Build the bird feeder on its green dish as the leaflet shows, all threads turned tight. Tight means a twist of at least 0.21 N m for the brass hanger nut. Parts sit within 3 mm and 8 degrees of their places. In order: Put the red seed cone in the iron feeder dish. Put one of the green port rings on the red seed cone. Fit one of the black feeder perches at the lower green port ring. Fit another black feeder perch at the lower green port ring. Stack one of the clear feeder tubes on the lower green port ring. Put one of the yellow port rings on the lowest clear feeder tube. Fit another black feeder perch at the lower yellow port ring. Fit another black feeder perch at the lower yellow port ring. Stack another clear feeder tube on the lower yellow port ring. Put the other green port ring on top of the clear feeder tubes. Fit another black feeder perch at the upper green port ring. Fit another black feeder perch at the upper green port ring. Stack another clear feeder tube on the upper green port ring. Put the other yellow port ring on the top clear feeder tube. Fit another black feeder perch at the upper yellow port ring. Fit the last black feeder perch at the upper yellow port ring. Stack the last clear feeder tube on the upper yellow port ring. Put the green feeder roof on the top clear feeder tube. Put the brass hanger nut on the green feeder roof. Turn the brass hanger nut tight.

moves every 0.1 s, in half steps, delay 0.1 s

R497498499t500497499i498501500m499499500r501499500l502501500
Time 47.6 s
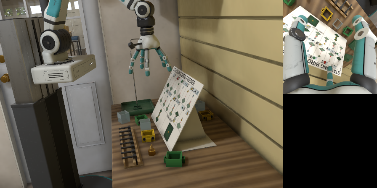C517 R509560542500600500517500598158t500410647i585472647m553573647r447573647l415472647e430438566

Rt500483490i495502501m497496501r503496501l505502501
Rt500480488i486505504m491488504r509488504l511503503
Rt500481487i486505504m491488504r509488504l511504503
Rt500485488i486504503m491488503r509488503l510503502
Ri486504502m491488502r509488502l508503501
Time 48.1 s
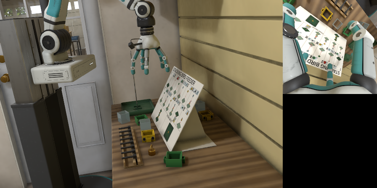C517 R509560542500600500517500598158t500386632i570477651m543560651r457560651l427476650e430438566

Ri486504502m491488502r509488502l506502501
Ri486505501m491488501r509488501l506502500
Ri486505500m491488500r509488500l505502499
Ri486505500m491488500r509488500l504501500
Ri486505499m492488499r508488499l505501499
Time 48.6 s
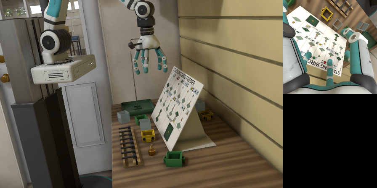C517 R509560542500600500517500598132t500381627i550484652m530542652r470542652l436479650e430438566

Ri486504498m492488498r508488498l505502499
Ri486504497m492488497r508488497
Ri488504497m492488497r507490497l504502499
Ri491503497m492489496r506492497l505501499
Ri494502497m492489495r504495497
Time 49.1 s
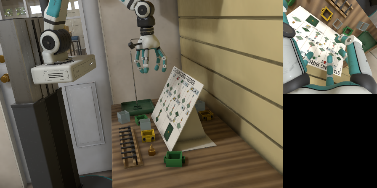C517 R509560542500600500517500598105t500381627i531490648m518525648r481526648l443482648e430438566

R495496498m492489495l504501499
Rm492490494l503501499
Rm492490494
Rm493490493
Rm493490492
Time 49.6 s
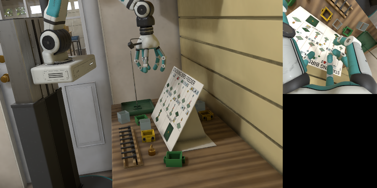C517 R509560542500600500517500598090t500381627i527491646m507509640r483523646l447483647e429438566

R498500504m493491492
R499508526500506496500m494491491
R502516552499512494500m494492491
R505524578500520491500m494492491
R508528595499526489500m495493490
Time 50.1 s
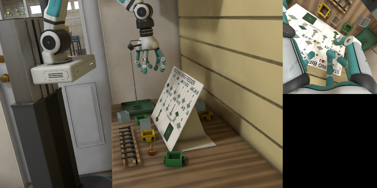C517 R510564553504600499526500596085t500381627i527491646m497496627r483523646l447483647e429438569

R509526601499530487500m495493490
R512520601498536485500m495493490
R515514600500542484500m496494489
R519508595500544484500m496494489
R521498582502546483500m496495489
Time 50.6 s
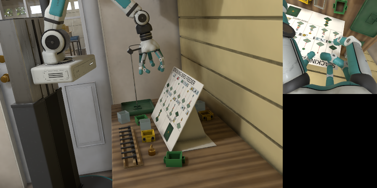C517 R515569580516598493558496581093t500381627i527491646m490486611r483523646l447483647e430438578

R525490573501548481500m497496489
R523490570501550481500m498498491
R524494574504548482500m499499493
R523498577505546481500m500500494
R522508584506544478500m500500495
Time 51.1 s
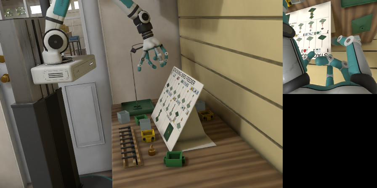C517 R522567601528595484586483548097t500381627i527491646m487483598r483523646l447483647e433440587

R519520595506542478500m500500495
R515528600507536480500
R511534600508530482500
R508538595507526484500
R506538588505520485500
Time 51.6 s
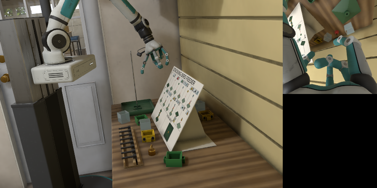C517 R527576629538590478592465518096t500381627i527491646m487483593r483523646l447483647e442448603

R504532571505514488500
R499524551504510491500
R499512526
hold
R499498498502500499500
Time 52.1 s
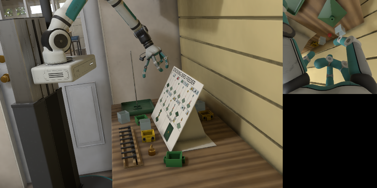C517 R528582641542588477591459509096t500381627i527491646m487483593r483523646l447483647e445454611

hold
hold
Rt500501500
Rt500511509
Rt500519515
Rt500520514
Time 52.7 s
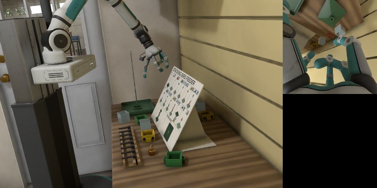C517 R528582641542588477591459509090t500391636i527491646m487483593r483523646l447483647e445454611

Rt500522511
Rt500522509
Rt500519506
Rt500516503
Rt500511501
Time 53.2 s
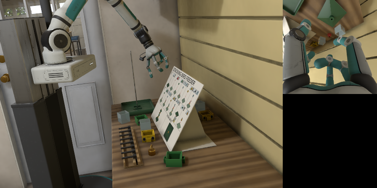C517 R528582641542588477591459509069t500423649i527491646m487483593r483523646l447483647e445454611

Rt500510500
Rt500510499
Rt500510499
R497498499498498501500t500510498
R501498497492486502500t500509498
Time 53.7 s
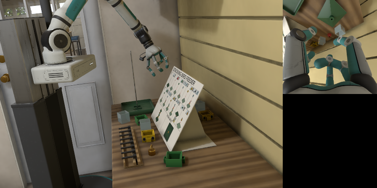C517 R528582641542588477591459510058t500439648i527491646m487483593r483523646l447483647e445454611

R505500497484474504500
R509504495475462509500
R511508496468452513500
R516512496467446514500
R516516496467446514500
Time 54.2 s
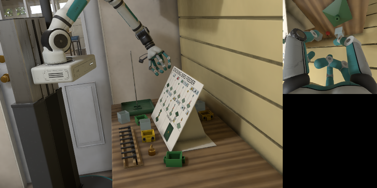C517 R531584640544586473582475552054t500445647i527491646m487483593r483523646l447483647e448457613

R518520495466446513500
R520524495466446513500
R525532495467446512500
R528542496467444512500
R532552496467444512500
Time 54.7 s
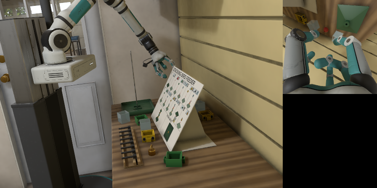C517 R538593639548582469544507589054t500445647i527491646m487483593r483523646l447483647e454465617

R534558495469444511500
R533558488473442509500
R530552480474442508500
R527544471476440507500
R524538466478440506500
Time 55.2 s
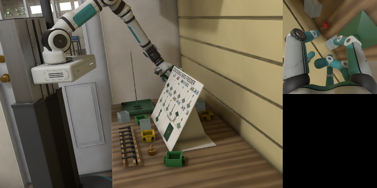C517 R548608635556579477490535593054t500445647i527491646m487483593r483523646l447483647e463475617

R520530459480442502500
R516524456484444500500
R510516460487452501500
R506510467488460500500
R507506471492466498500
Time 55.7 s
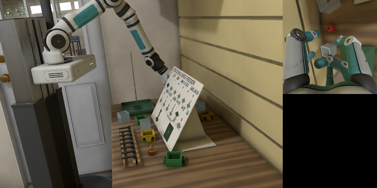C517 R553615625562578494448547571054t500445647i527491646m487483593r483523646l447483647e469477608

R505506472494470497500
R505504472493472495500
R504502475494476497500
R500500484496484498500
hold
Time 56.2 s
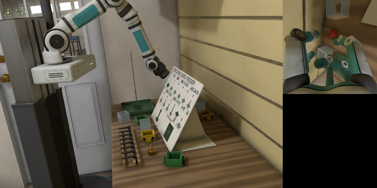C517 R554617619564576504434552554054t500445647i527491646m487483593r483523646l447483647e472477602

hold
hold
R518512495
R538526490
R549536486
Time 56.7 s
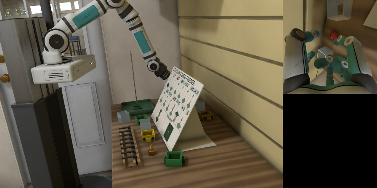C517 R558620618565576504434553554054t500445647i527491646m487483593r483523646l447483647e474481601

R550538487
R538536490
R524530493
R514526497
R509522500
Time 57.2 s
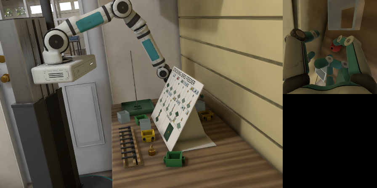C517 R568630616564576504434552554054t500445647i527491646m487483593r483523646l447483647e480493599

R504512500
R499504498
hold
hold
R497496499
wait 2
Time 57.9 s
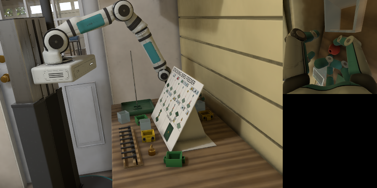C517 R569632616565576504434553554054t500445647i527491646m487483593r483523646l447483647e480495600

R499496498
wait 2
R497496499
hold
Ri497501501r502497501
Ri492502497r505493497
hold
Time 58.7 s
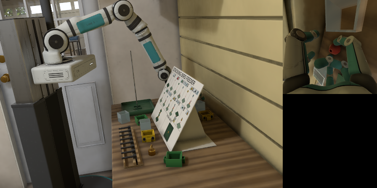C517 R569631616565576504434553554053t500445647i526491647m487483593r484522647l447483647e480494600

Ri492503497r505493497
Ri493503496r505494496
Ri493503496r505494496
hold
hold
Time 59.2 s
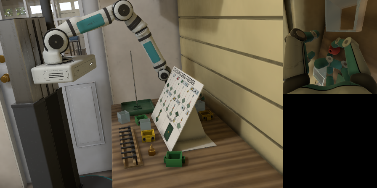C517 R569631616565576504434553554049t500445647i520492644m487483593r487516644l447483647e480494600

hold
hold
R499484498
R499470498
R497468499
R497472499
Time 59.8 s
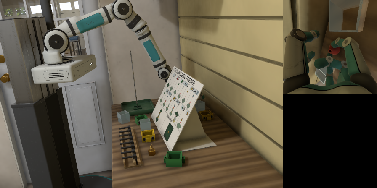C517 R569628616565576504434553554049t500445647i520492644m487483593r487516644l447483647e479491599

R497482499
hold
hold
R499498498
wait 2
R501498497
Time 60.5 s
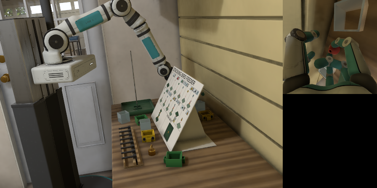C517 R569625617565576504434553554049t500445647i520492644m487483593r487516644l447483647e478489599

hold
hold
R496498498
hold
R496484500
R493458504500502500500
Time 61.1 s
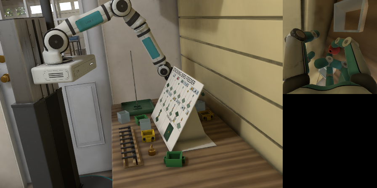C517 R569625616565576504434553554049t500445647i520492644m487483593r487516644l447483647e478488599

R481442511498504501500
R464442522496506505500
R455446530494510506500
R452448532492512507500
R448446530492512507500
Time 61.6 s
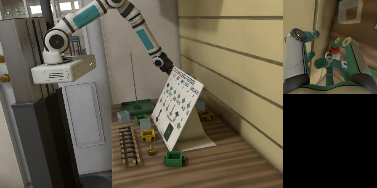C517 R561611622562578498436553556049t500445647i520492644m487483593r487516644l447483647e469474604

R443442530492512507500
R438438533492516507500
R431432537492518507500
R427426534492520507500
R424424532494522506500
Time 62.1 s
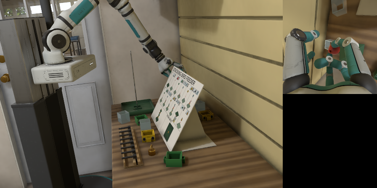C517 R545594631557581484441553561049t500445647i520492644m487483593r487516644l447483647e454460610

R424422527494526506500
R424420520496528505500
R423422514498528504500
R423422509500530500500
R420422504500532496500
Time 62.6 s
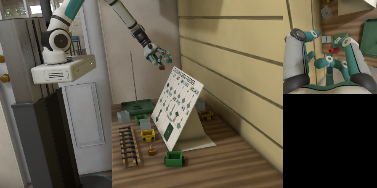C517 R523573637548582468456554572049t500445647i520492644m487483593r487516644l447483647e437448609

R418422498501532493500
R418424494502532492500
R419424491504532491500
R420426488505532488500
R420428485504530486500
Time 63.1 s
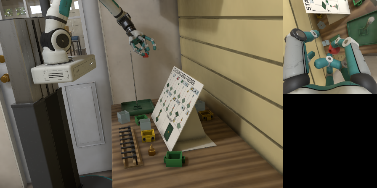C517 R501552636543580458482553583049t500445647i520492644m487483593r487516644l447483647e420438601

R430436487505528488500
R447450488504522491500
R467470491501514493500
R486486496
hold
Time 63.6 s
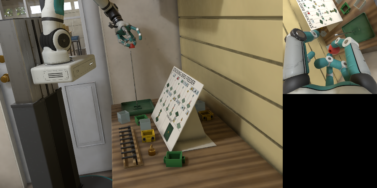C517 R486540634542577452503551586049t500445647i520492644m487483593r487516644l447483647e411435594

R502498496500502500500
hold
R498500485
R495502464
R493506451
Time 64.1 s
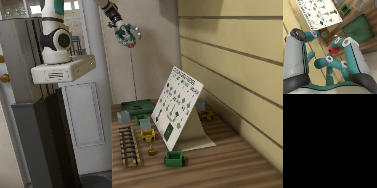C517 R486540632541577452503552586049t500445647i520492644m487483593r487516644l447483647e411434592

R493510456
R496514472
R499514489
R499518498
R499522498
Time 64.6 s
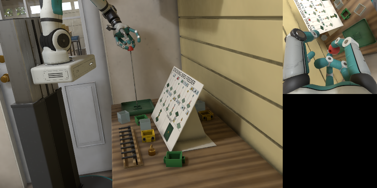C517 R485543624541577452504552586048t500445647i519492644m487483593r487516644l447483647e410434590

R499528498503500501500
R499532498
R498526497
R498512497
hold
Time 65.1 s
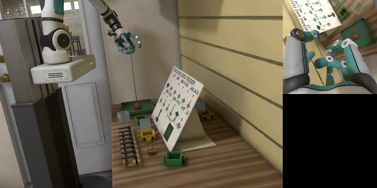C517 R485551624541578452503551586044t500445647i514496640m487483593r492511640l447483647e412435593

R499498498
hold
Rt500487500i507497504r495506504
Ri506498503r496505503
Rt500487499i506498502r496505502
Rt500487498i505498501r497504501
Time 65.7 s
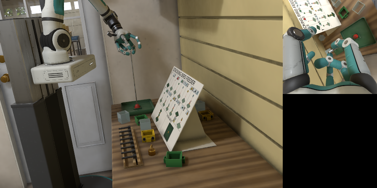C517 R485551624541578452503551586056t500433647i519494643m487483593r489516643l447483647e412435593

Rt500487498i505498501r497504501
Rt500487497i506498502r497505502
Rt500487496i506498501r497505501
Rt500487496i506498501r497504501
Rt500488496i506498501r497504501
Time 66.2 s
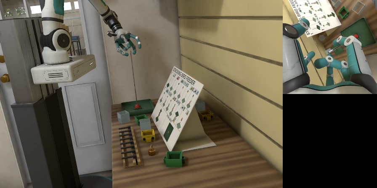C517 R485551624541578452503551586075t500412642i527491645m487483593r484522645l447483647e412435593

Rt500491497i506498501r496504501
Rt500492497i506498501r496504501
Rt500494498i506498501r497504501
Rt500495498i506498501r497505501
Rt500495499i506498501r497505501
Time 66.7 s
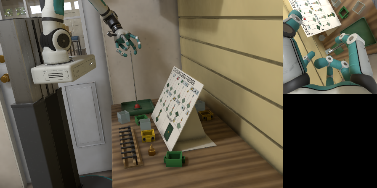C517 R485551624541578452503551586088t500400638i536488646m487483593r480528646l447483647e412435593

Rt500496498i506498500r497504500
Rt500496498i505499500r497504500
Rt500495498i505499500r497504500
Ri504499500r497505500
Rt500496498r497505500
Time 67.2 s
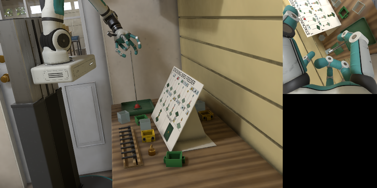C517 R485551624541578452503551586099t500392635i543486647m487483593r475534647l447483647e412435593

R493486504t500495497r497504500
R486466515t500495497
R481454515506508499500
R480456505518522495500t500496498
R488470486528536493500t500496498
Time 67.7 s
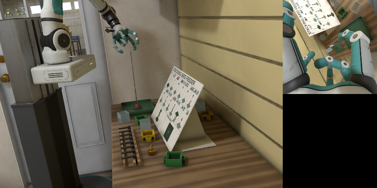C517 R481543627539580454511545588106t500386632i545486647m487483593r473538647l447483647e408433588

R498490469535546494500t500496497
R507504459537552493500t500494495
R508508457535554494500t500493494
R509510458534554495500
R507514459532554496500t500497496
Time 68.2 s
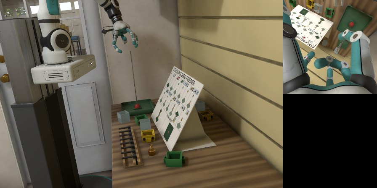C517 R482543618525591468556513582112t500376624i545486647m487483593r472538647l447483647e403432579

R505518460531556498500t500498498
R505520460530558499500t500498498
R505524460528558500500t500498498
R504528463526558501500t500501501
R503534464525558504500
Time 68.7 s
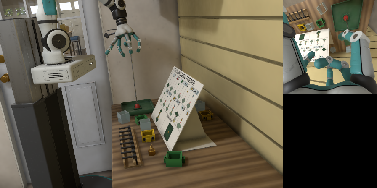C517 R484550608512598485591495541114t500374622i545486647m487483593r472538647l447483647e401432577

R501540465524558505500t500501501
R502546467522560506500t500499499
R501552469520560507500
R501558469520560507500
R501562469518560508500t500501501
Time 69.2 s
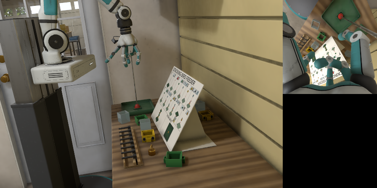C517 R484564600502600502599499483114t500374622i545486647m487483593r472538647l447483647e410433579

R502564467517560509500t500501501
R504564466518560511500
R505562465517560513500t500499499
R506562462515560514500
R508562461514560517500
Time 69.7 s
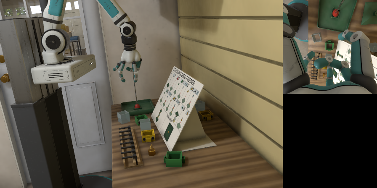C517 R485582591496598519572516432113t500374622i545486647m487483593r472538647l447483647e429438577

R510562460513560518500t500501501
R510562460512560521500t500501501
R510562460513558523500
R510560457511556524500t500499499
R510560457509558525500
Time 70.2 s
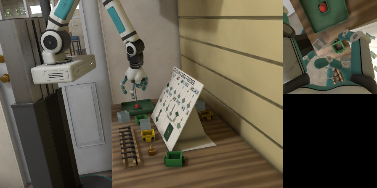C517 R489600581490593535519536409113t500375622i545486647m487483593r472538647l447483647e451450566

R510560457509556527500
R511558459510554529500t500501501
R511552462508546526500t500501501
R507540471505534520500
R504522482502522512500t500499500
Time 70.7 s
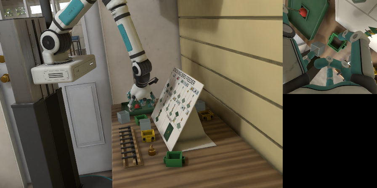C517 R492615571486587547467541415113t500375623i545486647m487483593r472538647l447483647e465465553

R501508493t500499499
Rt500499499
Rt500499499
hold
Rt500501500
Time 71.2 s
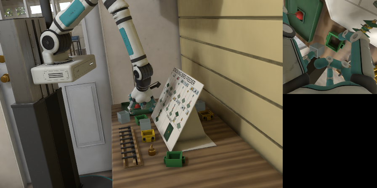C517 R492616570487587548462540417113t500375623i545486647m487483593r472538647l447483647e465467552

R497502499
R496520498t500499499
R496540498
R497544499
R497538502
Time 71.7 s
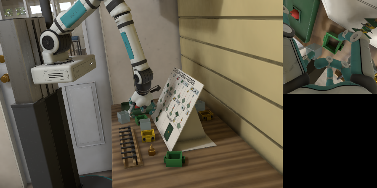C517 R492623570486587548463540417113t500375622i545486647m487483593r472538647l447483647e469472551

R496530505
R496526505
R498514504
hold
hold
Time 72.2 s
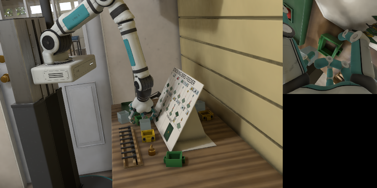C517 R491629571486587548463540417113t500375622i545486647m487483593r472538647l447483647e472477550

R499498498
Ri492503500r505493500
Ri494502502r503495502
Ri494502502r503495502
Ri494502502r503495502
Rr504495502
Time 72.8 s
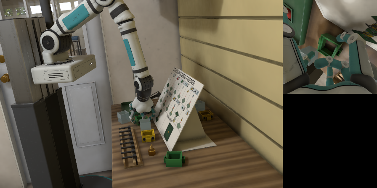C517 R491629571487587548463540417109t500375622i538488649m487483593r476532649l447483647e472477550

Ri494502501r504495501
Ri493502501r505494500
Ri494502501r506494500
Ri493503500r507494499
Ri492505499r507494499
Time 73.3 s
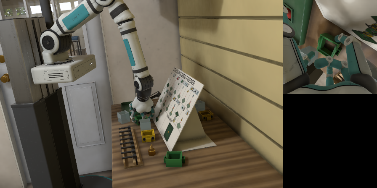C517 R491629571487587548463540417106t500375622i534487652m487483593r478529651l447483647e472477550

hold
Ri492506498
hold
R497496499
R497474499
R497446502
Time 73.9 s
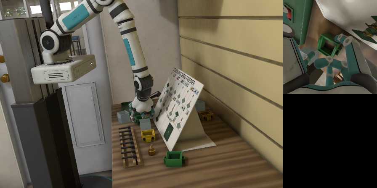C517 R491627571487587548463540416106t500375622i534488652m487483593r478529652l447483647e471475551

R494420506499500498500
R494402510500500496500
R493394516502500495500
R489392518503500494500
R489392520503500494500
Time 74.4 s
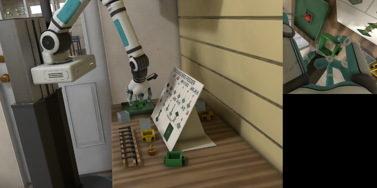C517 R490601574491587548464542417106t500375622i534488652m487483593r478529652l447483647e454454557

R490394522502500492500
R491396526502500492500
R492396530503500494500
R491398533503502494500
R491398537503502494500
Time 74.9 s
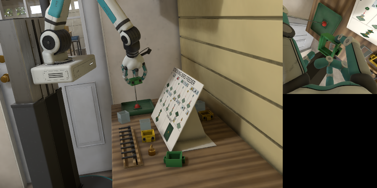C517 R488572582498587549467546418106t500375622i534488652m487483593r478529652l447483647e428437568

R490400543503502494500
R491404549503502494500
R493410557505502493500
R493416564506504494500
R492420571505506497500
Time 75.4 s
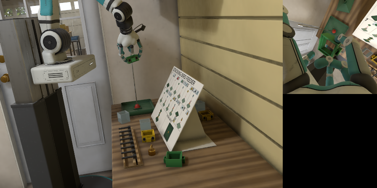C517 R486546597505586552468550420106t500375622i534488652m487483593r478529652l447483647e402432575

R495424576505506502500
R495432581506510510500
R497448580506514522500
R499494563504514528500
R500546541503512526500
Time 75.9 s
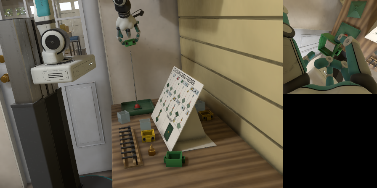C517 R485533618499584554453547425106t500375622i534488652m487483593r478529652l447483647e396432575

R501584518502508515500
R501602502
R498606497
R498606497
R498606497
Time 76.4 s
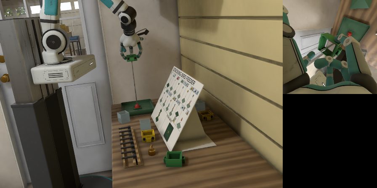C517 R485560621495584554447544427106t500375622i534488652m487483593r478529652l447483647e418434578

R499606498
R499606498
R498606497
R498604497
R499604498
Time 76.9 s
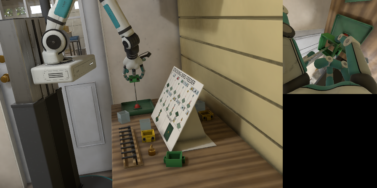C517 R485590621495584554447544427106t500375622i534488652m487483593r478529652l447483647e445445581

R497604499
R497598499
R496582498
R498566497
R499552498
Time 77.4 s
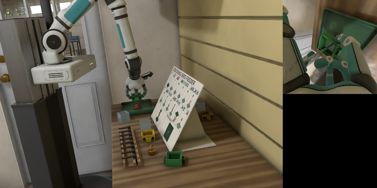C517 R485615621495584554448544427106t500375622i534488652m487483593r478529652l447483647e466463584

R499542498
R499522498
hold
hold
R497498499
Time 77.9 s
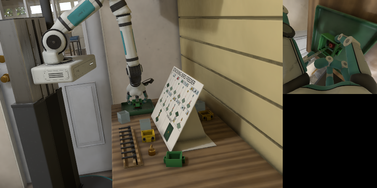C517 R485621621495584554448544427106t500375622i534488652m487483593r478529652l447483647e470468584

hold
R496500498503500501500
R495502496507498501500
R495504496509496500500
R498508497
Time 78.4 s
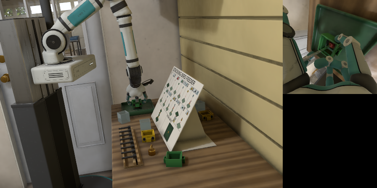C517 R485622621494582557448547428106t500375622i534488652m487483593r478529652l447483647e472470583

R500508500
R498508501
R497508499
hold
R499502498
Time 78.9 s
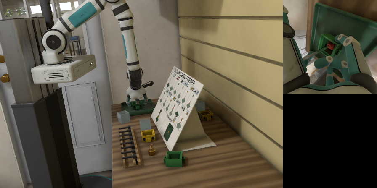C517 R485625621494581558449547428106t500375622i534488652m487483593r478529652l447483647e473473583

R497504499
R497504499
hold
hold
Ri508498500r495507500
Ri506498499r496505499
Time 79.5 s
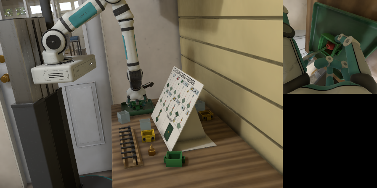C517 R485626621494581558449547428107t500375622i535488652m487483593r477530652l447483647e474474583

Rr497505499
Ri506498499r497505499
Ri506499498r497505498
Ri506499498r497505498
Ri505499498
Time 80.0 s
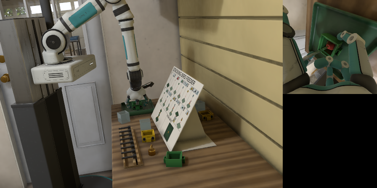C517 R485626621494581558449547428113t500375622i544486650m487483593r472538650l447483647e474474583

Ri502500498r499501498
Ri500500498r500500498
Ri499500498r501499498
Ri499500499
hold
R498494497
R499478482
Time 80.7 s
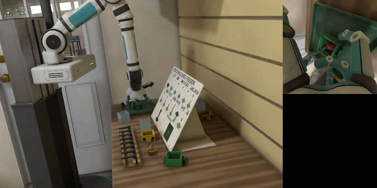C517 R485625621494581558449547428113t500375622i545485647m487483593r472538647l447483647e474473583

R501458465
R503444441
R505442419499504503500
R499454404492514507500
R493472398488526511500
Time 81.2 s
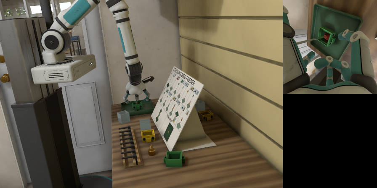C517 R486612603496582556444545430113t500375622i545485647m487483593r472538647l447483647e465462569

R486488395483540514500
R484498394479550516500
R479504395479552516500
R478506393478554515500
R481504394479556512500
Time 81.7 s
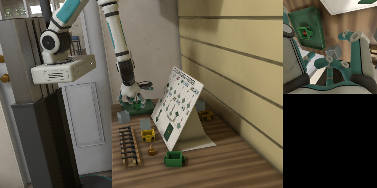C517 R482612573506591541413525457113t500375622i545485647m487483593r472538647l447483647e456456555

R481504394483556510500
R481504394483556507500
R479506395484558504500
R479506395485558502500
R481506394487558501500
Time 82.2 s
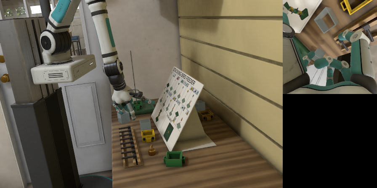C517 R477613544518596522402517506113t500375622i545485647m487483593r472538647l447483647e447454543

R482504395489556497500
R482504400491554496500
R484504419492544498500
R488502442494532497500
R494500469496518498500
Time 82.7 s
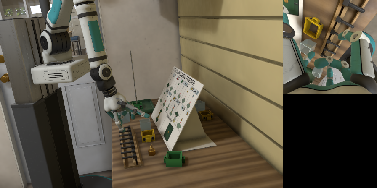C517 R473615520527596505414521546113t500375622i545485647m487483593r472538647l447483647e441455533

hold
hold
hold
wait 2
R499498503
hold
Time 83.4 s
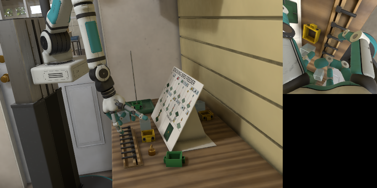C517 R473615518527596504415522548113t500375622i545485647m487483593r472538647l447483647e440455533

hold
R498500501
hold
Rt500501501i491503500r505493500l487496500
Rt500499500i494502502r503495502
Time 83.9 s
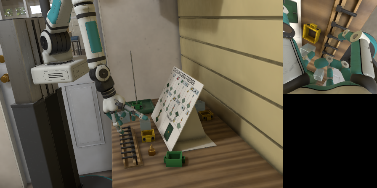C517 R473615519527596504415522548113t500375622i545485647m487483593r473538647l447483647e440455533

Ri494502502r504495502l486496499
Ri494502502r504495502l489496499
Rt500501501l491497499
Ri494502501r504495501l493498500
Ri492503500r505494500l494498500
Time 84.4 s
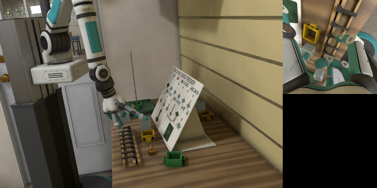C517 R473615519527596504415522548106t500375623i535489649m487483593r478530649l428476646e440455533

Rt500499500i492503500r505493500l495498500
Ri491503499r506492499l495498500
Ri490503498r506492498l495498500
Rt500501501i490503497r506492497l495499499
Rt500500501r504494498l495498499
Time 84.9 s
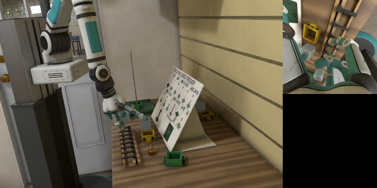C517 R473615519527596504415522548098t500375622i523493648m487483593r486520648l419473646e440455533

Rl494498499
R499502498
R501516493t500501501l495499499
R501534486t500501500l495499498
R504542482t500500499
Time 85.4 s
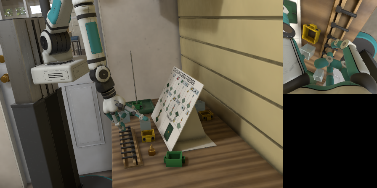C517 R474617518527596504415522548093t500376624i517494647m487483593r489515647l411471645e443459530

R503542485t500498498
R501534490499502498500t500495496
R502526496
R500514500
Rt500501501
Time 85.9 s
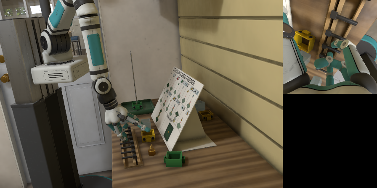C517 R475627515527596503416522549094t500375623i517494647m487483593r489515647l408470643e447467524

hold
hold
Rt500500499i494502500r504495500
Rt500499499
Ri494502500r504495500
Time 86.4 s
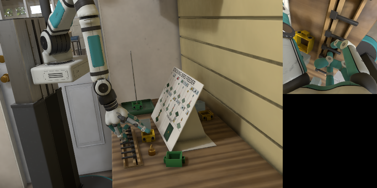C517 R475628515528596503416523549090t500377625i514496647m487483593r491512647l408470643e447467524

Ri494502499r504494499
Ri493502498r504494498
Rt500501501i493502498r504494497
Ri492503497r506492496
Rr507492495
Ri490505495r508491494
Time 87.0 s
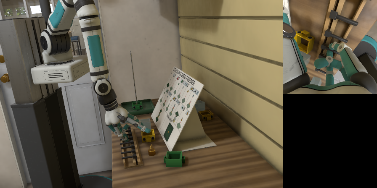C517 R474627515528596503416522549088t500376623i509496648m487483593r493508648l408470643e447467524

Rt500499499i489507492r510491492
Ri489508492
hold
R498496501
R498480501
R498464501
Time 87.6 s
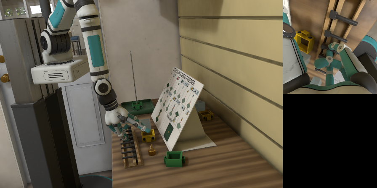C517 R475627515527596503416522549088t500375623i509496647m487483593r494507647l408470643e446465525

R498456501
R498456504500498500500
R501458518499492503500
R504460539499482503500
R509472568498468505500
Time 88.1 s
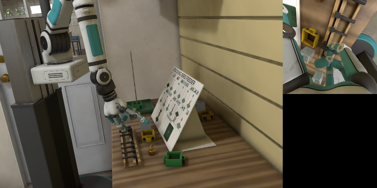C517 R475615517526596504413522545088t500375622i509496647m487483593r494507647l408470643e441455534

R511488593497456506500
R514494602497450506500
R513496603497450506500
R511496604498450505500
R511496604502448503500
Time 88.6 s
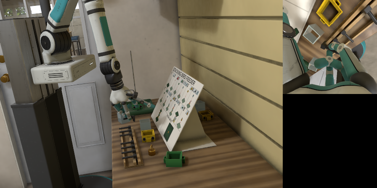C517 R478613543517598510402517504088t500375622i509496647m487483593r494507647l408470643e448452550

R512494601502448503500
R512494601504450502500
R513494603505450502500
R512496601505450502500
R513496601505450502500
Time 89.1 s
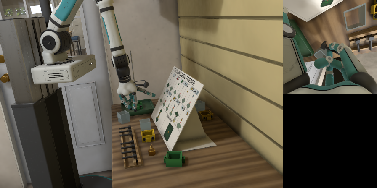C517 R482611572507598518411515456088t500375622i509496647m487483593r494507647l408470643e453451567

R513494601507450501500
R513494601509450500500
R513496596510452497500
R510504586510460497500
R507514572509470500500
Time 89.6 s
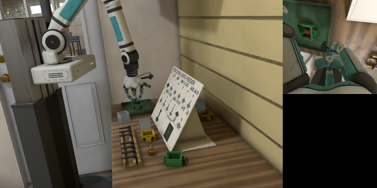C517 R485611600497597524440518422088t500375622i509496647m487483593r494507647l408470643e457454583

R504522551506484499500
R502526531503494498500
R498516513502498499500
R499504503
hold
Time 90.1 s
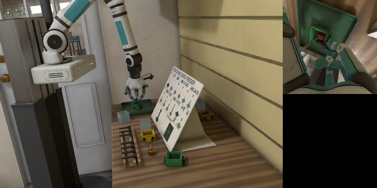C517 R486617611495596527450521416088t500375622i509496647m487483593r494507647l408470643e461458588

hold
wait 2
R498498497
hold
R496498498
hold
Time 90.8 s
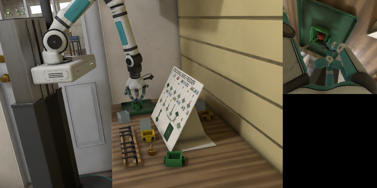C517 R486617610495596527450521416088t500375622i509496647m487483593r494507647l408470643e461458588

hold
hold
R497500499503498494500
R496502498504496491500
R497500495502498492500
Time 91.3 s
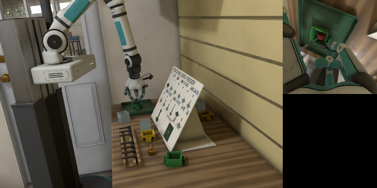C517 R486617610498596528452524416088t500375622i509496647m487483593r494507647l408470643e461458587

R498500497
R499504498500500500500
R497510499
R497514499
R498514501
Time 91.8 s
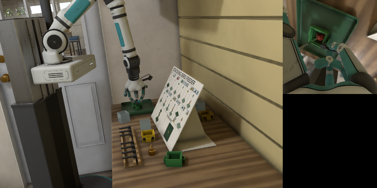C517 R486619610499596529452525416088t500375622i509496647m487483593r494507647l408470643e462460588

R497514499
R499512498
R499512498
R497514499
R497512499
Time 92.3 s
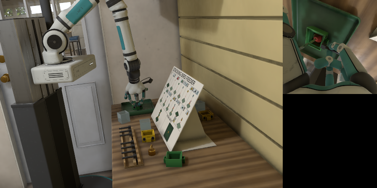C517 R486623610499596529452525416088t500375622i509496647m487483593r494507647l408470643e466464588

R499508498
R499504498
hold
hold
Rt500501501i506498501r496505501
hold
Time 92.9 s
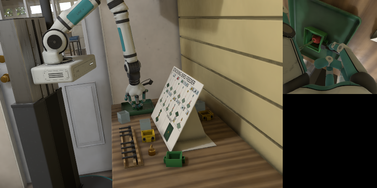C517 R486625610499596529452525416088t500375623i509496647m487483593r494507647l408470643e467465588

hold
Rt500499499i506498500r497505500
Rt500499499i504499500r497505500
Ri502500499r499503499
hold
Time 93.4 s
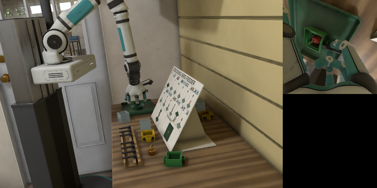C517 R486625610499596529452525416094t500375622i517494648m487483593r489514648l408470643e467465588

hold
hold
R498478492
R498456480
R499446457500506500500
R499448434499514503500
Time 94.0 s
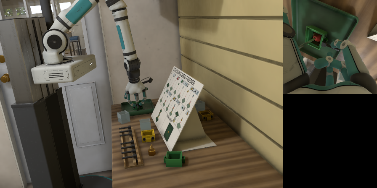C517 R486619607499596529452525416094t500375622i517494647m487483593r489515647l408470643e461458584

R490466414498530505500
R481486402498548505500
R477498398498558505500
R474502397499562507500
R472502398499562507500
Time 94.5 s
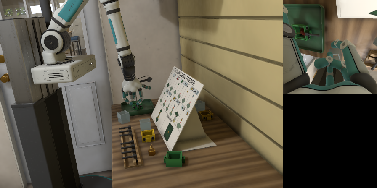C517 R482613582506596527422521442094t500375622i517494647m487483593r489515647l408470643e456453566

R472502398501562506500
R474502397503562505500
R474502397503562505500
R474502397505562504500
R474502397507562505500
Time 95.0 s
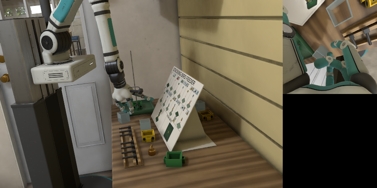C517 R476614554516596524402517497094t500375622i517494647m487483593r489515647l408470643e449454546

R473502400507560505500
R475502408506556503500
R481502426506546503500
R486502448505532502500
R493500472501516502500
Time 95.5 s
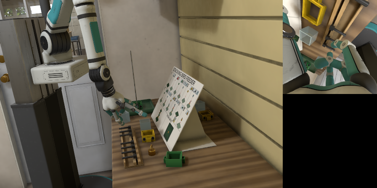C517 R470615530525595521413512547094t500375622i517494647m487483593r489515647l408470643e440456531

hold
R500498500500500500500
hold
hold
hold
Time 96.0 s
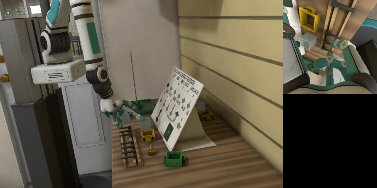C517 R470615527525595521415511551094t500375622i517494647m487483593r489515647l408470643e439456531

hold
R499498503
hold
R499500503
hold
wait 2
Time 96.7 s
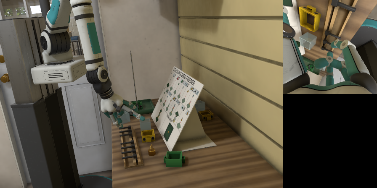C517 R470615528525595521415511551094t500375622i517494647m487483593r489515647l408470643e440456531

R505516493
R513534486
R516544484500502500500
R515542487
R509534492
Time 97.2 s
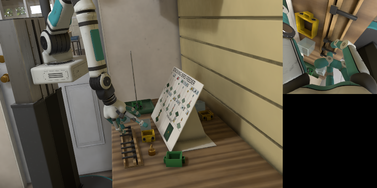C517 R473624525525595521415511552094t500375622i517494647m487483593r489515647l408470643e445464525

R503526498497500499500
R500514500
hold
hold
hold
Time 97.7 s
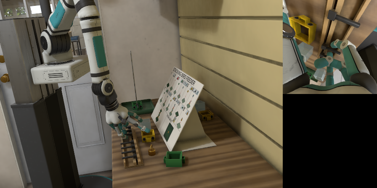C517 R474628524525595520415512552094t500375622i517494647m487483593r489515647l408470643e447468524

Ri494502500r504495500
hold
Rr504495500
Ri493503498r504495499
Ri494502498r504494498
Ri494502498r504494497
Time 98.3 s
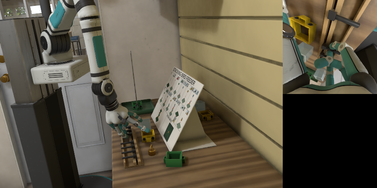C517 R474628524525595520415512552089t500375622i510496647m487483593r493509647l408470643e447467524

Ri492503496r506493496
Ri491504496r507492495
Ri491506495
Ri490507494r509492494
Ri489508492r510491492
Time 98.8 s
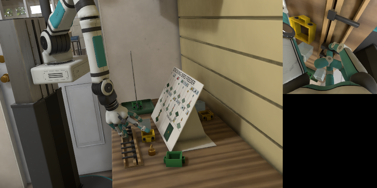C517 R474627524525595520415512552088t500375622i509496648m487483593r493507647l408470643e447467524

Ri489509492r511492492
R498496501
R498480501
R498464501
R498456501
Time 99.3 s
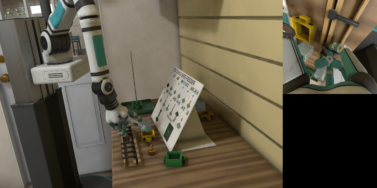C517 R474625524525595520415512552089t500375622i509497647m487483593r494508647l408470643e445464526

R501454502500498500500
R508450509499492498500
R519446521495482498500
R536446544490464499500
R551450565487446498500
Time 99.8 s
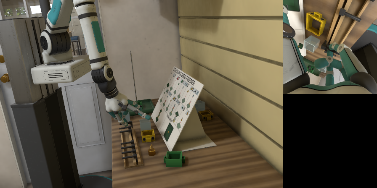C517 R477611528524595519410514542089t500375622i509497647m487483593r494508647l408470643e441453538

R554458575485440497500
R549464578484438495500
R542470582486438496500
R534476584486438496500
R528482585486438496500
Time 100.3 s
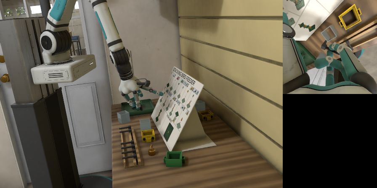C517 R490601549516597516403518484089t500375622i509497647m487483593r494508647l408470643e444447557

R523488588488438495500
R517496591489438497500
R514500593489438497500
R509504594489438497500
R508506592489438497500
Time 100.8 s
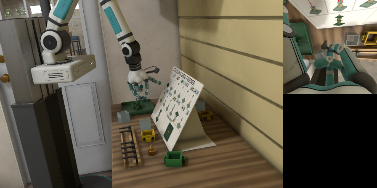C517 R496600574510599511431515429089t500375622i509497647m487483593r494508647l408470643e447446573

R511508588490438499500
R513510584490438499500
R517512578490438499500
R519512574492436498500
R521514573492436498500
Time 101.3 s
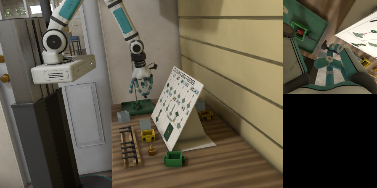C517 R500604598506600505484506401089t500375622i509497647m487483593r494508647l408470643e452451587

R523516570491438500500
R526516566491438500500
R528516562491438500500
R528516558491438500500
R523516553491438500500
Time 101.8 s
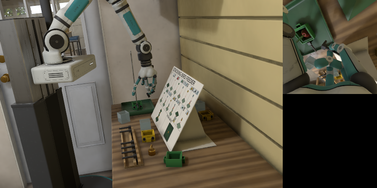C517 R508609617504600498544497410089t500375622i509497647m487483593r494508647l408470643e458459600

R515514547491438500500
R506512543491438500500
R497508539491438500500
R490504535489438501500
R483502530489436501500
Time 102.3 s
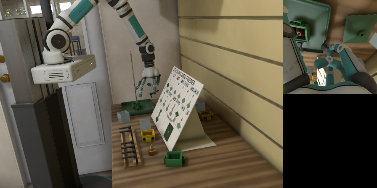C517 R510612629506599492587491452089t500375622i509497647m487483593r494508647l408470643e458464609

R476502527490436503500
R471500526489438504500
R465498524488440502500
R460496523488438502500
R457494518487438505500
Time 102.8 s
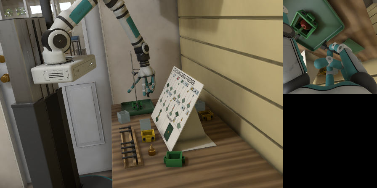C517 R503613637510598485599492511089t500375622i509497647m487483593r494508647l408470643e453463616

R454492517487440505500
R449492515485440506500
R446492514485438506500
R444494511484440509500
R446498506484444509500
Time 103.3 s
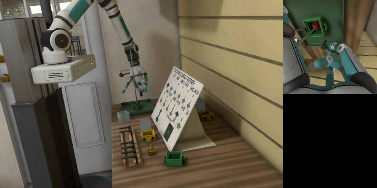C517 R490611641515597479575502566089t500375622i509497647m487483593r494508647l408470643e445460622

R452506500486450508500
R469520490491466505500
R487530482497484502500
R497522486
R499506494
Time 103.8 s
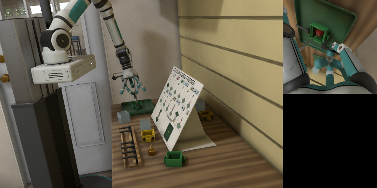C517 R482616640518595476550512586089t500375622i509497647m487483593r494508647l408470643e444462625

hold
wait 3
R499498498
R498498497
hold
hold
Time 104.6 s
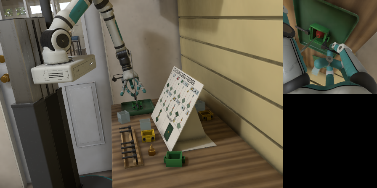C517 R482616639518595476550512586089t500375622i509497647m487483593r494508647l408470643e444462625

R499498498
hold
R499500498499500498500
R501502497496500498500
R501504497495500496500
R502508499
R499512498500500500500
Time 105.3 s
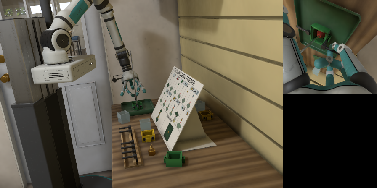C517 R482618639520594474551513585089t500375622i509497647m487483593r494508647l408470643e444464627

R498514497
R498514497
R499514498
R499514498
R499514498
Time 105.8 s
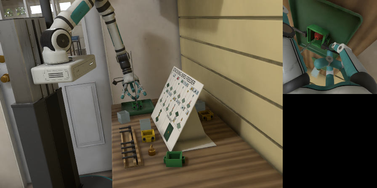C517 R482622639519594474551513585089t500375622i509497647m487483593r494508647l408470643e446467628

R499512498
R499510498
R497506499
hold
hold
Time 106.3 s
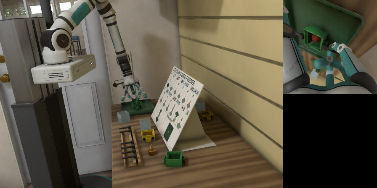C517 R482625639520594474551513585089t500375622i509498647m487483593r494508647l408470643e447469630

R499498498
hold
Ri506498501r496505501l506502502
Rl514504506
Rl514504505
Ri506498500r496505500l514504504
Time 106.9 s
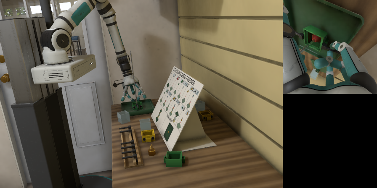C517 R482625639520594474551513585092t500375622i514496648m487483593r491513648l419474648e447469630

Ri506498500r496505500l510503502
Ri506498500r496505500l509503502
Ri506498500r497505500l507503501
Ri506498500r497505500l506502500
Ri506498500r497505500l505502500
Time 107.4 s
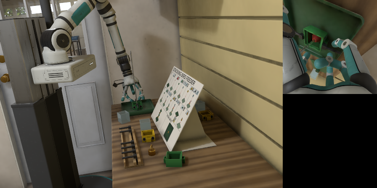C517 R482625639520594474551513585097t500375622i522493648m487483593r486519648l432478650e447469630

Ri506498499r496505499l505501499
Ri506498499r496505499l505501499
Ri506498499r496505499l504501499
Ri506497499r496505499l505502499
R499488503i507497500r496506500l505502499
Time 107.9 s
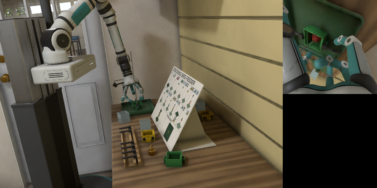C517 R482625639520594474551513585103t500375622i530491646m487483593r481526646l440480649e447469630

R498466508i508497500r495507500l505502499
R496448525i509497501r495507501l505502499
R498440549r497505500l504501498
R519454565497500499500l503501499
R548480569492500498500r499501500
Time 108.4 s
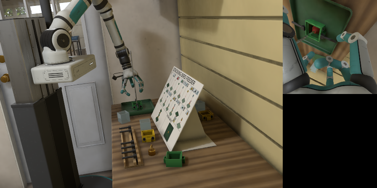C517 R484613649520594473551514585110t500375622i540487647m487483593r475534647l447483647e441464629

R575498563489500497500
R588504549488498495500
R591504519487496494500
R590506481485494495500
R587508451485490497500
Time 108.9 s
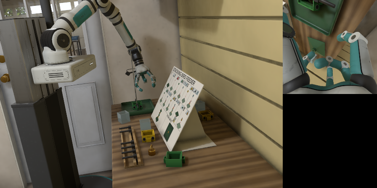C517 R507614657524589462549523584110t500375622i541487647m487483593r475534647l447483647e450477634

R581508436485486502500
R574506428485482506500
R570506426485480511500
R570504426487480510500
R570500426489484509500
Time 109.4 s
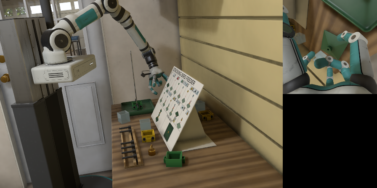C517 R529616638525585454533537587110t500375622i541487647m487483593r475534647l447483647e462484626

R570494426492488507500
R571492427494490506500
R573490426495492503500
R574488428497494502500
R572486429498494501500
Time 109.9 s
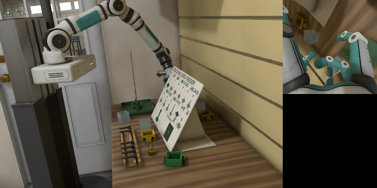C517 R550614618524584451522544587110t500375622i541487647m487483593r475534647l447483647e472488615

R569488431
R560488440499498498500
R546488455
R528492473
hold
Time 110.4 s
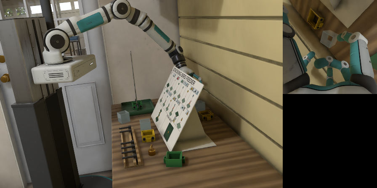C517 R565612604525584451521544587110t500375622i541487647m487483593r475534647l447483647e477492606

hold
R497496499
hold
hold
R503512489
R509528479502498499500
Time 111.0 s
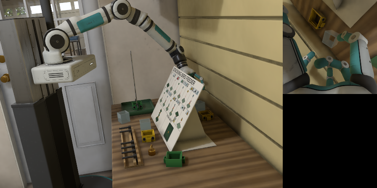C517 R565612604525584451521545587110t500375622i541487647m487483593r475534647l447483647e478493606

R509534474
R508532477
R505530484
R503524489
R501520493
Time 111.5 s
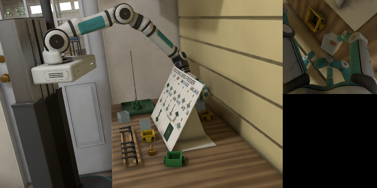C517 R568622598525584452520544588110t500375622i541487647m487483593r475534647l447483647e481500604

R502518495
R500510496
hold
hold
R497498499
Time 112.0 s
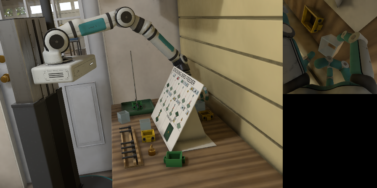C517 R568625598526584452520544588110t500375622i541487647m487483593r475534647l447483647e481503604

hold
hold
Ri494502502r504495502
hold
hold
Ri494502501r504495501
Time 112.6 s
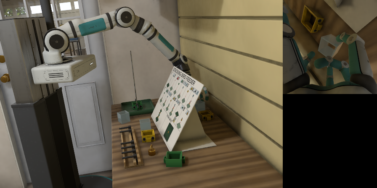C517 R568625598526584452520544588107t500375622i536488649m487483593r478530649l447483647e481503604

Ri494502501r503495501
Ri494502501r503495501
Ri494502501r504495501
Ri494502501r504495501
Ri494503501r505496501
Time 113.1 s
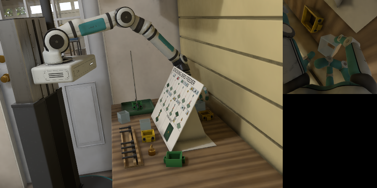C517 R568625598526584452520544588103t500375622i531489651m487483593r480526651l447483647e481503604

Ri493505499r506495500
Ri493505498r507495498
hold
R496496498r507495498
R496474500
R492450507498500501500
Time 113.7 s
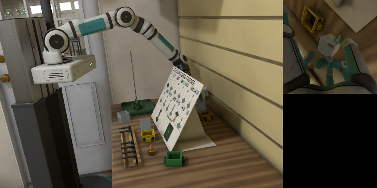C517 R568624598526584452520544588103t500375622i530489652m487483593r480526653l447483647e481501604

R473444534495498503500
R449454561490494503500
R438462577489492504500
R433464580490492506500
R432464578490492506500
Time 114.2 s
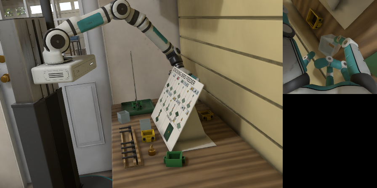C517 R557612612526581447514551585103t500375622i530489652m487483593r481526653l447483647e473490613

R431460573491492505500
R430454567491492505500
R428448564493492504500
R429442557496490505500
R429434549498490504500
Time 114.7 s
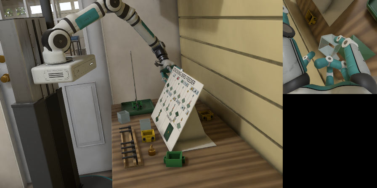C517 R538600631527578443505558582103t500375622i530489652m487483593r481526653l447483647e461478623

R432424539500490500500
R433418529502488499500
R435412516504488500500
R439408507506488499500
R443406500508488498500
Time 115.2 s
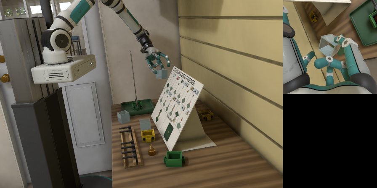C517 R520578640534579448496556583103t500375622i530489652m487483593r481526653l447483647e443457619

R443404500508488498500
R444404499505488497500
R445404497503490498500
R445404497503490501500
R447402496503490501500
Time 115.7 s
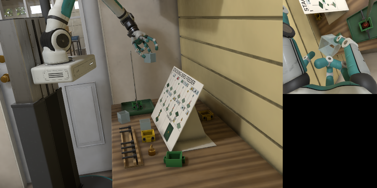C517 R505552640542580457487552585103t500375622i530489652m487483593r481526653l447483647e423440603

R449402492504492502500
R450404489502494503500
R445410481502500503500
R441426465505508504500
R444472447510522501500
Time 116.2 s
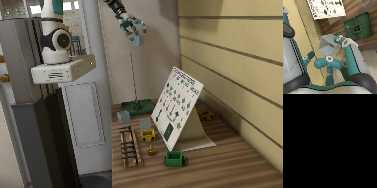C517 R491527637542583462482548586103t500375622i530489652m487483593r481526653l447483647e406433585

R454522439511532499500
R474566458506528499500
R491594484502520499500
R502608499498528501500
R506608503498542501500
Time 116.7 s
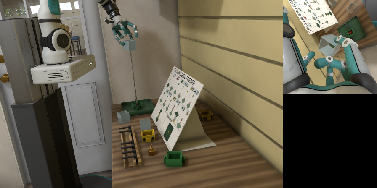C517 R482541627533584458504543590103t500375622i530489652m487483593r481526653l447483647e409434589

R508606502497550499500
R507606501496550498500
R505606502494548497500
R505606504494544497500
R504606502496528498500
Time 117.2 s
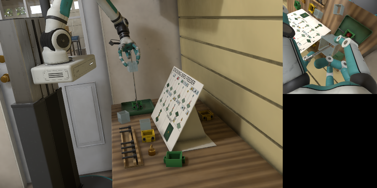C517 R484571628512582443544547577103t500375622i530489652m487483593r481526653l447483647e432447613

R502606499499510498500
R498604497
R496598498500500500500
R497582499
R500568500
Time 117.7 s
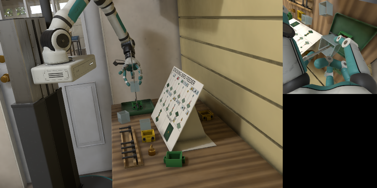C517 R484600628507580440551549571103t500375622i530489652m487483593r481526653l447483647e444464626

R499554498
R498542497
R497522499
R497504499502500499500
hold
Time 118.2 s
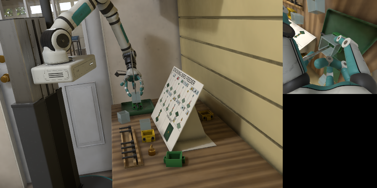C517 R484611628507580441551548571103t500375622i530489652m487483593r481526653l447483647e448470630

R499498498
hold
R498500501499500498500
R497502499500500496500
R497506499
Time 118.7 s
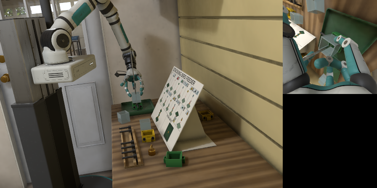C517 R484612629508580441552547571103t500375622i530489652m487483593r481526653l447483647e447471630

R499508498
R499508498
R499508498
R497506499
R497504499
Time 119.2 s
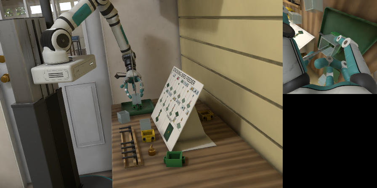C517 R484614629508580441552547571103t500375622i530489652m487483593r481526653l447483647e448472631

R499502498
R499502498
hold
hold
hold
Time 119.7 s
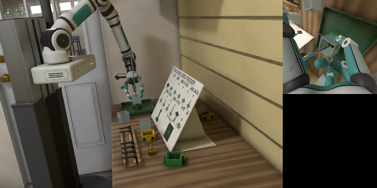C517 R484615629509580441552547571103t500375622i530489652m487483593r481526653l447483647e449473632

Ri507498500r496505500
Ri506499499r497505499
Ri506499499r497505499
R498500497i506498499r497505499
Ri506498499r497505499
Ri506498499r496505499
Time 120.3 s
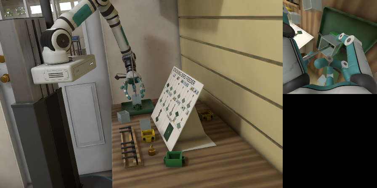C517 R484615628509580441552547571109t500375622i539487651m487483593r476533652l447483647e449473632

Ri506498499r496505499
Ri506498498r496505498
Ri506498498r497505498
Ri504499498r497504498
Ri500500498r499501498
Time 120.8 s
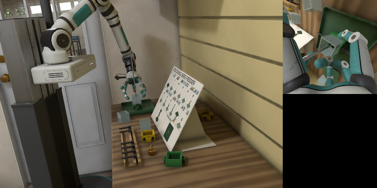C517 R484615628508580441552547571114t500375622i546485649m487483593r471539649l447483647e449473632

Ri498501498r500499498
R498494501r501498498
R495476516r501499499
R494456533
R490444556
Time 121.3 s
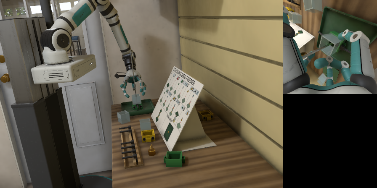C517 R483611632509580441552547572113t500375622i544486647m487483593r472538647l447483647e446470631

R493444573497500499500
R521466573493506492500
R554494559490512487500
R582518539485512486500
R596530519483510487500
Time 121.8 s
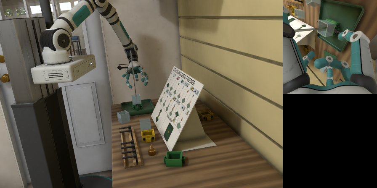C517 R493605649510575434560548564113t500375622i544486647m487483593r472538647l447483647e447479638

R598532495480504493500
R596526471478496501500
R586518444482492508500
R577510424487490510500
R572506416498490504500
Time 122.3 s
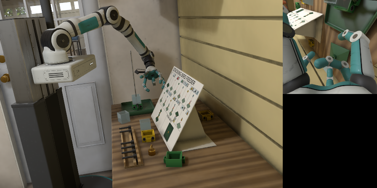C517 R519611639510563423557560556113t500375622i544486647m487483593r472538647l447483647e460499636

R569504415505494497500
R571500423508498493500
R576500436509500492500
R583498464508500493500
R586500486
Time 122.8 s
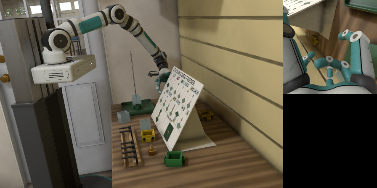C517 R540612622514567427559554561113t500375622i544486647m487483593r472538647l447483647e470500625

R581502489
R572500477
R554500458
R534502439
R522502433
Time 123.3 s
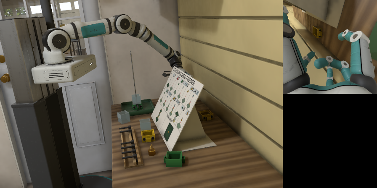C517 R558613613514567427559554561113t500375622i544486647m487483593r472538647l447483647e476511618

R515500434
R514500435
R516502438
R516502443
R512504445
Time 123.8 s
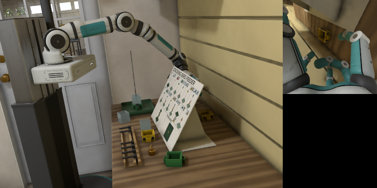C517 R563614596515567427559553561113t500375622i544486647m487483593r472538647l447483647e480508610

R508504449
R505504456
R501502474
hold
R497498499
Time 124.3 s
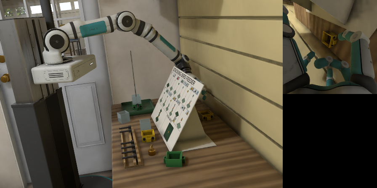C517 R565615587515567427559553561113t500375622i544486647m487483593r472538647l447483647e481508606

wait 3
Ri494502502r493509500
hold
Ri493502501r494508500
Ri491503500
Ri491503499
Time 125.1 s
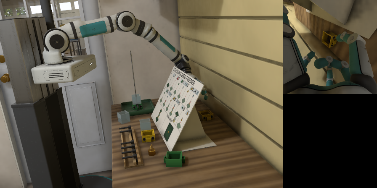C517 R565616587515567427559553561120t500375622i537488648m487483593r466547647l447483647e481508606

Ri491503499
Ri491503499
Ri494502499r500501500
hold
hold
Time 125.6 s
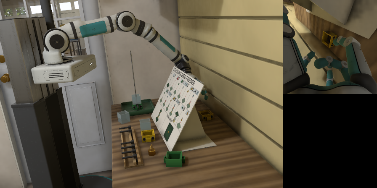C517 R565616587515567427559553561121t500375622i526492647m487483593r466548647l447483647e481508606

R501510481
R504522466
R505530456
R507532455
R507534455
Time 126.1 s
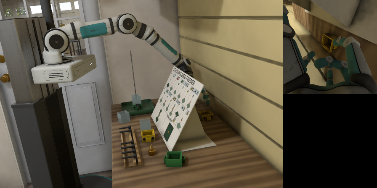C517 R566622578514567427559554561121t500375622i526492647m487483593r466548647l447483647e483512602

R506534458
R502530467
R501520477
R500508488
hold
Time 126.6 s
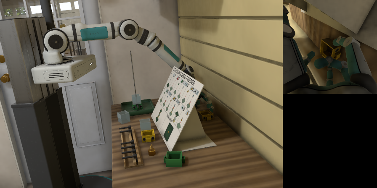C517 R568629571515567427559553561121t500375622i526492647m487483593r466548647l447483647e485518598

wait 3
Ri494502500r506491500
hold
Ri494502500r506491500
Ri494502500r506492500
Rr506492500
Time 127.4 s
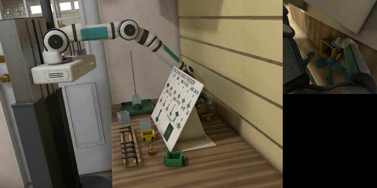C517 R568629571515567427559553561116t500375622i522492648m487483593r470541647l447483647e485518598

Ri495504500
Ri495506500
Ri494508499
Ri494508498
hold
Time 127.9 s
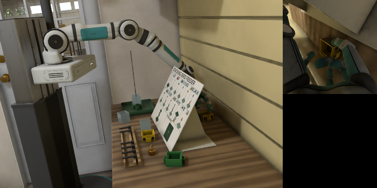C517 R568629571515567427559554561115t500375622i521492651m487483593r470540648l447483647e485518598

hold
R495480512
R495462528
R492452543
R488452555
R484454562
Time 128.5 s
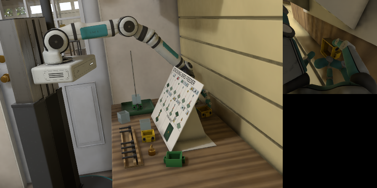C517 R566622578515567427559553561115t500375622i522494651m487483593r470540648l447483647e483511602

R485460566
R482470570
R482478574
R478486579
R474492584
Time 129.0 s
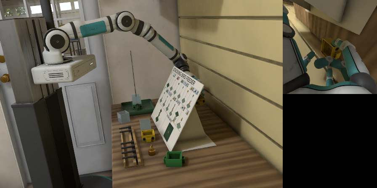C517 R562613598515567427559553561115t500375622i522494651m487483593r470540648l447483647e479508612

R471490587
R469484587
R449472568
R431456548502498499500
R432436539503490501500
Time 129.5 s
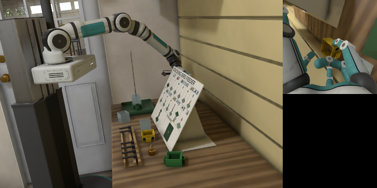C517 R552609620515567427559553561115t500375622i522494651m487483593r470540648l447483647e472502623

R442426535504480502500
R447418532508468507500
R446414531510456510500
R444410527509450511500
R440410525505448513500
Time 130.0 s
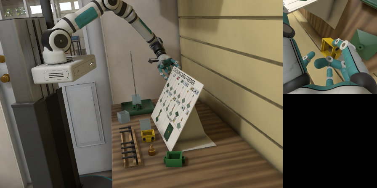C517 R537588630532572439535551579115t500375622i522494651m487483593r470540648l447483647e455469621

R439412526504446511500
R439412526504446507500
R439412526501448502500
R440412525500450500500
R441412526501454497500
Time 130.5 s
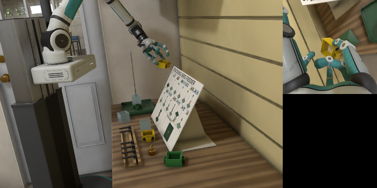C517 R521564638553576463488550586115t500375622i522494651m487483593r470540648l447483647e431445608

R441412526501456493500
R440414527500456488500
R442414528500460488500
R444416527501462486500
R445420524502466483500
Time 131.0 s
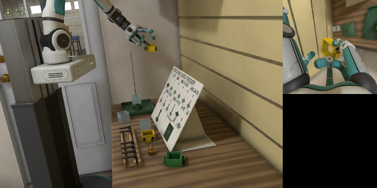C517 R505540647570571489458552574115t500375622i522494651m487483593r470540648l447483647e409434588

R453436515501474486500
R465454508500482488500
R481476504501492493500
hold
R501500497
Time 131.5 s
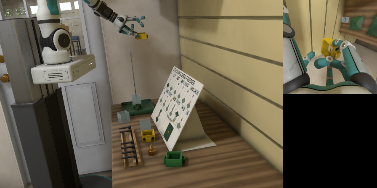C517 R496527651578563503451557566115t500375622i522494651m487483593r470540648l447483647e400432578

hold
hold
hold
B499497500
B496488500
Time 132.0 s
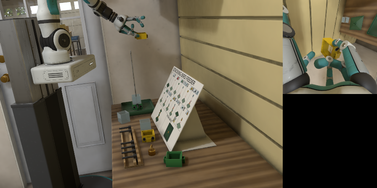C517 R496527651578563503451557566115t500375622i522494651m487483593r470540648l447483647e400432577

B491474500
B487462500
B485454500
R496496498502498499500 B484452500
B485455500
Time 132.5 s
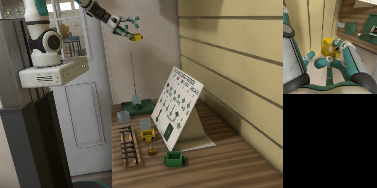C517 R485527631578563504451557566115t500375622i522494651m487483593r470540648l447483647e389432558

B488463500
B492475500
B496489500
hold
hold
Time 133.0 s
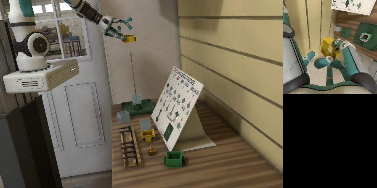C517 R479527621578562504451557566115t500375622i522494651m487483593r470540648l447483647e384432547

hold
hold
hold
R497524495496500493500
R495554496493500488500
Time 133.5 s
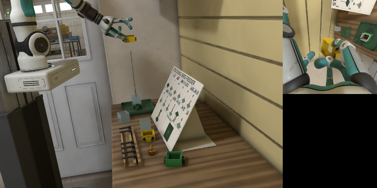C517 R479529621579561503452559565115t500375622i522494651m487483593r470540648l447483647e385432549

R496580498493500488500
R498594497495500491500
R498602497
R498604497
R499604498
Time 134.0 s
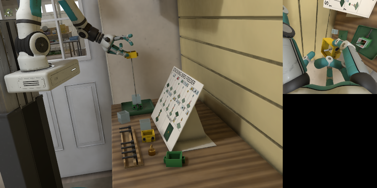C517 R479555621583556501456564563115t500375622i522494651m487483593r470540648l447483647e397437570

R499604498
R499604498
R498602497
R498600497
R499598498
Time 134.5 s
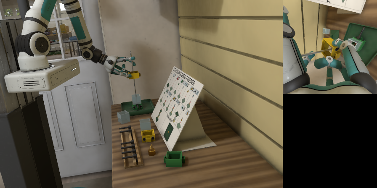C517 R479585621583556501456564563115t500375622i522494651m487483593r470540648l447483647e411452594

R499582498
R498564497
R498550497
R499540498
R499522498
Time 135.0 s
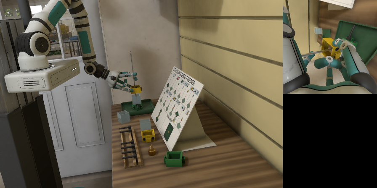C517 R479603620583556501456564563115t500375622i522494651m487483593r470540648l447483647e419467606

hold
hold
hold
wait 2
R500498500
hold
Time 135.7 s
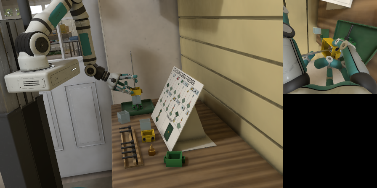C517 R479603621583556501456564563115t500375622i522494651m487483593r470540648l447483647e419467606

hold
hold
R497502499500498500500
R497506499501496502500
R497508499
R499508498
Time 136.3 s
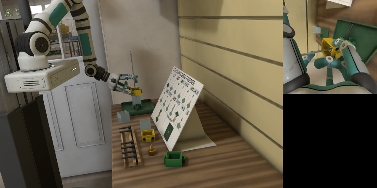C517 R479605621582557502454563563115t500375622i522494651m487483593r470540648l447483647e420468607

R499508498
R499508498
R499506498
R499504498
R499502498
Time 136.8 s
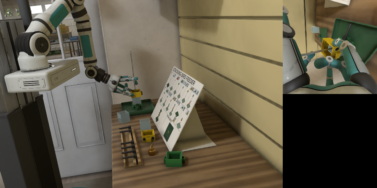C517 R479607621582557502454563563115t500375622i522494651m487483593r470540648l447483647e421470608

R499502498
R499502498
hold
hold
Rt500501501i506497500r494508500
Rt500499500r492511500
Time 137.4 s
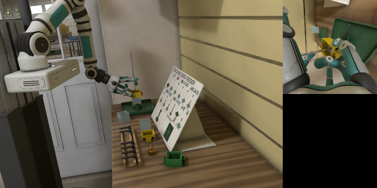C517 R479608621582557502454563563115t500375622i522493651m487483593r469539648l447483647e421471608

Ri505497500r492512500
Rt500499500i506498500r496507499
Rt500501501i505499499r501500499
Rt500501501i502500499r503498499
Ri499501498r503498499
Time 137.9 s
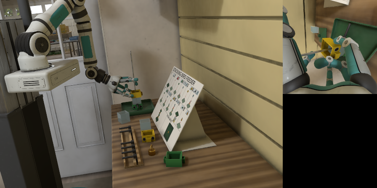C517 R479608621582557502454563563122t500376624i530490650m487483593r463550648l447483647e421471608

Rt500499499i497501498
Ri497501498
Ri497501498
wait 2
R504498495506496515500
R510500494510494526500
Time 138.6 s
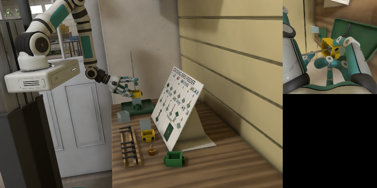C517 R479608621580560504451560563121t500375623i526492647m487483593r465548647l447483647e422469606

R509498492508496518500
R502498496502498508500
hold
hold
Ri494502500r504495500
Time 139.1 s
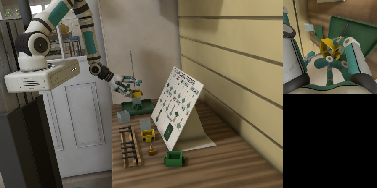C517 R480608620574567508445553564121t500375623i526492647m487483593r465548647l447483647e424466601

hold
hold
Ri497501499
hold
Ri497501499r501498499
Ri497501498r501497499
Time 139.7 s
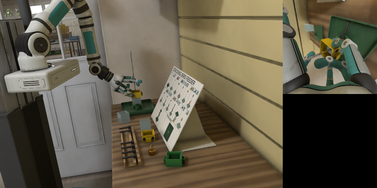C517 R480608620574567508445553564118t500375623i520494647m487483593r468544647l447483647e424466601

Ri496501498r502496498
Rr502496499
hold
Ri497502498r503497500
Ri497503499r504497501
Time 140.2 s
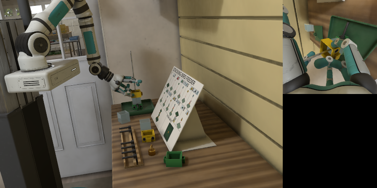C517 R480608620574567508445553564117t500375623i519493646m487483593r468542646l447483647e424466601

hold
R499496498
R499494498
R498496497502502495500
R495502496502502492500
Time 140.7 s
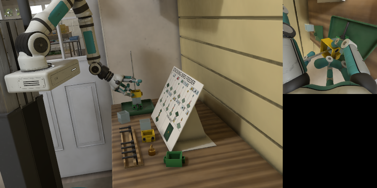C517 R480608620575566508446554564117t500375623i519493647m487483593r469543647l447483647e424466602

R495504496502500495500
R498504497
hold
R499500498
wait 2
Ri506498500r496506500
Rr494509500
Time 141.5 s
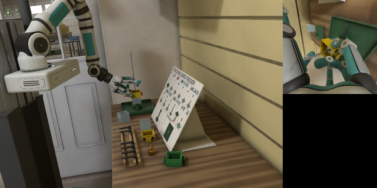C517 R480609620576564508447555565117t500375623i519493647m487483593r468543647l447483647e424467603

Ri506499499r493511499
Ri505499500r498503500
Ri502500500r501498500
Rr503496500
hold
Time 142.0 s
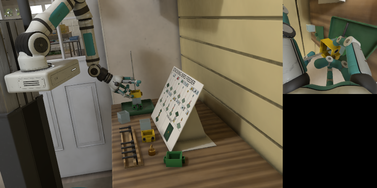C517 R480609620576564508447555565123t500375623i526491646m487483593r464550647l447483647e424468603

Ri499500500
hold
hold
R497478499
R494460501
R479454507
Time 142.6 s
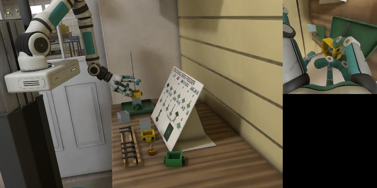C517 R480605620576564508447555565121t500375623i525492646m487483593r465548647l447483647e422464601

R459460512
R434474501
R418492482498502505500
R437520453497506515500
R465544430493508525500
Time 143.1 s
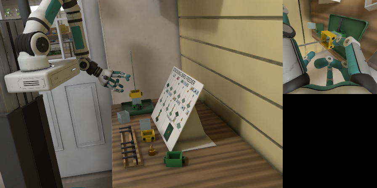C517 R463601617573568506445553565121t500375623i525492646m487483593r465548647l447483647e411457601

R488548415490508531500
R495536422491508528500
R498516453495504516500
hold
hold
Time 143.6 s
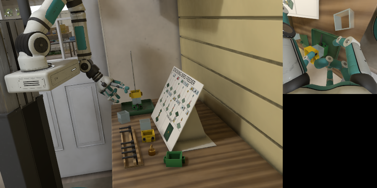C517 R461609602559581498439546565121t500375623i525492646m487483593r465548647l447483647e419457596

hold
Rt500501501i494502501r507490500l487496500
Rt500501500r503495503
Rt500500499i494502500r503496503l486496499
Rt500498499i496502499r504495502l489496499
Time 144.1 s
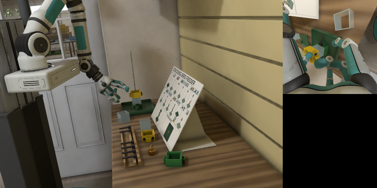C517 R461609602559581498439546565114t500380627i520493647m487483593r469543649l435479647e419457596

Rt500495496r504494501l491497499
Rt500497497r505494501l494498500
Rt500500501r505493501l495498500
Rt500501501r505493500l495498500
Rr506492500l495498500
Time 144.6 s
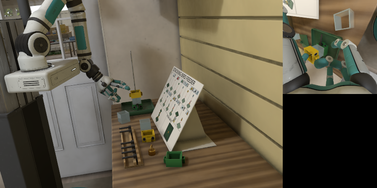C517 R461609602559581498439546565109t500376623i518494647m487483593r475534651l424475646e419457596

Rt500501501r506492499l495499500
Rt500501500r506492499l495499500
Rt500499499r506491498l495499499
R500498496498502501500t500498498r506492498l495498499
R509492479497502506500r506492498l495498499
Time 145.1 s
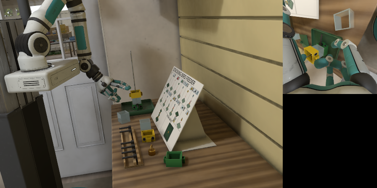C517 R461609602559581497440546565099t500375623i518494647m487483593r484522649l417473646e419457595

R518488460496502514500t500499500r505493498l496498499
R522488434494504522500l495498499
R524490417492506527500t500501501l495499499
R521498408491502526500l496499499
R516506406491498524500
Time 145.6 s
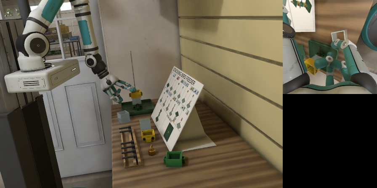C517 R467607584542591491433537564094t500375623i518494647m487483593r489515647l408470644e426450578

R513512405491494521500
R513514405490490519500t500499499
R512516404489486518500
R510516405491486517500
R509516407491486517500t500500501
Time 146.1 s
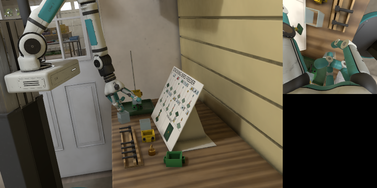C517 R470612557525596487421528554094t500375622i518494647m487483593r489515647l408470644e436451560

R509514414493486516500
R508512433494488513500t500501501
R503508452496492509500t500501501
R501502474498496504500t500501500
R498500492498498501500t500499500
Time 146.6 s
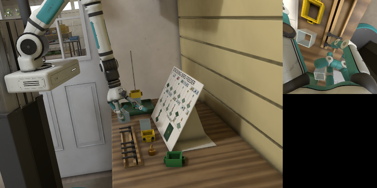C517 R472615541516598485414521546093t500376624i518494647m487483593r489515647l408470644e441454549

hold
Rt500498498
R497502499
R497516506
R494532513
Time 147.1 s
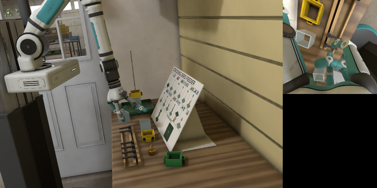C517 R472616542516597484413521545094t500375622i518494647m487483593r489515647l408470644e442455550

R493542516
R495542512
R497534506
R498526501
R500514500
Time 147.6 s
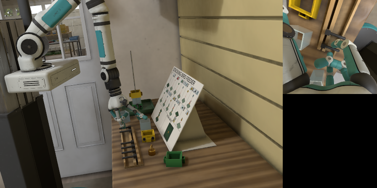C517 R471627545516597484413522545094t500375622i518494647m487483593r489515647l408470644e451465554

hold
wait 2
Ri494502500r504495500
hold
Ri494502500r504495500
Ri494502500r504495499
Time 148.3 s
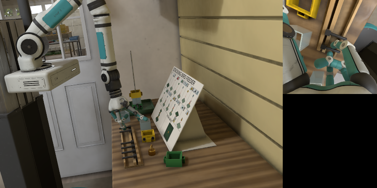C517 R471628545516597484413522545091t500375622i514496647m487483593r492511647l408470644e451465554

Ri493502499r504494498
Ri494502498
Ri490503495r505493496
Ri489504494r506492496
Ri488505493r508492495
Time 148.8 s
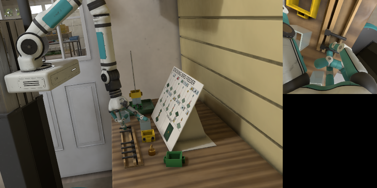C517 R471627545516597484413522545089t500375622i509496647m487483593r493508647l408470644e451465554

Ri488506492r510492494
Ri489507492r512492492
Ri489509492r513493492
R496496498
R496480498
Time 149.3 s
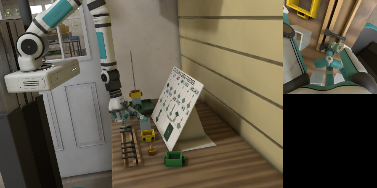C517 R471627545516597484413522545088t500375622i509496647m487483593r494508648l408470644e451465554

R497464499
R497456499
R498456501
R495456512500498500500
R490458531502494499500
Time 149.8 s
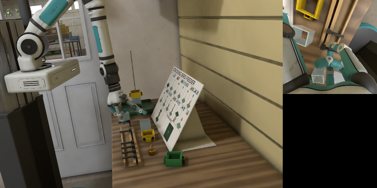C517 R471617546516597484413522545089t500375622i509497647m487483593r495509648l408470644e442455554

R482468561502490499500
R478480586503486501500
R476484599502482499500
R474482600501480497500
R471478599499478498500
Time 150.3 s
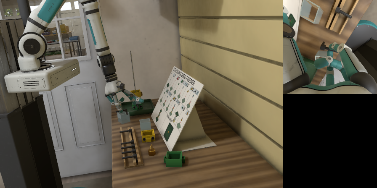C517 R466610567519597487409522534089t500375622i509497647m487483593r495509648l408470644e431450567

R474474600498476497500
R477466598494474494500
R482460593492476493500
R490462588494490497500
R501466587500506500500
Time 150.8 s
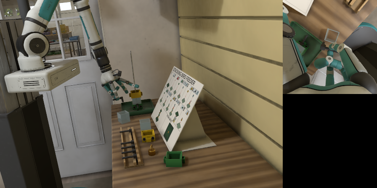C517 R461602594527595487405528512089t500375622i509497647m487483593r495509648l408470644e417446579

R509468589505524504500
R517468591508536507500
R523478588510538510500
R527490576509538508500
R528510549506526506500
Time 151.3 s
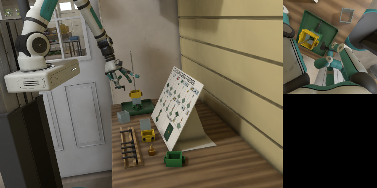C517 R465594619518597485410522538089t500375622i509497647m487483593r495509648l408470644e417450585

R524526518504510502500
R514520501
hold
R499498498
hold
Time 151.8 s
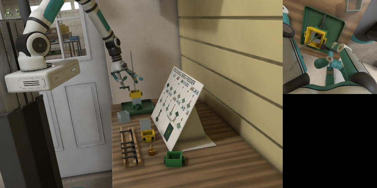C517 R469598623515598486413520546089t500375622i509497647m487483593r495509648l408470644e421453588

R499498498502502499500
R500498496508506498500
R499498494514510497500
R499498494519514496500
R500498496520514495500
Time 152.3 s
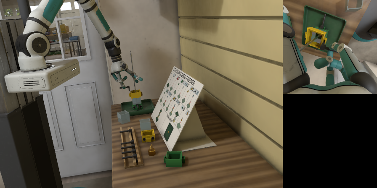C517 R469598623516598492416518552089t500375622i509497647m487483593r495509648l408470644e421451586

R500498496512508498500
R498500497504502500500
R497504499
R497510499
R499514498
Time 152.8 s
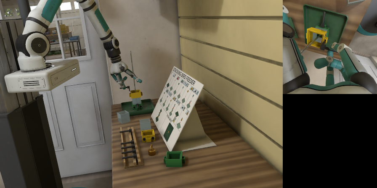C517 R470599623517599499419514557089t500375622i509497647m487483593r495509648l408470644e421451585

R502514499
R500512500
R499512498
R498514497
R499514498
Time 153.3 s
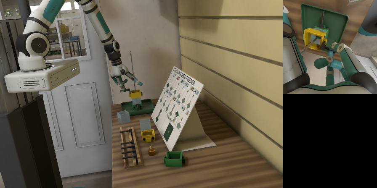C517 R470604623517599499419514557089t500375622i509497647m487483593r495509648l408470644e423454587

R497512499
R497508499
R499504498
R499500498
hold
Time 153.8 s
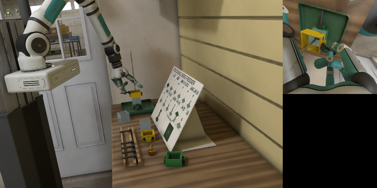C517 R470606623517599499419514557089t500375622i509497647m487483593r495509648l408470644e425455588

hold
Ri506498501r496505501
hold
Rr496505501
Ri506498500r496505500
Ri506498500
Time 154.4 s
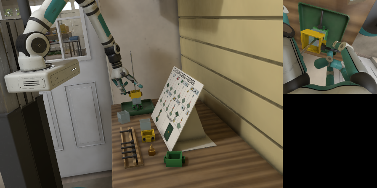C517 R470606623517599499419514557093t500375622i514495648m487483593r491514649l408470644e424455588

Ri503499499r499501499
Rr500499499
Rr500499499
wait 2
R489476497
R477454497500502500500
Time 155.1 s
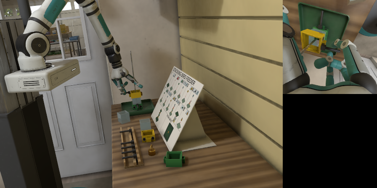C517 R470606623517599499419514557094t500375622i518494647m487483593r490515647l408470644e423454587

R455442493500506500500
R435446491500514500500
R432466490503534501500
R441492485506556503500
R457502481506564503500
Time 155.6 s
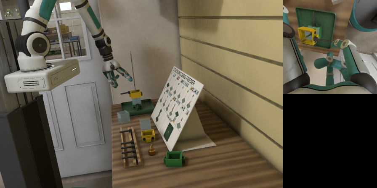C517 R456594621517599498432513572094t500375622i518494647m487483593r490515647l408470644e411445581

R471502477506564503500
R481500474506566503500
R488498470508566502500
R494498469507564501500
R497498467505564502500
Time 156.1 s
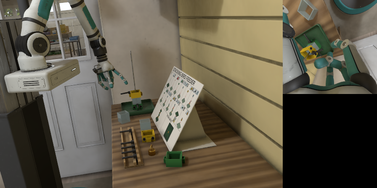C517 R449595614512599496488506599094t500375622i518494647m487483593r490515647l408470644e410443578

R502496467505564502500
R505494468507564501500
R508496466504564500500
R512496464504566500500
R513494463504566500500
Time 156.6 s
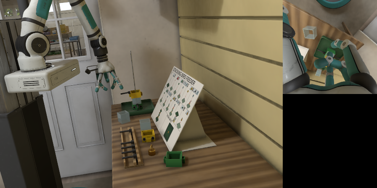C517 R451594605508599494548501588094t500375622i518494647m487483593r490515647l408470644e411442574

R513494463504564500500
R513494463504564500500
R515494462504564500500
R516496459503564501500
R515498457502564499500
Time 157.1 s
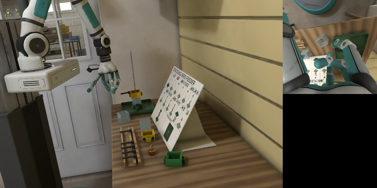C517 R455593595505600495590498543094t500375622i518494647m487483593r490515647l408470644e413441568

R514498455503564498500
R513498454503564498500
R512500452503564498500
R514502451503564498500
R514502448503564498500
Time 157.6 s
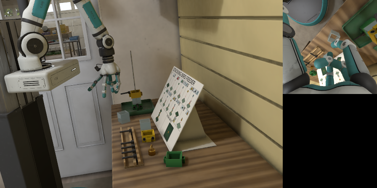C517 R459593583503600496598497482094t500375622i518494647m487483593r490515647l408470644e415440562

R513504446503564498500
R511506443503564498500
R510506441503566498500
R511506439503564498500
R511508439503564498500
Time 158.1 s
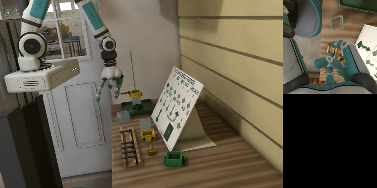C517 R463595568502600499568498427094t500375622i518494647m487483593r490515647l408470644e419440555

R510510437503564498500
R511510434503564498500
R509512431506564499500
R511512430506564499500
R510514428506564499500
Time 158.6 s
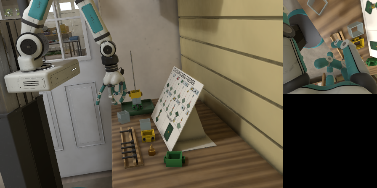C517 R466598550503600502513502401094t500375622i518494647m487483593r490515647l408470644e424442546

R509514426506564499500
R508516424506564499500
R508516424507564501500
R508516424508564502500
R508516424508564502500
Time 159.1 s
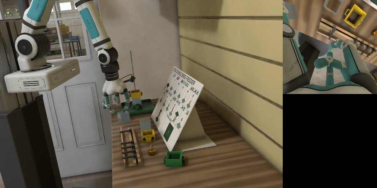C517 R469603529505600507452509413094t500375622i518494647m487483593r490515647l408470644e429446533

R508516424508564502500
R509516423508562502500
R508516424508562502500
R509516426507564505500
R509516426508564507500
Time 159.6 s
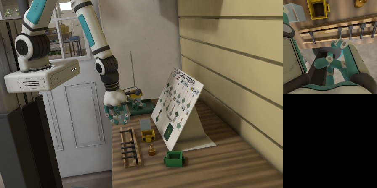C517 R472608509509599512410513457094t500375622i518494647m487483593r490515647l408470644e432452518

R509516426510562506500
R509514426510562506500
R509514426510564506500
R509516426511562507500
R509516431509558508500
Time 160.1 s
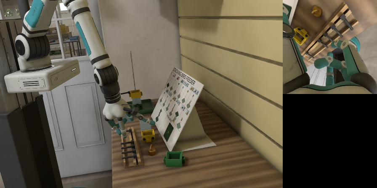C517 R475612488511598516402508518094t500375622i518494647m487483593r490515647l408470644e433460505

R505512444508546507500
R503506461505534504500
R503502480501518502500
hold
R498498501500500500500
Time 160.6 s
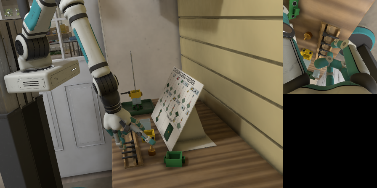C517 R477615477512598518413501549094t500375622i518494647m487483593r490515647l408470644e433465499

hold
R498502501
R503518498
R510534494500502500500
R513542490
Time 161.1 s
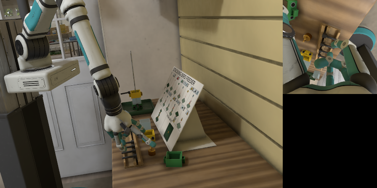C517 R478619476512598519413501550094t500375622i518494647m487483593r490515647l408470644e435468497

R509542492
R505534497
R503524501
R501512502
R498504501
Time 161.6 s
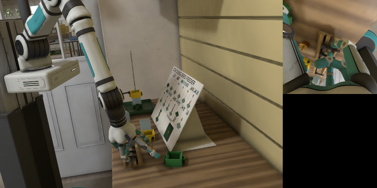C517 R480628475512598519413501550094t500375622i518494647m487483593r490515647l408470644e439475494

hold
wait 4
R499498503
hold
hold
hold
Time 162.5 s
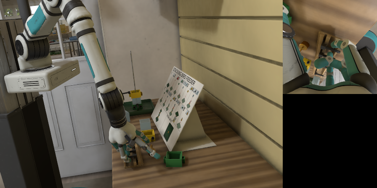C517 R480628475512598518413501550094t500375622i518494647m487483593r490515647l408470644e439475494

Ri494502500r503495500
hold
Ri494502500r503495500
Ri494502500r504494499
Ri493502498r504494498
Ri494502498r504495498
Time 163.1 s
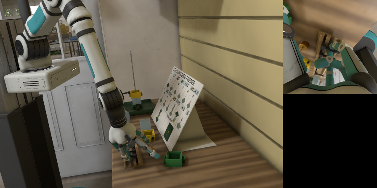C517 R480628475512598518413501550089t500375622i511496648m487483593r493509647l408470644e439475494

R498498501i490504496r506492496
Ri490504495r508491494
Ri489506493r509491493
Ri488507493r511491493
Ri489508492r512492492
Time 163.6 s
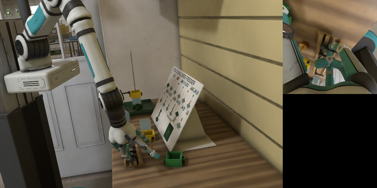C517 R480628475512598518413501550088t500375622i509496648m487483593r493507648l408470644e439475494

Ri489509492r513493492
R498496501
R498480501
R498462501
R498454501
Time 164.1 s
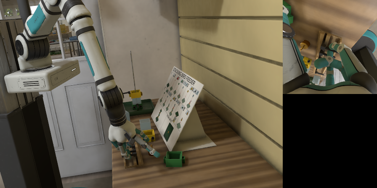C517 R480624475512598518413501550088t500375622i510497648m487483593r495508648l408470644e437472496

R499454503500498500500
R504452519497490499500
R510452542496478498500
R520460571494462497500
R526468594491450496500
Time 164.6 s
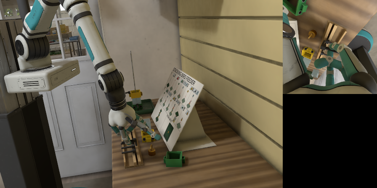C517 R482612484510598517406504534088t500375622i510497648m487483593r495509648l408470644e435462505

R528472602492446498500
R529474603492444498500
R529474603493442499500
R528474602494442501500
R528474602497442502500
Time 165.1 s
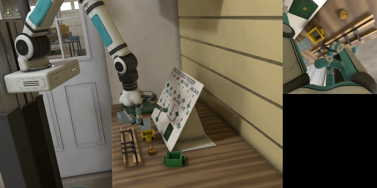C517 R490605512503599512402505480088t500375622i510497648m487483593r495509648l408470644e438455524

R530474601497442502500
R530476601498442504500
R528476602499442507500
R530476601503442510500
R530476601504440511500
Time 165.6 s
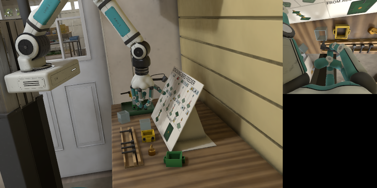C517 R499598541491599509428500430088t500375622i510497648m487483593r495509648l408470644e442455541

R530478601505440513500
R529480603508440514500
R524482604510438513500
R520484604510436510500
R513486603511436507500
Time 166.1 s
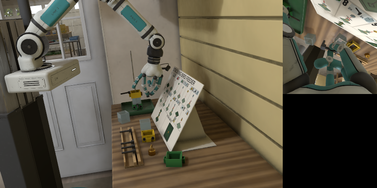C517 R506593570475597504481499402088t500375622i510497648m487483593r495509648l408470644e448462556

R506488604511436503500
R502492605509436500500
R499494604510436497500
R494496602509436495500
R491498602506436494500
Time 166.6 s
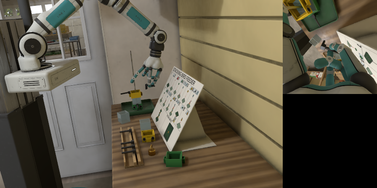C517 R507591599475597495542507410088t500375622i510497648m487483593r495509648l408470644e448467572

R487500602505436493500
R483502599502438492500
R478510591500442491500
R474518577501450493500
R473526545500470496500
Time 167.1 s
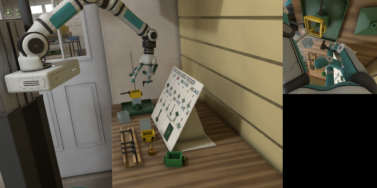C517 R502594625487598485585503447088t500375622i510497648m487483593r495509648l408470644e443471587

R476530514501488497500
R486520499
R495504498
R497498499500500500500
hold
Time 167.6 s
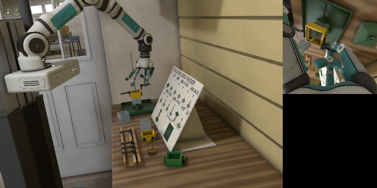C517 R499599627489598484588502452088t500375622i510497648m487483593r495509648l408470644e442472590

hold
R495498496494506501500
R494498494486510503500
R495500496489506501500
hold
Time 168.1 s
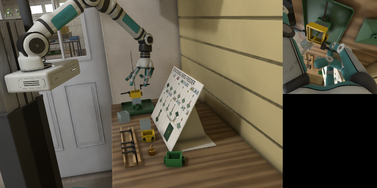C517 R499599626487597478585500448088t500375622i510497648m487483593r495509648l408470644e443475591

R497504499
R497510499
R496512498
R496512498
R496514498
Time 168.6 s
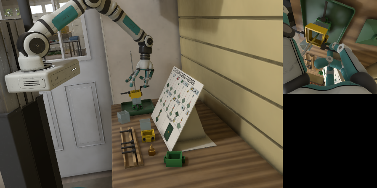C517 R498602626487597478585500448088t500375622i510497648m487483593r495509648l408470644e444476592

R497514499
R499512498
R499512498
R499512498
R497508499
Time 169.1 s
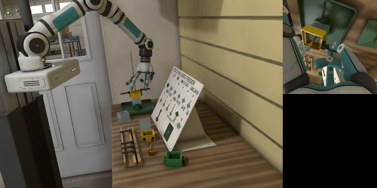C517 R498606626487597478585500448088t500375622i510497648m487483593r495509648l408470644e445479593

R496502498
hold
hold
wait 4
R498498497
hold
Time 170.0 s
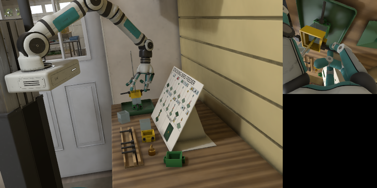C517 R498607626487597478585500448088t500375622i510497648m487483593r495509648l408470644e445479593

R496498498
hold
Rt500503503i499500499r499500500l501500500
Rt500499500i506498501r496505501l504501502
Rl514504506
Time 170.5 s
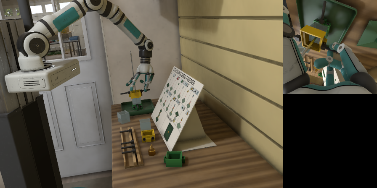C517 R498607626487597478585500448089t500376624i512497648m487483593r494511648l409471644e445479593

Rt500499499i506498501r497505501l514504506
Ri506498500r496505500l511504504
R499498498i506498500r496505500l506502501
Ri506498500r496504500l504502501
Ri506497500r496504500l504501500
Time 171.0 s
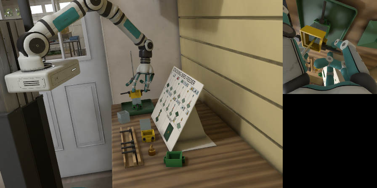C517 R498607626487597478585500448095t500375623i520494648m487483593r488517649l424475650e445479593

Ri506497500r496504500l505502500
Ri506498499r496505499
Ri506498499r496505499l505502500
Ri506498499r496505499l505502500
Ri506498499r496505499l505501500
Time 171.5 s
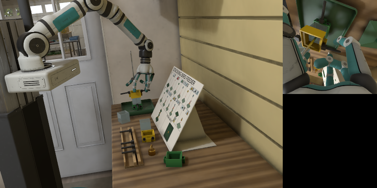C517 R498607626487597478585500448101t500375623i528491647m487483593r483524647l432478650e445479593

Ri506498499r496505499l505501500
R502484499i507498499r496505499l505501499
R507464501i508497500r495506500l504502499
R524450498500502500500i507498500r495507500l504502499
R547442494503504501500l505502499
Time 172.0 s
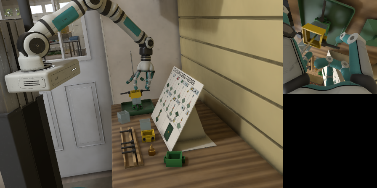C517 R501601626487597478585500447108t500375623i538488646m487483593r477532647l439480649e444477591

R548460468510520501500l505501499
R529492430517540502500l505501499
R512514404521552504500l505501499
R502520398524556505500l504501498
R486522402523556503500l503501499
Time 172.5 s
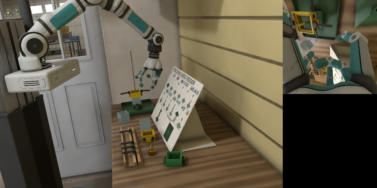C517 R508599608480598500560513421110t500375623i541487646m487483593r475535646l446482647e450471576

R467522406519554501500
R449516414518552504500
R432506426518546508500
R421500441516540516500
R411498456516536523500
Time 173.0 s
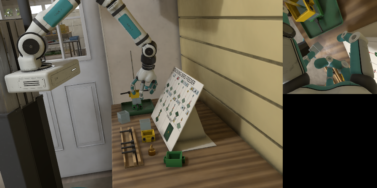C517 R494603587479594527516531406110t500375623i541487646m487483593r475535646l448483647e447461558

R408510472518534524500
R413528485516536521500
R427536493513530518500
R445532497510522513500
R469520499506514506500
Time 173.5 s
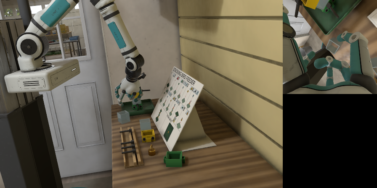C517 R473609584474585546482543412110t500375623i541487646m487483593r475535646l448483647e449462551

R487508498
hold
hold
R493514492
R487532485502500499500
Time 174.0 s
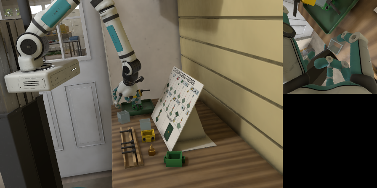C517 R471612583475584548480544412110t500375623i541487646m487483593r475535646l448483647e450464551

R486540483
R487540485
R489536493
R490528499500500500500
R495524503
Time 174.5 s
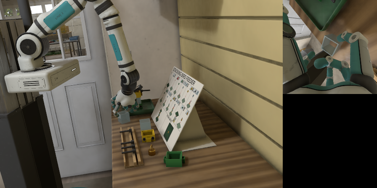C517 R468622581474584548480544413110t500375623i541487646m487483593r475535646l448483647e456472549

R497520502
R497510502
hold
hold
R499498498
hold
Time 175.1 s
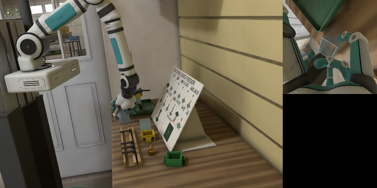C517 R468625581475584548480544413110t500375623i541487646m487483593r475535646l448483647e458474550

hold
Ri494502502r503495502
hold
Rr504495502
Ri494502501r504495501
Ri494502501r504495501
Ri494502501r504495501
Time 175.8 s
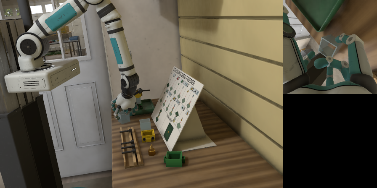C517 R468625581475584548480544413105t500375623i534489649m487483593r479529649l448483647e458474550

Ri494502501r504495501
Ri494502501r504495501
hold
Ri494503500r506495500
Ri493505499r507495499
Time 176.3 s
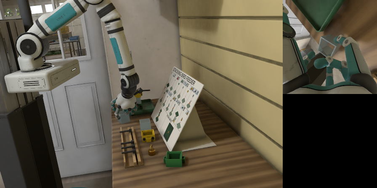C517 R468625581475584548480544413103t500375623i530489652m487483593r480525652l448483647e458474550

hold
R497496499
R497476499
R499450503500502500500
R507422512498506501500
R512408521498510504500
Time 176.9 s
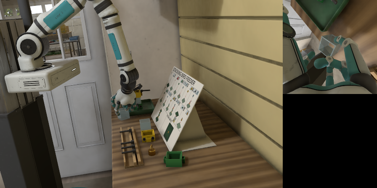C517 R469615583475584548478544413103t500375623i531490653m487483593r480526653l448483647e452465550

R516402528498514505500
R519402533498516505500
R520400535498516504500
R519400533498516505500
R518400531500516504500
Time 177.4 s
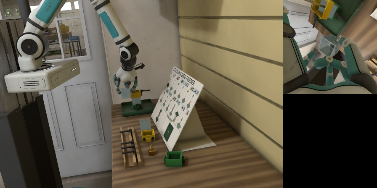C517 R474588592479584549463540416103t500375623i531490653m487483593r480526653l448483647e434449553

R519402533500516504500
R516400532502514503500
R516400532502514503500
R515400531503514501500
R514400529504512500500
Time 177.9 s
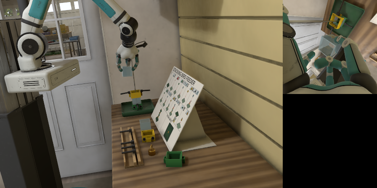C517 R480561601485584553450539423103t500375623i531490653m487483593r480526653l448483647e416439553

R511398528507512501500
R511398528507512501500
R511400531508510498500
R509402536509506495500
R509414548508502493500
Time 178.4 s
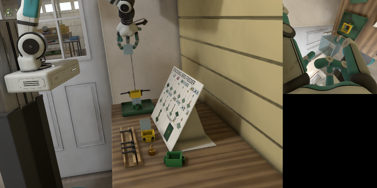C517 R483533610491580559444545430103t500375623i531490653m487483593r480526653l448483647e402434551

R508440558504498491500
R504504548501494493500
R501568530500494496500
R499600510
R499604498
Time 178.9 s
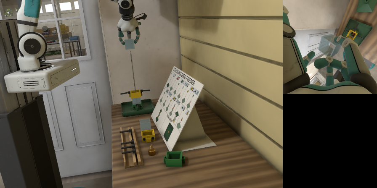C517 R485539621493580559449548429103t500375623i531490653m487483593r480526653l448483647e407436554

R498604497
R496604498
R496604498499500498500
R498604497
R498602497
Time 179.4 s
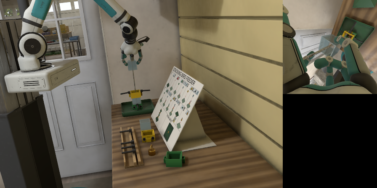C517 R485569621493580559449548429103t500375623i531490653m487483593r480526653l448483647e423444560

R496596498
R497580499
R497562499
R498550497
R496540498
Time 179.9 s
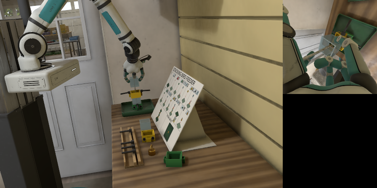C517 R485590621493580559449548429103t500375623i531490653m487483593r480526653l448483647e437454565

R497522499
hold
hold
hold
R499500498503500501500
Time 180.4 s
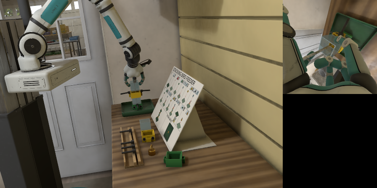C517 R485593621494580559449548429103t500375623i531490653m487483593r480526653l448483647e439455566

R501502497504500500500
R501504497
R496506498
R496508498
R497508499
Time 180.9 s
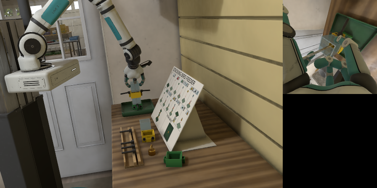C517 R485595621493579561449550430103t500375623i531490653m487483593r480526653l448483647e441457566

R500506500
R500502500
R499500498
hold
R498500497
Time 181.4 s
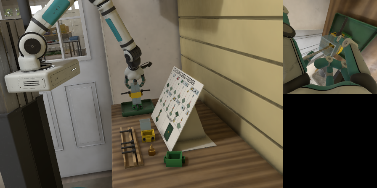C517 R485597621493579561449550430103t500375623i531490653m487483593r480526653l448483647e442458566

R496502498
R497502499
hold
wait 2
Ri506498499r497505499
hold
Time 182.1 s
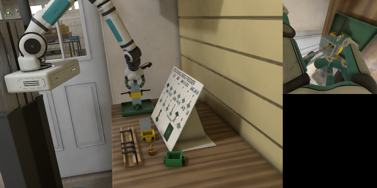C517 R485597621494579561449550430104t500375623i531489652m487483593r480527653l448483647e442458566

Rr497505499
Ri506498499r497505499
Ri506498499r496505499
Ri506499499r496505499
Ri506499498r497505498
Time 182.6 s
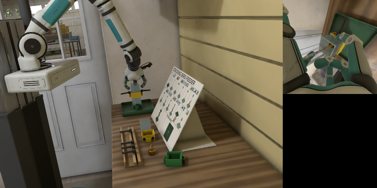C517 R485597621494579561449550430110t500375623i540487651m487483593r475534651l448483647e442458566

Ri506498498r497505498
Ri505498498r497505498
Ri503499498r498503498
Ri500500498r500500498
hold
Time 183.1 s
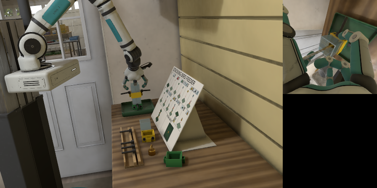C517 R485597621494579561449550430113t500375623i545485647m487483593r472539647l448483647e442458566

R498494497
R500478484
R502460467
R503446445
R505444424501502502500
R510458409495510503500
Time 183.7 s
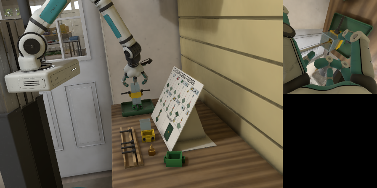C517 R486588612494579561449550430113t500375623i545485647m487483593r473538647l448483647e436451558

R514480403489520504500
R514500400487528505500
R514514400485534506500
R515520402483538507500
R515522402484540504500
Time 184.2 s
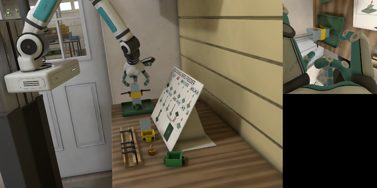C517 R491587585504585553431540440113t500375623i545485647m487483593r473538647l448483647e433448548

R515522402486540503500
R517522401488540502500
R517524401487540501500
R515524402488542500500
R515522402490542499500
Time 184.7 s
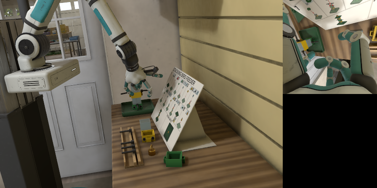C517 R496593557519591538411532467113t500375623i545485647m487483593r473538647l448483647e433448538

R514522400492542498500
R514522400493542495500
R517522401494542494500
R518522402495540491500
R515524402497540490500
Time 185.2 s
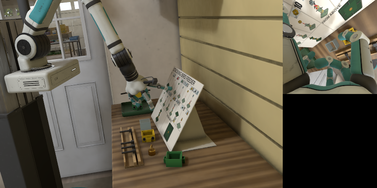C517 R502600529534591522406534502113t500375623i545485647m487483593r473538647l448483647e436452528

R515522402499542489500
R517522401500542488500
R517522401500540488500
R517522401501540486500
R518522402503540485500
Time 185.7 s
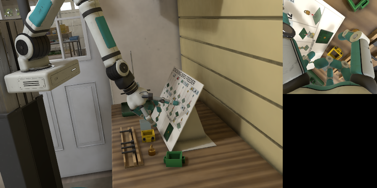C517 R507607501549587506418543538113t500375623i545485647m487483593r473538647l448483647e439460515

R518520402505538484500
R516520403505536481500
R515520409505534481500
R513516426505528485500
R510510448503520489500
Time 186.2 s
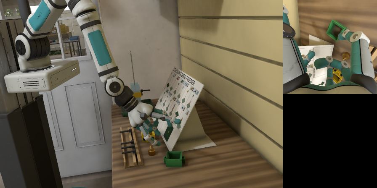C517 R512613475561579492443551565113t500375623i545485647m487483593r473538647l448483647e441470502

R506504474501510493500
hold
hold
hold
hold
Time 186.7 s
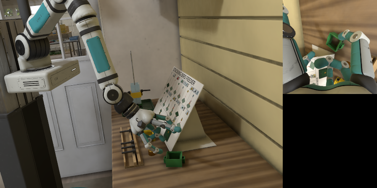C517 R513614470564576489449552569113t500375623i545485647m487483593r473538647l448483647e442472501

hold
R500498504
hold
hold
hold
R504516502
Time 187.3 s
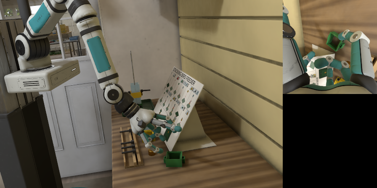C517 R513614471564576489449552569113t500375623i545485647m487483593r473538647l448483647e442472501

R509534504500502500500
R512542505
R512540505
R509534504
R507526501
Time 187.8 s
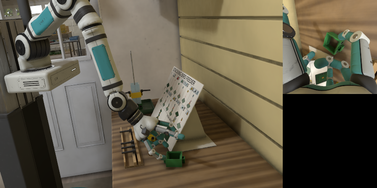C517 R516624471563577488450552569113t500375623i545485647m487483593r473538647l448483647e447481500

R504522500
R504518500
R503510501
R500502500
hold
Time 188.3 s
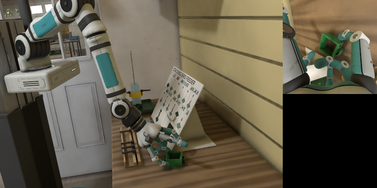C517 R518629471563576488450552569113t500375623i545485647m487483593r473538647l448483647e449485499

hold
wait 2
Ri494502502r503495502
hold
Rr503495502
Ri494502502r504495502
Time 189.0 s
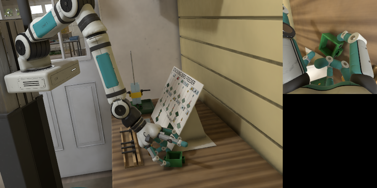C517 R518629471563576488450552569110t500375623i540487649m487483593r475534649l448483647e449485499

Ri494502501r504495501
Ri493502501r505493500
Ri491503499r506492499
Ri491503499r506492499
Ri490505498r507492498
hold
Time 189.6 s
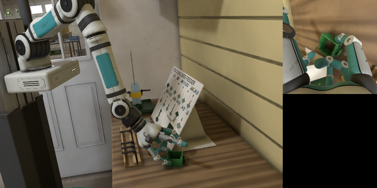C517 R518629471563576488450552569105t500375623i534487651m487483593r478528651l448483647e449485499

hold
R498470501
R496442505500498500500
R487420517498494501500
R475412533498490501500
R469412550497482502500
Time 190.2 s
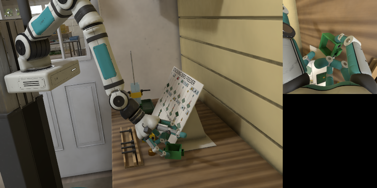C517 R516616474563577489448553567105t500375623i534488651m487483593r478528651l448483647e443471504

R466416561494476506500
R468422569493470508500
R472426576494468510500
R474430579494464510500
R475432581494462510500
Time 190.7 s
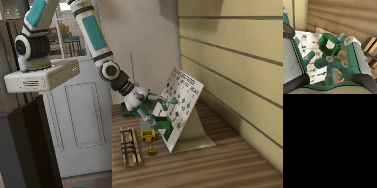C517 R507594492559580500429552548105t500375623i534488651m487483593r478528651l448483647e430451517

R475434581495460507500
R477438582495460507500
R477440585497458506500
R479440588497456506500
R479442588498454505500
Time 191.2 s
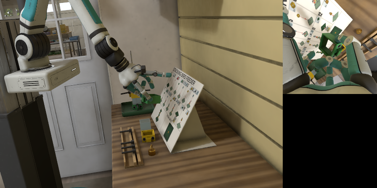C517 R501577516551585517414549515105t500375623i534488651m487483593r478528651l448483647e415439531

R479442588499454503500
R480444590501452502500
R481444591503452501500
R481444591503452498500
R481446591504452495500
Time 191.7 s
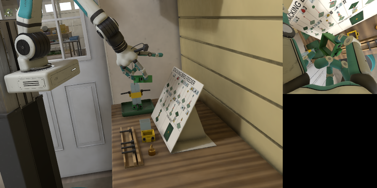C517 R495562541538586535415547476105t500375623i534488651m487483593r478528651l448483647e403435540

R481446591506452494500
R482446593509454495500
R483446592509456492500
R483448592509456492500
R484450594511458491500
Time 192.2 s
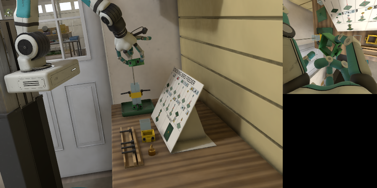C517 R490547567524582553435554446105t500375623i534488651m487483593r478528651l448483647e395433544

R485450596514462492500
R485452596515464494500
R485454596513468495500
R487456599514472497500
R488460601514478501500
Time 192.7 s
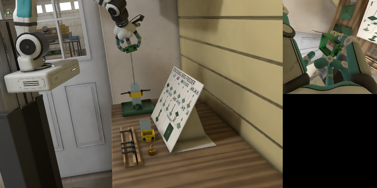C517 R486535594509575566459563434105t500375623i534488651m487483593r478528651l448483647e395433547

R494470602509486511500
R497482600505496520500
R501520578500506525500
R503562549498514524500
R504590523498510517500
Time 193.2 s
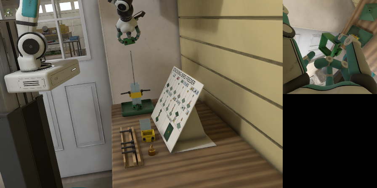C517 R485534619494572569453559434105t500375623i534488651m487483593r478528651l448483647e406436552

R500602504
R497606499
R496606498
R498604497
R498600497
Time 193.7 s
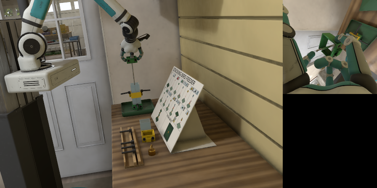C517 R485563621492572569448556435105t500375623i534488651m487483593r478528651l448483647e425444558

R497584499
R497566499
R498552497
R498542497
R497522499
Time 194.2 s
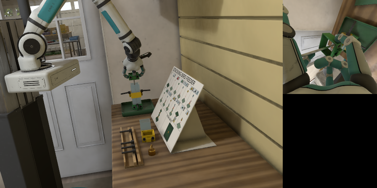C517 R485584621492572569448556435105t500375623i534488651m487483593r478528651l448483647e438453562

R497506499
hold
hold
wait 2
R498496497
hold
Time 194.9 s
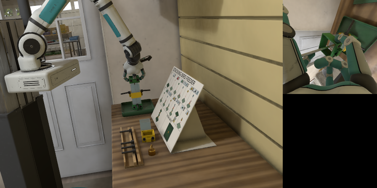C517 R485586621492572569448556436105t500375623i534488651m487483593r478528651l448483647e438454562

hold
R496498498
hold
hold
R498500497502502499500
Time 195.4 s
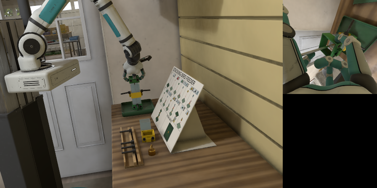C517 R485586620492572569448556436105t500375623i534488651m487483593r478528651l448483647e438453562

R498506497502502496500
R498508497
R497508499
R497508499
R497508499
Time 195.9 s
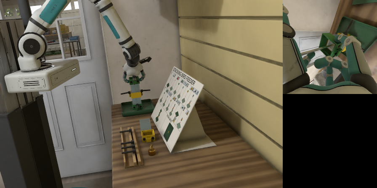C517 R485588620494572570448557436105t500375623i534488651m487483593r478528651l448483647e439455562

R498506497
hold
hold
R497498499
R497502499
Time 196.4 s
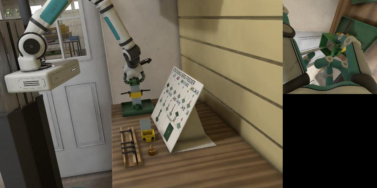C517 R485589620494572570448557437105t500375623i534488651m487483593r478528651l448483647e440455562

R499504498
hold
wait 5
Rt500501501i507498500r495507500
Rt500499500i509497500
Ri509497500r495508500
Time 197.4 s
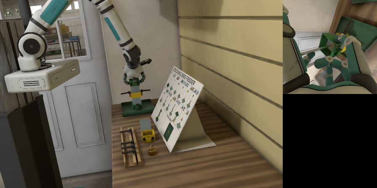C517 R485590620494572570448557437107t500376623i536487651m487483593r476530651l448483647e441456562

Ri507498499r496506499
Rt500501501i505499498r497505498
Ri504500498r498504498
Ri502500498r500503498
Ri500500498r501501498
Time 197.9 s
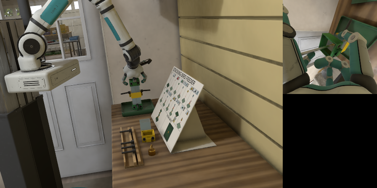C517 R485590620494572570448557437113t500376623i546485649m487483593r471538649l448483647e441456562

Rt500499499i499501498r501499498
hold
hold
R499476482t500501501
R500454463t500501501
R502444439500500500500
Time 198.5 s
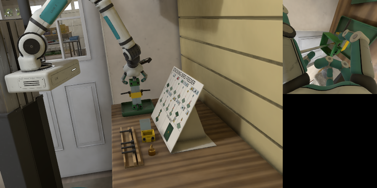C517 R485585616494571570448558437113t500376623i545486647m487483593r472538647l448483647e438453559

R503446420499502503500t500500499
R501464405495510507500t500499499
R496490396490518515500
R491512395486524520500
R489526396484528521500
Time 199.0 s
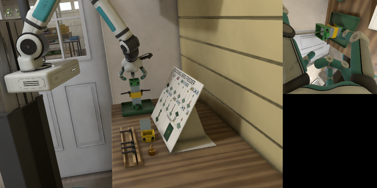C517 R485579590496575566435548441113t500375623i545486647m487483593r472538647l448483647e432447547

R487532397481532520500t500501501
R487534397481534520500
R486534398483534519500
R486534398483534519500t500500499
R488534399485534518500t500499499
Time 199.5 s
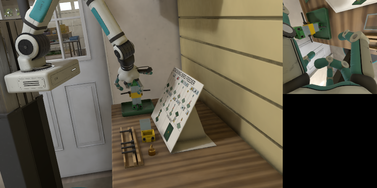C517 R482589562500584554412526459112t500376623i545486647m487483593r472538647l448483647e432448537

R488536399484536516500
R487536397483536514500
R487534397483536514500
R487534397485538513500t500501501
R488534399485538511500
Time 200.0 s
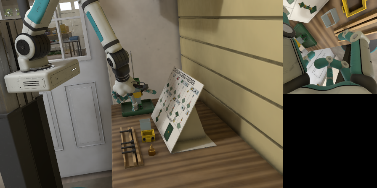C517 R479598533504591542401509490113t500375623i545486647m487483593r472538647l448483647e433451525

R488536399485538511500
R488536399485538511500t500499500
R487536397487540510500
R488534399486540508500
R489534400487538505500t500501501
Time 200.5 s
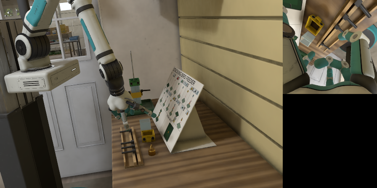C517 R476608505509595528404501526113t500375623i545486647m487483593r472538647l448483647e434457512

R488532406489536504500t500500501
R491526423490530503500
R494518446492522502500
R497510474494512501500t500501501
R498502492t500501500
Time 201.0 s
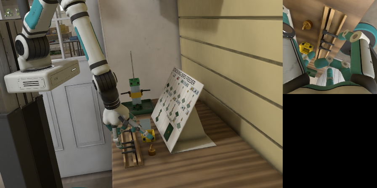C517 R475615487512597519413501549113t500376623i545486647m487483593r472538647l448483647e433462503

Rt500500499
R498498501500500500500t500498499
Rt500511510i491503500r506493500l488496500
Rt500498498i494502502r504496502
Rt500497497i494502502r504496502l486496499
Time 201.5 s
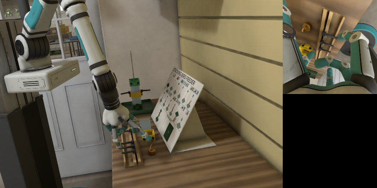C517 R475615487512598519413501549104t500384631i540487648m487483593r475534647l440480647e433462503

Rt500492492i494502502r503495502l489497499
Rt500495495i494502501r503495501l491497499
Ri493502501r504494501l494498500
Ri492502500r505493500l495498500
Ri491503499r505493499l496499500
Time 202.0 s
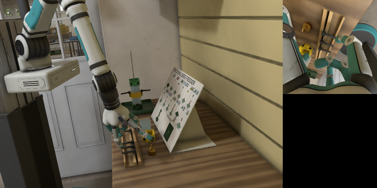C517 R475615487512598519413501549105t500375622i532490650m487483593r480527650l427476646e433462503

Rt500501501i490503498r506492498l496499500
Ri490503497r506492498l496499500
Ri491503498r506492498l496499500
Rl496498500
Rt500499499i497501499l496498500
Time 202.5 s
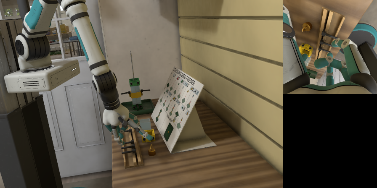C517 R475615487512598519413501549095t500376623i518494647m487483593r488516647l421474646e433462503

Rl496498499
Rl495499499
Rl495499499
R499500503t500501501
Rl496499499
Rl496499499
Rl496499499
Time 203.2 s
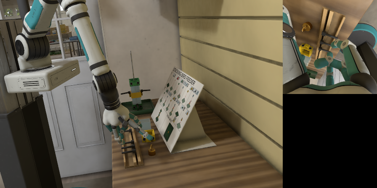C517 R475615487512598519413501549094t500376623i517494646m487483593r489515647l411471644e433462503

Rt500499499l497499499
R502508496
R509524492
R515538489t500500501
R516542491500502500500
R510540494t500501501
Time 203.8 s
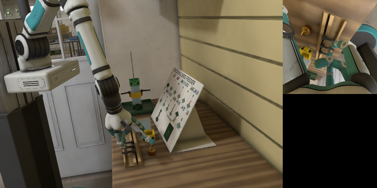C517 R477621485512598519413501549094t500375623i517494646m487483593r489515647l409471644e438468500

R506532499t500501501
R503520501t500500501
hold
hold
Rt500501500
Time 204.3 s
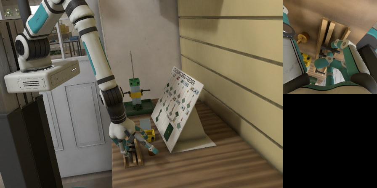C517 R479628485512598519413501550094t500376623i517494646m487483593r489515647l409471644e440473499

Rt500500499
Rt500499499i494502500r504495500
hold
Ri494502500r504495500
Ri494502499r504495499
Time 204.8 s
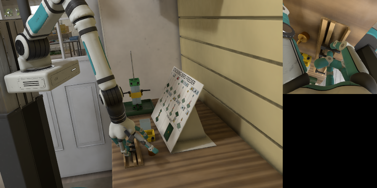C517 R479627485512598519413501550090t500375623i512496647m487483593r492511647l409471644e440473499

Ri494502499r504494498
Ri494502498r504494498
Ri492503497r505493496
Ri491503496r506492495
Ri491505495r508491494
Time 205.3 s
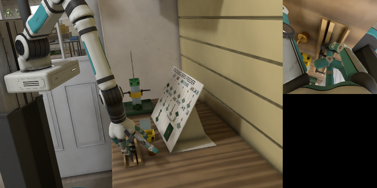C517 R479627485512598519413501550089t500375622i509496647m487483593r493508647l409471644e440473499

Ri489506493r510491493
Ri489508492r511492492
Ri489509492r512492492
hold
R498490501
R498472501
R498460501
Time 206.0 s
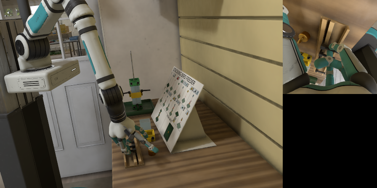C517 R479625485512598519413501550088t500375622i509497647m487483593r494508647l409471644e439470500

R497456499
R498454508500496500500
R500452525498490501500
R504452551498482501500
R504458576496472500500
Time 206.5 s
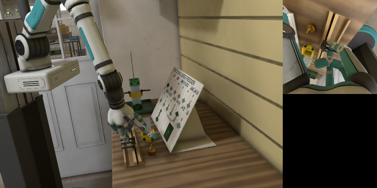C517 R479612491510598518410501543088t500375622i509497647m487483593r494508647l409471644e435461507

R505462594496466500500
R506464600496464500500
R506466600497462502500
R505468598498462501500
R505466598498464501500
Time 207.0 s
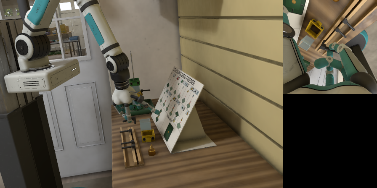C517 R481603517503599516400502509088t500375622i509497647m487483593r494508647l409471644e434451525

R505466598498464501500
R505466598499462503500
R505468598501462502500
R505466598501464502500
R505466598501464502500
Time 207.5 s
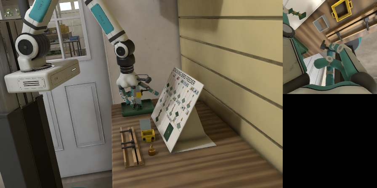C517 R483594545496599514403500474088t500375623i509497647m487483593r494508647l409471644e430446541

R507466597503464501500
R505466598504464502500
R507466597504462502500
R507466597504462502500
R507466597504464502500
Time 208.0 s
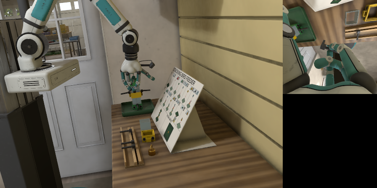C517 R485585573489599512419499441088t500375623i509497647m487483593r494508647l409471644e427445553

R505466598504464502500
R504468597505464504500
R505470594506464503500
R504478588505468502500
R502490580504474502500
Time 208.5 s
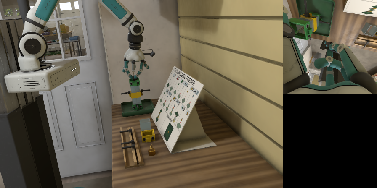C517 R486577599483598511443499418088t500375623i509497647m487483593r494508647l409471644e428447564

R501504562504482502500
R499516542503490501500
R498518524
hold
hold
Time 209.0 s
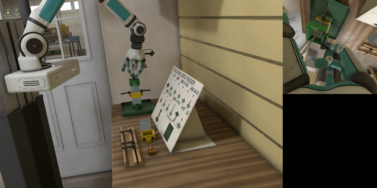C517 R486580611481598510451499413088t500375623i509497647m487483593r494508647l409471644e431450570

hold
hold
hold
R498498497
hold
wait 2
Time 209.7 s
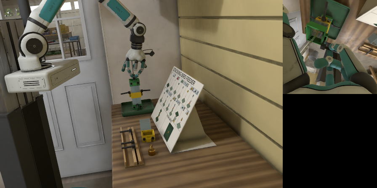C517 R486580610481598510451500413088t500375623i509497647m487483593r494508647l409471644e431450570

R496500498504500502500
R496502498506500503500
R498506497
R497512499
R496514500
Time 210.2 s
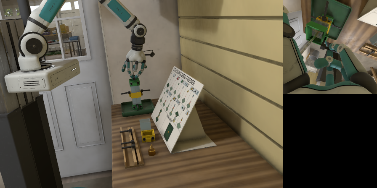C517 R486582610479597513451501413088t500375623i509497647m487483593r494508647l409471644e432451569

R497512499
R497512499
R499512498
R497514499
R497514499
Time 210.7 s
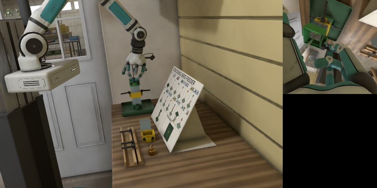C517 R486587610479597513451501413088t500375623i509497647m487483593r494508647l409471644e434453571

R497512499
R499508498
hold
hold
hold
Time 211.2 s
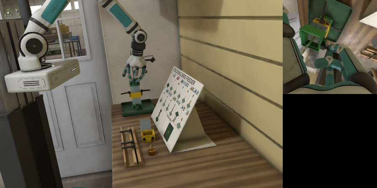C517 R486589610479597513451501413088t500375623i509497647m487483593r494508647l409471644e435454571

Ri506498501r496505501
hold
Rr496505501
Ri506498500r496505500
Rr498503500
Ri502499499r499501499
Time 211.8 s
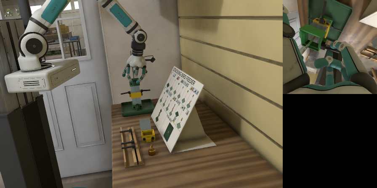C517 R486589610479597513451501413093t500375623i516495648m487483593r490514648l409471644e435454571

hold
Rr500500499
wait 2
R498476492
R498456480500502500500
R499448454500506500500
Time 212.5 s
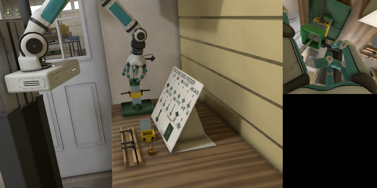C517 R486584608479597513450501413094t500375623i517494647m487483593r489514647l409471644e433452569

R499456429500510500500
R494484409497522499500
R489512400495534498500
R487528399494540497500
R486532402494542497500
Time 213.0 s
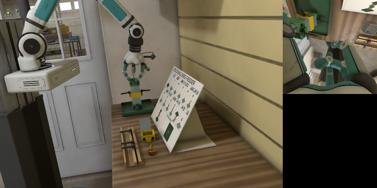C517 R485582585484598515431500428094t500375623i517494647m487483593r489514647l409471644e428446558

R483534401494542497500
R483534401494542497500
R485534400496542498500
R485534400496542498500
R485534400496542498500
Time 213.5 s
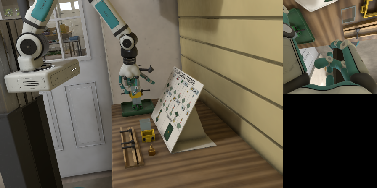C517 R482592557493598516408500462094t500375623i517494647m487483593r489514647l409471644e430446546

R484534403498540497500
R484536403499540498500
R485536400499542498500
R485534400499542498500
R485534400501542497500
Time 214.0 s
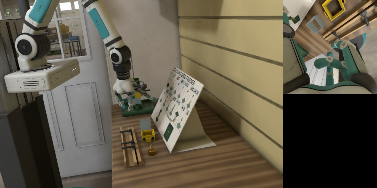C517 R478602530501598517400501501094t500375623i517494647m487483593r489514647l409471644e433449531

R485534400502542499500
R486534402502542499500
R485534405503540498500
R485532409503538498500
R488524426502530499500
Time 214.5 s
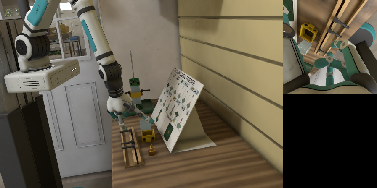C517 R475612504510598519408501540094t500375623i517494647m487483593r489514647l409471644e435457513

R492516449502522499500
R495508475500512500500
R498502492
hold
hold
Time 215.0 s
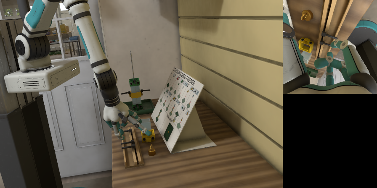C517 R474615496512598519413501549094t500375623i517494647m487483593r489514647l409471644e435460508

hold
hold
R499498503
hold
R499498503
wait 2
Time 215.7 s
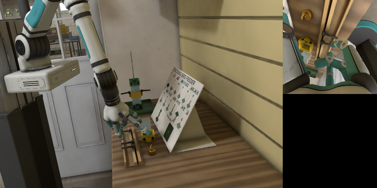C517 R474615497512598519413501549094t500375623i517494647m487483593r489514647l409471644e435459508

hold
R506518494
R513536490
R515544489
R514542492
R507536496
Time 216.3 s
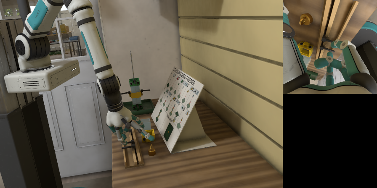C517 R477623495511598519413501549094t500375623i517494647m487483593r489514647l409471644e440467504

R502528499
R500514500
hold
hold
hold
Ri494502500r504495500
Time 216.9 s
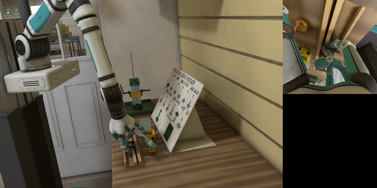C517 R478628495512598519413501549094t500375623i517494647m487483593r489514647l409471644e442471503

hold
hold
Ri493503498r504494499
Ri494502498r504495498
Ri494502498r504494498
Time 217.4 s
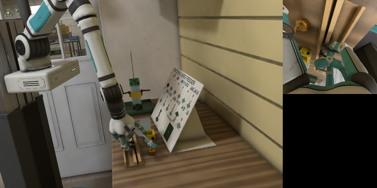C517 R478628495512598519413501549089t500375623i510496647m487483593r493509647l409471644e442471503

Ri492503497r506493496
Ri491504496r507493496
Ri490505494r508492494
Ri488507493r510491493
Ri489508493
Ri489509492r511492492
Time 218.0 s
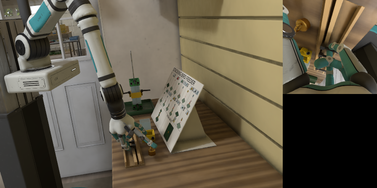C517 R478628495512598519413501549088t500375623i509496648m487483593r494507648l409471644e442471503

R498496501
R498482501
R498464501
R498456501
R498454501
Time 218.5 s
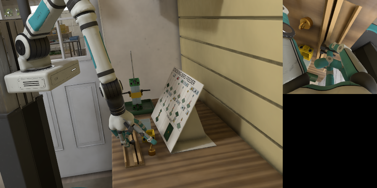C517 R478621495512598518413501549088t500375623i509497647m487483593r494508648l409471644e439466505

R500446509498492497500
R500436521496480493500
R504428539491462489500
R506426554485448486500
R507426565482442485500
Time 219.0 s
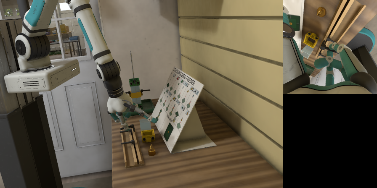C517 R479604503515598515403512523088t500375623i509497647m487483593r494508648l409471644e430452517

R508428567483440487500
R508430567484440488500
R507432569484440488500
R507434572482440489500
R507436572482440492500
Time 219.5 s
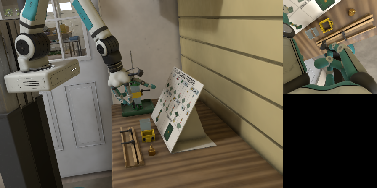C517 R482585522520598508409522464088t500375623i509497647m487483593r494508648l409471644e415439535

R509438573483438494500
R508440576483438494500
R509442580482440496500
R509442580482440496500
R510444582483440498500
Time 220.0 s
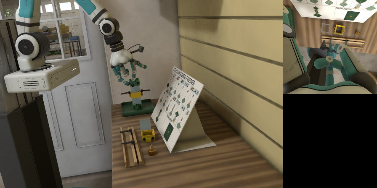C517 R485568544522598502447514416088t500375623i509497647m487483593r494508648l409471644e400434545

R511446584484440500500
R509448585482438501500
R510450586482438501500
R511452588483440503500
R511452588484440504500
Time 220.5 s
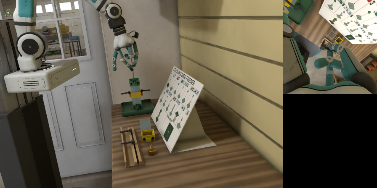C517 R488554568521598497503496400088t500375623i509497647m487483593r494508648l409471644e395433549

R509454589485438506500
R508456592485438506500
R511456593485440506500
R511456593483440507500
R508458592484438509500
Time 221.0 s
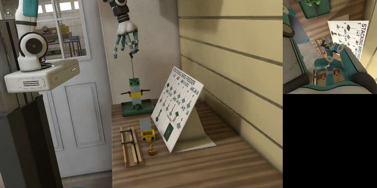C517 R491542594518598492558483421088t500375623i509497647m487483593r494508648l409471644e400434555

R507460590486438508500
R507466586486438508500
R506472584486438508500
R504480580489438509500
R501488578489438509500
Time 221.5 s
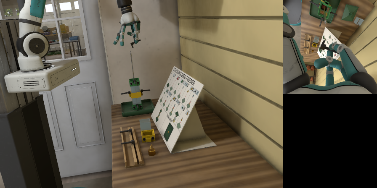C517 R493534618516598489594481471088t500375623i509497647m487483593r494508648l409471644e407438565

R498498573489438509500
R496506566489438509500
R492518560489438509500
R488532555491438508500
R484548548490438506500
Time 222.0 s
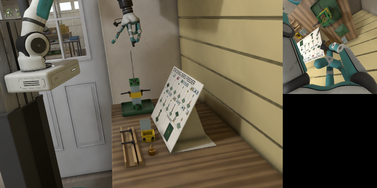C517 R492538637515598487595490531088t500375623i509497647m487483593r494508648l409471644e414444577

R481562539490438506500
R476580527492440507500
R473592518493442504500
R469598506495450503500
R470598496497458502500
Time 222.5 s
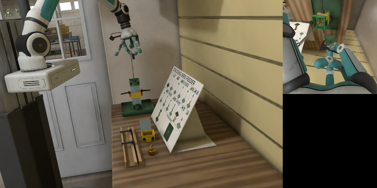C517 R486561644518598487564498576088t500375623i509497647m487483593r494508648l409471644e416449585

R477586488498470501500
R483572482500480500500
R491556480500488500500
R497540479
R499518487
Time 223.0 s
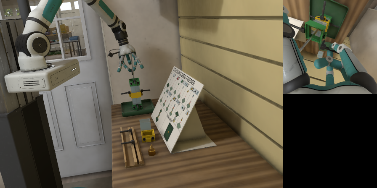C517 R482580640519598489550500587088t500375623i509497647m487483593r494508648l409471644e419452588

hold
hold
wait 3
R498498497
hold
hold
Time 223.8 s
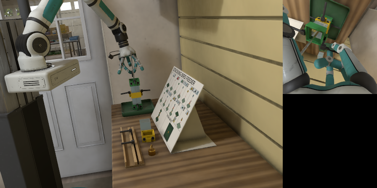C517 R482581639519598489550500587088t500375623i509497647m487483593r494508648l409471644e420452588

hold
R499498498498498501500
R499500498498498504500
R498506497498498504500
R500510496
R500512496
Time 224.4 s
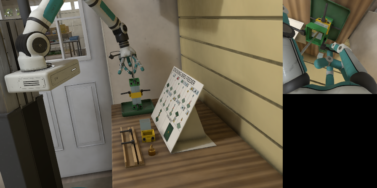C517 R482582639517598488549502587088t500375623i509497647m487483593r494508648l409471644e421453589

R498512497
R498514497
R499514498
R497514499
R497512499
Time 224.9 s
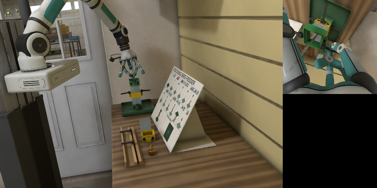C517 R483587639517598488549502587088t500375623i509497647m487483593r494508648l409471644e422455590

R499510498
R499508498
hold
hold
hold
Ri506498501r496505501l506502502
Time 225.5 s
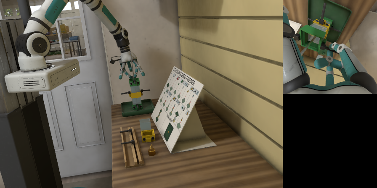C517 R483589639517598488549502587088t500375623i509497647m487483593r494508648l409471644e423456591

Rl514504506
Rl514504506
Ri506498501r496505501l514504505
Ri506498500r496505500
Ri506498500r497505500l505502501
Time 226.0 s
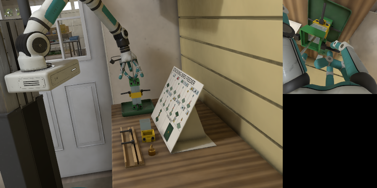C517 R483589639517598488549502587093t500375623i516495648m487483593r490514648l425475650e423456591

Ri506498500r497505500l504501500
Ri506498500r497505500l503501500
Ri506498500r496505500l503501500
Ri506498500r496505500l504501500
Ri506498499r496505499
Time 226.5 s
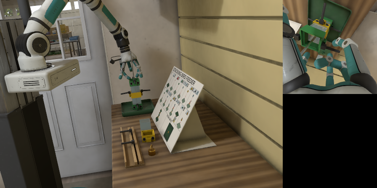C517 R483589639517598488549502587099t500375623i525492648m487483593r485521648l431477650e423456591

Ri506498499r496505499l503501500
R497496499i506498499r496505499l503501500
R497476506i506498499r496505499l503501499
R495454516i507497499r496506499l503501499
R488440539499502498500i508497500r495507500l503501499
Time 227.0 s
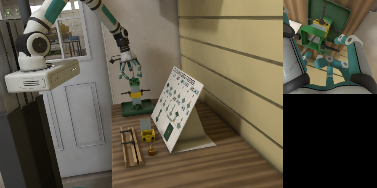C517 R482585640517598488549502587105t500375623i533490647m487483593r479528647l436479650e421455590

R472438555495506496500i507498500l504502499
R438454537488512491500l504502499
R411474502480516486500i502499500l504502499
R412490458478510490500l505501499
R431502424480500497500l505501499
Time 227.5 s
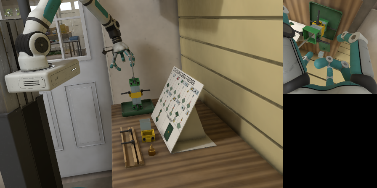C517 R468574647523594476556507582110t500375623i540487646m487483593r475534647l442481649e410451592

R456510403485494506500l504501499
R477518396486492512500l503501499
R494524393487492517500l502501499
R507528395488492519500
R517530396491492517500
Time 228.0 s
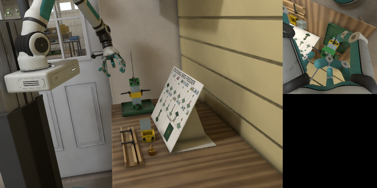C517 R460579619517592464550523583110t500375623i540487646m487483593r475534647l447483647e410446584

R525534398492496514500
R533536401493498511500
R537540403491500508500
R539540407491504505500
R542540407492504502500
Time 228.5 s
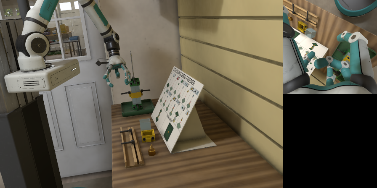C517 R468589592507590457544535582110t500375623i540487646m487483593r475534647l447483647e422449579

R544542408493504499500
R545542410492506498500
R546542412492506498500
R547542413492506498500
R546542414491506496500
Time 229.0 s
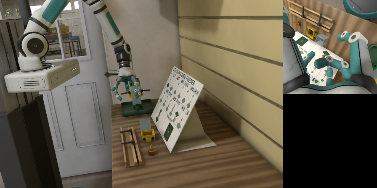C517 R481601567504587451548541577110t500375623i540487646m487483593r475534647l447483647e438457574

R546540419493506495500
R537532435494506494500
R526524453494504494500
R514512476
hold
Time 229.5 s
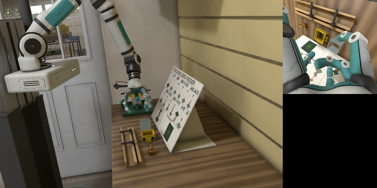C517 R491611549504584446553544572110t500375623i540487646m487483593r475534647l447483647e448465569

hold
hold
R506514506
R513530511
R516540512
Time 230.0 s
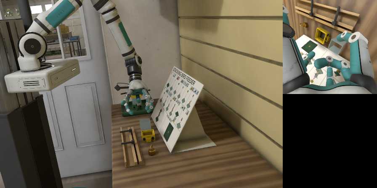C517 R492613550504584445553544572110t500375623i540487646m487483593r475534647l447483647e450469570

R515540510
R509534504
R503526498
R500522496
R499520494
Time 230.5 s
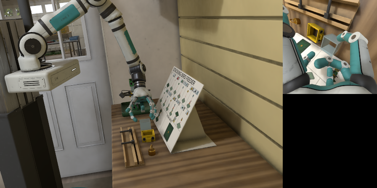C517 R495623551504584445553544572110t500375623i540487646m487483593r475534647l447483647e455477572

R499512494
hold
hold
hold
Ri494502502r504495502
hold
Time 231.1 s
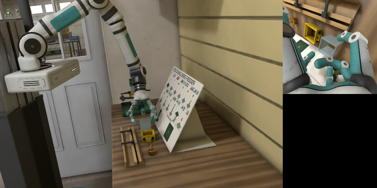C517 R495625551505584445553544572110t500375623i540487647m487483593r475534647l447483647e456478572

hold
Ri494502501r504495501
Ri494502501r504495501
Ri494502501r504495501
Ri494502501r504495501
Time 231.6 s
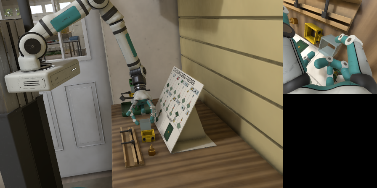C517 R495625551505584445553544572104t500375623i532489649m487483593r480527650l447483647e456478572

Ri494503501r504495501
hold
Ri494505500r506494499
Ri493507499
hold
R499496498r507495498
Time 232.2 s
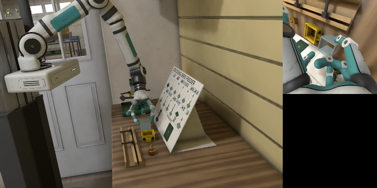C517 R495625551505584445553544572103t500375623i530489653m487483593r480525652l447483647e456478572

R497476499
R498450504502498499500
R497426520504490500500
R495414535505480502500
R493410548507472501500
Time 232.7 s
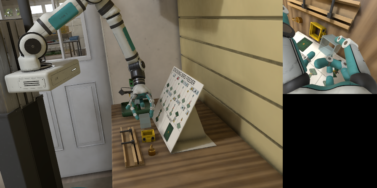C517 R495613554508585448549543576103t500375623i531491653m487483593r480526653l447483647e447465571

R492410555509470500500
R491412558508470498500
R489414557506468499500
R488414555503468498500
R489414557505468497500
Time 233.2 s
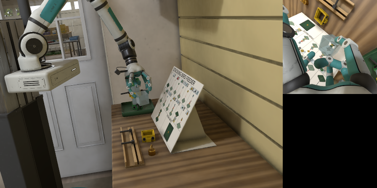C517 R494589570523588458524537590103t500375623i531491653m487483593r480526653l447483647e427448569

R487414558504468495500
R486414556502468495500
R483414556502468495500
R481414557502468495500
R478416558499470494500
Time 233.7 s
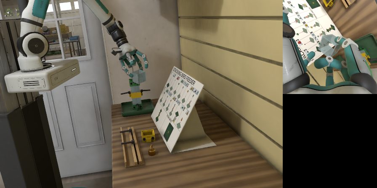C517 R490565587538587470497534594103t500375623i531491653m487483593r480526653l447483647e406437563

R475418558498470492500
R474418559497468490500
R471418558497466490500
R472422560496464493500
R474426563494458494500
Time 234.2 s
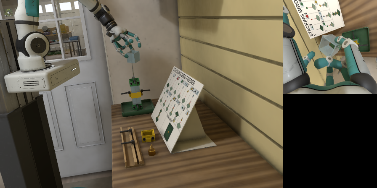C517 R484542604553583482471538588103t500375623i531491653m487483593r480526653l447483647e390433554

R479432565491448496500
R487442562489442497500
R495468556488442500500
R501502546488448500500
R503548526495466498500
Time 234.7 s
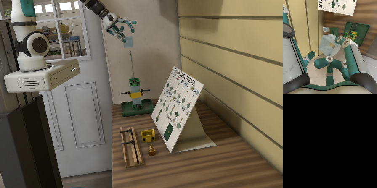C517 R480529622559580502434547559103t500375623i531491653m487483593r480526653l447483647e386432550

R502586508
R499604498500498500500
R498604497
R498600497
R498596497
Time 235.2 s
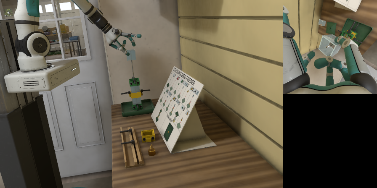C517 R481553624559580507429548551103t500375623i531491653m487483593r480526653l447483647e397435563

R499580498
R499564498
R498550497
R498540497
R499522498
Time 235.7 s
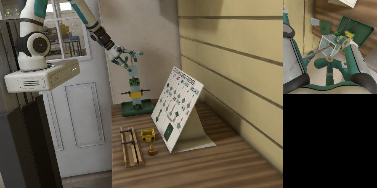C517 R481573624559580507429548551103t500375623i531491653m487483593r480526653l447483647e406440574

hold
hold
hold
R497500499498496497500
R497502499494494494500
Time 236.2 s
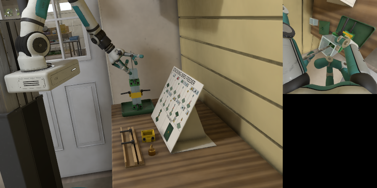C517 R481575624560580507429549550103t500375623i531491653m487483593r480526653l447483647e407441575

R497504499
R498506501
R499508498
R499508498499500498500
R499506498
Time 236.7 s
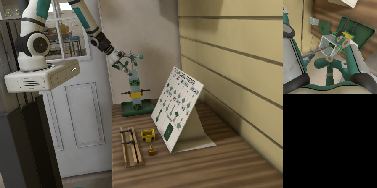C517 R480577624561579506429552548103t500375623i531491653m487483593r480526653l447483647e408442577

R499504498
R498504497
R498504497
hold
hold
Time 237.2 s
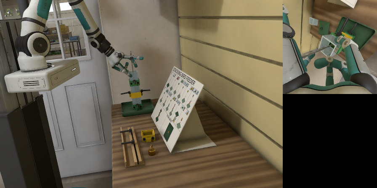C517 R480579624561579506429552548103t500375623i531491653m487483593r480526653l447483647e408443578

hold
Ri508497500r495506500
Ri506497499r497505499
Rr497505499
Ri506497499r497505499
Ri506498499r497505499
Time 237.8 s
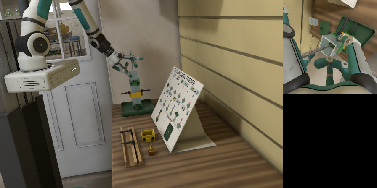C517 R480579624561579506429552548107t500375623i538488652m487483593r477531652l447483647e408443578

Ri506498499r497505499
Ri506498499r497505499
Ri505498498r497505498
Ri505498498r497505498
Ri504498498r497504498
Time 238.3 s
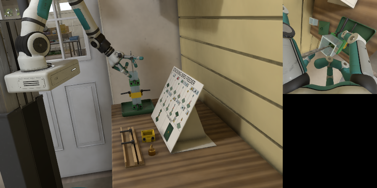C517 R480579624561579506429552548113t500375623i546485650m487483593r473538649l447483647e408443578

Ri501499498r499501498
Ri499500498r501499498
R496496498i497501498
R485478497
R468456495
R439444491
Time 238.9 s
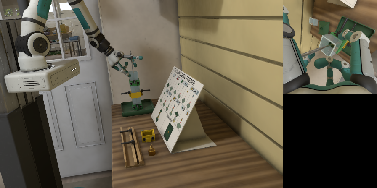C517 R478576624562579506429552548113t500375623i544485647m487483593r473538647l447483647e404440575

R424446483501502502500
R442478459501514506500
R473516432500526512500
R502544418499534514500
R520554413499538514500
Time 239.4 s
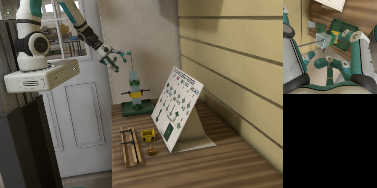C517 R465571613558582498433548557113t500375623i544485647m487483593r473538647l447483647e397436566

R525558410498540513500
R525556410500540512500
R525554410500542509500
R525552410501544506500
R527550409503546505500
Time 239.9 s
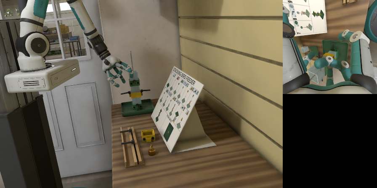C517 R472587588543588479455541579113t500375623i544485647m487483593r473538647l447483647e412441571

R530546407503546505500
R532544406504548502500
R532542406503552501500
R532540406502554499500
R532540406502554499500
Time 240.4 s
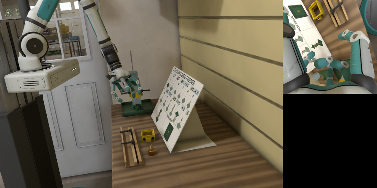C517 R480600562527590465496537593113t500375623i544485647m487483593r473538647l447483647e431450567

R529538405501554497500
R529536405499556494500
R529534405498556492500
R527534409496552493500
R520526426496542493500
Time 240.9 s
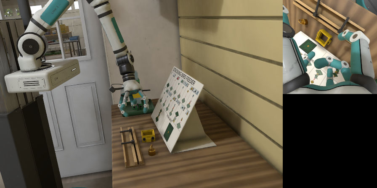C517 R489611536509589456545536582113t500375623i544485647m487483593r473538647l447483647e448461556

R514518448497530495500
R508508473498516497500
hold
hold
hold
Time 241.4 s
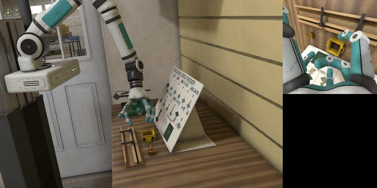C517 R492615526502588453561536571113t500375623i544485647m487483593r473538647l447483647e451465552

Rt500501501i491503500r496505500
Rt500499500
hold
hold
Rt500501501
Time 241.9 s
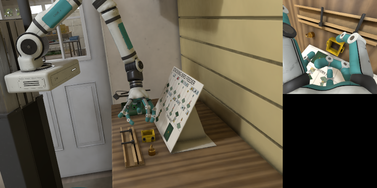C517 R492615526503588453561536571117t500375622i536488647m487483593r469543647l447483647e451465552

Rt500500501
hold
hold
Rt500501501
Rt500500501
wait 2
R505514504t500501500
R512532509t500500499
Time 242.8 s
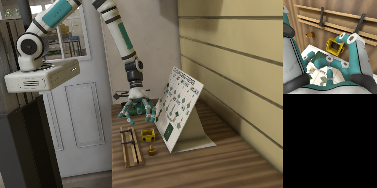C517 R492616527503588453561536571116t500376624i535488647m487483593r469543647l447483647e452466552

R517540509t500498499
R514540508t500495496
R509534504t500497497
R503528498t500501500
R499524494t500501501
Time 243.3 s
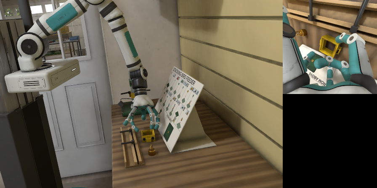C517 R496626528502588453561536571117t500376623i535488647m487483593r469543647l447483647e458475554

R499520494t500499499
R498512497
hold
hold
Ri493502501r506491500
Ri494502501r504495502
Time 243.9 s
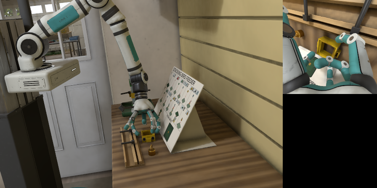C517 R496629528503588453561536571116t500375622i534489647m487483593r470542647l447483647e460478554

Ri494502501r504495502
Ri493503500r504494501
Ri492503499r505492500
Ri491503498r506492499
Ri490504497r507491499
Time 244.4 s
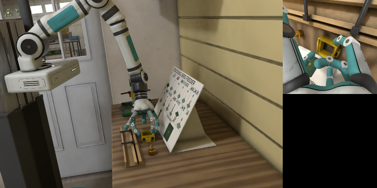C517 R496629528503588453561536571111t500375622i527490649m487483593r473535649l447483647e460478554

Ri491505497
hold
Rr508493498
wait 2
R497472499500498500500
R497446506500496500500
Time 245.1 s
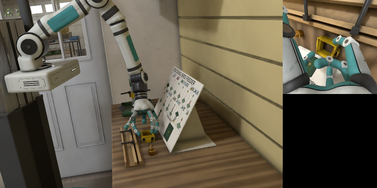C517 R496629528503588453561536571111t500375622i527490649m487483593r473534650l447483647e459476554

R494428526504490502500
R491422549506480503500
R490420563507474505500
R488424571507472505500
R487426574509470504500
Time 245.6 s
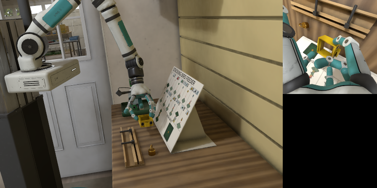C517 R494609540508590458547534582111t500375622i527490649m487483593r474535650l447483647e444458559

R486426572508468502500
R486426572506468503500
R484426573505468502500
R482424574505468502500
R481424573504468500500
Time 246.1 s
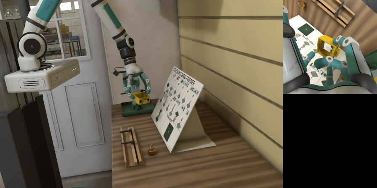C517 R491589561518593467519529594111t500375622i527490649m487483593r474535650l447483647e424444562

R480426571503468498500
R479426572503468498500
R476426571502468496500
R475424569502466495500
R471424567499466494500
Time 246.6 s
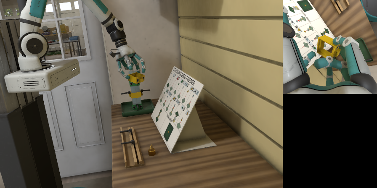C517 R485568582529593477490527596111t500375622i527490649m487483593r474535650l447483647e404436559

R467426567499466494500
R461428566495466491500
R458428563493466488500
R457428561492464486500
R459428562492460486500
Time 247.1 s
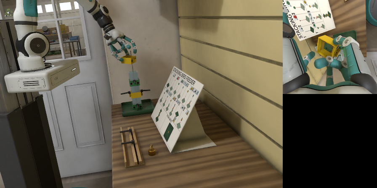C517 R476548601544588484462534586111t500375622i527490649m487483593r474535650l447483647e388432551

R476430567493456488500
R498436570493454492500
R532462565497456499500
R555496552503460505500
R543546526505476504500
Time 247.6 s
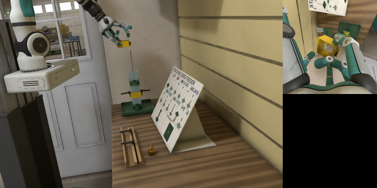C517 R476533620553585501433541562111t500375622i527490649m487483593r474535650l447483647e387432550

R519586505503490501500
R503602498
R498600497
R498584497
R498566497
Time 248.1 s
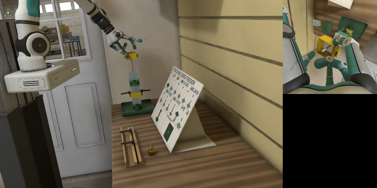C517 R480557622552585506428540556111t500375622i527490649m487483593r474535650l447483647e398435563

R498552497
R498542497
R498524497
hold
hold
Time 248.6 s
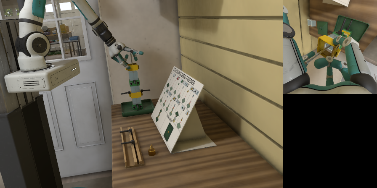C517 R480568622552585506428540557111t500375622i527490649m487483593r474535650l447483647e403438568

hold
R500500500502502499500
R500502500503504498500
R500506500
R499508498
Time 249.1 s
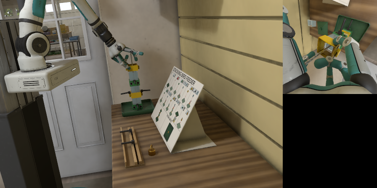C517 R480569622552585506429539559111t500375622i527490649m487483593r474535650l447483647e403438569

R499508498
R499508498
R499506498
R499504498
R499504498
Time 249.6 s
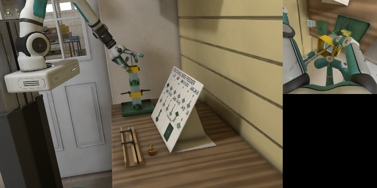C517 R480571623552585506429539559111t500375622i527490649m487483593r474535650l447483647e405439570

hold
R499500498
hold
hold
hold
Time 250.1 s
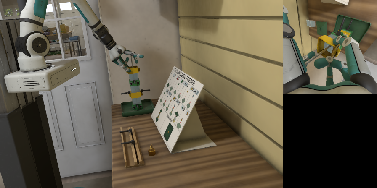C517 R481572623552585506429539558111t500375622i527490649m487483593r474535650l447483647e405439571

Ri507498500r494509500
Ri506498499r493509500
Rr493510500
Ri506498499r496506499
Ri503500499r500501498
Rr501500498
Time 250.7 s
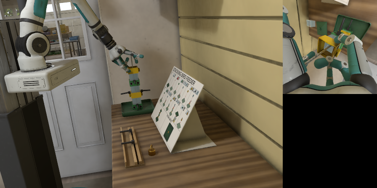C517 R481572623552585506429539558119t500375622i534487648m487483593r467545649l447483647e405439571

Rr501499498
Rr501499499
Rr501499499
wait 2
R484478495
R465456495
R439444491
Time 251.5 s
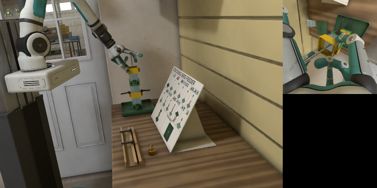C517 R477567622553585507429539559117t500375622i534488647m487483593r469542647l447483647e401437567

R427446484501504502500
R440466472510524506500
R465492458521542509500
R488514451525552511500
R505526449525558511500
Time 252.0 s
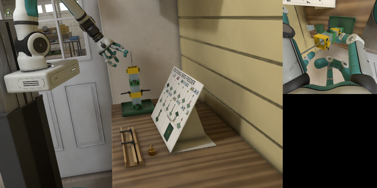C517 R464561614549587504446527580117t500375622i534488647m487483593r469543647l447483647e390433555

R511530450525560511500
R511530450525558511500
R511528450524558509500
R509526451523560508500
R507526452520560507500
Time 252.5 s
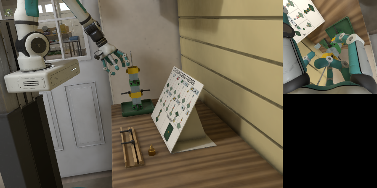C517 R467570600541591499499502600117t500375622i534488647m487483593r469543647l447483647e394434557

R507526452520560507500
R508524454522560506500
R507522452519560505500
R506522453518560504500
R505522456518562504500
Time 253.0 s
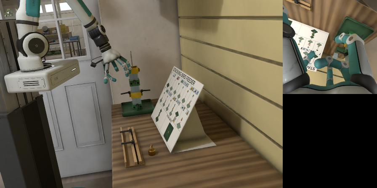C517 R470577587534594495554485583117t500375622i534488647m487483593r469543647l447483647e400435557

R505520456518562504500
R505520456518560504500
R505518456518560504500
R503516457515562503500
R504516459515562503500
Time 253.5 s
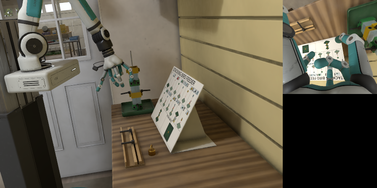C517 R471583576527596493591477534117t500375622i534488647m487483593r469543647l447483647e406436557

R502516460515562503500
R502514460515562503500
R500514459514562501500
R500512459514562501500
R499512462514562501500
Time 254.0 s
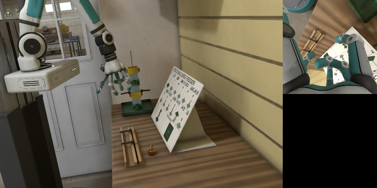C517 R471587565520598493594479473117t500375622i534488647m487483593r469543647l447483647e411437554

R499512462514562501500
R501512461513562502500
R501512461513562502500
R498514460512562500500
R498514460512562500500
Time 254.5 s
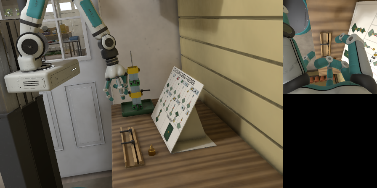C517 R472592554515599495561487422117t500375622i534488647m487483593r469543647l447483647e416439550

R500514459513562502500
R501514461513564502500
R501516461512564500500
R501516461512562500500
R498516460512560500500
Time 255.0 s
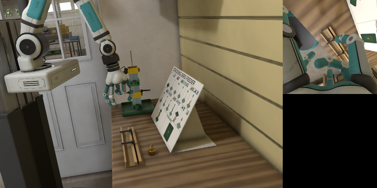C517 R472596544512599499505499400117t500375622i534488647m487483593r469543647l447483647e422441545

R499514462510558501500
R498514464511556503500
R498514464510556501500
R500514463510554501500
R501514465511554503500
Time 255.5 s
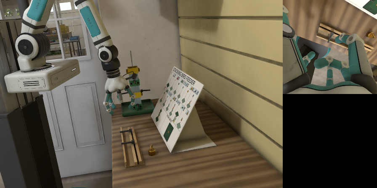C517 R472601534511599503452508413117t500375622i534488647m487483593r469543647l447483647e427444538

R499516466511554503500
R498518464511556503500
R499518462513560502500
R498518460514562504500
R500518459512562505500
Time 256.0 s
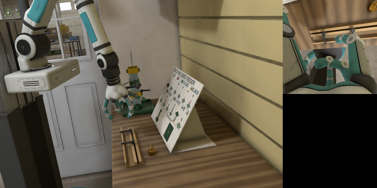C517 R473606524511599510413514453117t500375622i534488647m487483593r469543647l447483647e431449529

R501518461513562506500
R499518462513562506500
R499518462511560507500
R499518462512560509500
R499518462514560508500
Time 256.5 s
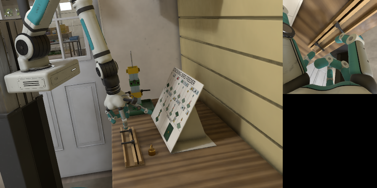C517 R473611514511598515401509512117t500375622i534488647m487483593r469543647l447483647e435454519

R500516463512558509500
R499512470509546508500
R500508479506532506500
R499504489504516502500
hold
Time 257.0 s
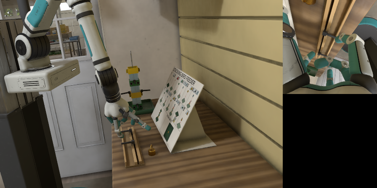C517 R473615507511597519412500548117t500375622i534488647m487483593r469543647l447483647e436458513

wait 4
R498500501
hold
hold
R498498501
R498498501500502500500
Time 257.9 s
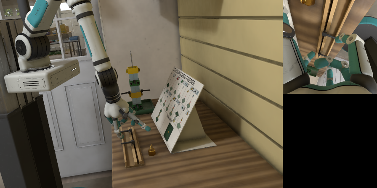C517 R473615507511597519412500548117t500375622i534488647m487483593r469543647l447483647e436458513

Rt500501501i493503500r506491500l487496500
Rt500499500i495503501r503495502
Ri494502501r503495502l486495499
Ri494502501r504495502l489496499
Rt500501501i493502500r504495502l492497499
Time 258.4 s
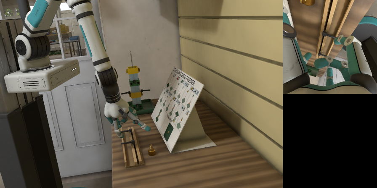C517 R473615507511597519413500549112t500374622i528491648m487483593r473536649l432478646e436458513

Ri492503499r504495501l494498500
Ri491503498r505494500l495498500
Rr506493500l495499500
Rr506493499l495499500
Rr506492499l495499500
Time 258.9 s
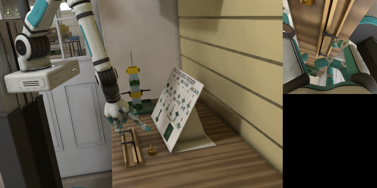C517 R473615507511597519413500549104t500375623i518494647m487483593r481527650l423475646e436458513

Rr506492498l496498500
Rt500499499r506492498l496498499
Rr505492498l495498499
R499502498
R504518495t500500501l496499499
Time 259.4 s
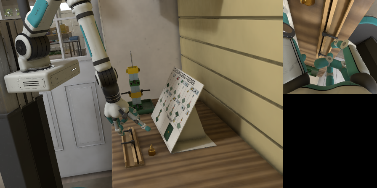C517 R473615507511597519413500549095t500374622i517494646m487483593r488516647l416473645e436458513

R511534491l496499499
R513542490t500501501l496499499
R511542491t500501501
R507534496t500500501l497499499
R504526500l497499499
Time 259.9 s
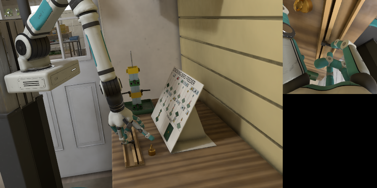C517 R477626505511597520413500549093t500376624i517494646m487483593r489515647l411471644e443467509

R500514500l497499499
Rt500501500
Rt500500499
Rt500499499
Ri494502500r504495500
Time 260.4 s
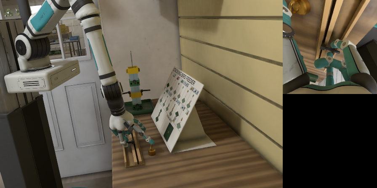C517 R477628505511597519413500549091t500379626i517494646m487483593r489515647l409470643e444469508

hold
Ri494502500r504495500
Ri494502499r504494499
Ri494502499r504494498
Ri493502498r505494497
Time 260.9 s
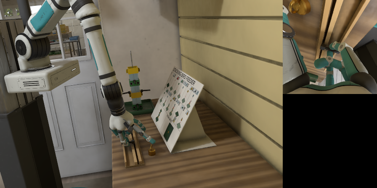C517 R477628505511597519413500549089t500375622i510496647m487483593r493509648l409470643e444469508

Ri492503497r507492495
Ri491504496r507491494
Ri489505494r508491493
Ri488507492r509491492
Rr510491492
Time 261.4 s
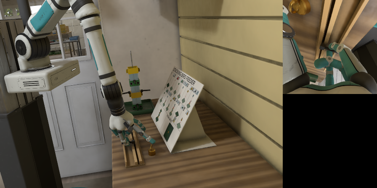C517 R477628505511597519413500549088t500375622i509496648m487483593r493507647l409470643e444469508

hold
hold
R498480501
R498462501
R498456501
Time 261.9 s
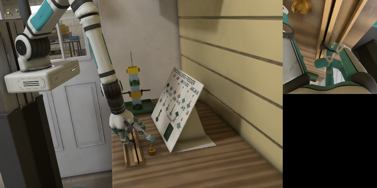C517 R477624505511597519413500549088t500375622i508496647m487483593r493507647l409470643e442466509

R499456503
R501450511497492499500
R506444527496480498500
R512440553495462496500
R516442576494446494500
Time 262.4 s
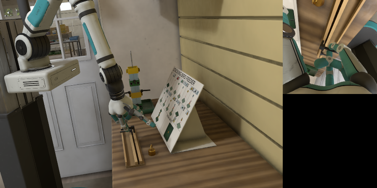C517 R478610511510598518406503534088t500375622i508496647m487483593r493507647l409470643e435455519

R516442585493438492500
R514442586493438492500
R511440584494438494500
R508440583496438493500
R507438581496438493500
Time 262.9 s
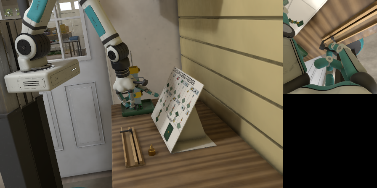C517 R482594535506598516404510475088t500375622i508496647m487483593r493507647l409470643e427445536

R504436580496438493500
R500434581494438494500
R496432578494438494500
R491428574494438494500
R486426572494438494500
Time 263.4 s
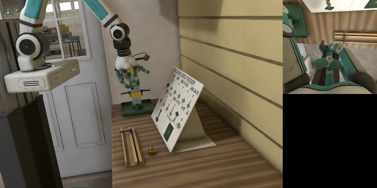C517 R482575557503599513436512424088t500375622i508496647m487483593r493507647l409470643e412437547

R480426571494438494500
R482430570493438495500
R490438572492438498500
R501450578493438499500
R511462581491438500500
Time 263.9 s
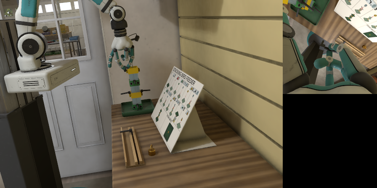C517 R479558578502600506491506401088t500375622i508496647m487483593r493507647l409470643e400434551

R520472583490438503500
R529480587490438506500
R535488590490440506500
R541496592491440508500
R545500592492440509500
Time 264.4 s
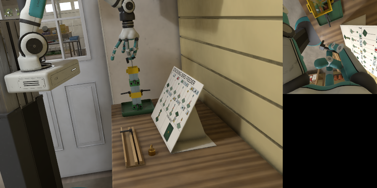C517 R488553602496600494548497413088t500375622i508496647m487483593r493507647l409470643e413439563

R549506590493442511500
R549510587494444513500
R544520581494450513500
R532528569494458510500
R509532541498474505500
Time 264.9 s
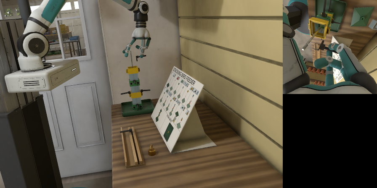C517 R500558626490598483585500447088t500375623i508496647m487483593r493507647l409470643e431455581

R491530512501488502500
R488518500
R495504498
hold
hold
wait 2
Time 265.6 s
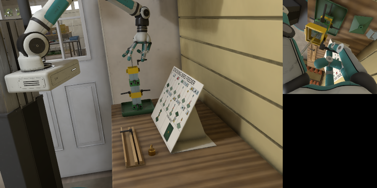C517 R499563628490598483588501452088t500375623i508496647m487483593r493507647l409470643e432457583

R497496495
hold
hold
hold
R498500497503502501500
R497504495504502500500
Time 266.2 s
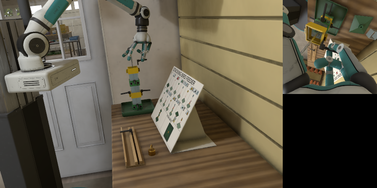C517 R499563627489598483587501451088t500375622i508496647m487483593r493507647l409470643e432457582

R497508495504500500500
R496510498
R496512498
R497512499
R497512499
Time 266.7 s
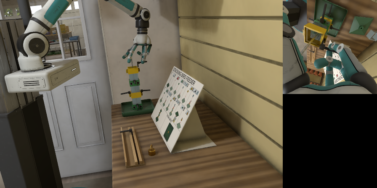C517 R499566627489598485587502451088t500375622i508496647m487483593r493507647l409470643e433457582

R497514499
R496514498
R496514498
R496512498
R497508499
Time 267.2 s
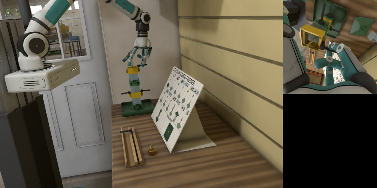C517 R499571627489598485587502451088t500375622i508496647m487483593r493507647l409470643e434459583

hold
hold
hold
Ri506498501r496505501
hold
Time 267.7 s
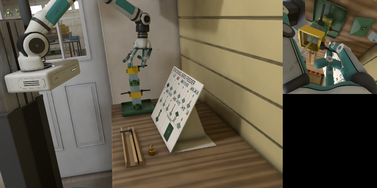C517 R499571627489598485587502451089t500375622i509496647m487483593r493508647l409470643e434459583

Ri506498501
Ri506498500r497505500
Ri506499500
Ri503500499r500502499
hold
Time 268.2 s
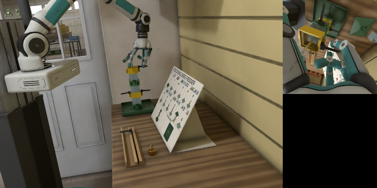C517 R499571627489598485587502451093t500375622i517494647m487483593r489514647l409470643e434459583

hold
Rr500501500
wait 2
R503476498
R508450498502498499500
R508434486505488497500
R502432471510476494500
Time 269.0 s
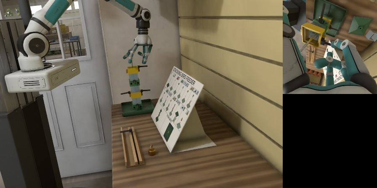C517 R501562626491599487589502455094t500375623i517494647m487483593r489515647l409470643e431456581

R489444453515460489500
R474464439518446487500
R466476432515440487500
R466482427511438487500
R466490425505436488500
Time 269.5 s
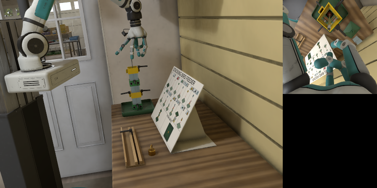C517 R495553610505600500600495503094t500375623i517494647m487483593r489515647l409470643e415440565

R466496425500436488500
R465502423495436491500
R466506420491436496500
R468512419487436498500
R468518419486438499500
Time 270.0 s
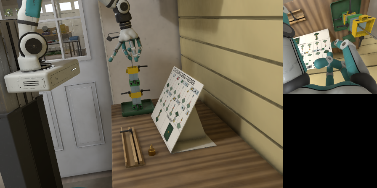C517 R487554589512599501579490560094t500375623i517494647m487483593r489515647l409470643e402435554

R469528421484438500500
R473536424485438502500
R477546428485436502500
R479552431485436502500
R480558433483438503500
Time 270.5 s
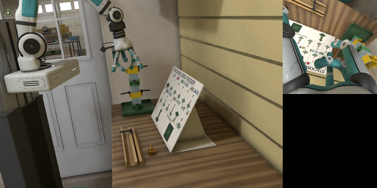C517 R480566568512599495531501595094t500375623i517494647m487483593r489515647l409470643e400434551

R481562435484438504500
R482566436486438503500
R485570437486438503500
R487574441484436504500
R488576442484438504500
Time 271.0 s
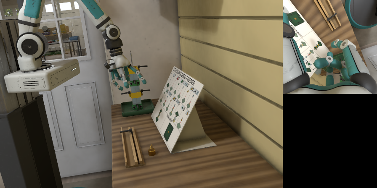C517 R476585551513598488471515594094t500375623i517494647m487483593r489515647l409470643e413438550

R490572446486444503500
R490564450487448505500
R492554461489456504500
R494546469492466502500
R496538472492472502500
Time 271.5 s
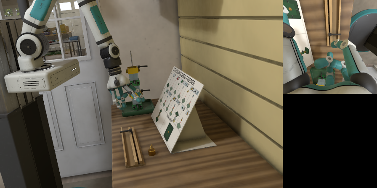C517 R474603539515598484432521570094t500375623i517494647m487483593r489515647l409470643e429446547

R497534474492474502500
R496532477494474501500
R494532478494476501500
R495530480494476501500
R498528480495476503500
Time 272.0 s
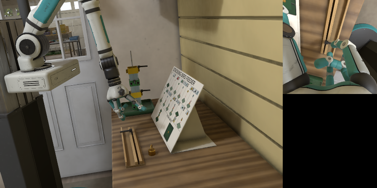C517 R473612533516597482417523550094t500375623i517494647m487483593r489515647l409470643e439452545

R498516488497486502500
R499504494
hold
hold
R497516506
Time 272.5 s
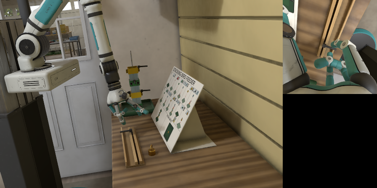C517 R473615531516597482414523545094t500375623i517494647m487483593r489515647l409470643e441454544

R495536516
R496544518500498500500
R499542514
R499534507
R498526501
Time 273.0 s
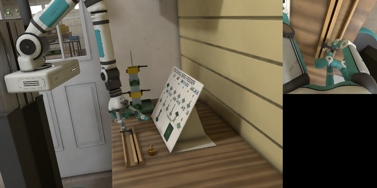C517 R473626535516597482413523544094t500375623i517494647m487483593r489515647l409470643e450464547

R497514499
hold
hold
hold
Ri494502500r504495500
hold
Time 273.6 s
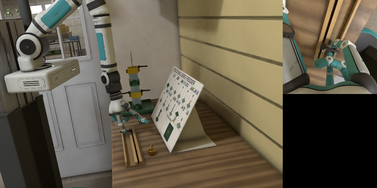C517 R473628535516597482413523544093t500375623i517494647m487483593r490514647l409470643e452465547

Ri494502500r504495500
Ri494503499r504494499
Ri493503498r504494498
Ri493503497r504494497
Ri491504496r506492495
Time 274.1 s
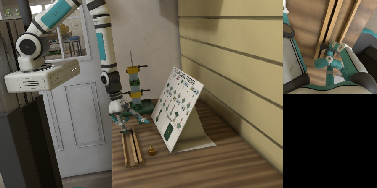C517 R473628535516597482413523544089t500375623i510496647m487483593r493508647l409470643e452465547

Ri490505494r508492494
Ri489506493r509492494
Ri488507492r510492493
Ri489508492r511492492
hold
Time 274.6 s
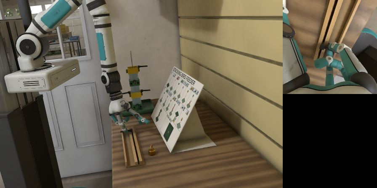C517 R473628535516597482413523544088t500375623i509496647m487483593r494508647l409470643e452465547

R499496498
R499486498
R499474498
R496468498
R496468498
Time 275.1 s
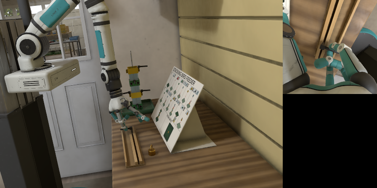C517 R473623535517597482413523544088t500375623i509497647m487483593r494508647l409470643e448461546

R497470499
R498468501
R494460510500502500500
R490452519
R485450538502502499500
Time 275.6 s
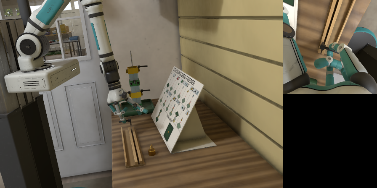C517 R472613538517597482414523545088t500375623i509497647m487483593r494508647l409470643e439452548

R479450556502504499500
R477450561502506499500
R477450564502506499500
R475446569503506498500
R474442575
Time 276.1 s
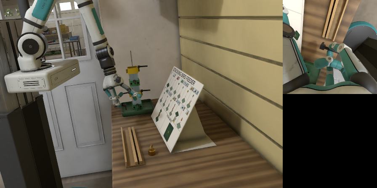C517 R467598555518597482416524549088t500375623i509497647m487483593r494508647l409470643e422442557

R473442578502504499500
R472442580503504498500
R472440580503504498500
R474440579
R476440580502500499500
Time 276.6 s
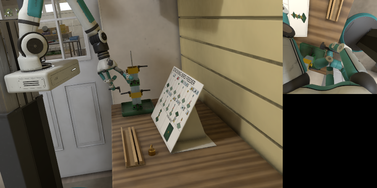C517 R460582578519597483418525551088t500375623i509497647m487483593r494508647l409470643e402435558

R477440582503498498500
R479440581501496497500
R482440582499492498500
R493444585499492498500
R506448588498492501500
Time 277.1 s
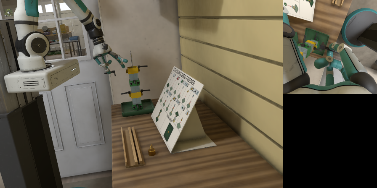C517 R455566601523596484416528547088t500375623i509497647m487483593r494508647l409470643e393433557

R524454587498496505500
R540462583498498508500
R552480567498500508500
R554500550498502508500
R542518529
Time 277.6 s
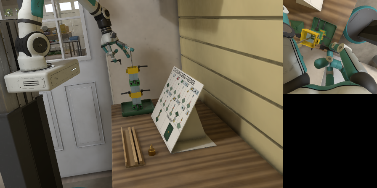C517 R465559622517597481414523545088t500375623i509497647m487483593r494508647l409470643e402438569

R527526510501500502500
R511516499
R502504496
hold
hold
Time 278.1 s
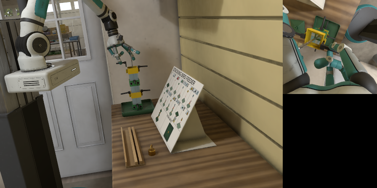C517 R469563623516597482413522545088t500375623i509497647m487483593r494508647l409470643e406440573

R498500501501500497500
R498502501502502495500
R497506499
R499510498
R501514497
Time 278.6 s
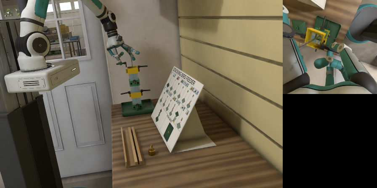C517 R469564624518597482414524545088t500375623i509497647m487483593r494508647l409470643e406440574

R501514497
R499514498
R499514498
R499514498
R499512498
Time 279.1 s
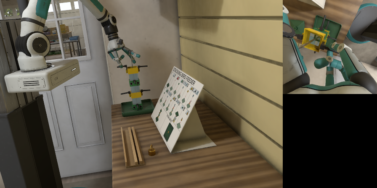C517 R470569624518597482414524546088t500375623i509497647m487483593r494508647l409470643e408441576

R498510497
R498508497
R499504498
hold
hold
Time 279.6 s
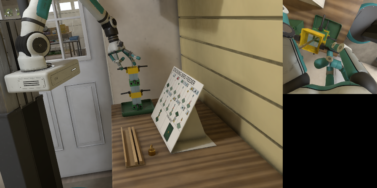C517 R470571624518597482414524546088t500375623i509497647m487483593r494508647l409470643e409442577

Rt500501501i506498501r496505501
Rt500499500
hold
Ri506498500r496505500
Rt500501501i506498500r498503499
Ri503499499r499502499
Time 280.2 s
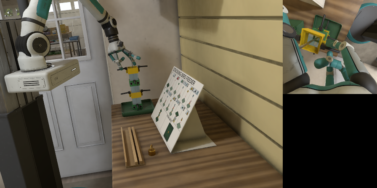C517 R470571624518597482414524546093t500375622i516495647m487483593r490513647l409470643e409442577

hold
hold
Rt500499499
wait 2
R492478498t500501500
R482454496t500501501
R467434494t500499500
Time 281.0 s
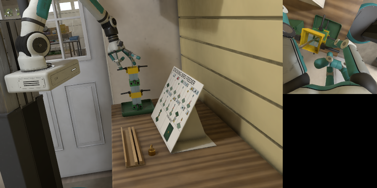C517 R469568624518597482414524545093t500377624i518494647m487483593r489515647l409470643e406440574

R463426491502498499500
R498420492505494497500t500499499
R541418495508490493500t500501501
R569424500509492492500t500501501
R578434504510494490500
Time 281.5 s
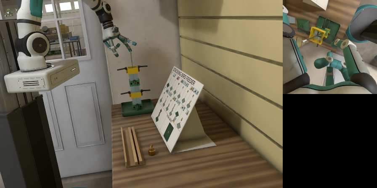C517 R470547623522597488413525542093t500376623i518494647m487483593r489515647l409470643e398435563

R586450509514500488500t500499499
R591472515518504487500
R591504519518508487500
R587534524518512487500
R579556522515510489500
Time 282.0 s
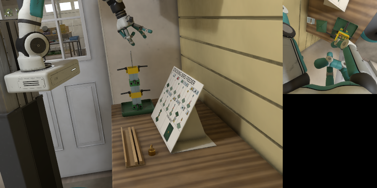C517 R495540627532595501417528549094t500375622i518494647m487483593r489515647l409470643e407438567

R573570516508504491500
R568576514505500493500
R564578512505498493500
R563580510503498494500
R561582509503496494500
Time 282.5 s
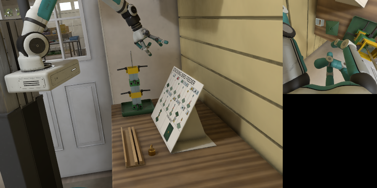C517 R515560632538592506420529553094t500375622i518494647m487483593r489515647l409470643e424449577

R561584509502496495500
R559582510501496493500
R558584509501494493500
R558584509502494495500
R558584509499494494500
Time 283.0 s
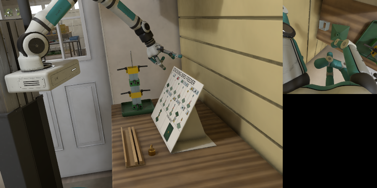C517 R533583635542590508419533549094t500375622i518494647m487483593r489515647l409470643e441466585

R557584507499494494500
R555582508499494494500
R550578506499494494500
R538564506498494497500
R527544503
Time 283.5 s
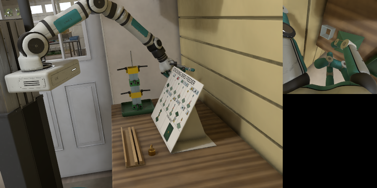C517 R549605638545589509418537544094t500375623i518494647m487483593r489515647l409470643e453488589

R513522502501498497500
hold
R497498499
hold
Rt500511510i506498500r497505500l508502504
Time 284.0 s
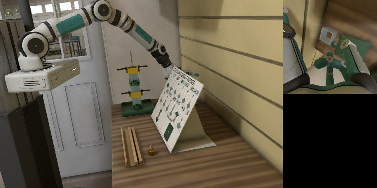C517 R552610638546588510418538543094t500375623i518494647m487483593r489515647l409470643e454492589

Rt500522519l511504505
Rt500525518i506498499r496505499l514505505
Rt500523514i506498499r496505499l512504504
Rt500515507i506498499r496505499l510503502
Rt500516506i507498500r496506500l508502501
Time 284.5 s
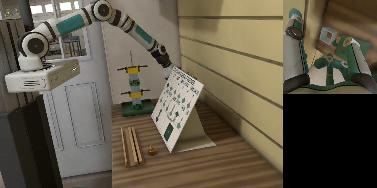C517 R552610638546588510418538543079t500404644i525492646m487483593r485521646l423475649e454492589

Rt500514504i508498501r495507501l506502501
Rt500513503i509497501r495508501l506502500
Rt500511501i509497501r494508501l506502500
Rt500510501i508497501r495507501
Rt500510500l505502500
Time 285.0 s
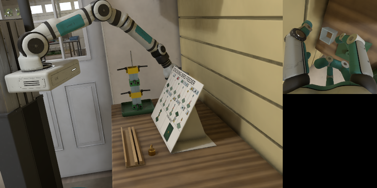C517 R552610638546588510418538543074t500425650i537488647m487483593r478531647l434478650e454492589

Rt500510499i503499500l505502499
Rt500509499r499501500
R499500498t500509498l504501499
R512512500t500509498l505501499
R526528501l505501499
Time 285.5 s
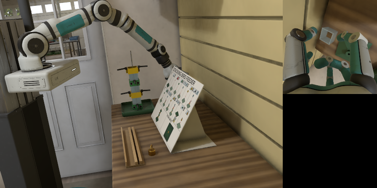C517 R552611638546588510418538543067t500440648i541487647m487483593r475534647l440481649e455494590

R535538501t500503499l504502499
R535540501l504502499
R526534501l503501499
R514528501
R507524501
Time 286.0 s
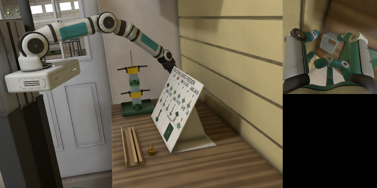C517 R561621639546588510418538543064t500445647i541486647m487483593r475534647l447483647e459510590

R503522498
R501512497
hold
hold
hold
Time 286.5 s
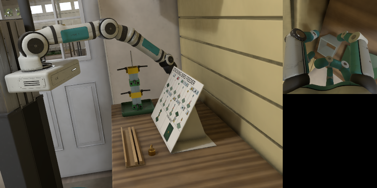C517 R562625639546588510418538543064t500445647i541486647m487483593r475534647l447483647e459513590

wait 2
Ri494502502r503495502
hold
Rr504495502
Ri494502501r504495501
Ri494502501r504495501
Ri494502501r504495501
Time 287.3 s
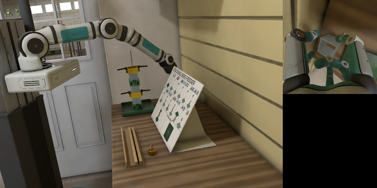C517 R562625639546588510418538543059t500445647i534489649m487483593r479528650l447483647e459513590

Ri494502501r504495501
Ri494502501r504495501
Ri495503501r505494500
Ri494505500r507493498
Ri493506499
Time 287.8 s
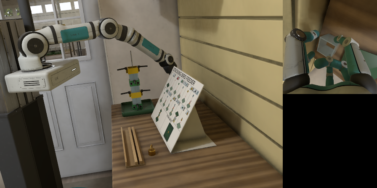C517 R562625639546588510418538543056t500445647i531488652m487483593r480525652l447483647e459513590

Ri492506498
R499494498
R497474499
R493446499500500500500
R472424500
R449414499500500504500
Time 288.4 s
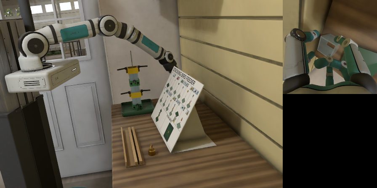C517 R561618639546588510418538543056t500445647i531489653m487483593r480525652l447483647e457503590

R435412498
R429414497500500504500
R428414495
R429414492
R428414490500502500500
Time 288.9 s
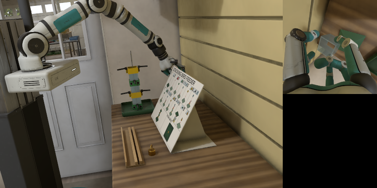C517 R543594639544589510417536543056t500445647i531489653m487483593r480525652l447483647e446474587

R429414488
R429414488500502500500
R429416488500504500500
R429416488502504499500
R430414487501502497500
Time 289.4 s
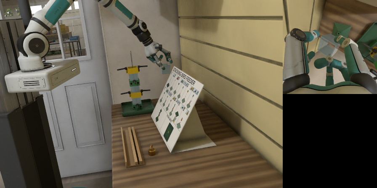C517 R524571636545589510419536545056t500445647i531490653m487483593r480525652l447483647e428452579

R429414485499502498500
R429414485499504498500
R429416485501504497500
R429416485501504497500
R427418484501504497500
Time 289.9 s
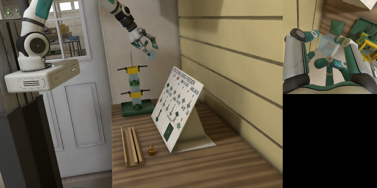C517 R505548632548587509421539548056t500445647i531490653m487483593r480525652l447483647e407438567

R426418482499504498500
R424422479499504498500
R423434477498504497500
R436478477
R455530482497502499500
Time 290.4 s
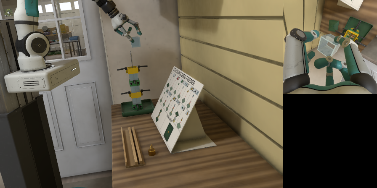C517 R485529626552585508424541551056t500445647i531490653m487483593r480525652l447483647e389433553

R478572490
R494590497
R499584498
R499568498
R498554497
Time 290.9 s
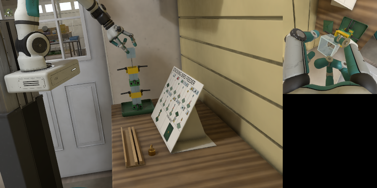C517 R481549625552585506425542550056t500445647i531490653m487483593r480525652l447483647e395434560

R498542497
R498522497
R499506498
hold
hold
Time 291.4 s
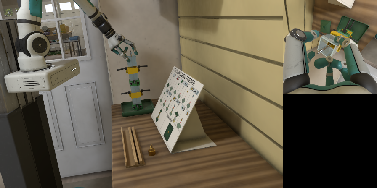C517 R481557625552585506425542551056t500445647i531490653m487483593r480525652l447483647e398435563

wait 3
R499498498
hold
hold
R499500498497500499500
R499504498495500498500
R497508499496500498500
R497508499
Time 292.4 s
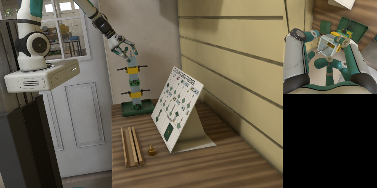C517 R481558625552585504425544549056t500445647i531490653m487483593r480525652l447483647e399436565

R499508498
R499508498
R501506497
R501504497
hold
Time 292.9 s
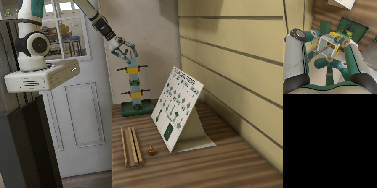C517 R481561625553585504425544549056t500445647i531490653m487483593r480525652l447483647e400436566

hold
R497502499
R497504499
R499502498
hold
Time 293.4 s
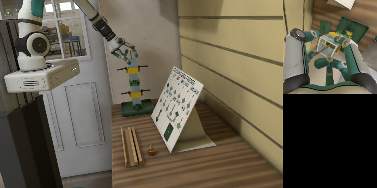C517 R481561625553585504425544549056t500445647i531489653m487483593r480524652l447483647e400437567

hold
R499496498
R499492498
R501488497
R499486498
R499486498
R499486498
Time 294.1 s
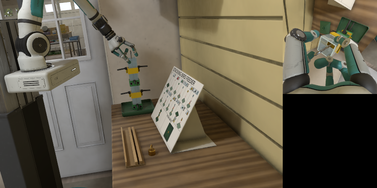C517 R481559625553585504425544549056t500445647i531489653m487483593r480524652l447483647e399436565

hold
hold
hold
R496498498498498501500
hold
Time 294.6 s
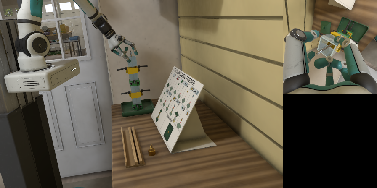C517 R481558625552585504425544549056t500445647i531489653m487483593r480524652l447483647e399436565

R499502498498498501500
R499506498
R499508498
R499508498
R500506496
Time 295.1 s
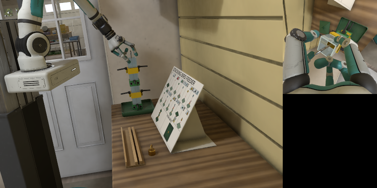C517 R481560625552585503424544548056t500445647i531489653m487483593r480524652l447483647e400436566

R500504496
hold
R497500499
R497500499
R497502499
R499502498
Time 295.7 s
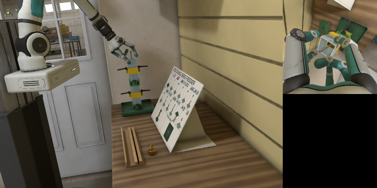C517 R481561625552585504424544548056t500445647i531490653m487483593r480524652l447483647e400436566

hold
hold
hold
Rt500485500i508498501r495507501
Rt500483499i509497500r495507500
Rt500478497
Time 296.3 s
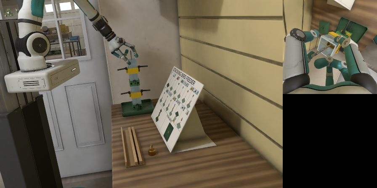C517 R481561625552585504424544548063t500437647i534489653m487483593r479527653l447483647e401437566

Rt500478495i506498499r497505499
Rt500478494i506498499r497505499
Rt500483494i506498498r497506498
Rt500487496i506498499r497505499
Rt500491497i504499498r498504498
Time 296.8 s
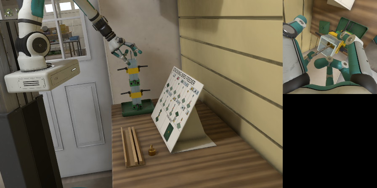C517 R481561625552585504424544548090t500406640i543486652m487483593r474535651l447483647e401437566

Rt500493498i502500498r499502498
Rt500493497i500500498r500501498
Rt500493497i498501498r502499498
Rt500493497i497501498r502498498
R496496498t500516507i491503497m507510525r504495498l502501499
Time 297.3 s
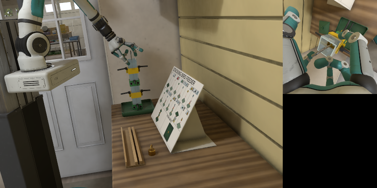C517 R481561625552585504424544548100t500393635i544486649m487483593r473537648l447483647e401437566

R482478496t500538512i489504498m529539554r505493499l505502500
R465456495t500539510i487504499m528538549r506491500l508503500
R440442492t500528504i488504500r507490500l510503500
R431440496501500502500t500516501i495501500r504494500l511503500
R478452506500498509500t500512500i495501500r503495500l511503500
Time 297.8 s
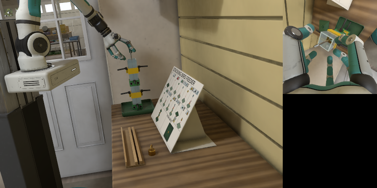C517 R471552624552585504424544548065t500434647i529491647m514519646r481526647l456486647e390433556

R542472517498494517500t500511500i497501500m501502500r502497500l511504500
R587492527496490521500t500511500l511504500
R604502529494486522500t500511500l510504500
R608508528491480521500t500511500l506502500
R604516529489476520500t500511500l504501500
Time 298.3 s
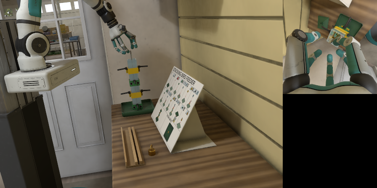C517 R487547630536593504414532539052t500452647i527492647m516522646r483522647l471491647e405438567

R596532528488472519500t500511499
R588548526488472516500t500511500
R577566518492480514500t500511500
R565580514495488512500t500502499i496501498m498497499r503496498l505501498
R556588510499492510500t500507497i487504494m492489495r508489494l513504494
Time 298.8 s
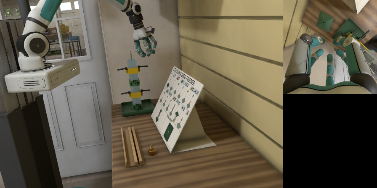C517 R512561637519598500403519516041t500469647i526492647m516522646r484522647l474492647e430455582

R552592507500496509500t500503500i501500500m501500500r500501500l499500500
R549594505500498509500t500503499i498500499m499498499r501499499l501501499
R546596504500500509500t500506498i494502497m497495497r504495497l506502497
R546596504500502509500t500500501i504499502m503504502r498504502l496499502
R543596503500502509500t500499501i502500501m501502501r499501501l499499501
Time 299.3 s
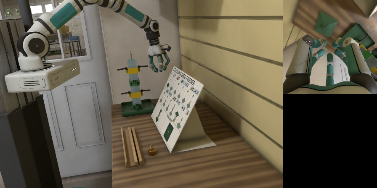C517 R526588639508600500401508514026t500475644i518494643m511515643r489515643l482494643e448480589

R540596502501502506500t500498502i508497503m504507503r495506503l492497503
R538590502501504506500
R529572502501504506500m502503501r498503501
R521552500
R509526500500500500500
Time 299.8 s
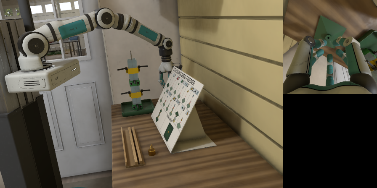C517 R536612640500600500401500516037t500473646i525492646m515522646r484521646l475492646e457507592

R502506499500500500500
hold
R496496498
hold
hold
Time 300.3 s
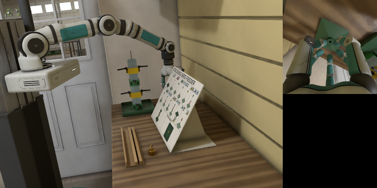C517 R537614640500600500401500516037t500473646i526491646m516522646r484521646l474491646e458509592

hold
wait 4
R495516498
R495534498
R497542499
R499538498
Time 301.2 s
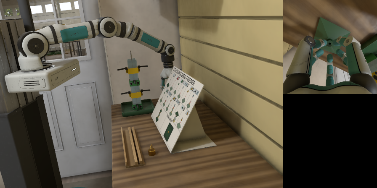C517 R537621641500600500401500516037t500473646i526491646m516522646r484521646l474491646e458514592

R496534498
R496524498
R497510499
R499502498
hold
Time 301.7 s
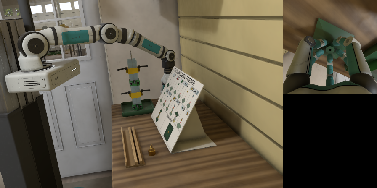C517 R537627641500600500401500516037t500473646i526491646m516522646r484521646l474491646e458520592

hold
Rt500501500i499501500m499499500r501499500l501500500
Rt500505500i496502500m497496500r503497500l504502500
Rt500508500i492503500m495493500r505494500l507503500
Rt500510500i490503500m494491500r506492500l510503500
R496496498t500501499i498500499m499498499r501498499l502500499
Rt500504498i494502497m496494497r504494497l506502497
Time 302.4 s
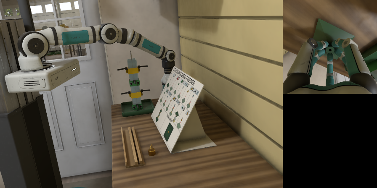C517 R537627640500600500401500516021t500482647i518494647m511516647r489515647l481494647e458520592

Rt500507496i491503495m494491494r505492495l509503495
Rt500507497m495492495r505493496l508503496
R497496499m496494496r504495497
Rt500505498
hold
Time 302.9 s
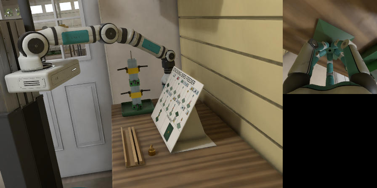C517 R537627640500600500401500516018t500482645i517495645m510514645r490513645l483494645e458520592

hold
R497472499
R494446501
R479426512502504499500
R462420522502506499500
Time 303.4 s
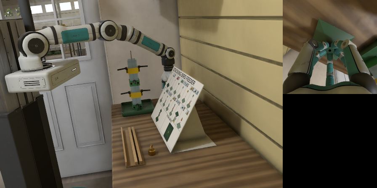C517 R536620641500600500401500517018t500482646i517495645m510514645r490513645l483494645e457509593

R450416533502508499500t500507496i491502495m494492495r505493496l509503495
R443418537500510500500t500508496i490502495m493491495r506492495l510503495
R442420535500512500500i489503494m493491494l511503494
R441420534500512500500
R440420532500514500500
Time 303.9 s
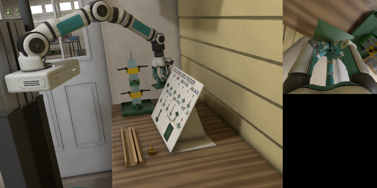C517 R522598651502600501403501526018t500483646i517495645m510514645r490513645l483494645e447486595

R438420528502516499500
R436420525502520499500
R436420520500524500500
R433420512500528500500
R433420504500530500500
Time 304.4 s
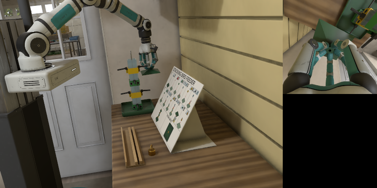C517 R505576658503600501410502544018t500483646i516495645m510514645r490513645l483494645e434467594

R437418490500526500500
R443414477500516500500
R455412466498502501500
R465412458497490502500
R475414452498480504500
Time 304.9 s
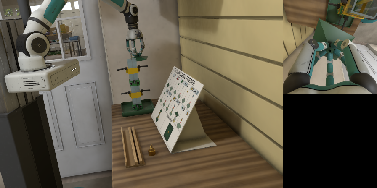C517 R491554653504600500417503556018t500483646i516495645m510514645r490513645l483494645e420450584

R483420450498474504500
R490436458498474504500
R494454469498480504500
R497476483498490501500
R499492494500496500500t500508496i489502495r507492495l510504495
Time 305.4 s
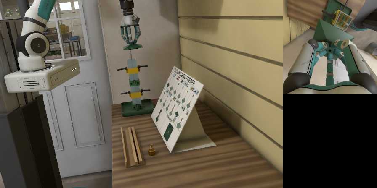C517 R487537642501600499408501539018t500483646i516495645m510514645r490513645l483494645e415444576

hold
hold
hold
hold
R493496476
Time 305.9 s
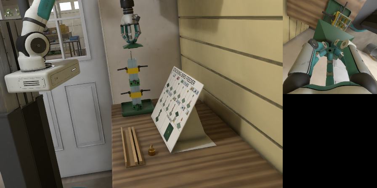C517 R487537642501600499407501538018t500483646i516495646m510514645r491513645l483495645e415444576

R489496453
R489494440500500500500
R488494438
R489502444498502501500
R490514455
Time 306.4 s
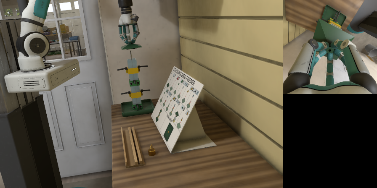C517 R485536628501600499408501539018t500483646i516495646m510514645r491513645l483495645e410439568

R494526473
R497530490
R498526497
R499520498
R497516499
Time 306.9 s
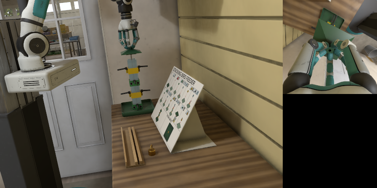C517 R485544625501600499408501539018t500483646i516495646m510514645r491513645l483495645e411440568

R496514498
R496520498
R499524498i489502494m493492495
R499516498
hold
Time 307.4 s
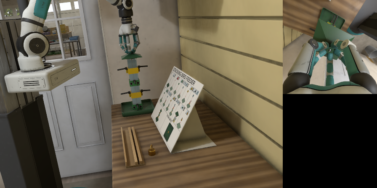C517 R485550625501600499408501539018t500483646i516495646m510514646r491513645l483495645e412441569

hold
hold
R496498498
R496500498
R497502499
R497504499
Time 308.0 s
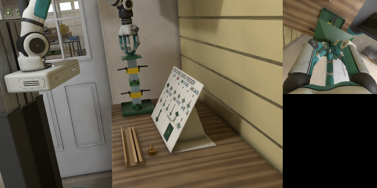C517 R484550625501600499408501539018t500483646i516495646m510514646r491513645l483495645e412441569

R497506499l511502494
R498506497
R498504497
hold
R497500499
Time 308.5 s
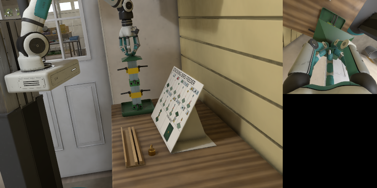C517 R484552624501600499408501539018t500483646i516495646m510514646r491513645l483494645e413441569

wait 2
Rt500506497i491502495m495494496r505494496l508503496
Rt500502499i497501499m498498499r502498499l503501499
Rt500499500i501500500m500501500r500501500l499500500
hold
Rt500499500m500501500r499501500
Ri501499500m501501500l499499500
Rt500497500i503499500m502502500r498502500l497499500
Rt500493500i508497500m505506500r496506500l492497500
Rt500492500i508497500m505507500r495507500l492497500
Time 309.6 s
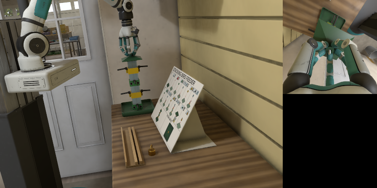C517 R484552625501600499408501539024t500479646i520494646m512517646r489516645l480493645e413441570

Rt500494501r495506501l494498501
Rt500496501r497504501
Ri502499501
Rt500499500
hold
Rl499500500
hold
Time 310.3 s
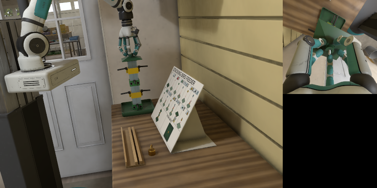C517 R484552625501600499408501539041t500471647i528491647m516523646r484523646l473491646e413441570

hold
R499472498
R499448494
R494442473500506500500
R491452448501512502500
R493476419499518503500
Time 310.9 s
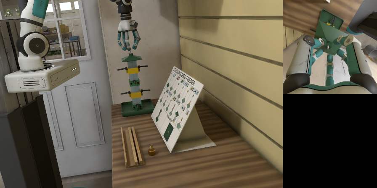C517 R484541619500600499410501543041t500471647i528491647m516523646r484523646l472491646e408438564

R493502398497524502500
R495524395498524501500
R497538398498520501500
R503552404497518499500
R507562411499516498500
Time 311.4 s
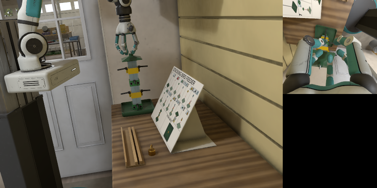C517 R484549592499600498420500560041t500471647i528491647m516523646r484523646l472491646e404435556

R509568414499512498500
R510568416499510498500
R512566415501510497500
R512564412501510497500
R513560410500510500500
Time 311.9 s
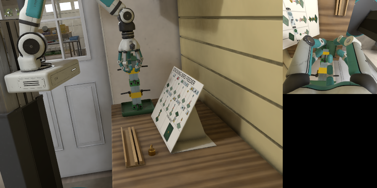C517 R487568568500600499427501569041t500471647i528491647m516523646r484523646l472491646e413438552

R513558410500510500500
R513558410499512498500
R513558410499512498500
R514556407499510498500
R514554407499510498500
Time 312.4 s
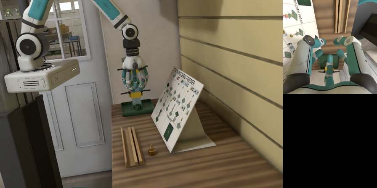C517 R491585543499600499435500576041t500471647i528491647m516523646r484523646l472491646e426444545

R514554407499510498500
R516552406499510498500
R514552407499512498500
R516552406499512498500
R516552406500510500500
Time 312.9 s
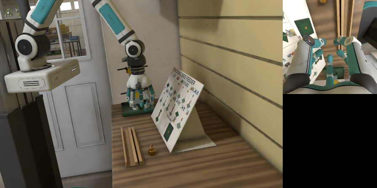C517 R496600517500600500443500582041t500471647i528491647m516523646r484523646l472491646e439454532

R514552407500510500500
R514552407499510498500
R512548412499510498500
R511538430499508498500
R508526449499506498500
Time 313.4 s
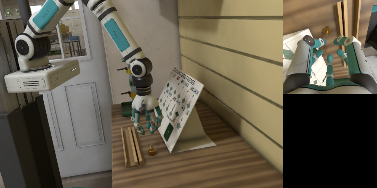C517 R500614494500600501451499587041t500471647i528491647m516523646r484523646l472491646e447467517

R503512473
hold
R498498501498500501500
hold
hold
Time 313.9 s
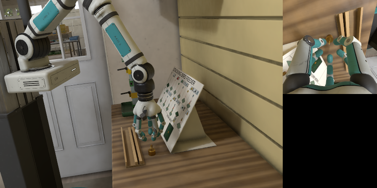C517 R501616490500600500452500588041t500471647i528491647m516523646r484523646l472491646e448469515

hold
hold
R498498501
R499498503
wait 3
R499522498
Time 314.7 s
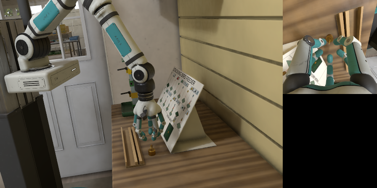C517 R501616491500600500452500588041t500471647i528491647m516523646r484523646l472491646e448469515

R501546497
R502548499
R500540500
R497534499
R497530499
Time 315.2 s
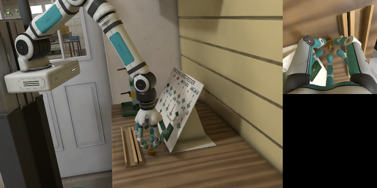C517 R501627490500600500452500588041t500471647i528491647m516523646r484523646l472491646e453478513

R498528501
R498526501
R499514498
hold
hold
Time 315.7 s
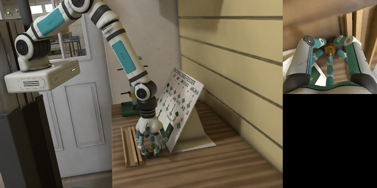C517 R501633490500600500452500588041t500471647i528491647m516523646r484523646l472491646e455482512

hold
R498498501t500504500i496501500m499498500r501498500l503501500
Rt500507500i493502500m497495500r503495500l506502500
Rt500510500i490503500m495493501r505492501l509503501
Rt500505500i495502500m494491500r506492500l510504500
Rt500503500i494502500m497496500r503496500l505502500
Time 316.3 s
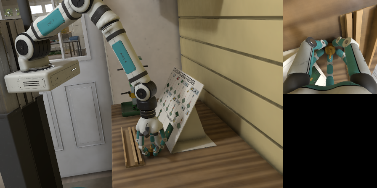C517 R501633490500600500452500588028t500479647i521493647m513518647r487518647l478493647e455482512

Ri498501499m499498499l503501499
Rt500506497i492503496m496494496r505494496l506502496
Rt500510495i487505493m492489493r508489493l512504493
Rt500513494i484506491m490486491r511486491l515505492
Rt500512494
hold
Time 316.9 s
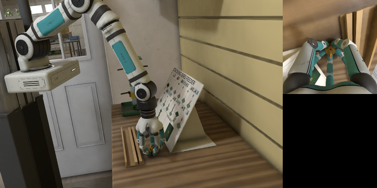C517 R501633490500600500452500588024t500480647i519494647m512517647r488516647l483494646e455482512

hold
R498474501i484505491
R495448507
R488434532499494498500
R478434558499488498500
R474438575500484500500
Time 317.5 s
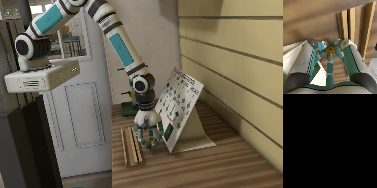C517 R500622495501600499449501586024t500480647i519494647m512517647r488516647l483494646e450470518

R470444581500482500500
R470446584500482500500
R470446584500482500500
R470446584500482500500
R471444583500482500500m492485491l513505493
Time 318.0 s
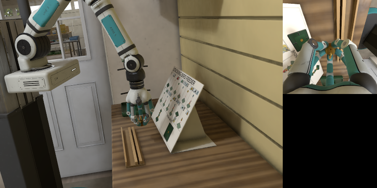C517 R492607518501600498435502576024t500480647i519494647m512517647r488516647l483494646e440454533

R473444582500482500500
R473444582500482500500
R476442583501484502500
R476440583501484502500
R476438580500484500500
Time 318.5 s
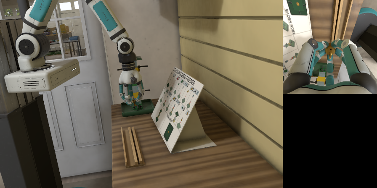C517 R485591541502600498424503565024t500480647i519494647m512517647r489516647l483494646e425443545

R478438579502484499500
R483436579503484501500
R485434580503486501500
R490434579502486499500
R491438581501484502500
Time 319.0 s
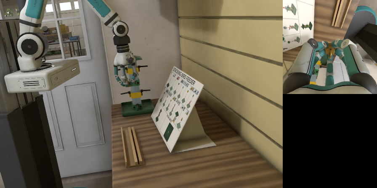C517 R480574564503600498415503553024t500480647i519493647m512517647r489516647l483494646e409436552

R492440583501484502500r509486491l512504493
R493442585503484501500
R494442586501484502500
R497444587501484502500
R497448587501484502500
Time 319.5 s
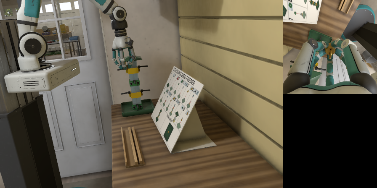C517 R478558588502600498408503539024t500480647i519493647m512517647r488516647l483494646e402435555

R495448588501482502500
R496448590501482502500
R498450589501482502500
R498452586502482503500
R498454582502484503500
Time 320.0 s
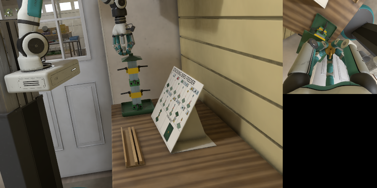C517 R478545613501600498403501522024t500480647i519493647m512517647r488516647l483494646e404436561

R498462565501486502500
R496474546500490500500
R497486523
hold
hold
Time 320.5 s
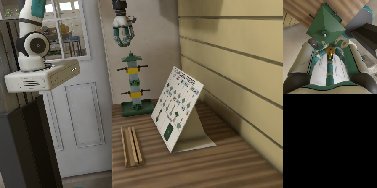C517 R477538627500600498401500513024t500480647i519493647m512517647r488516647l483494646e405437565

hold
hold
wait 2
R500498496
hold
R498496497
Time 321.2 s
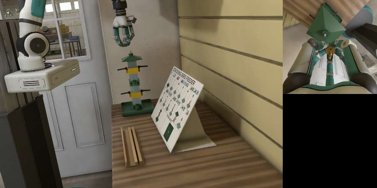C517 R477538626500600498401500514024t500480647i519493647m512517647r488516647l483494646e405437565

hold
hold
R516502496
R535506492
R535516492502500499500
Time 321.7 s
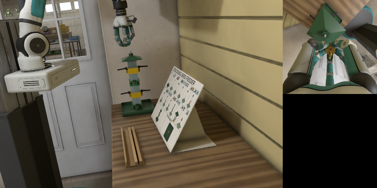C517 R480538626500600498401500514024t500480647i519493647m512517647r488516647l483494646e408438566

R522522494
R509520495m493485491r509486491l511504494
R501516497
R496514498
R496510498
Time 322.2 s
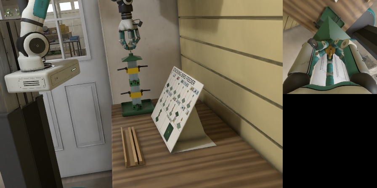C517 R485544625500600499401500514024t500480647i519493647m512516646r488516647l483494646e411440568

R497504499
hold
hold
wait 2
R496500498
R496504498501502497500
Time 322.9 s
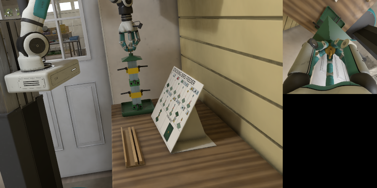C517 R485545625500600499401500514024t500480647i519493647m512516646r488516647l483494646e411440568

R497506499
R497506499t501512493i483506490m493486492
hold
hold
hold
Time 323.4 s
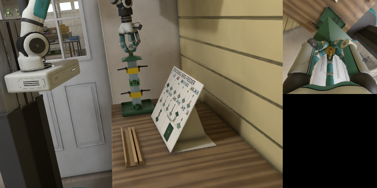C517 R485547625501600499401501514024t500480646i519493647m512516646r488515647l483494646e411440568

R497498499500544500500t501512494i484506491m493487493r507488493l510504495
R499498498502588499500t501511494i485506491m494487493l509504495
R498498497502602499500t501511495m494488494l508503496
R498498497502604499500t501511495r506489494
R499498498502604499500t501511495i486506492
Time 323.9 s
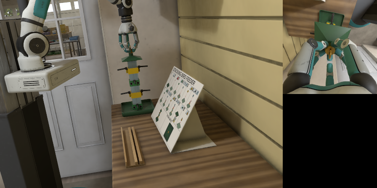C517 R485547625501600499435501576024t500480647i519493647m512516646r488516647l482494646e411440568

R498498497502604499500
R498498497502604499500
R498498497502604499500
R498498497500604500500
R498498497500604500500
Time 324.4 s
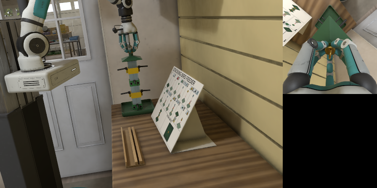C517 R485547625501600499528500596024t500480647i519493647m512516647r488516647l482494646e411440568

R498498497502604499500
R498498497501604497500
R496498498502604499500
R496498498502604499500
R498498497502604499500
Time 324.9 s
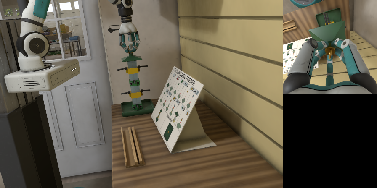C517 R485547624501600499596499529024t500480647i519493647m512516647r488516647l482494646e411440568

R496498498500604500500
R496498498500604500500
R496498498502604499500
R496498498501604497500
R496498498501604497500t501511494m494489493l508502496
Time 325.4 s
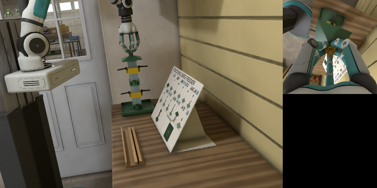C517 R484547625501600499577499436024t500480647i519493647m513516647r488516647l482494646e411440568

R496498498502604499500
R496498498502604499500
R496498498500604500500
R496496498502604499500
R496496498502604499500
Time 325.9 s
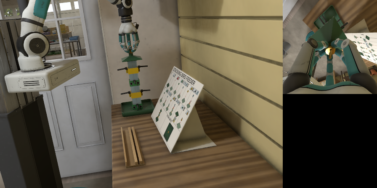C517 R484547625501600499488499401024t500480646i519493647m512516646r488516647l482494646e411440568

R496496498502604499500
R497496499500576500500
R495496498500534500500
hold
hold
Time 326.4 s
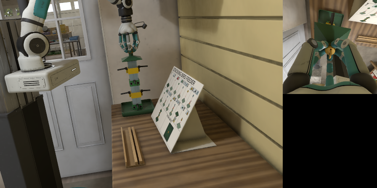C517 R484547625501600500438500422024t500480647i519493647m512516646r488516647l482493646e411440568

R496498498499496498500t501508497i490504495m496492497r504492496l505502498
R496498498500492500500t500502499i497501499m499498499r501498499l502500499
R496498498500480500500t500499500i501500500m501500500r500501500l499500500
R496498498500462500500m501500500
R496498498498434501500m501500500r500501500
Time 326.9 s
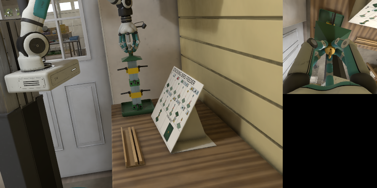C517 R484547625501600499451500413027t500478647i521493647m513518647r488516647l481492647e411440568

R499498498498410501500t500499500i500499500m501501500r499501500l499500500
R499498498500400500500t500497499i502498499m502503499r498503500l497500499
R497498499501398502500t500494500i505497499m503505500r496506500l493499500
R499498498501396502500t500496500m502504500l494499500
R499498498500396500500i503499500
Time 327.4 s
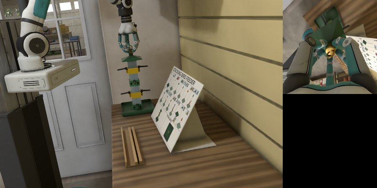C517 R484547625500600500541500409037t500473647i525491646m516521647r484521647l475492647e411440568

R499498498500396500500i501500500r499501500
R497498499500396500500
R499498498500398500500
R498498497500398500500
R498498497500396500500
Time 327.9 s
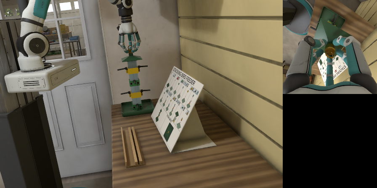C517 R484547625501600500599499483039t500473647i526491646m516522647r483522647l474491647e411440568

R497498499500396500500
R497498499500398500500
R499498498500398500500
R499498498500396500500
R497498499500396500500
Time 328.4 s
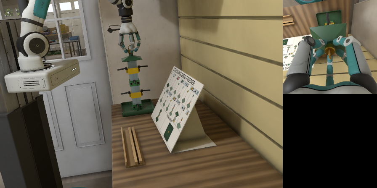C517 R484547625500600500568500573039t500473647i526491646m516522647r483522647l474491647e411440568

R496498498500398500500
R498496497500398500500
R499496498500396500500
R497498499500396500500
R496500498500396500500
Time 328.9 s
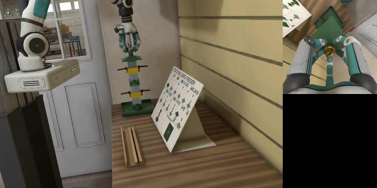C517 R484547625500600500477500597039t500473647i526491646m516522647r483522647l474491647e412440568

R498498497500398500500
R498498497500398500500
R497498499500396500500
R497498499502396499500
R499498498502398499500
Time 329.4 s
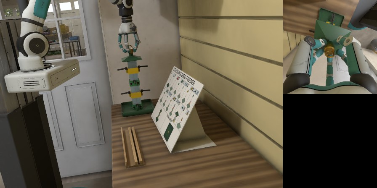C517 R484547625499600500406499534039t500473647i526491646m516522647r483522647l474491647e412440568

R498498497500398500500
R498498497500396500500
R497498499502416499500
R497498499502458499500
hold
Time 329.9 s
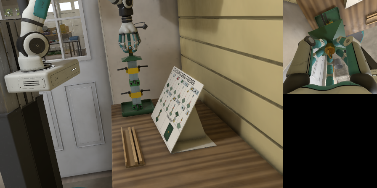C517 R484547625500600500409500459039t500473647i526491646m516522647r483522647l474491647e412440568

hold
Rt500502500i499501500m499499500r502498500l501501500
Rt500505500i496502500m497496500r504496500l505502500
Rt500509500i493503500m495493500r505493500l508503500
Rt500506500i490503500m497496500r504495500
Rt500506500i495502500m497495500r504495500l505502500
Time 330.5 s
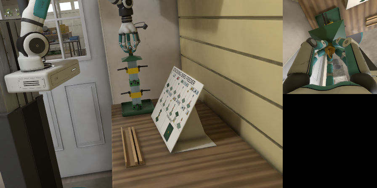C517 R484547625500600500409500459026t500479647i521493647m513518647r488517647l480494647e412440568

Rt500503499i499500499m499497499r502498499l502500499
Rt500506497i495502496m496493496r504494496l507502496
Rt500509495i490503494m493490494r507491494l511503494
R498498497500504500500r506491494
R498498497500540500500t500507496i492502496m494492495r505493496l508502496
R496498498500580500500i492502496l509503496
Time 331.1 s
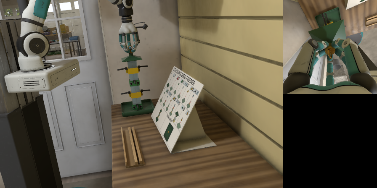C517 R484547625500600500407500464024t500480647i520494646m512517647r489515647l481494646e412440568

R496496498500600500500
R498496497498604501500t500509496i490503496m493491495r506492495l510503495
R498498497498604501500t500510495i489504495m492490494r507491494l512504494
R496498498499604498500
R496498498500604500500m492489493r507490494l512503494
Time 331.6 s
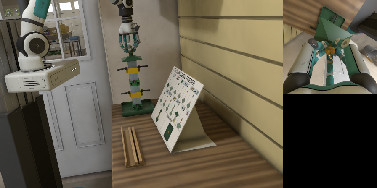C517 R485547625500600500416500554024t500480647i519494646m512517647r489515647l481494647e412440568

R496498498500604500500
R496498498500604500500
R496496498500604500500
R496498498500604500500
R496498498500604500500
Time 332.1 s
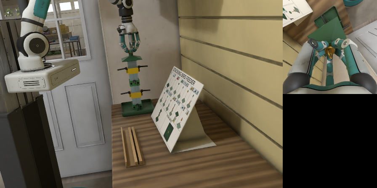C517 R485548625500600500500500600023t500480647i519494646m512517647r489515647l481494647e412440568

R496496498501604502500
R496498498501604502500
R495498498500604500500
R495498498500604500500
R497498499500604500500
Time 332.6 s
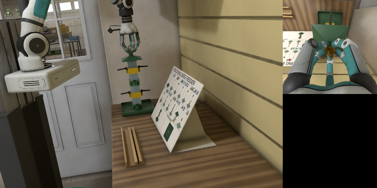C517 R485548625500600500583500555023t500480647i519494646m512517647r489515647l481494646e412440568

R497498499500604500500
R496498500500604500500
R497498499500604500500
R497498499500604500500i489502494
R497498499500604500500
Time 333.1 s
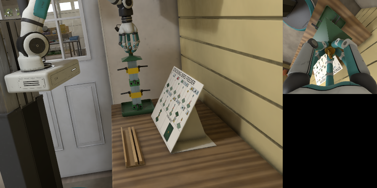C517 R485548624500600500592500460023t500480647i519494646m512517647r489515647l481494646e412440568

R497498499500604500500
R497498499502604499500
R497498499502604499500
R497498499500604500500
R497498499500604500500
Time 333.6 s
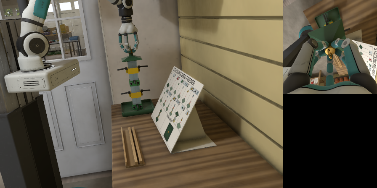C517 R484548625500600500517500401023t500480647i519494646m512517647r489515647l481494646e412440568

R497498499500604500500
R497498499500604500500
R499498498500580500500
R498498497500538500500
hold
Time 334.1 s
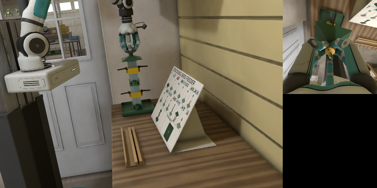C517 R484548625499600500437500422023t500480647i519494646m512517647r489515647l481494646e412440568

Rt500507497i493501496m493493495r504493496l508502496
hold
Rt500503498i496501498m497496498r502497498l504501498
R497498499500496500500t500501500i499500500m500499500r501500500l501500500
R497498499500486500500t500500499i500500501m501500500r500501500l499500500
R499498498500474500500t500499500i501500500m500501500
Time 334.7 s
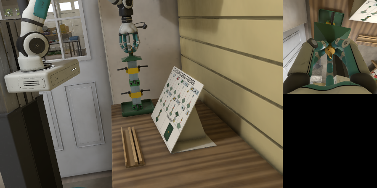C517 R484548625499600500440500420026t500479647i521493647m513518647r488516647l480493647e412440568

R499498498502452499500m500501499r500501499
R496498498502422499500t500499500m501501500r500501500l499500500
R496498498499402498500t500495500i504498500m503503500r497504500l496499500
R499498498499398498500t500494500i506497500m503504500r496506500l495498500
R499498498500398500500i505498500
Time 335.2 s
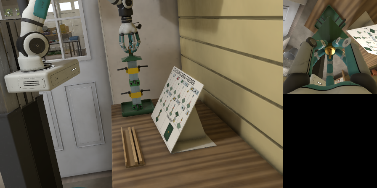C517 R484548625500600500509500400034t500474647i524492646m515520647r486520647l477492647e412440568

R499498498501396502500i502499500r498503500l497499500
R497498499500396500500
R496498498502396499500
R496498498500396500500
R499498498500398500500r500499500
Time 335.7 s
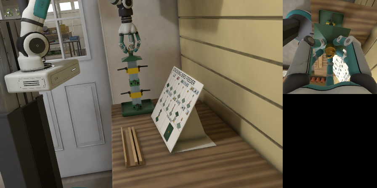C517 R484548625500600500588500453039t500472647i527491646m516522647r484523647l474491647e412440568

R499498498500398500500
R499498498500396500500
R497498499500396500500
R497498499500396500500
R498498497500396500500
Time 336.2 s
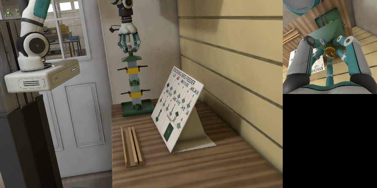C517 R484548625500600500588500548039t500472647i527491646m516522647r484522647l474491647e412440568

R498496497500398500500
R497498499500398500500
R497498499500396500500
R499498498500396500500
R499498498500398500500
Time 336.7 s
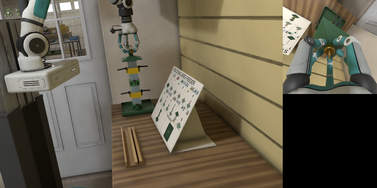C517 R484548625500600500508500600039t500472647i527491646m516522647r484522647l474491647e412440568

R496498498500398500500
R496498498500396500500
R497498499500396500500
R499498498500396500500
R498498497500396500500
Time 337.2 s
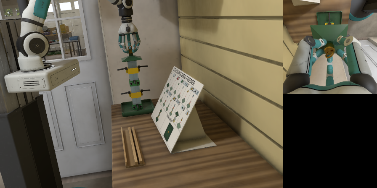C517 R484548625500600500421500562039t500472647i527491646m516522647r484522647l474491647e412440568

R498498497500398500500
R497498499500398500500
R497498499502396499500
R497498499502400499500
R498498497500436500500
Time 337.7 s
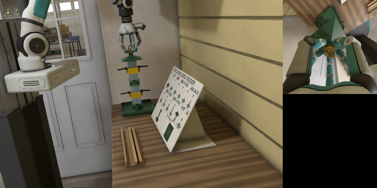C517 R484548625500600500405500470039t500472647i527491646m516522647r484522647l474491647e412440568

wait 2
R497498499500500500500
Rt500502500i499501500m499499500r501499500l502501500
Rt500506500i496502500m497496500r503496500l505502500
Rt500509500i493503500m495493500r505493500l508503500
Rt500506500i490503500r503496500l505502500
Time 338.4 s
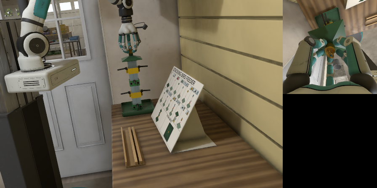C517 R484548625500600500408500460033t500476647i525492647m515520647r485520647l476492647e412440568

Rt500506500i495501500r504495500l506502500
Rt500503499i498500499r502498499l502500499
Rt500506496i494502496m496495496r505494496l507502496
Rt500509495i489503494m494491494r507491494l511503494
R498498497500504500500t500508496i491503495m495492495r505493495l508502496
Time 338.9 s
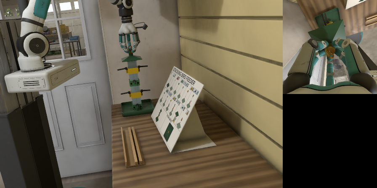C517 R484548625500600500408500460024t500480647i521493647m512516646r488516647l481494646e412440568

R498496497500540500500m495493496
R496496498500580500500i492503496
R496496498500598500500r505493496l508502496
R496496498499604498500t500509496i490504495m494492495r506492495l510502495
R496496498499604498500t500510495i489504494m493491494r507490494l511503494
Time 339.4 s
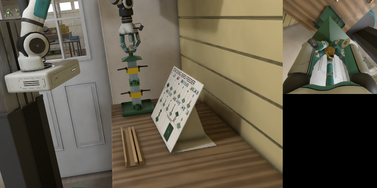C517 R484548625500600499404500529024t500480647i520493646m512516646r488516646l481494646e412440568

R496496498500604500500m493490494
R496496498500604500500l512502494
R495496498500604500500
R495496498500602500500
R495496498500602500500
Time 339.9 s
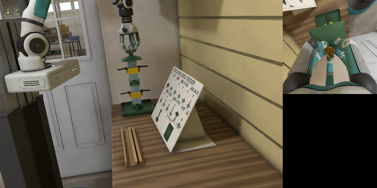C517 R485548625500600500471500596023t500480647i520494646m511516646r488516646l481494646e412440568

R495496498500604500500
R496496500500604500500
R496496500500604500500
R496494500500604500500
R496494500500604500500
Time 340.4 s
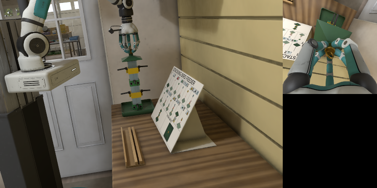C517 R485548625500600499564501577023t500480647i520494646m511516646r488516646l481494646e412440568

R496496500500602500500
R496496500500602500500
R496494500500604500500
R497494499500604500500
R497494499499604498500
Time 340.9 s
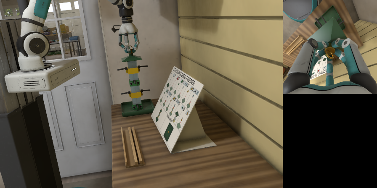C517 R485548625499600499599501489023t500480647i520494646m511516646r488516646l481495646e412440569

R497494499501604497500
R497494499502604499500
R497494499500602500500
R497494499500602500500
R497494499501604497500
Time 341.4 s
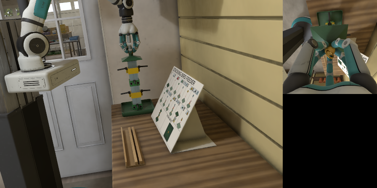C517 R484548625499600499546500411023t500480647i520494646m511516646r488516646l481495646e412440568

R497494499501604497500
R497494499500604500500
R497494499500604500500
R497494499500604500500
R497494499500580500500
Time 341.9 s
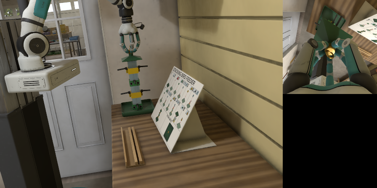C517 R484548625499600500451500413023t500480647i520494646m512516646r488516646l482495646e412440568

R497494499500538500500
Rt500508496i491504495m494492495r507492495l510500495
Rt500507497i492503496m495493496r506493496l509500496
Rl508499496
Rt500503498i496501498m498496498r503497498l504500498
R498494497500496500500t500500499i499500500m500499500r500499500l500501500
R498494497500486500500t500499500i501500500m500501500r499500500l499500500
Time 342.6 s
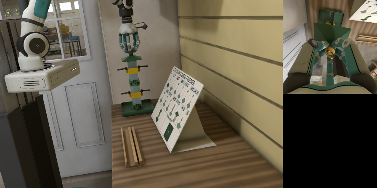C517 R484548625499600500437499422025t500480647i521494646m512517647r488517647l481494646e412440568

R499496498502474499500r500501500
R496498498502450499500t500499500m500501499r500501499l499500499
R496498498500422500500i501499500m501500499r500501499
R499498498500404500500t500495499i505498500m504503499r498504499l495498500
R499498498500398500500t500494500i505498500m505505500r497504500l495498501
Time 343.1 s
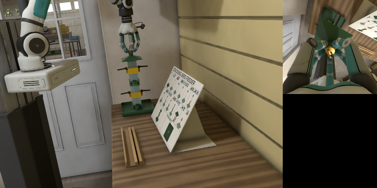C517 R484548625500600500481500402029t500478647i522493646m513519646r487518646l479494646e412440568

R496498498500396500500t500495500l495498500
R496498498500396500500t500498500i501499500m501502500l497499500
R497498499500396500500r499501500
R497498499500396500500m499499500
R499498498500396500500
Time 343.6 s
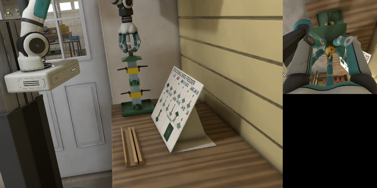C517 R484548625500600499572500430039t500472647i526491646m516523646r484522646l474492646e412440568

R498498497500398500500
R498498497501398502500
R497498499501396502500
R497498499500396500500
R497498499500396500500
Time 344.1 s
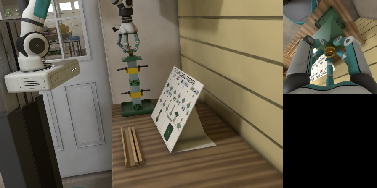C517 R484548625500600500598500521039t500472646i526491646m516522646r484522646l474492646e412440568

R498498497500398500500
R498498497502398499500
R499498498502396499500
R497498499500396500500
R497498499500396500500
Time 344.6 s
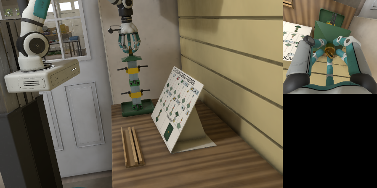C517 R484548625500600500536500593039t500472646i526491646m516522646r484522646l474492646e412440568

R499498498500398500500
R498498497500398500500
R496498498500396500500
R497498499500396500500
R499498498500396500500
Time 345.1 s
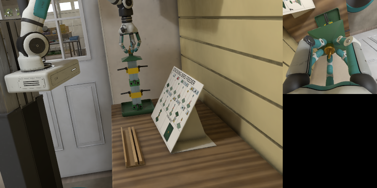C517 R484548625500600500442500582039t500472646i526491646m516522646r484522646l474492646e412440568

R499498498502398499500
R496498498502398499500
R496498498500396500500
R499498498500396500500
R499498498500402500500
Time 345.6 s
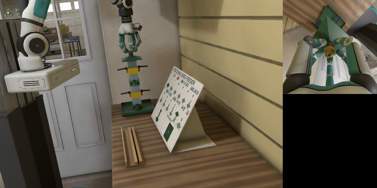C517 R484548625500600500400500497039t500472646i526491646m516522646r484522646l474492646e412440568

R498498497500436500500
hold
R497498499502496499500
hold
hold
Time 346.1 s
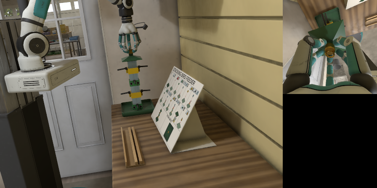C517 R484548625500600500409500459039t500472646i526491646m516522646r484522646l474492646e412440568

Rt500501500r501500500l501500500
Rt500505500i496502500m498497500r503497500l504501500
Rt500508500i493503500m496494500r505494500l507502500
Rt500510500i490503500m494492500r506491500l510503500
Rt500503498i496501498m498497498r502496498l504501498
Rt500506496i491503495m494492495r505493495l509503495
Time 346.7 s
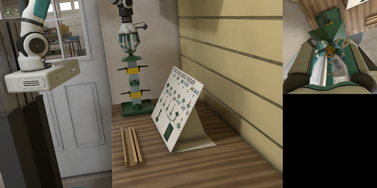C517 R484548625500600500409500459026t500479647i520493647m513518647r488517647l481494647e412440568

Rt500511493i485505490m491487490r509488490l514504491
Rt500513493i484505490m490486490r510487490l515505491
R498494497500506500500t500508496i490503494m494491494r506492495l509503495
R498494497500540500500i490503495m495491495r505492496l508503496
R499494498500578500500t500509496i489504494m494490494r506491495l510503495
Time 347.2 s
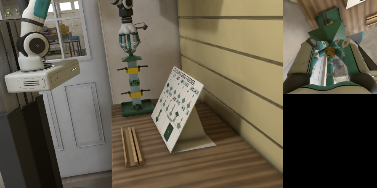C517 R484548625500600500404500471024t500480646i519494645m512517645r489516645l482494645e412440568

R498494497500596500500t500508496l509503495
R496494498500602500500t500510495i487505493m493488493r507489493l511504494
R496494498500602500500t500512493i485505491m491486491r509487491l514504492
R498494497498602501500
R498494497498602501500
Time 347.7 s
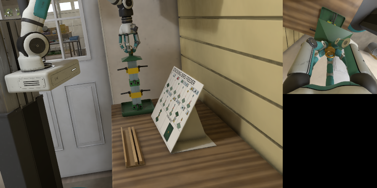C517 R485548625500600500421500561024t500480645i519494645m511517645r489516645l482494645e412440568

R496494498500602500500t500511494
R496494498500602500500
R496494498500600500500
R496494498500600500500
R496494498500602500500
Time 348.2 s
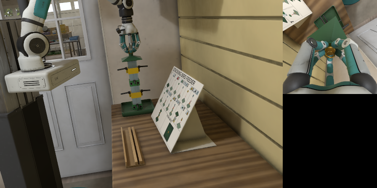C517 R485548625500600500505500600024t500480645i519494645m511517645r489516645l482494645e412440568

R496494498500602500500m492485491r508487492
R496494498500602500500
R496494498501602502500
R496494498501602502500
R497494499500602500500
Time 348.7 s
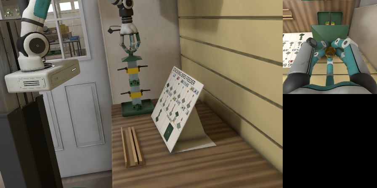C517 R485548624500600500586500552024t500480645i519494645m512516645r489516645l482494645e412440568

R497494499500600500500
R497494499500600500500
R497494499500602500500
R497494499500602500500
R497494499500602500500
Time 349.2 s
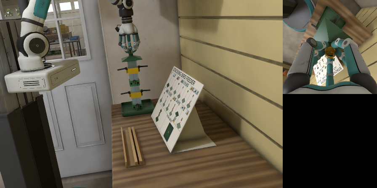C517 R484548624500600500591500459024t500480645i519494645m512516645r489516645l482494645e412440568

R497494499500600500500
R497492499502566499500t500512494m493485491l513505493
R497492499502526499500
hold
hold
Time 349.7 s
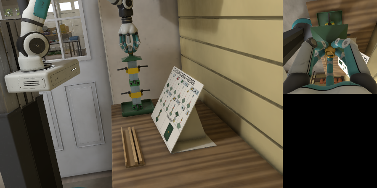C517 R484548625500600500561501420024t500480645i519494645m512516645r489516645l482495645e412440568

R497494499500496500500t500510495i487505493m493487492r506489493l511503494
R497494499500492500500t500504498i494502497m497494497r503495497l505501498
R499494498500480500500t500499500i500499500m501500500r500501500l499500500
R499494498500464500500i500499500m501500500
R497494499502436499500t500499500i501499500m501500500r500501500
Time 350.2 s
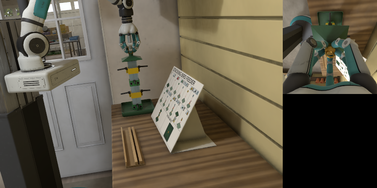C517 R485548625499600500572501431027t500478646i520493646m512518646r488517646l480493646e412440568

R496496498502408499500l500501499
R498498497499396498500t500498500i503499500m501501500r499501500l499501499
R499500498499396498500t500497500i503499499m502503499r499502499l498500499
R497500499500396500500m502502499
R496498498500394500500i501500500m501501500
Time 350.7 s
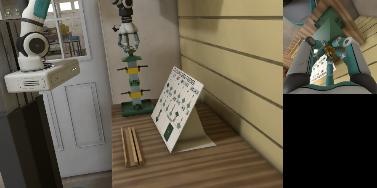C517 R484548625500600500598500518032t500476646i523492645m514520645r487519645l478493645e412440568

R498498497500394500500
R499498498500396500500t500499500i501500501m500501501r499501501l498499501
R499498498500396500500t500498500m501501501r498502501l497499501
R496498498500402500500t500498501i502500501m501502501
R496498498500440500500r498502501l498499501
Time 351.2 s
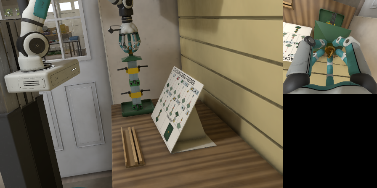C517 R485548625500600500540500592036t500474646i524492646m515521646r485521646l476492645e412440568

R497498499500480500500r499501501l498499501
hold
Ri501499500
Rt500502500i499500500m499499500r501499500l501500500
Rt500506500i496501500m497496500r503496500l504501500
Rt500509500i492503500m495493500r505493500l508503500
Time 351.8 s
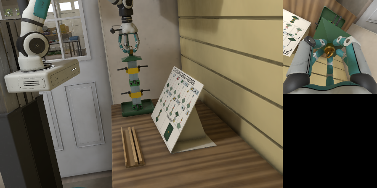C517 R484548625500600500532500595035t500475647i525492646m515521646r485521647l475492646e412440568

Rt500505500i491503500l510503500
Rt500503500i496501500l505502500
Rt500503499m499499499r502498499l501500499
Rt500508496i492503495m495493495r506492495l508503495
Rt500513493i484505491m491487491r510486490l515505491
R498498497500506500500t500516491i481506488m488484488r513482487l519506488
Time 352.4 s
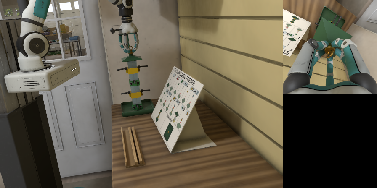C517 R484548625500600500532500595024t500480647i519494647m511516646r488517647l481494646e412440568

R498496497500544500500t500515492m489484489r512483488l518505489
R499496498500582500500
R499496498500600500500i483507490l518504490
R497496499499602498500m488485490
R497496499499602498500
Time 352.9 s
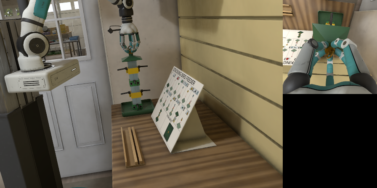C517 R485548625499600500581500559023t500481646i518493646m512515646r488517646l481495646e412440568

R498496497500604500500
R498496497500604500500
R498496497500596500500
R498496497500560500500i483508489l518503490
hold
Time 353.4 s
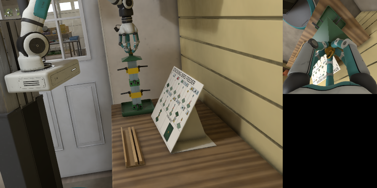C517 R485548625500600500596500472023t500481646i518493646m512515646r488517646l481495646e412440568

hold
hold
R498496497500544500500
R498496497500588500500i483509489m488486489l518503490
R498496497500602500500
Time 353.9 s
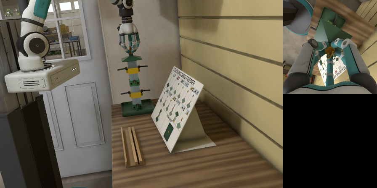C517 R485548625499600500585501448023t500481646i519493646m512515646r488516646l481495646e412440568

R496496498499604498500
R496496498499604498500
R498496497500604500500
R498496497500604500500
R496496498500596500500
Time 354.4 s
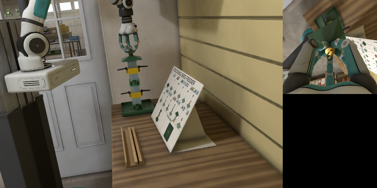C517 R485548625500600500505500400023t500481646i518493646m512515646r488516646l481494646e412440568

R496496498500560500500i483510489m487486490r511483489l518502490
R498496497500522500500
hold
hold
R496496498500496500500t500507496i491505495m493493495r506491495l510501495
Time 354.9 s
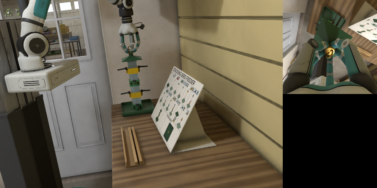C517 R485548625500600500468500405023t500481646i519493646m511515646r488516646l481494646e412440568

R496496498500492500500t500501500i499500500m500499500r501500500l501500500
R496496498500482500500t500499500i501500500m501500500r500501500l499500500
R497498499500464500500m500501500r500501500
R497498499500436500500t500500499i500500499m500501499r500501499l499500499
R496498498500412500500t500500499i501499499m501501499r500501499
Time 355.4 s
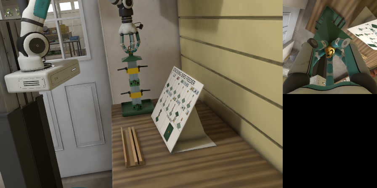C517 R485548625500600500490500401027t500478647i520493646m512517646r487518647l480493646e412440568

R498498497500402500500t500496500i505498500m504503500r497503500l495499500
R499498498500400500500t500493499i507498500m505504500r497504500l493498500
R497498499500398500500t500494500m503504501l495498501
R497498499500398500500t500498500i502499500
R499498498500400500500r499501500
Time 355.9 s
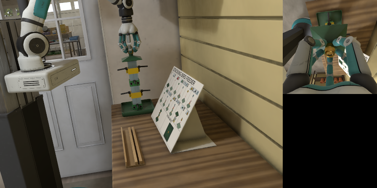C517 R484548625500600500575500433038t500472646i527491646m516522646r485521646l474492646e412440568

R499498498500400500500
R496498498500398500500i500501501
R496498498501398502500
R499498498501400502500
R499498498500400500500
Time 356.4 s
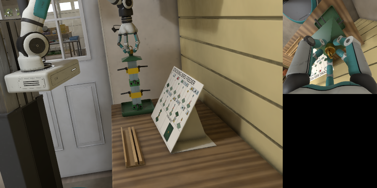C517 R484548625500600500597500523039t500473647i527492647m516522647r484522646l473491647e412440568

R496498498502398499500
R496498498502398499500
R499498498500400500500
R499498498500426500500
R497498499500468500500
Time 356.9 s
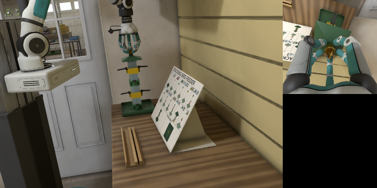C517 R485548625500600500539500592039t500473647i527492647m516522647r484522646l473491647e412440568

hold
hold
R499498498500500500500i499500500m500499500
Rt500504500i496501500m498497500r502497500l504501500
Rt500507500i492502500m495494500r504495500l507503500
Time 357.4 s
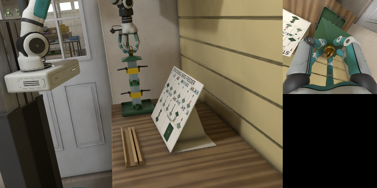C517 R485548625500600500532500595037t500474647i526492647m516522647r484522646l474491647e412440568

Rt500510500m494492500r506492500l510503500
Rt500505500i494502500m496495500r503496500l505502500
Rt500500499i499500499m497495499r503496500l506502499
Rt500505497i492502496m496494496r503495496l506502496
Rt500511495i485505492m492489492r508489493l513504493
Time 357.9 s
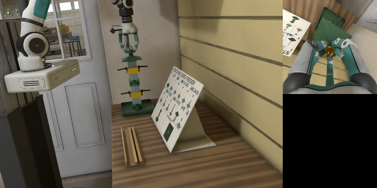C517 R485548625500600500532500595025t500479647i520493647m512516647r488517647l481494647e412440568

Rt500516492i479507488m488484488r512484488l519506488
R496496498500526500500
R498496497499570498500l519505489
R497496499499596498500l519503489
R497496499500602500500t500513493i481508489m486485489r510484490
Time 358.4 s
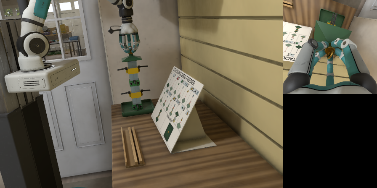C517 R485548625500600499569501572023t500481646i519493647m512515646r490517646l481496646e412440568

R497496499502604499500
R497496499500604500500i481509489r509483490l519501490
R497496499500604500500
R499496498500602500500
R496496498499576498500
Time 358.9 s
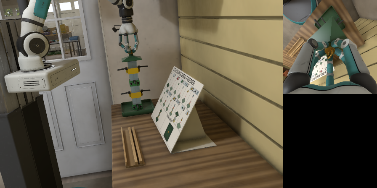C517 R485548625499600500599501483022t500481646i519493647m512515646r489516646l481496646e412440568

R496496498499536498500i481510488m485486488l520500489
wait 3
Ri481510488l520499489
hold
R496494498
hold
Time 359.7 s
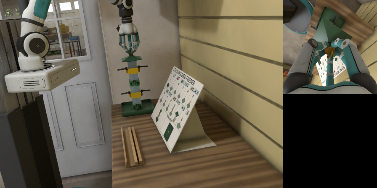C517 R485548625500600500595500469022t500481646i519493647m512515646r489516646l481495646e412440568

Ri482511488m484487488r508483489l520498489
hold
hold
R496494498500528500500
R496494498500570500500
R496494498500598500500
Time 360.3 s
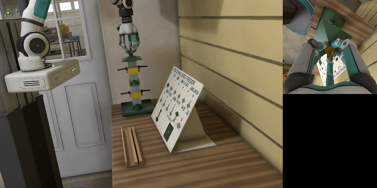C517 R484548625500600500589500455022t500481646i519494647m512515646r489516646l481494646e412440568

R496494498500604500500
R496494498500606500500
R496494498500606500500
R496494498500606500500
R496494498500606500500
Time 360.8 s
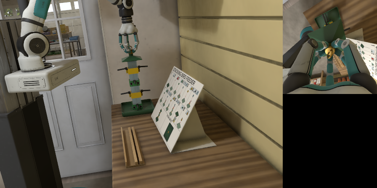C517 R484548625500600500513500401022t500481646i519494647m512515646r489516646l481495646e412440568

R496494498500578500500i481510488l520497489
R497494499500536500500m481489489r507485491l521495490
Rm479491488r505484491l521493489
Rm478491488r504482491l516502491
Rt501514493r505481490l514507492
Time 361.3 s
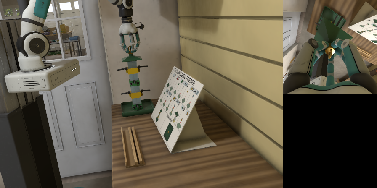C517 R484548625500600500469500405023t500481646i519494646m515513646r491517645l486488645e412440568

R496494498500528500500t501515492m477490487r505480489l514510491
R496494498500564500500
R495496496500562500500
R494496497498532501500t501514492m475492487r503476488l519505489
Rt501513493i486512490m474494487r501475488l521503489
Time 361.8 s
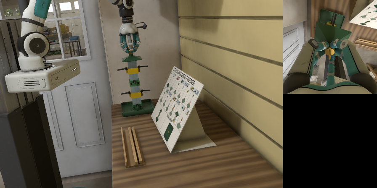C517 R485548625500600501440500420022t500482646i515492645m516510646r493520646l481494646e412440568

R492496498500504500500t501513492i487513490r500474487l522502488
Rt501513492i488514490
Rt501512493i488512491m476493488r501475488l520503489
Rt501506497i494505496m489495495r502488495l510501495
Rt500500501i500499500m500501500r500500501l501500500
Rt500499500m500501500r499500500l499500500
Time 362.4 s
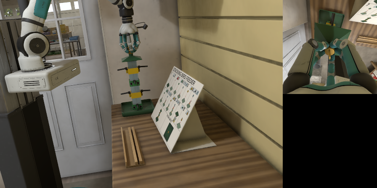C517 R485548625500600501438500421024t500481646i516491646m517510646r494520646l480493646e412440568

Ri500501500m499502500r498500500l499500500
Rt500500499i500502499r498500499l499500500
Rt500500499i500502499m499502500r498501500l498500500
Rt500496499i505501499m501506499r496504500l495498500
Rt500491499i510500499m502511499r492506500l492497500
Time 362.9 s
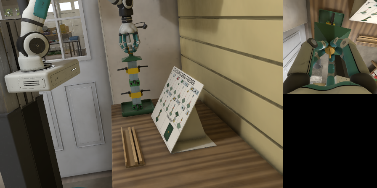C517 R484548625500600500438500422030t500478646i519490646m519514646r491522646l478493646e412440568

R496498498t500489500i513500499m501513500r492504500l493497500
Rt500493501i509500501m500508501r494502501
Rt500498501i504500501l498500500
Ri500500501r498500500l499500500
Rm499500500
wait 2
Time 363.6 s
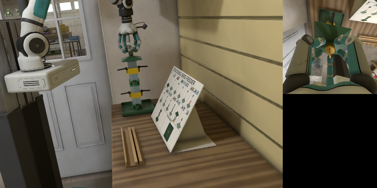C517 R484548625500600500438500422046t500469647i530490647m518525647r482525646l471490646e412440568

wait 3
R499500498
hold
hold
R497494499m500501500
R497474499t500496500i504499500m502503500r498503500l496499500
R496454498t500493500i507498500m504506500r495506500l493498500
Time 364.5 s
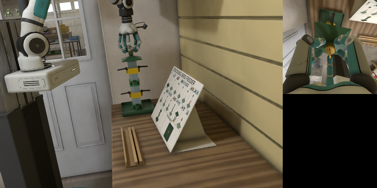C517 R484546625500600500438500422047t500468647i530490647m519526647r482526646l470490646e411440568

R488442491t500490500i510497500m506508500r494508500l490497500
R477442483t500489500i511496500m507509500r493509500l489496500
R453458469t500490500i510497500m507509500r494509500l489497500
R428476454t500493500
R416482444i504499500l496499500
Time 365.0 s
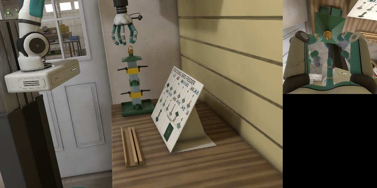C517 R475534618500600500438500422077t500453647i544486647m527537647r473538646l456486647e400435559

R415484443
R417486446
R423488449
R437490458
R455492470
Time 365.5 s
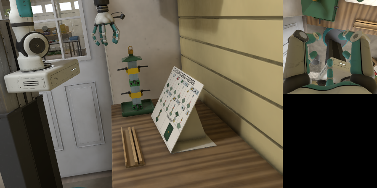C517 R454531605500600501438501422080t500452647i546485647m529539647r472539646l454486647e380432543

R478496485498500501500
R494498494
hold
hold
hold
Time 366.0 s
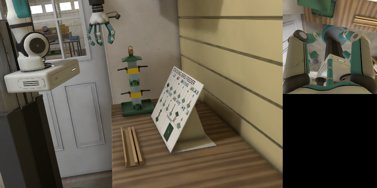C517 R451530603500600500438500422080t500452647i546485647m529539647r472539646l454486647e377432541

hold
hold
hold
hold
hold
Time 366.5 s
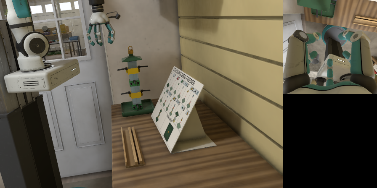C517 R451530603500600500438500422080t500452647i546485647m529539647r472539646l454486647e378432541

hold
hold
hold
hold
hold
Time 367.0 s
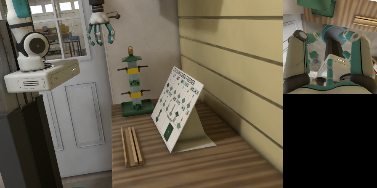C517 R451530603500600500438500422080t500452647i546485647m529539647r472539646l454486647e378432541

done
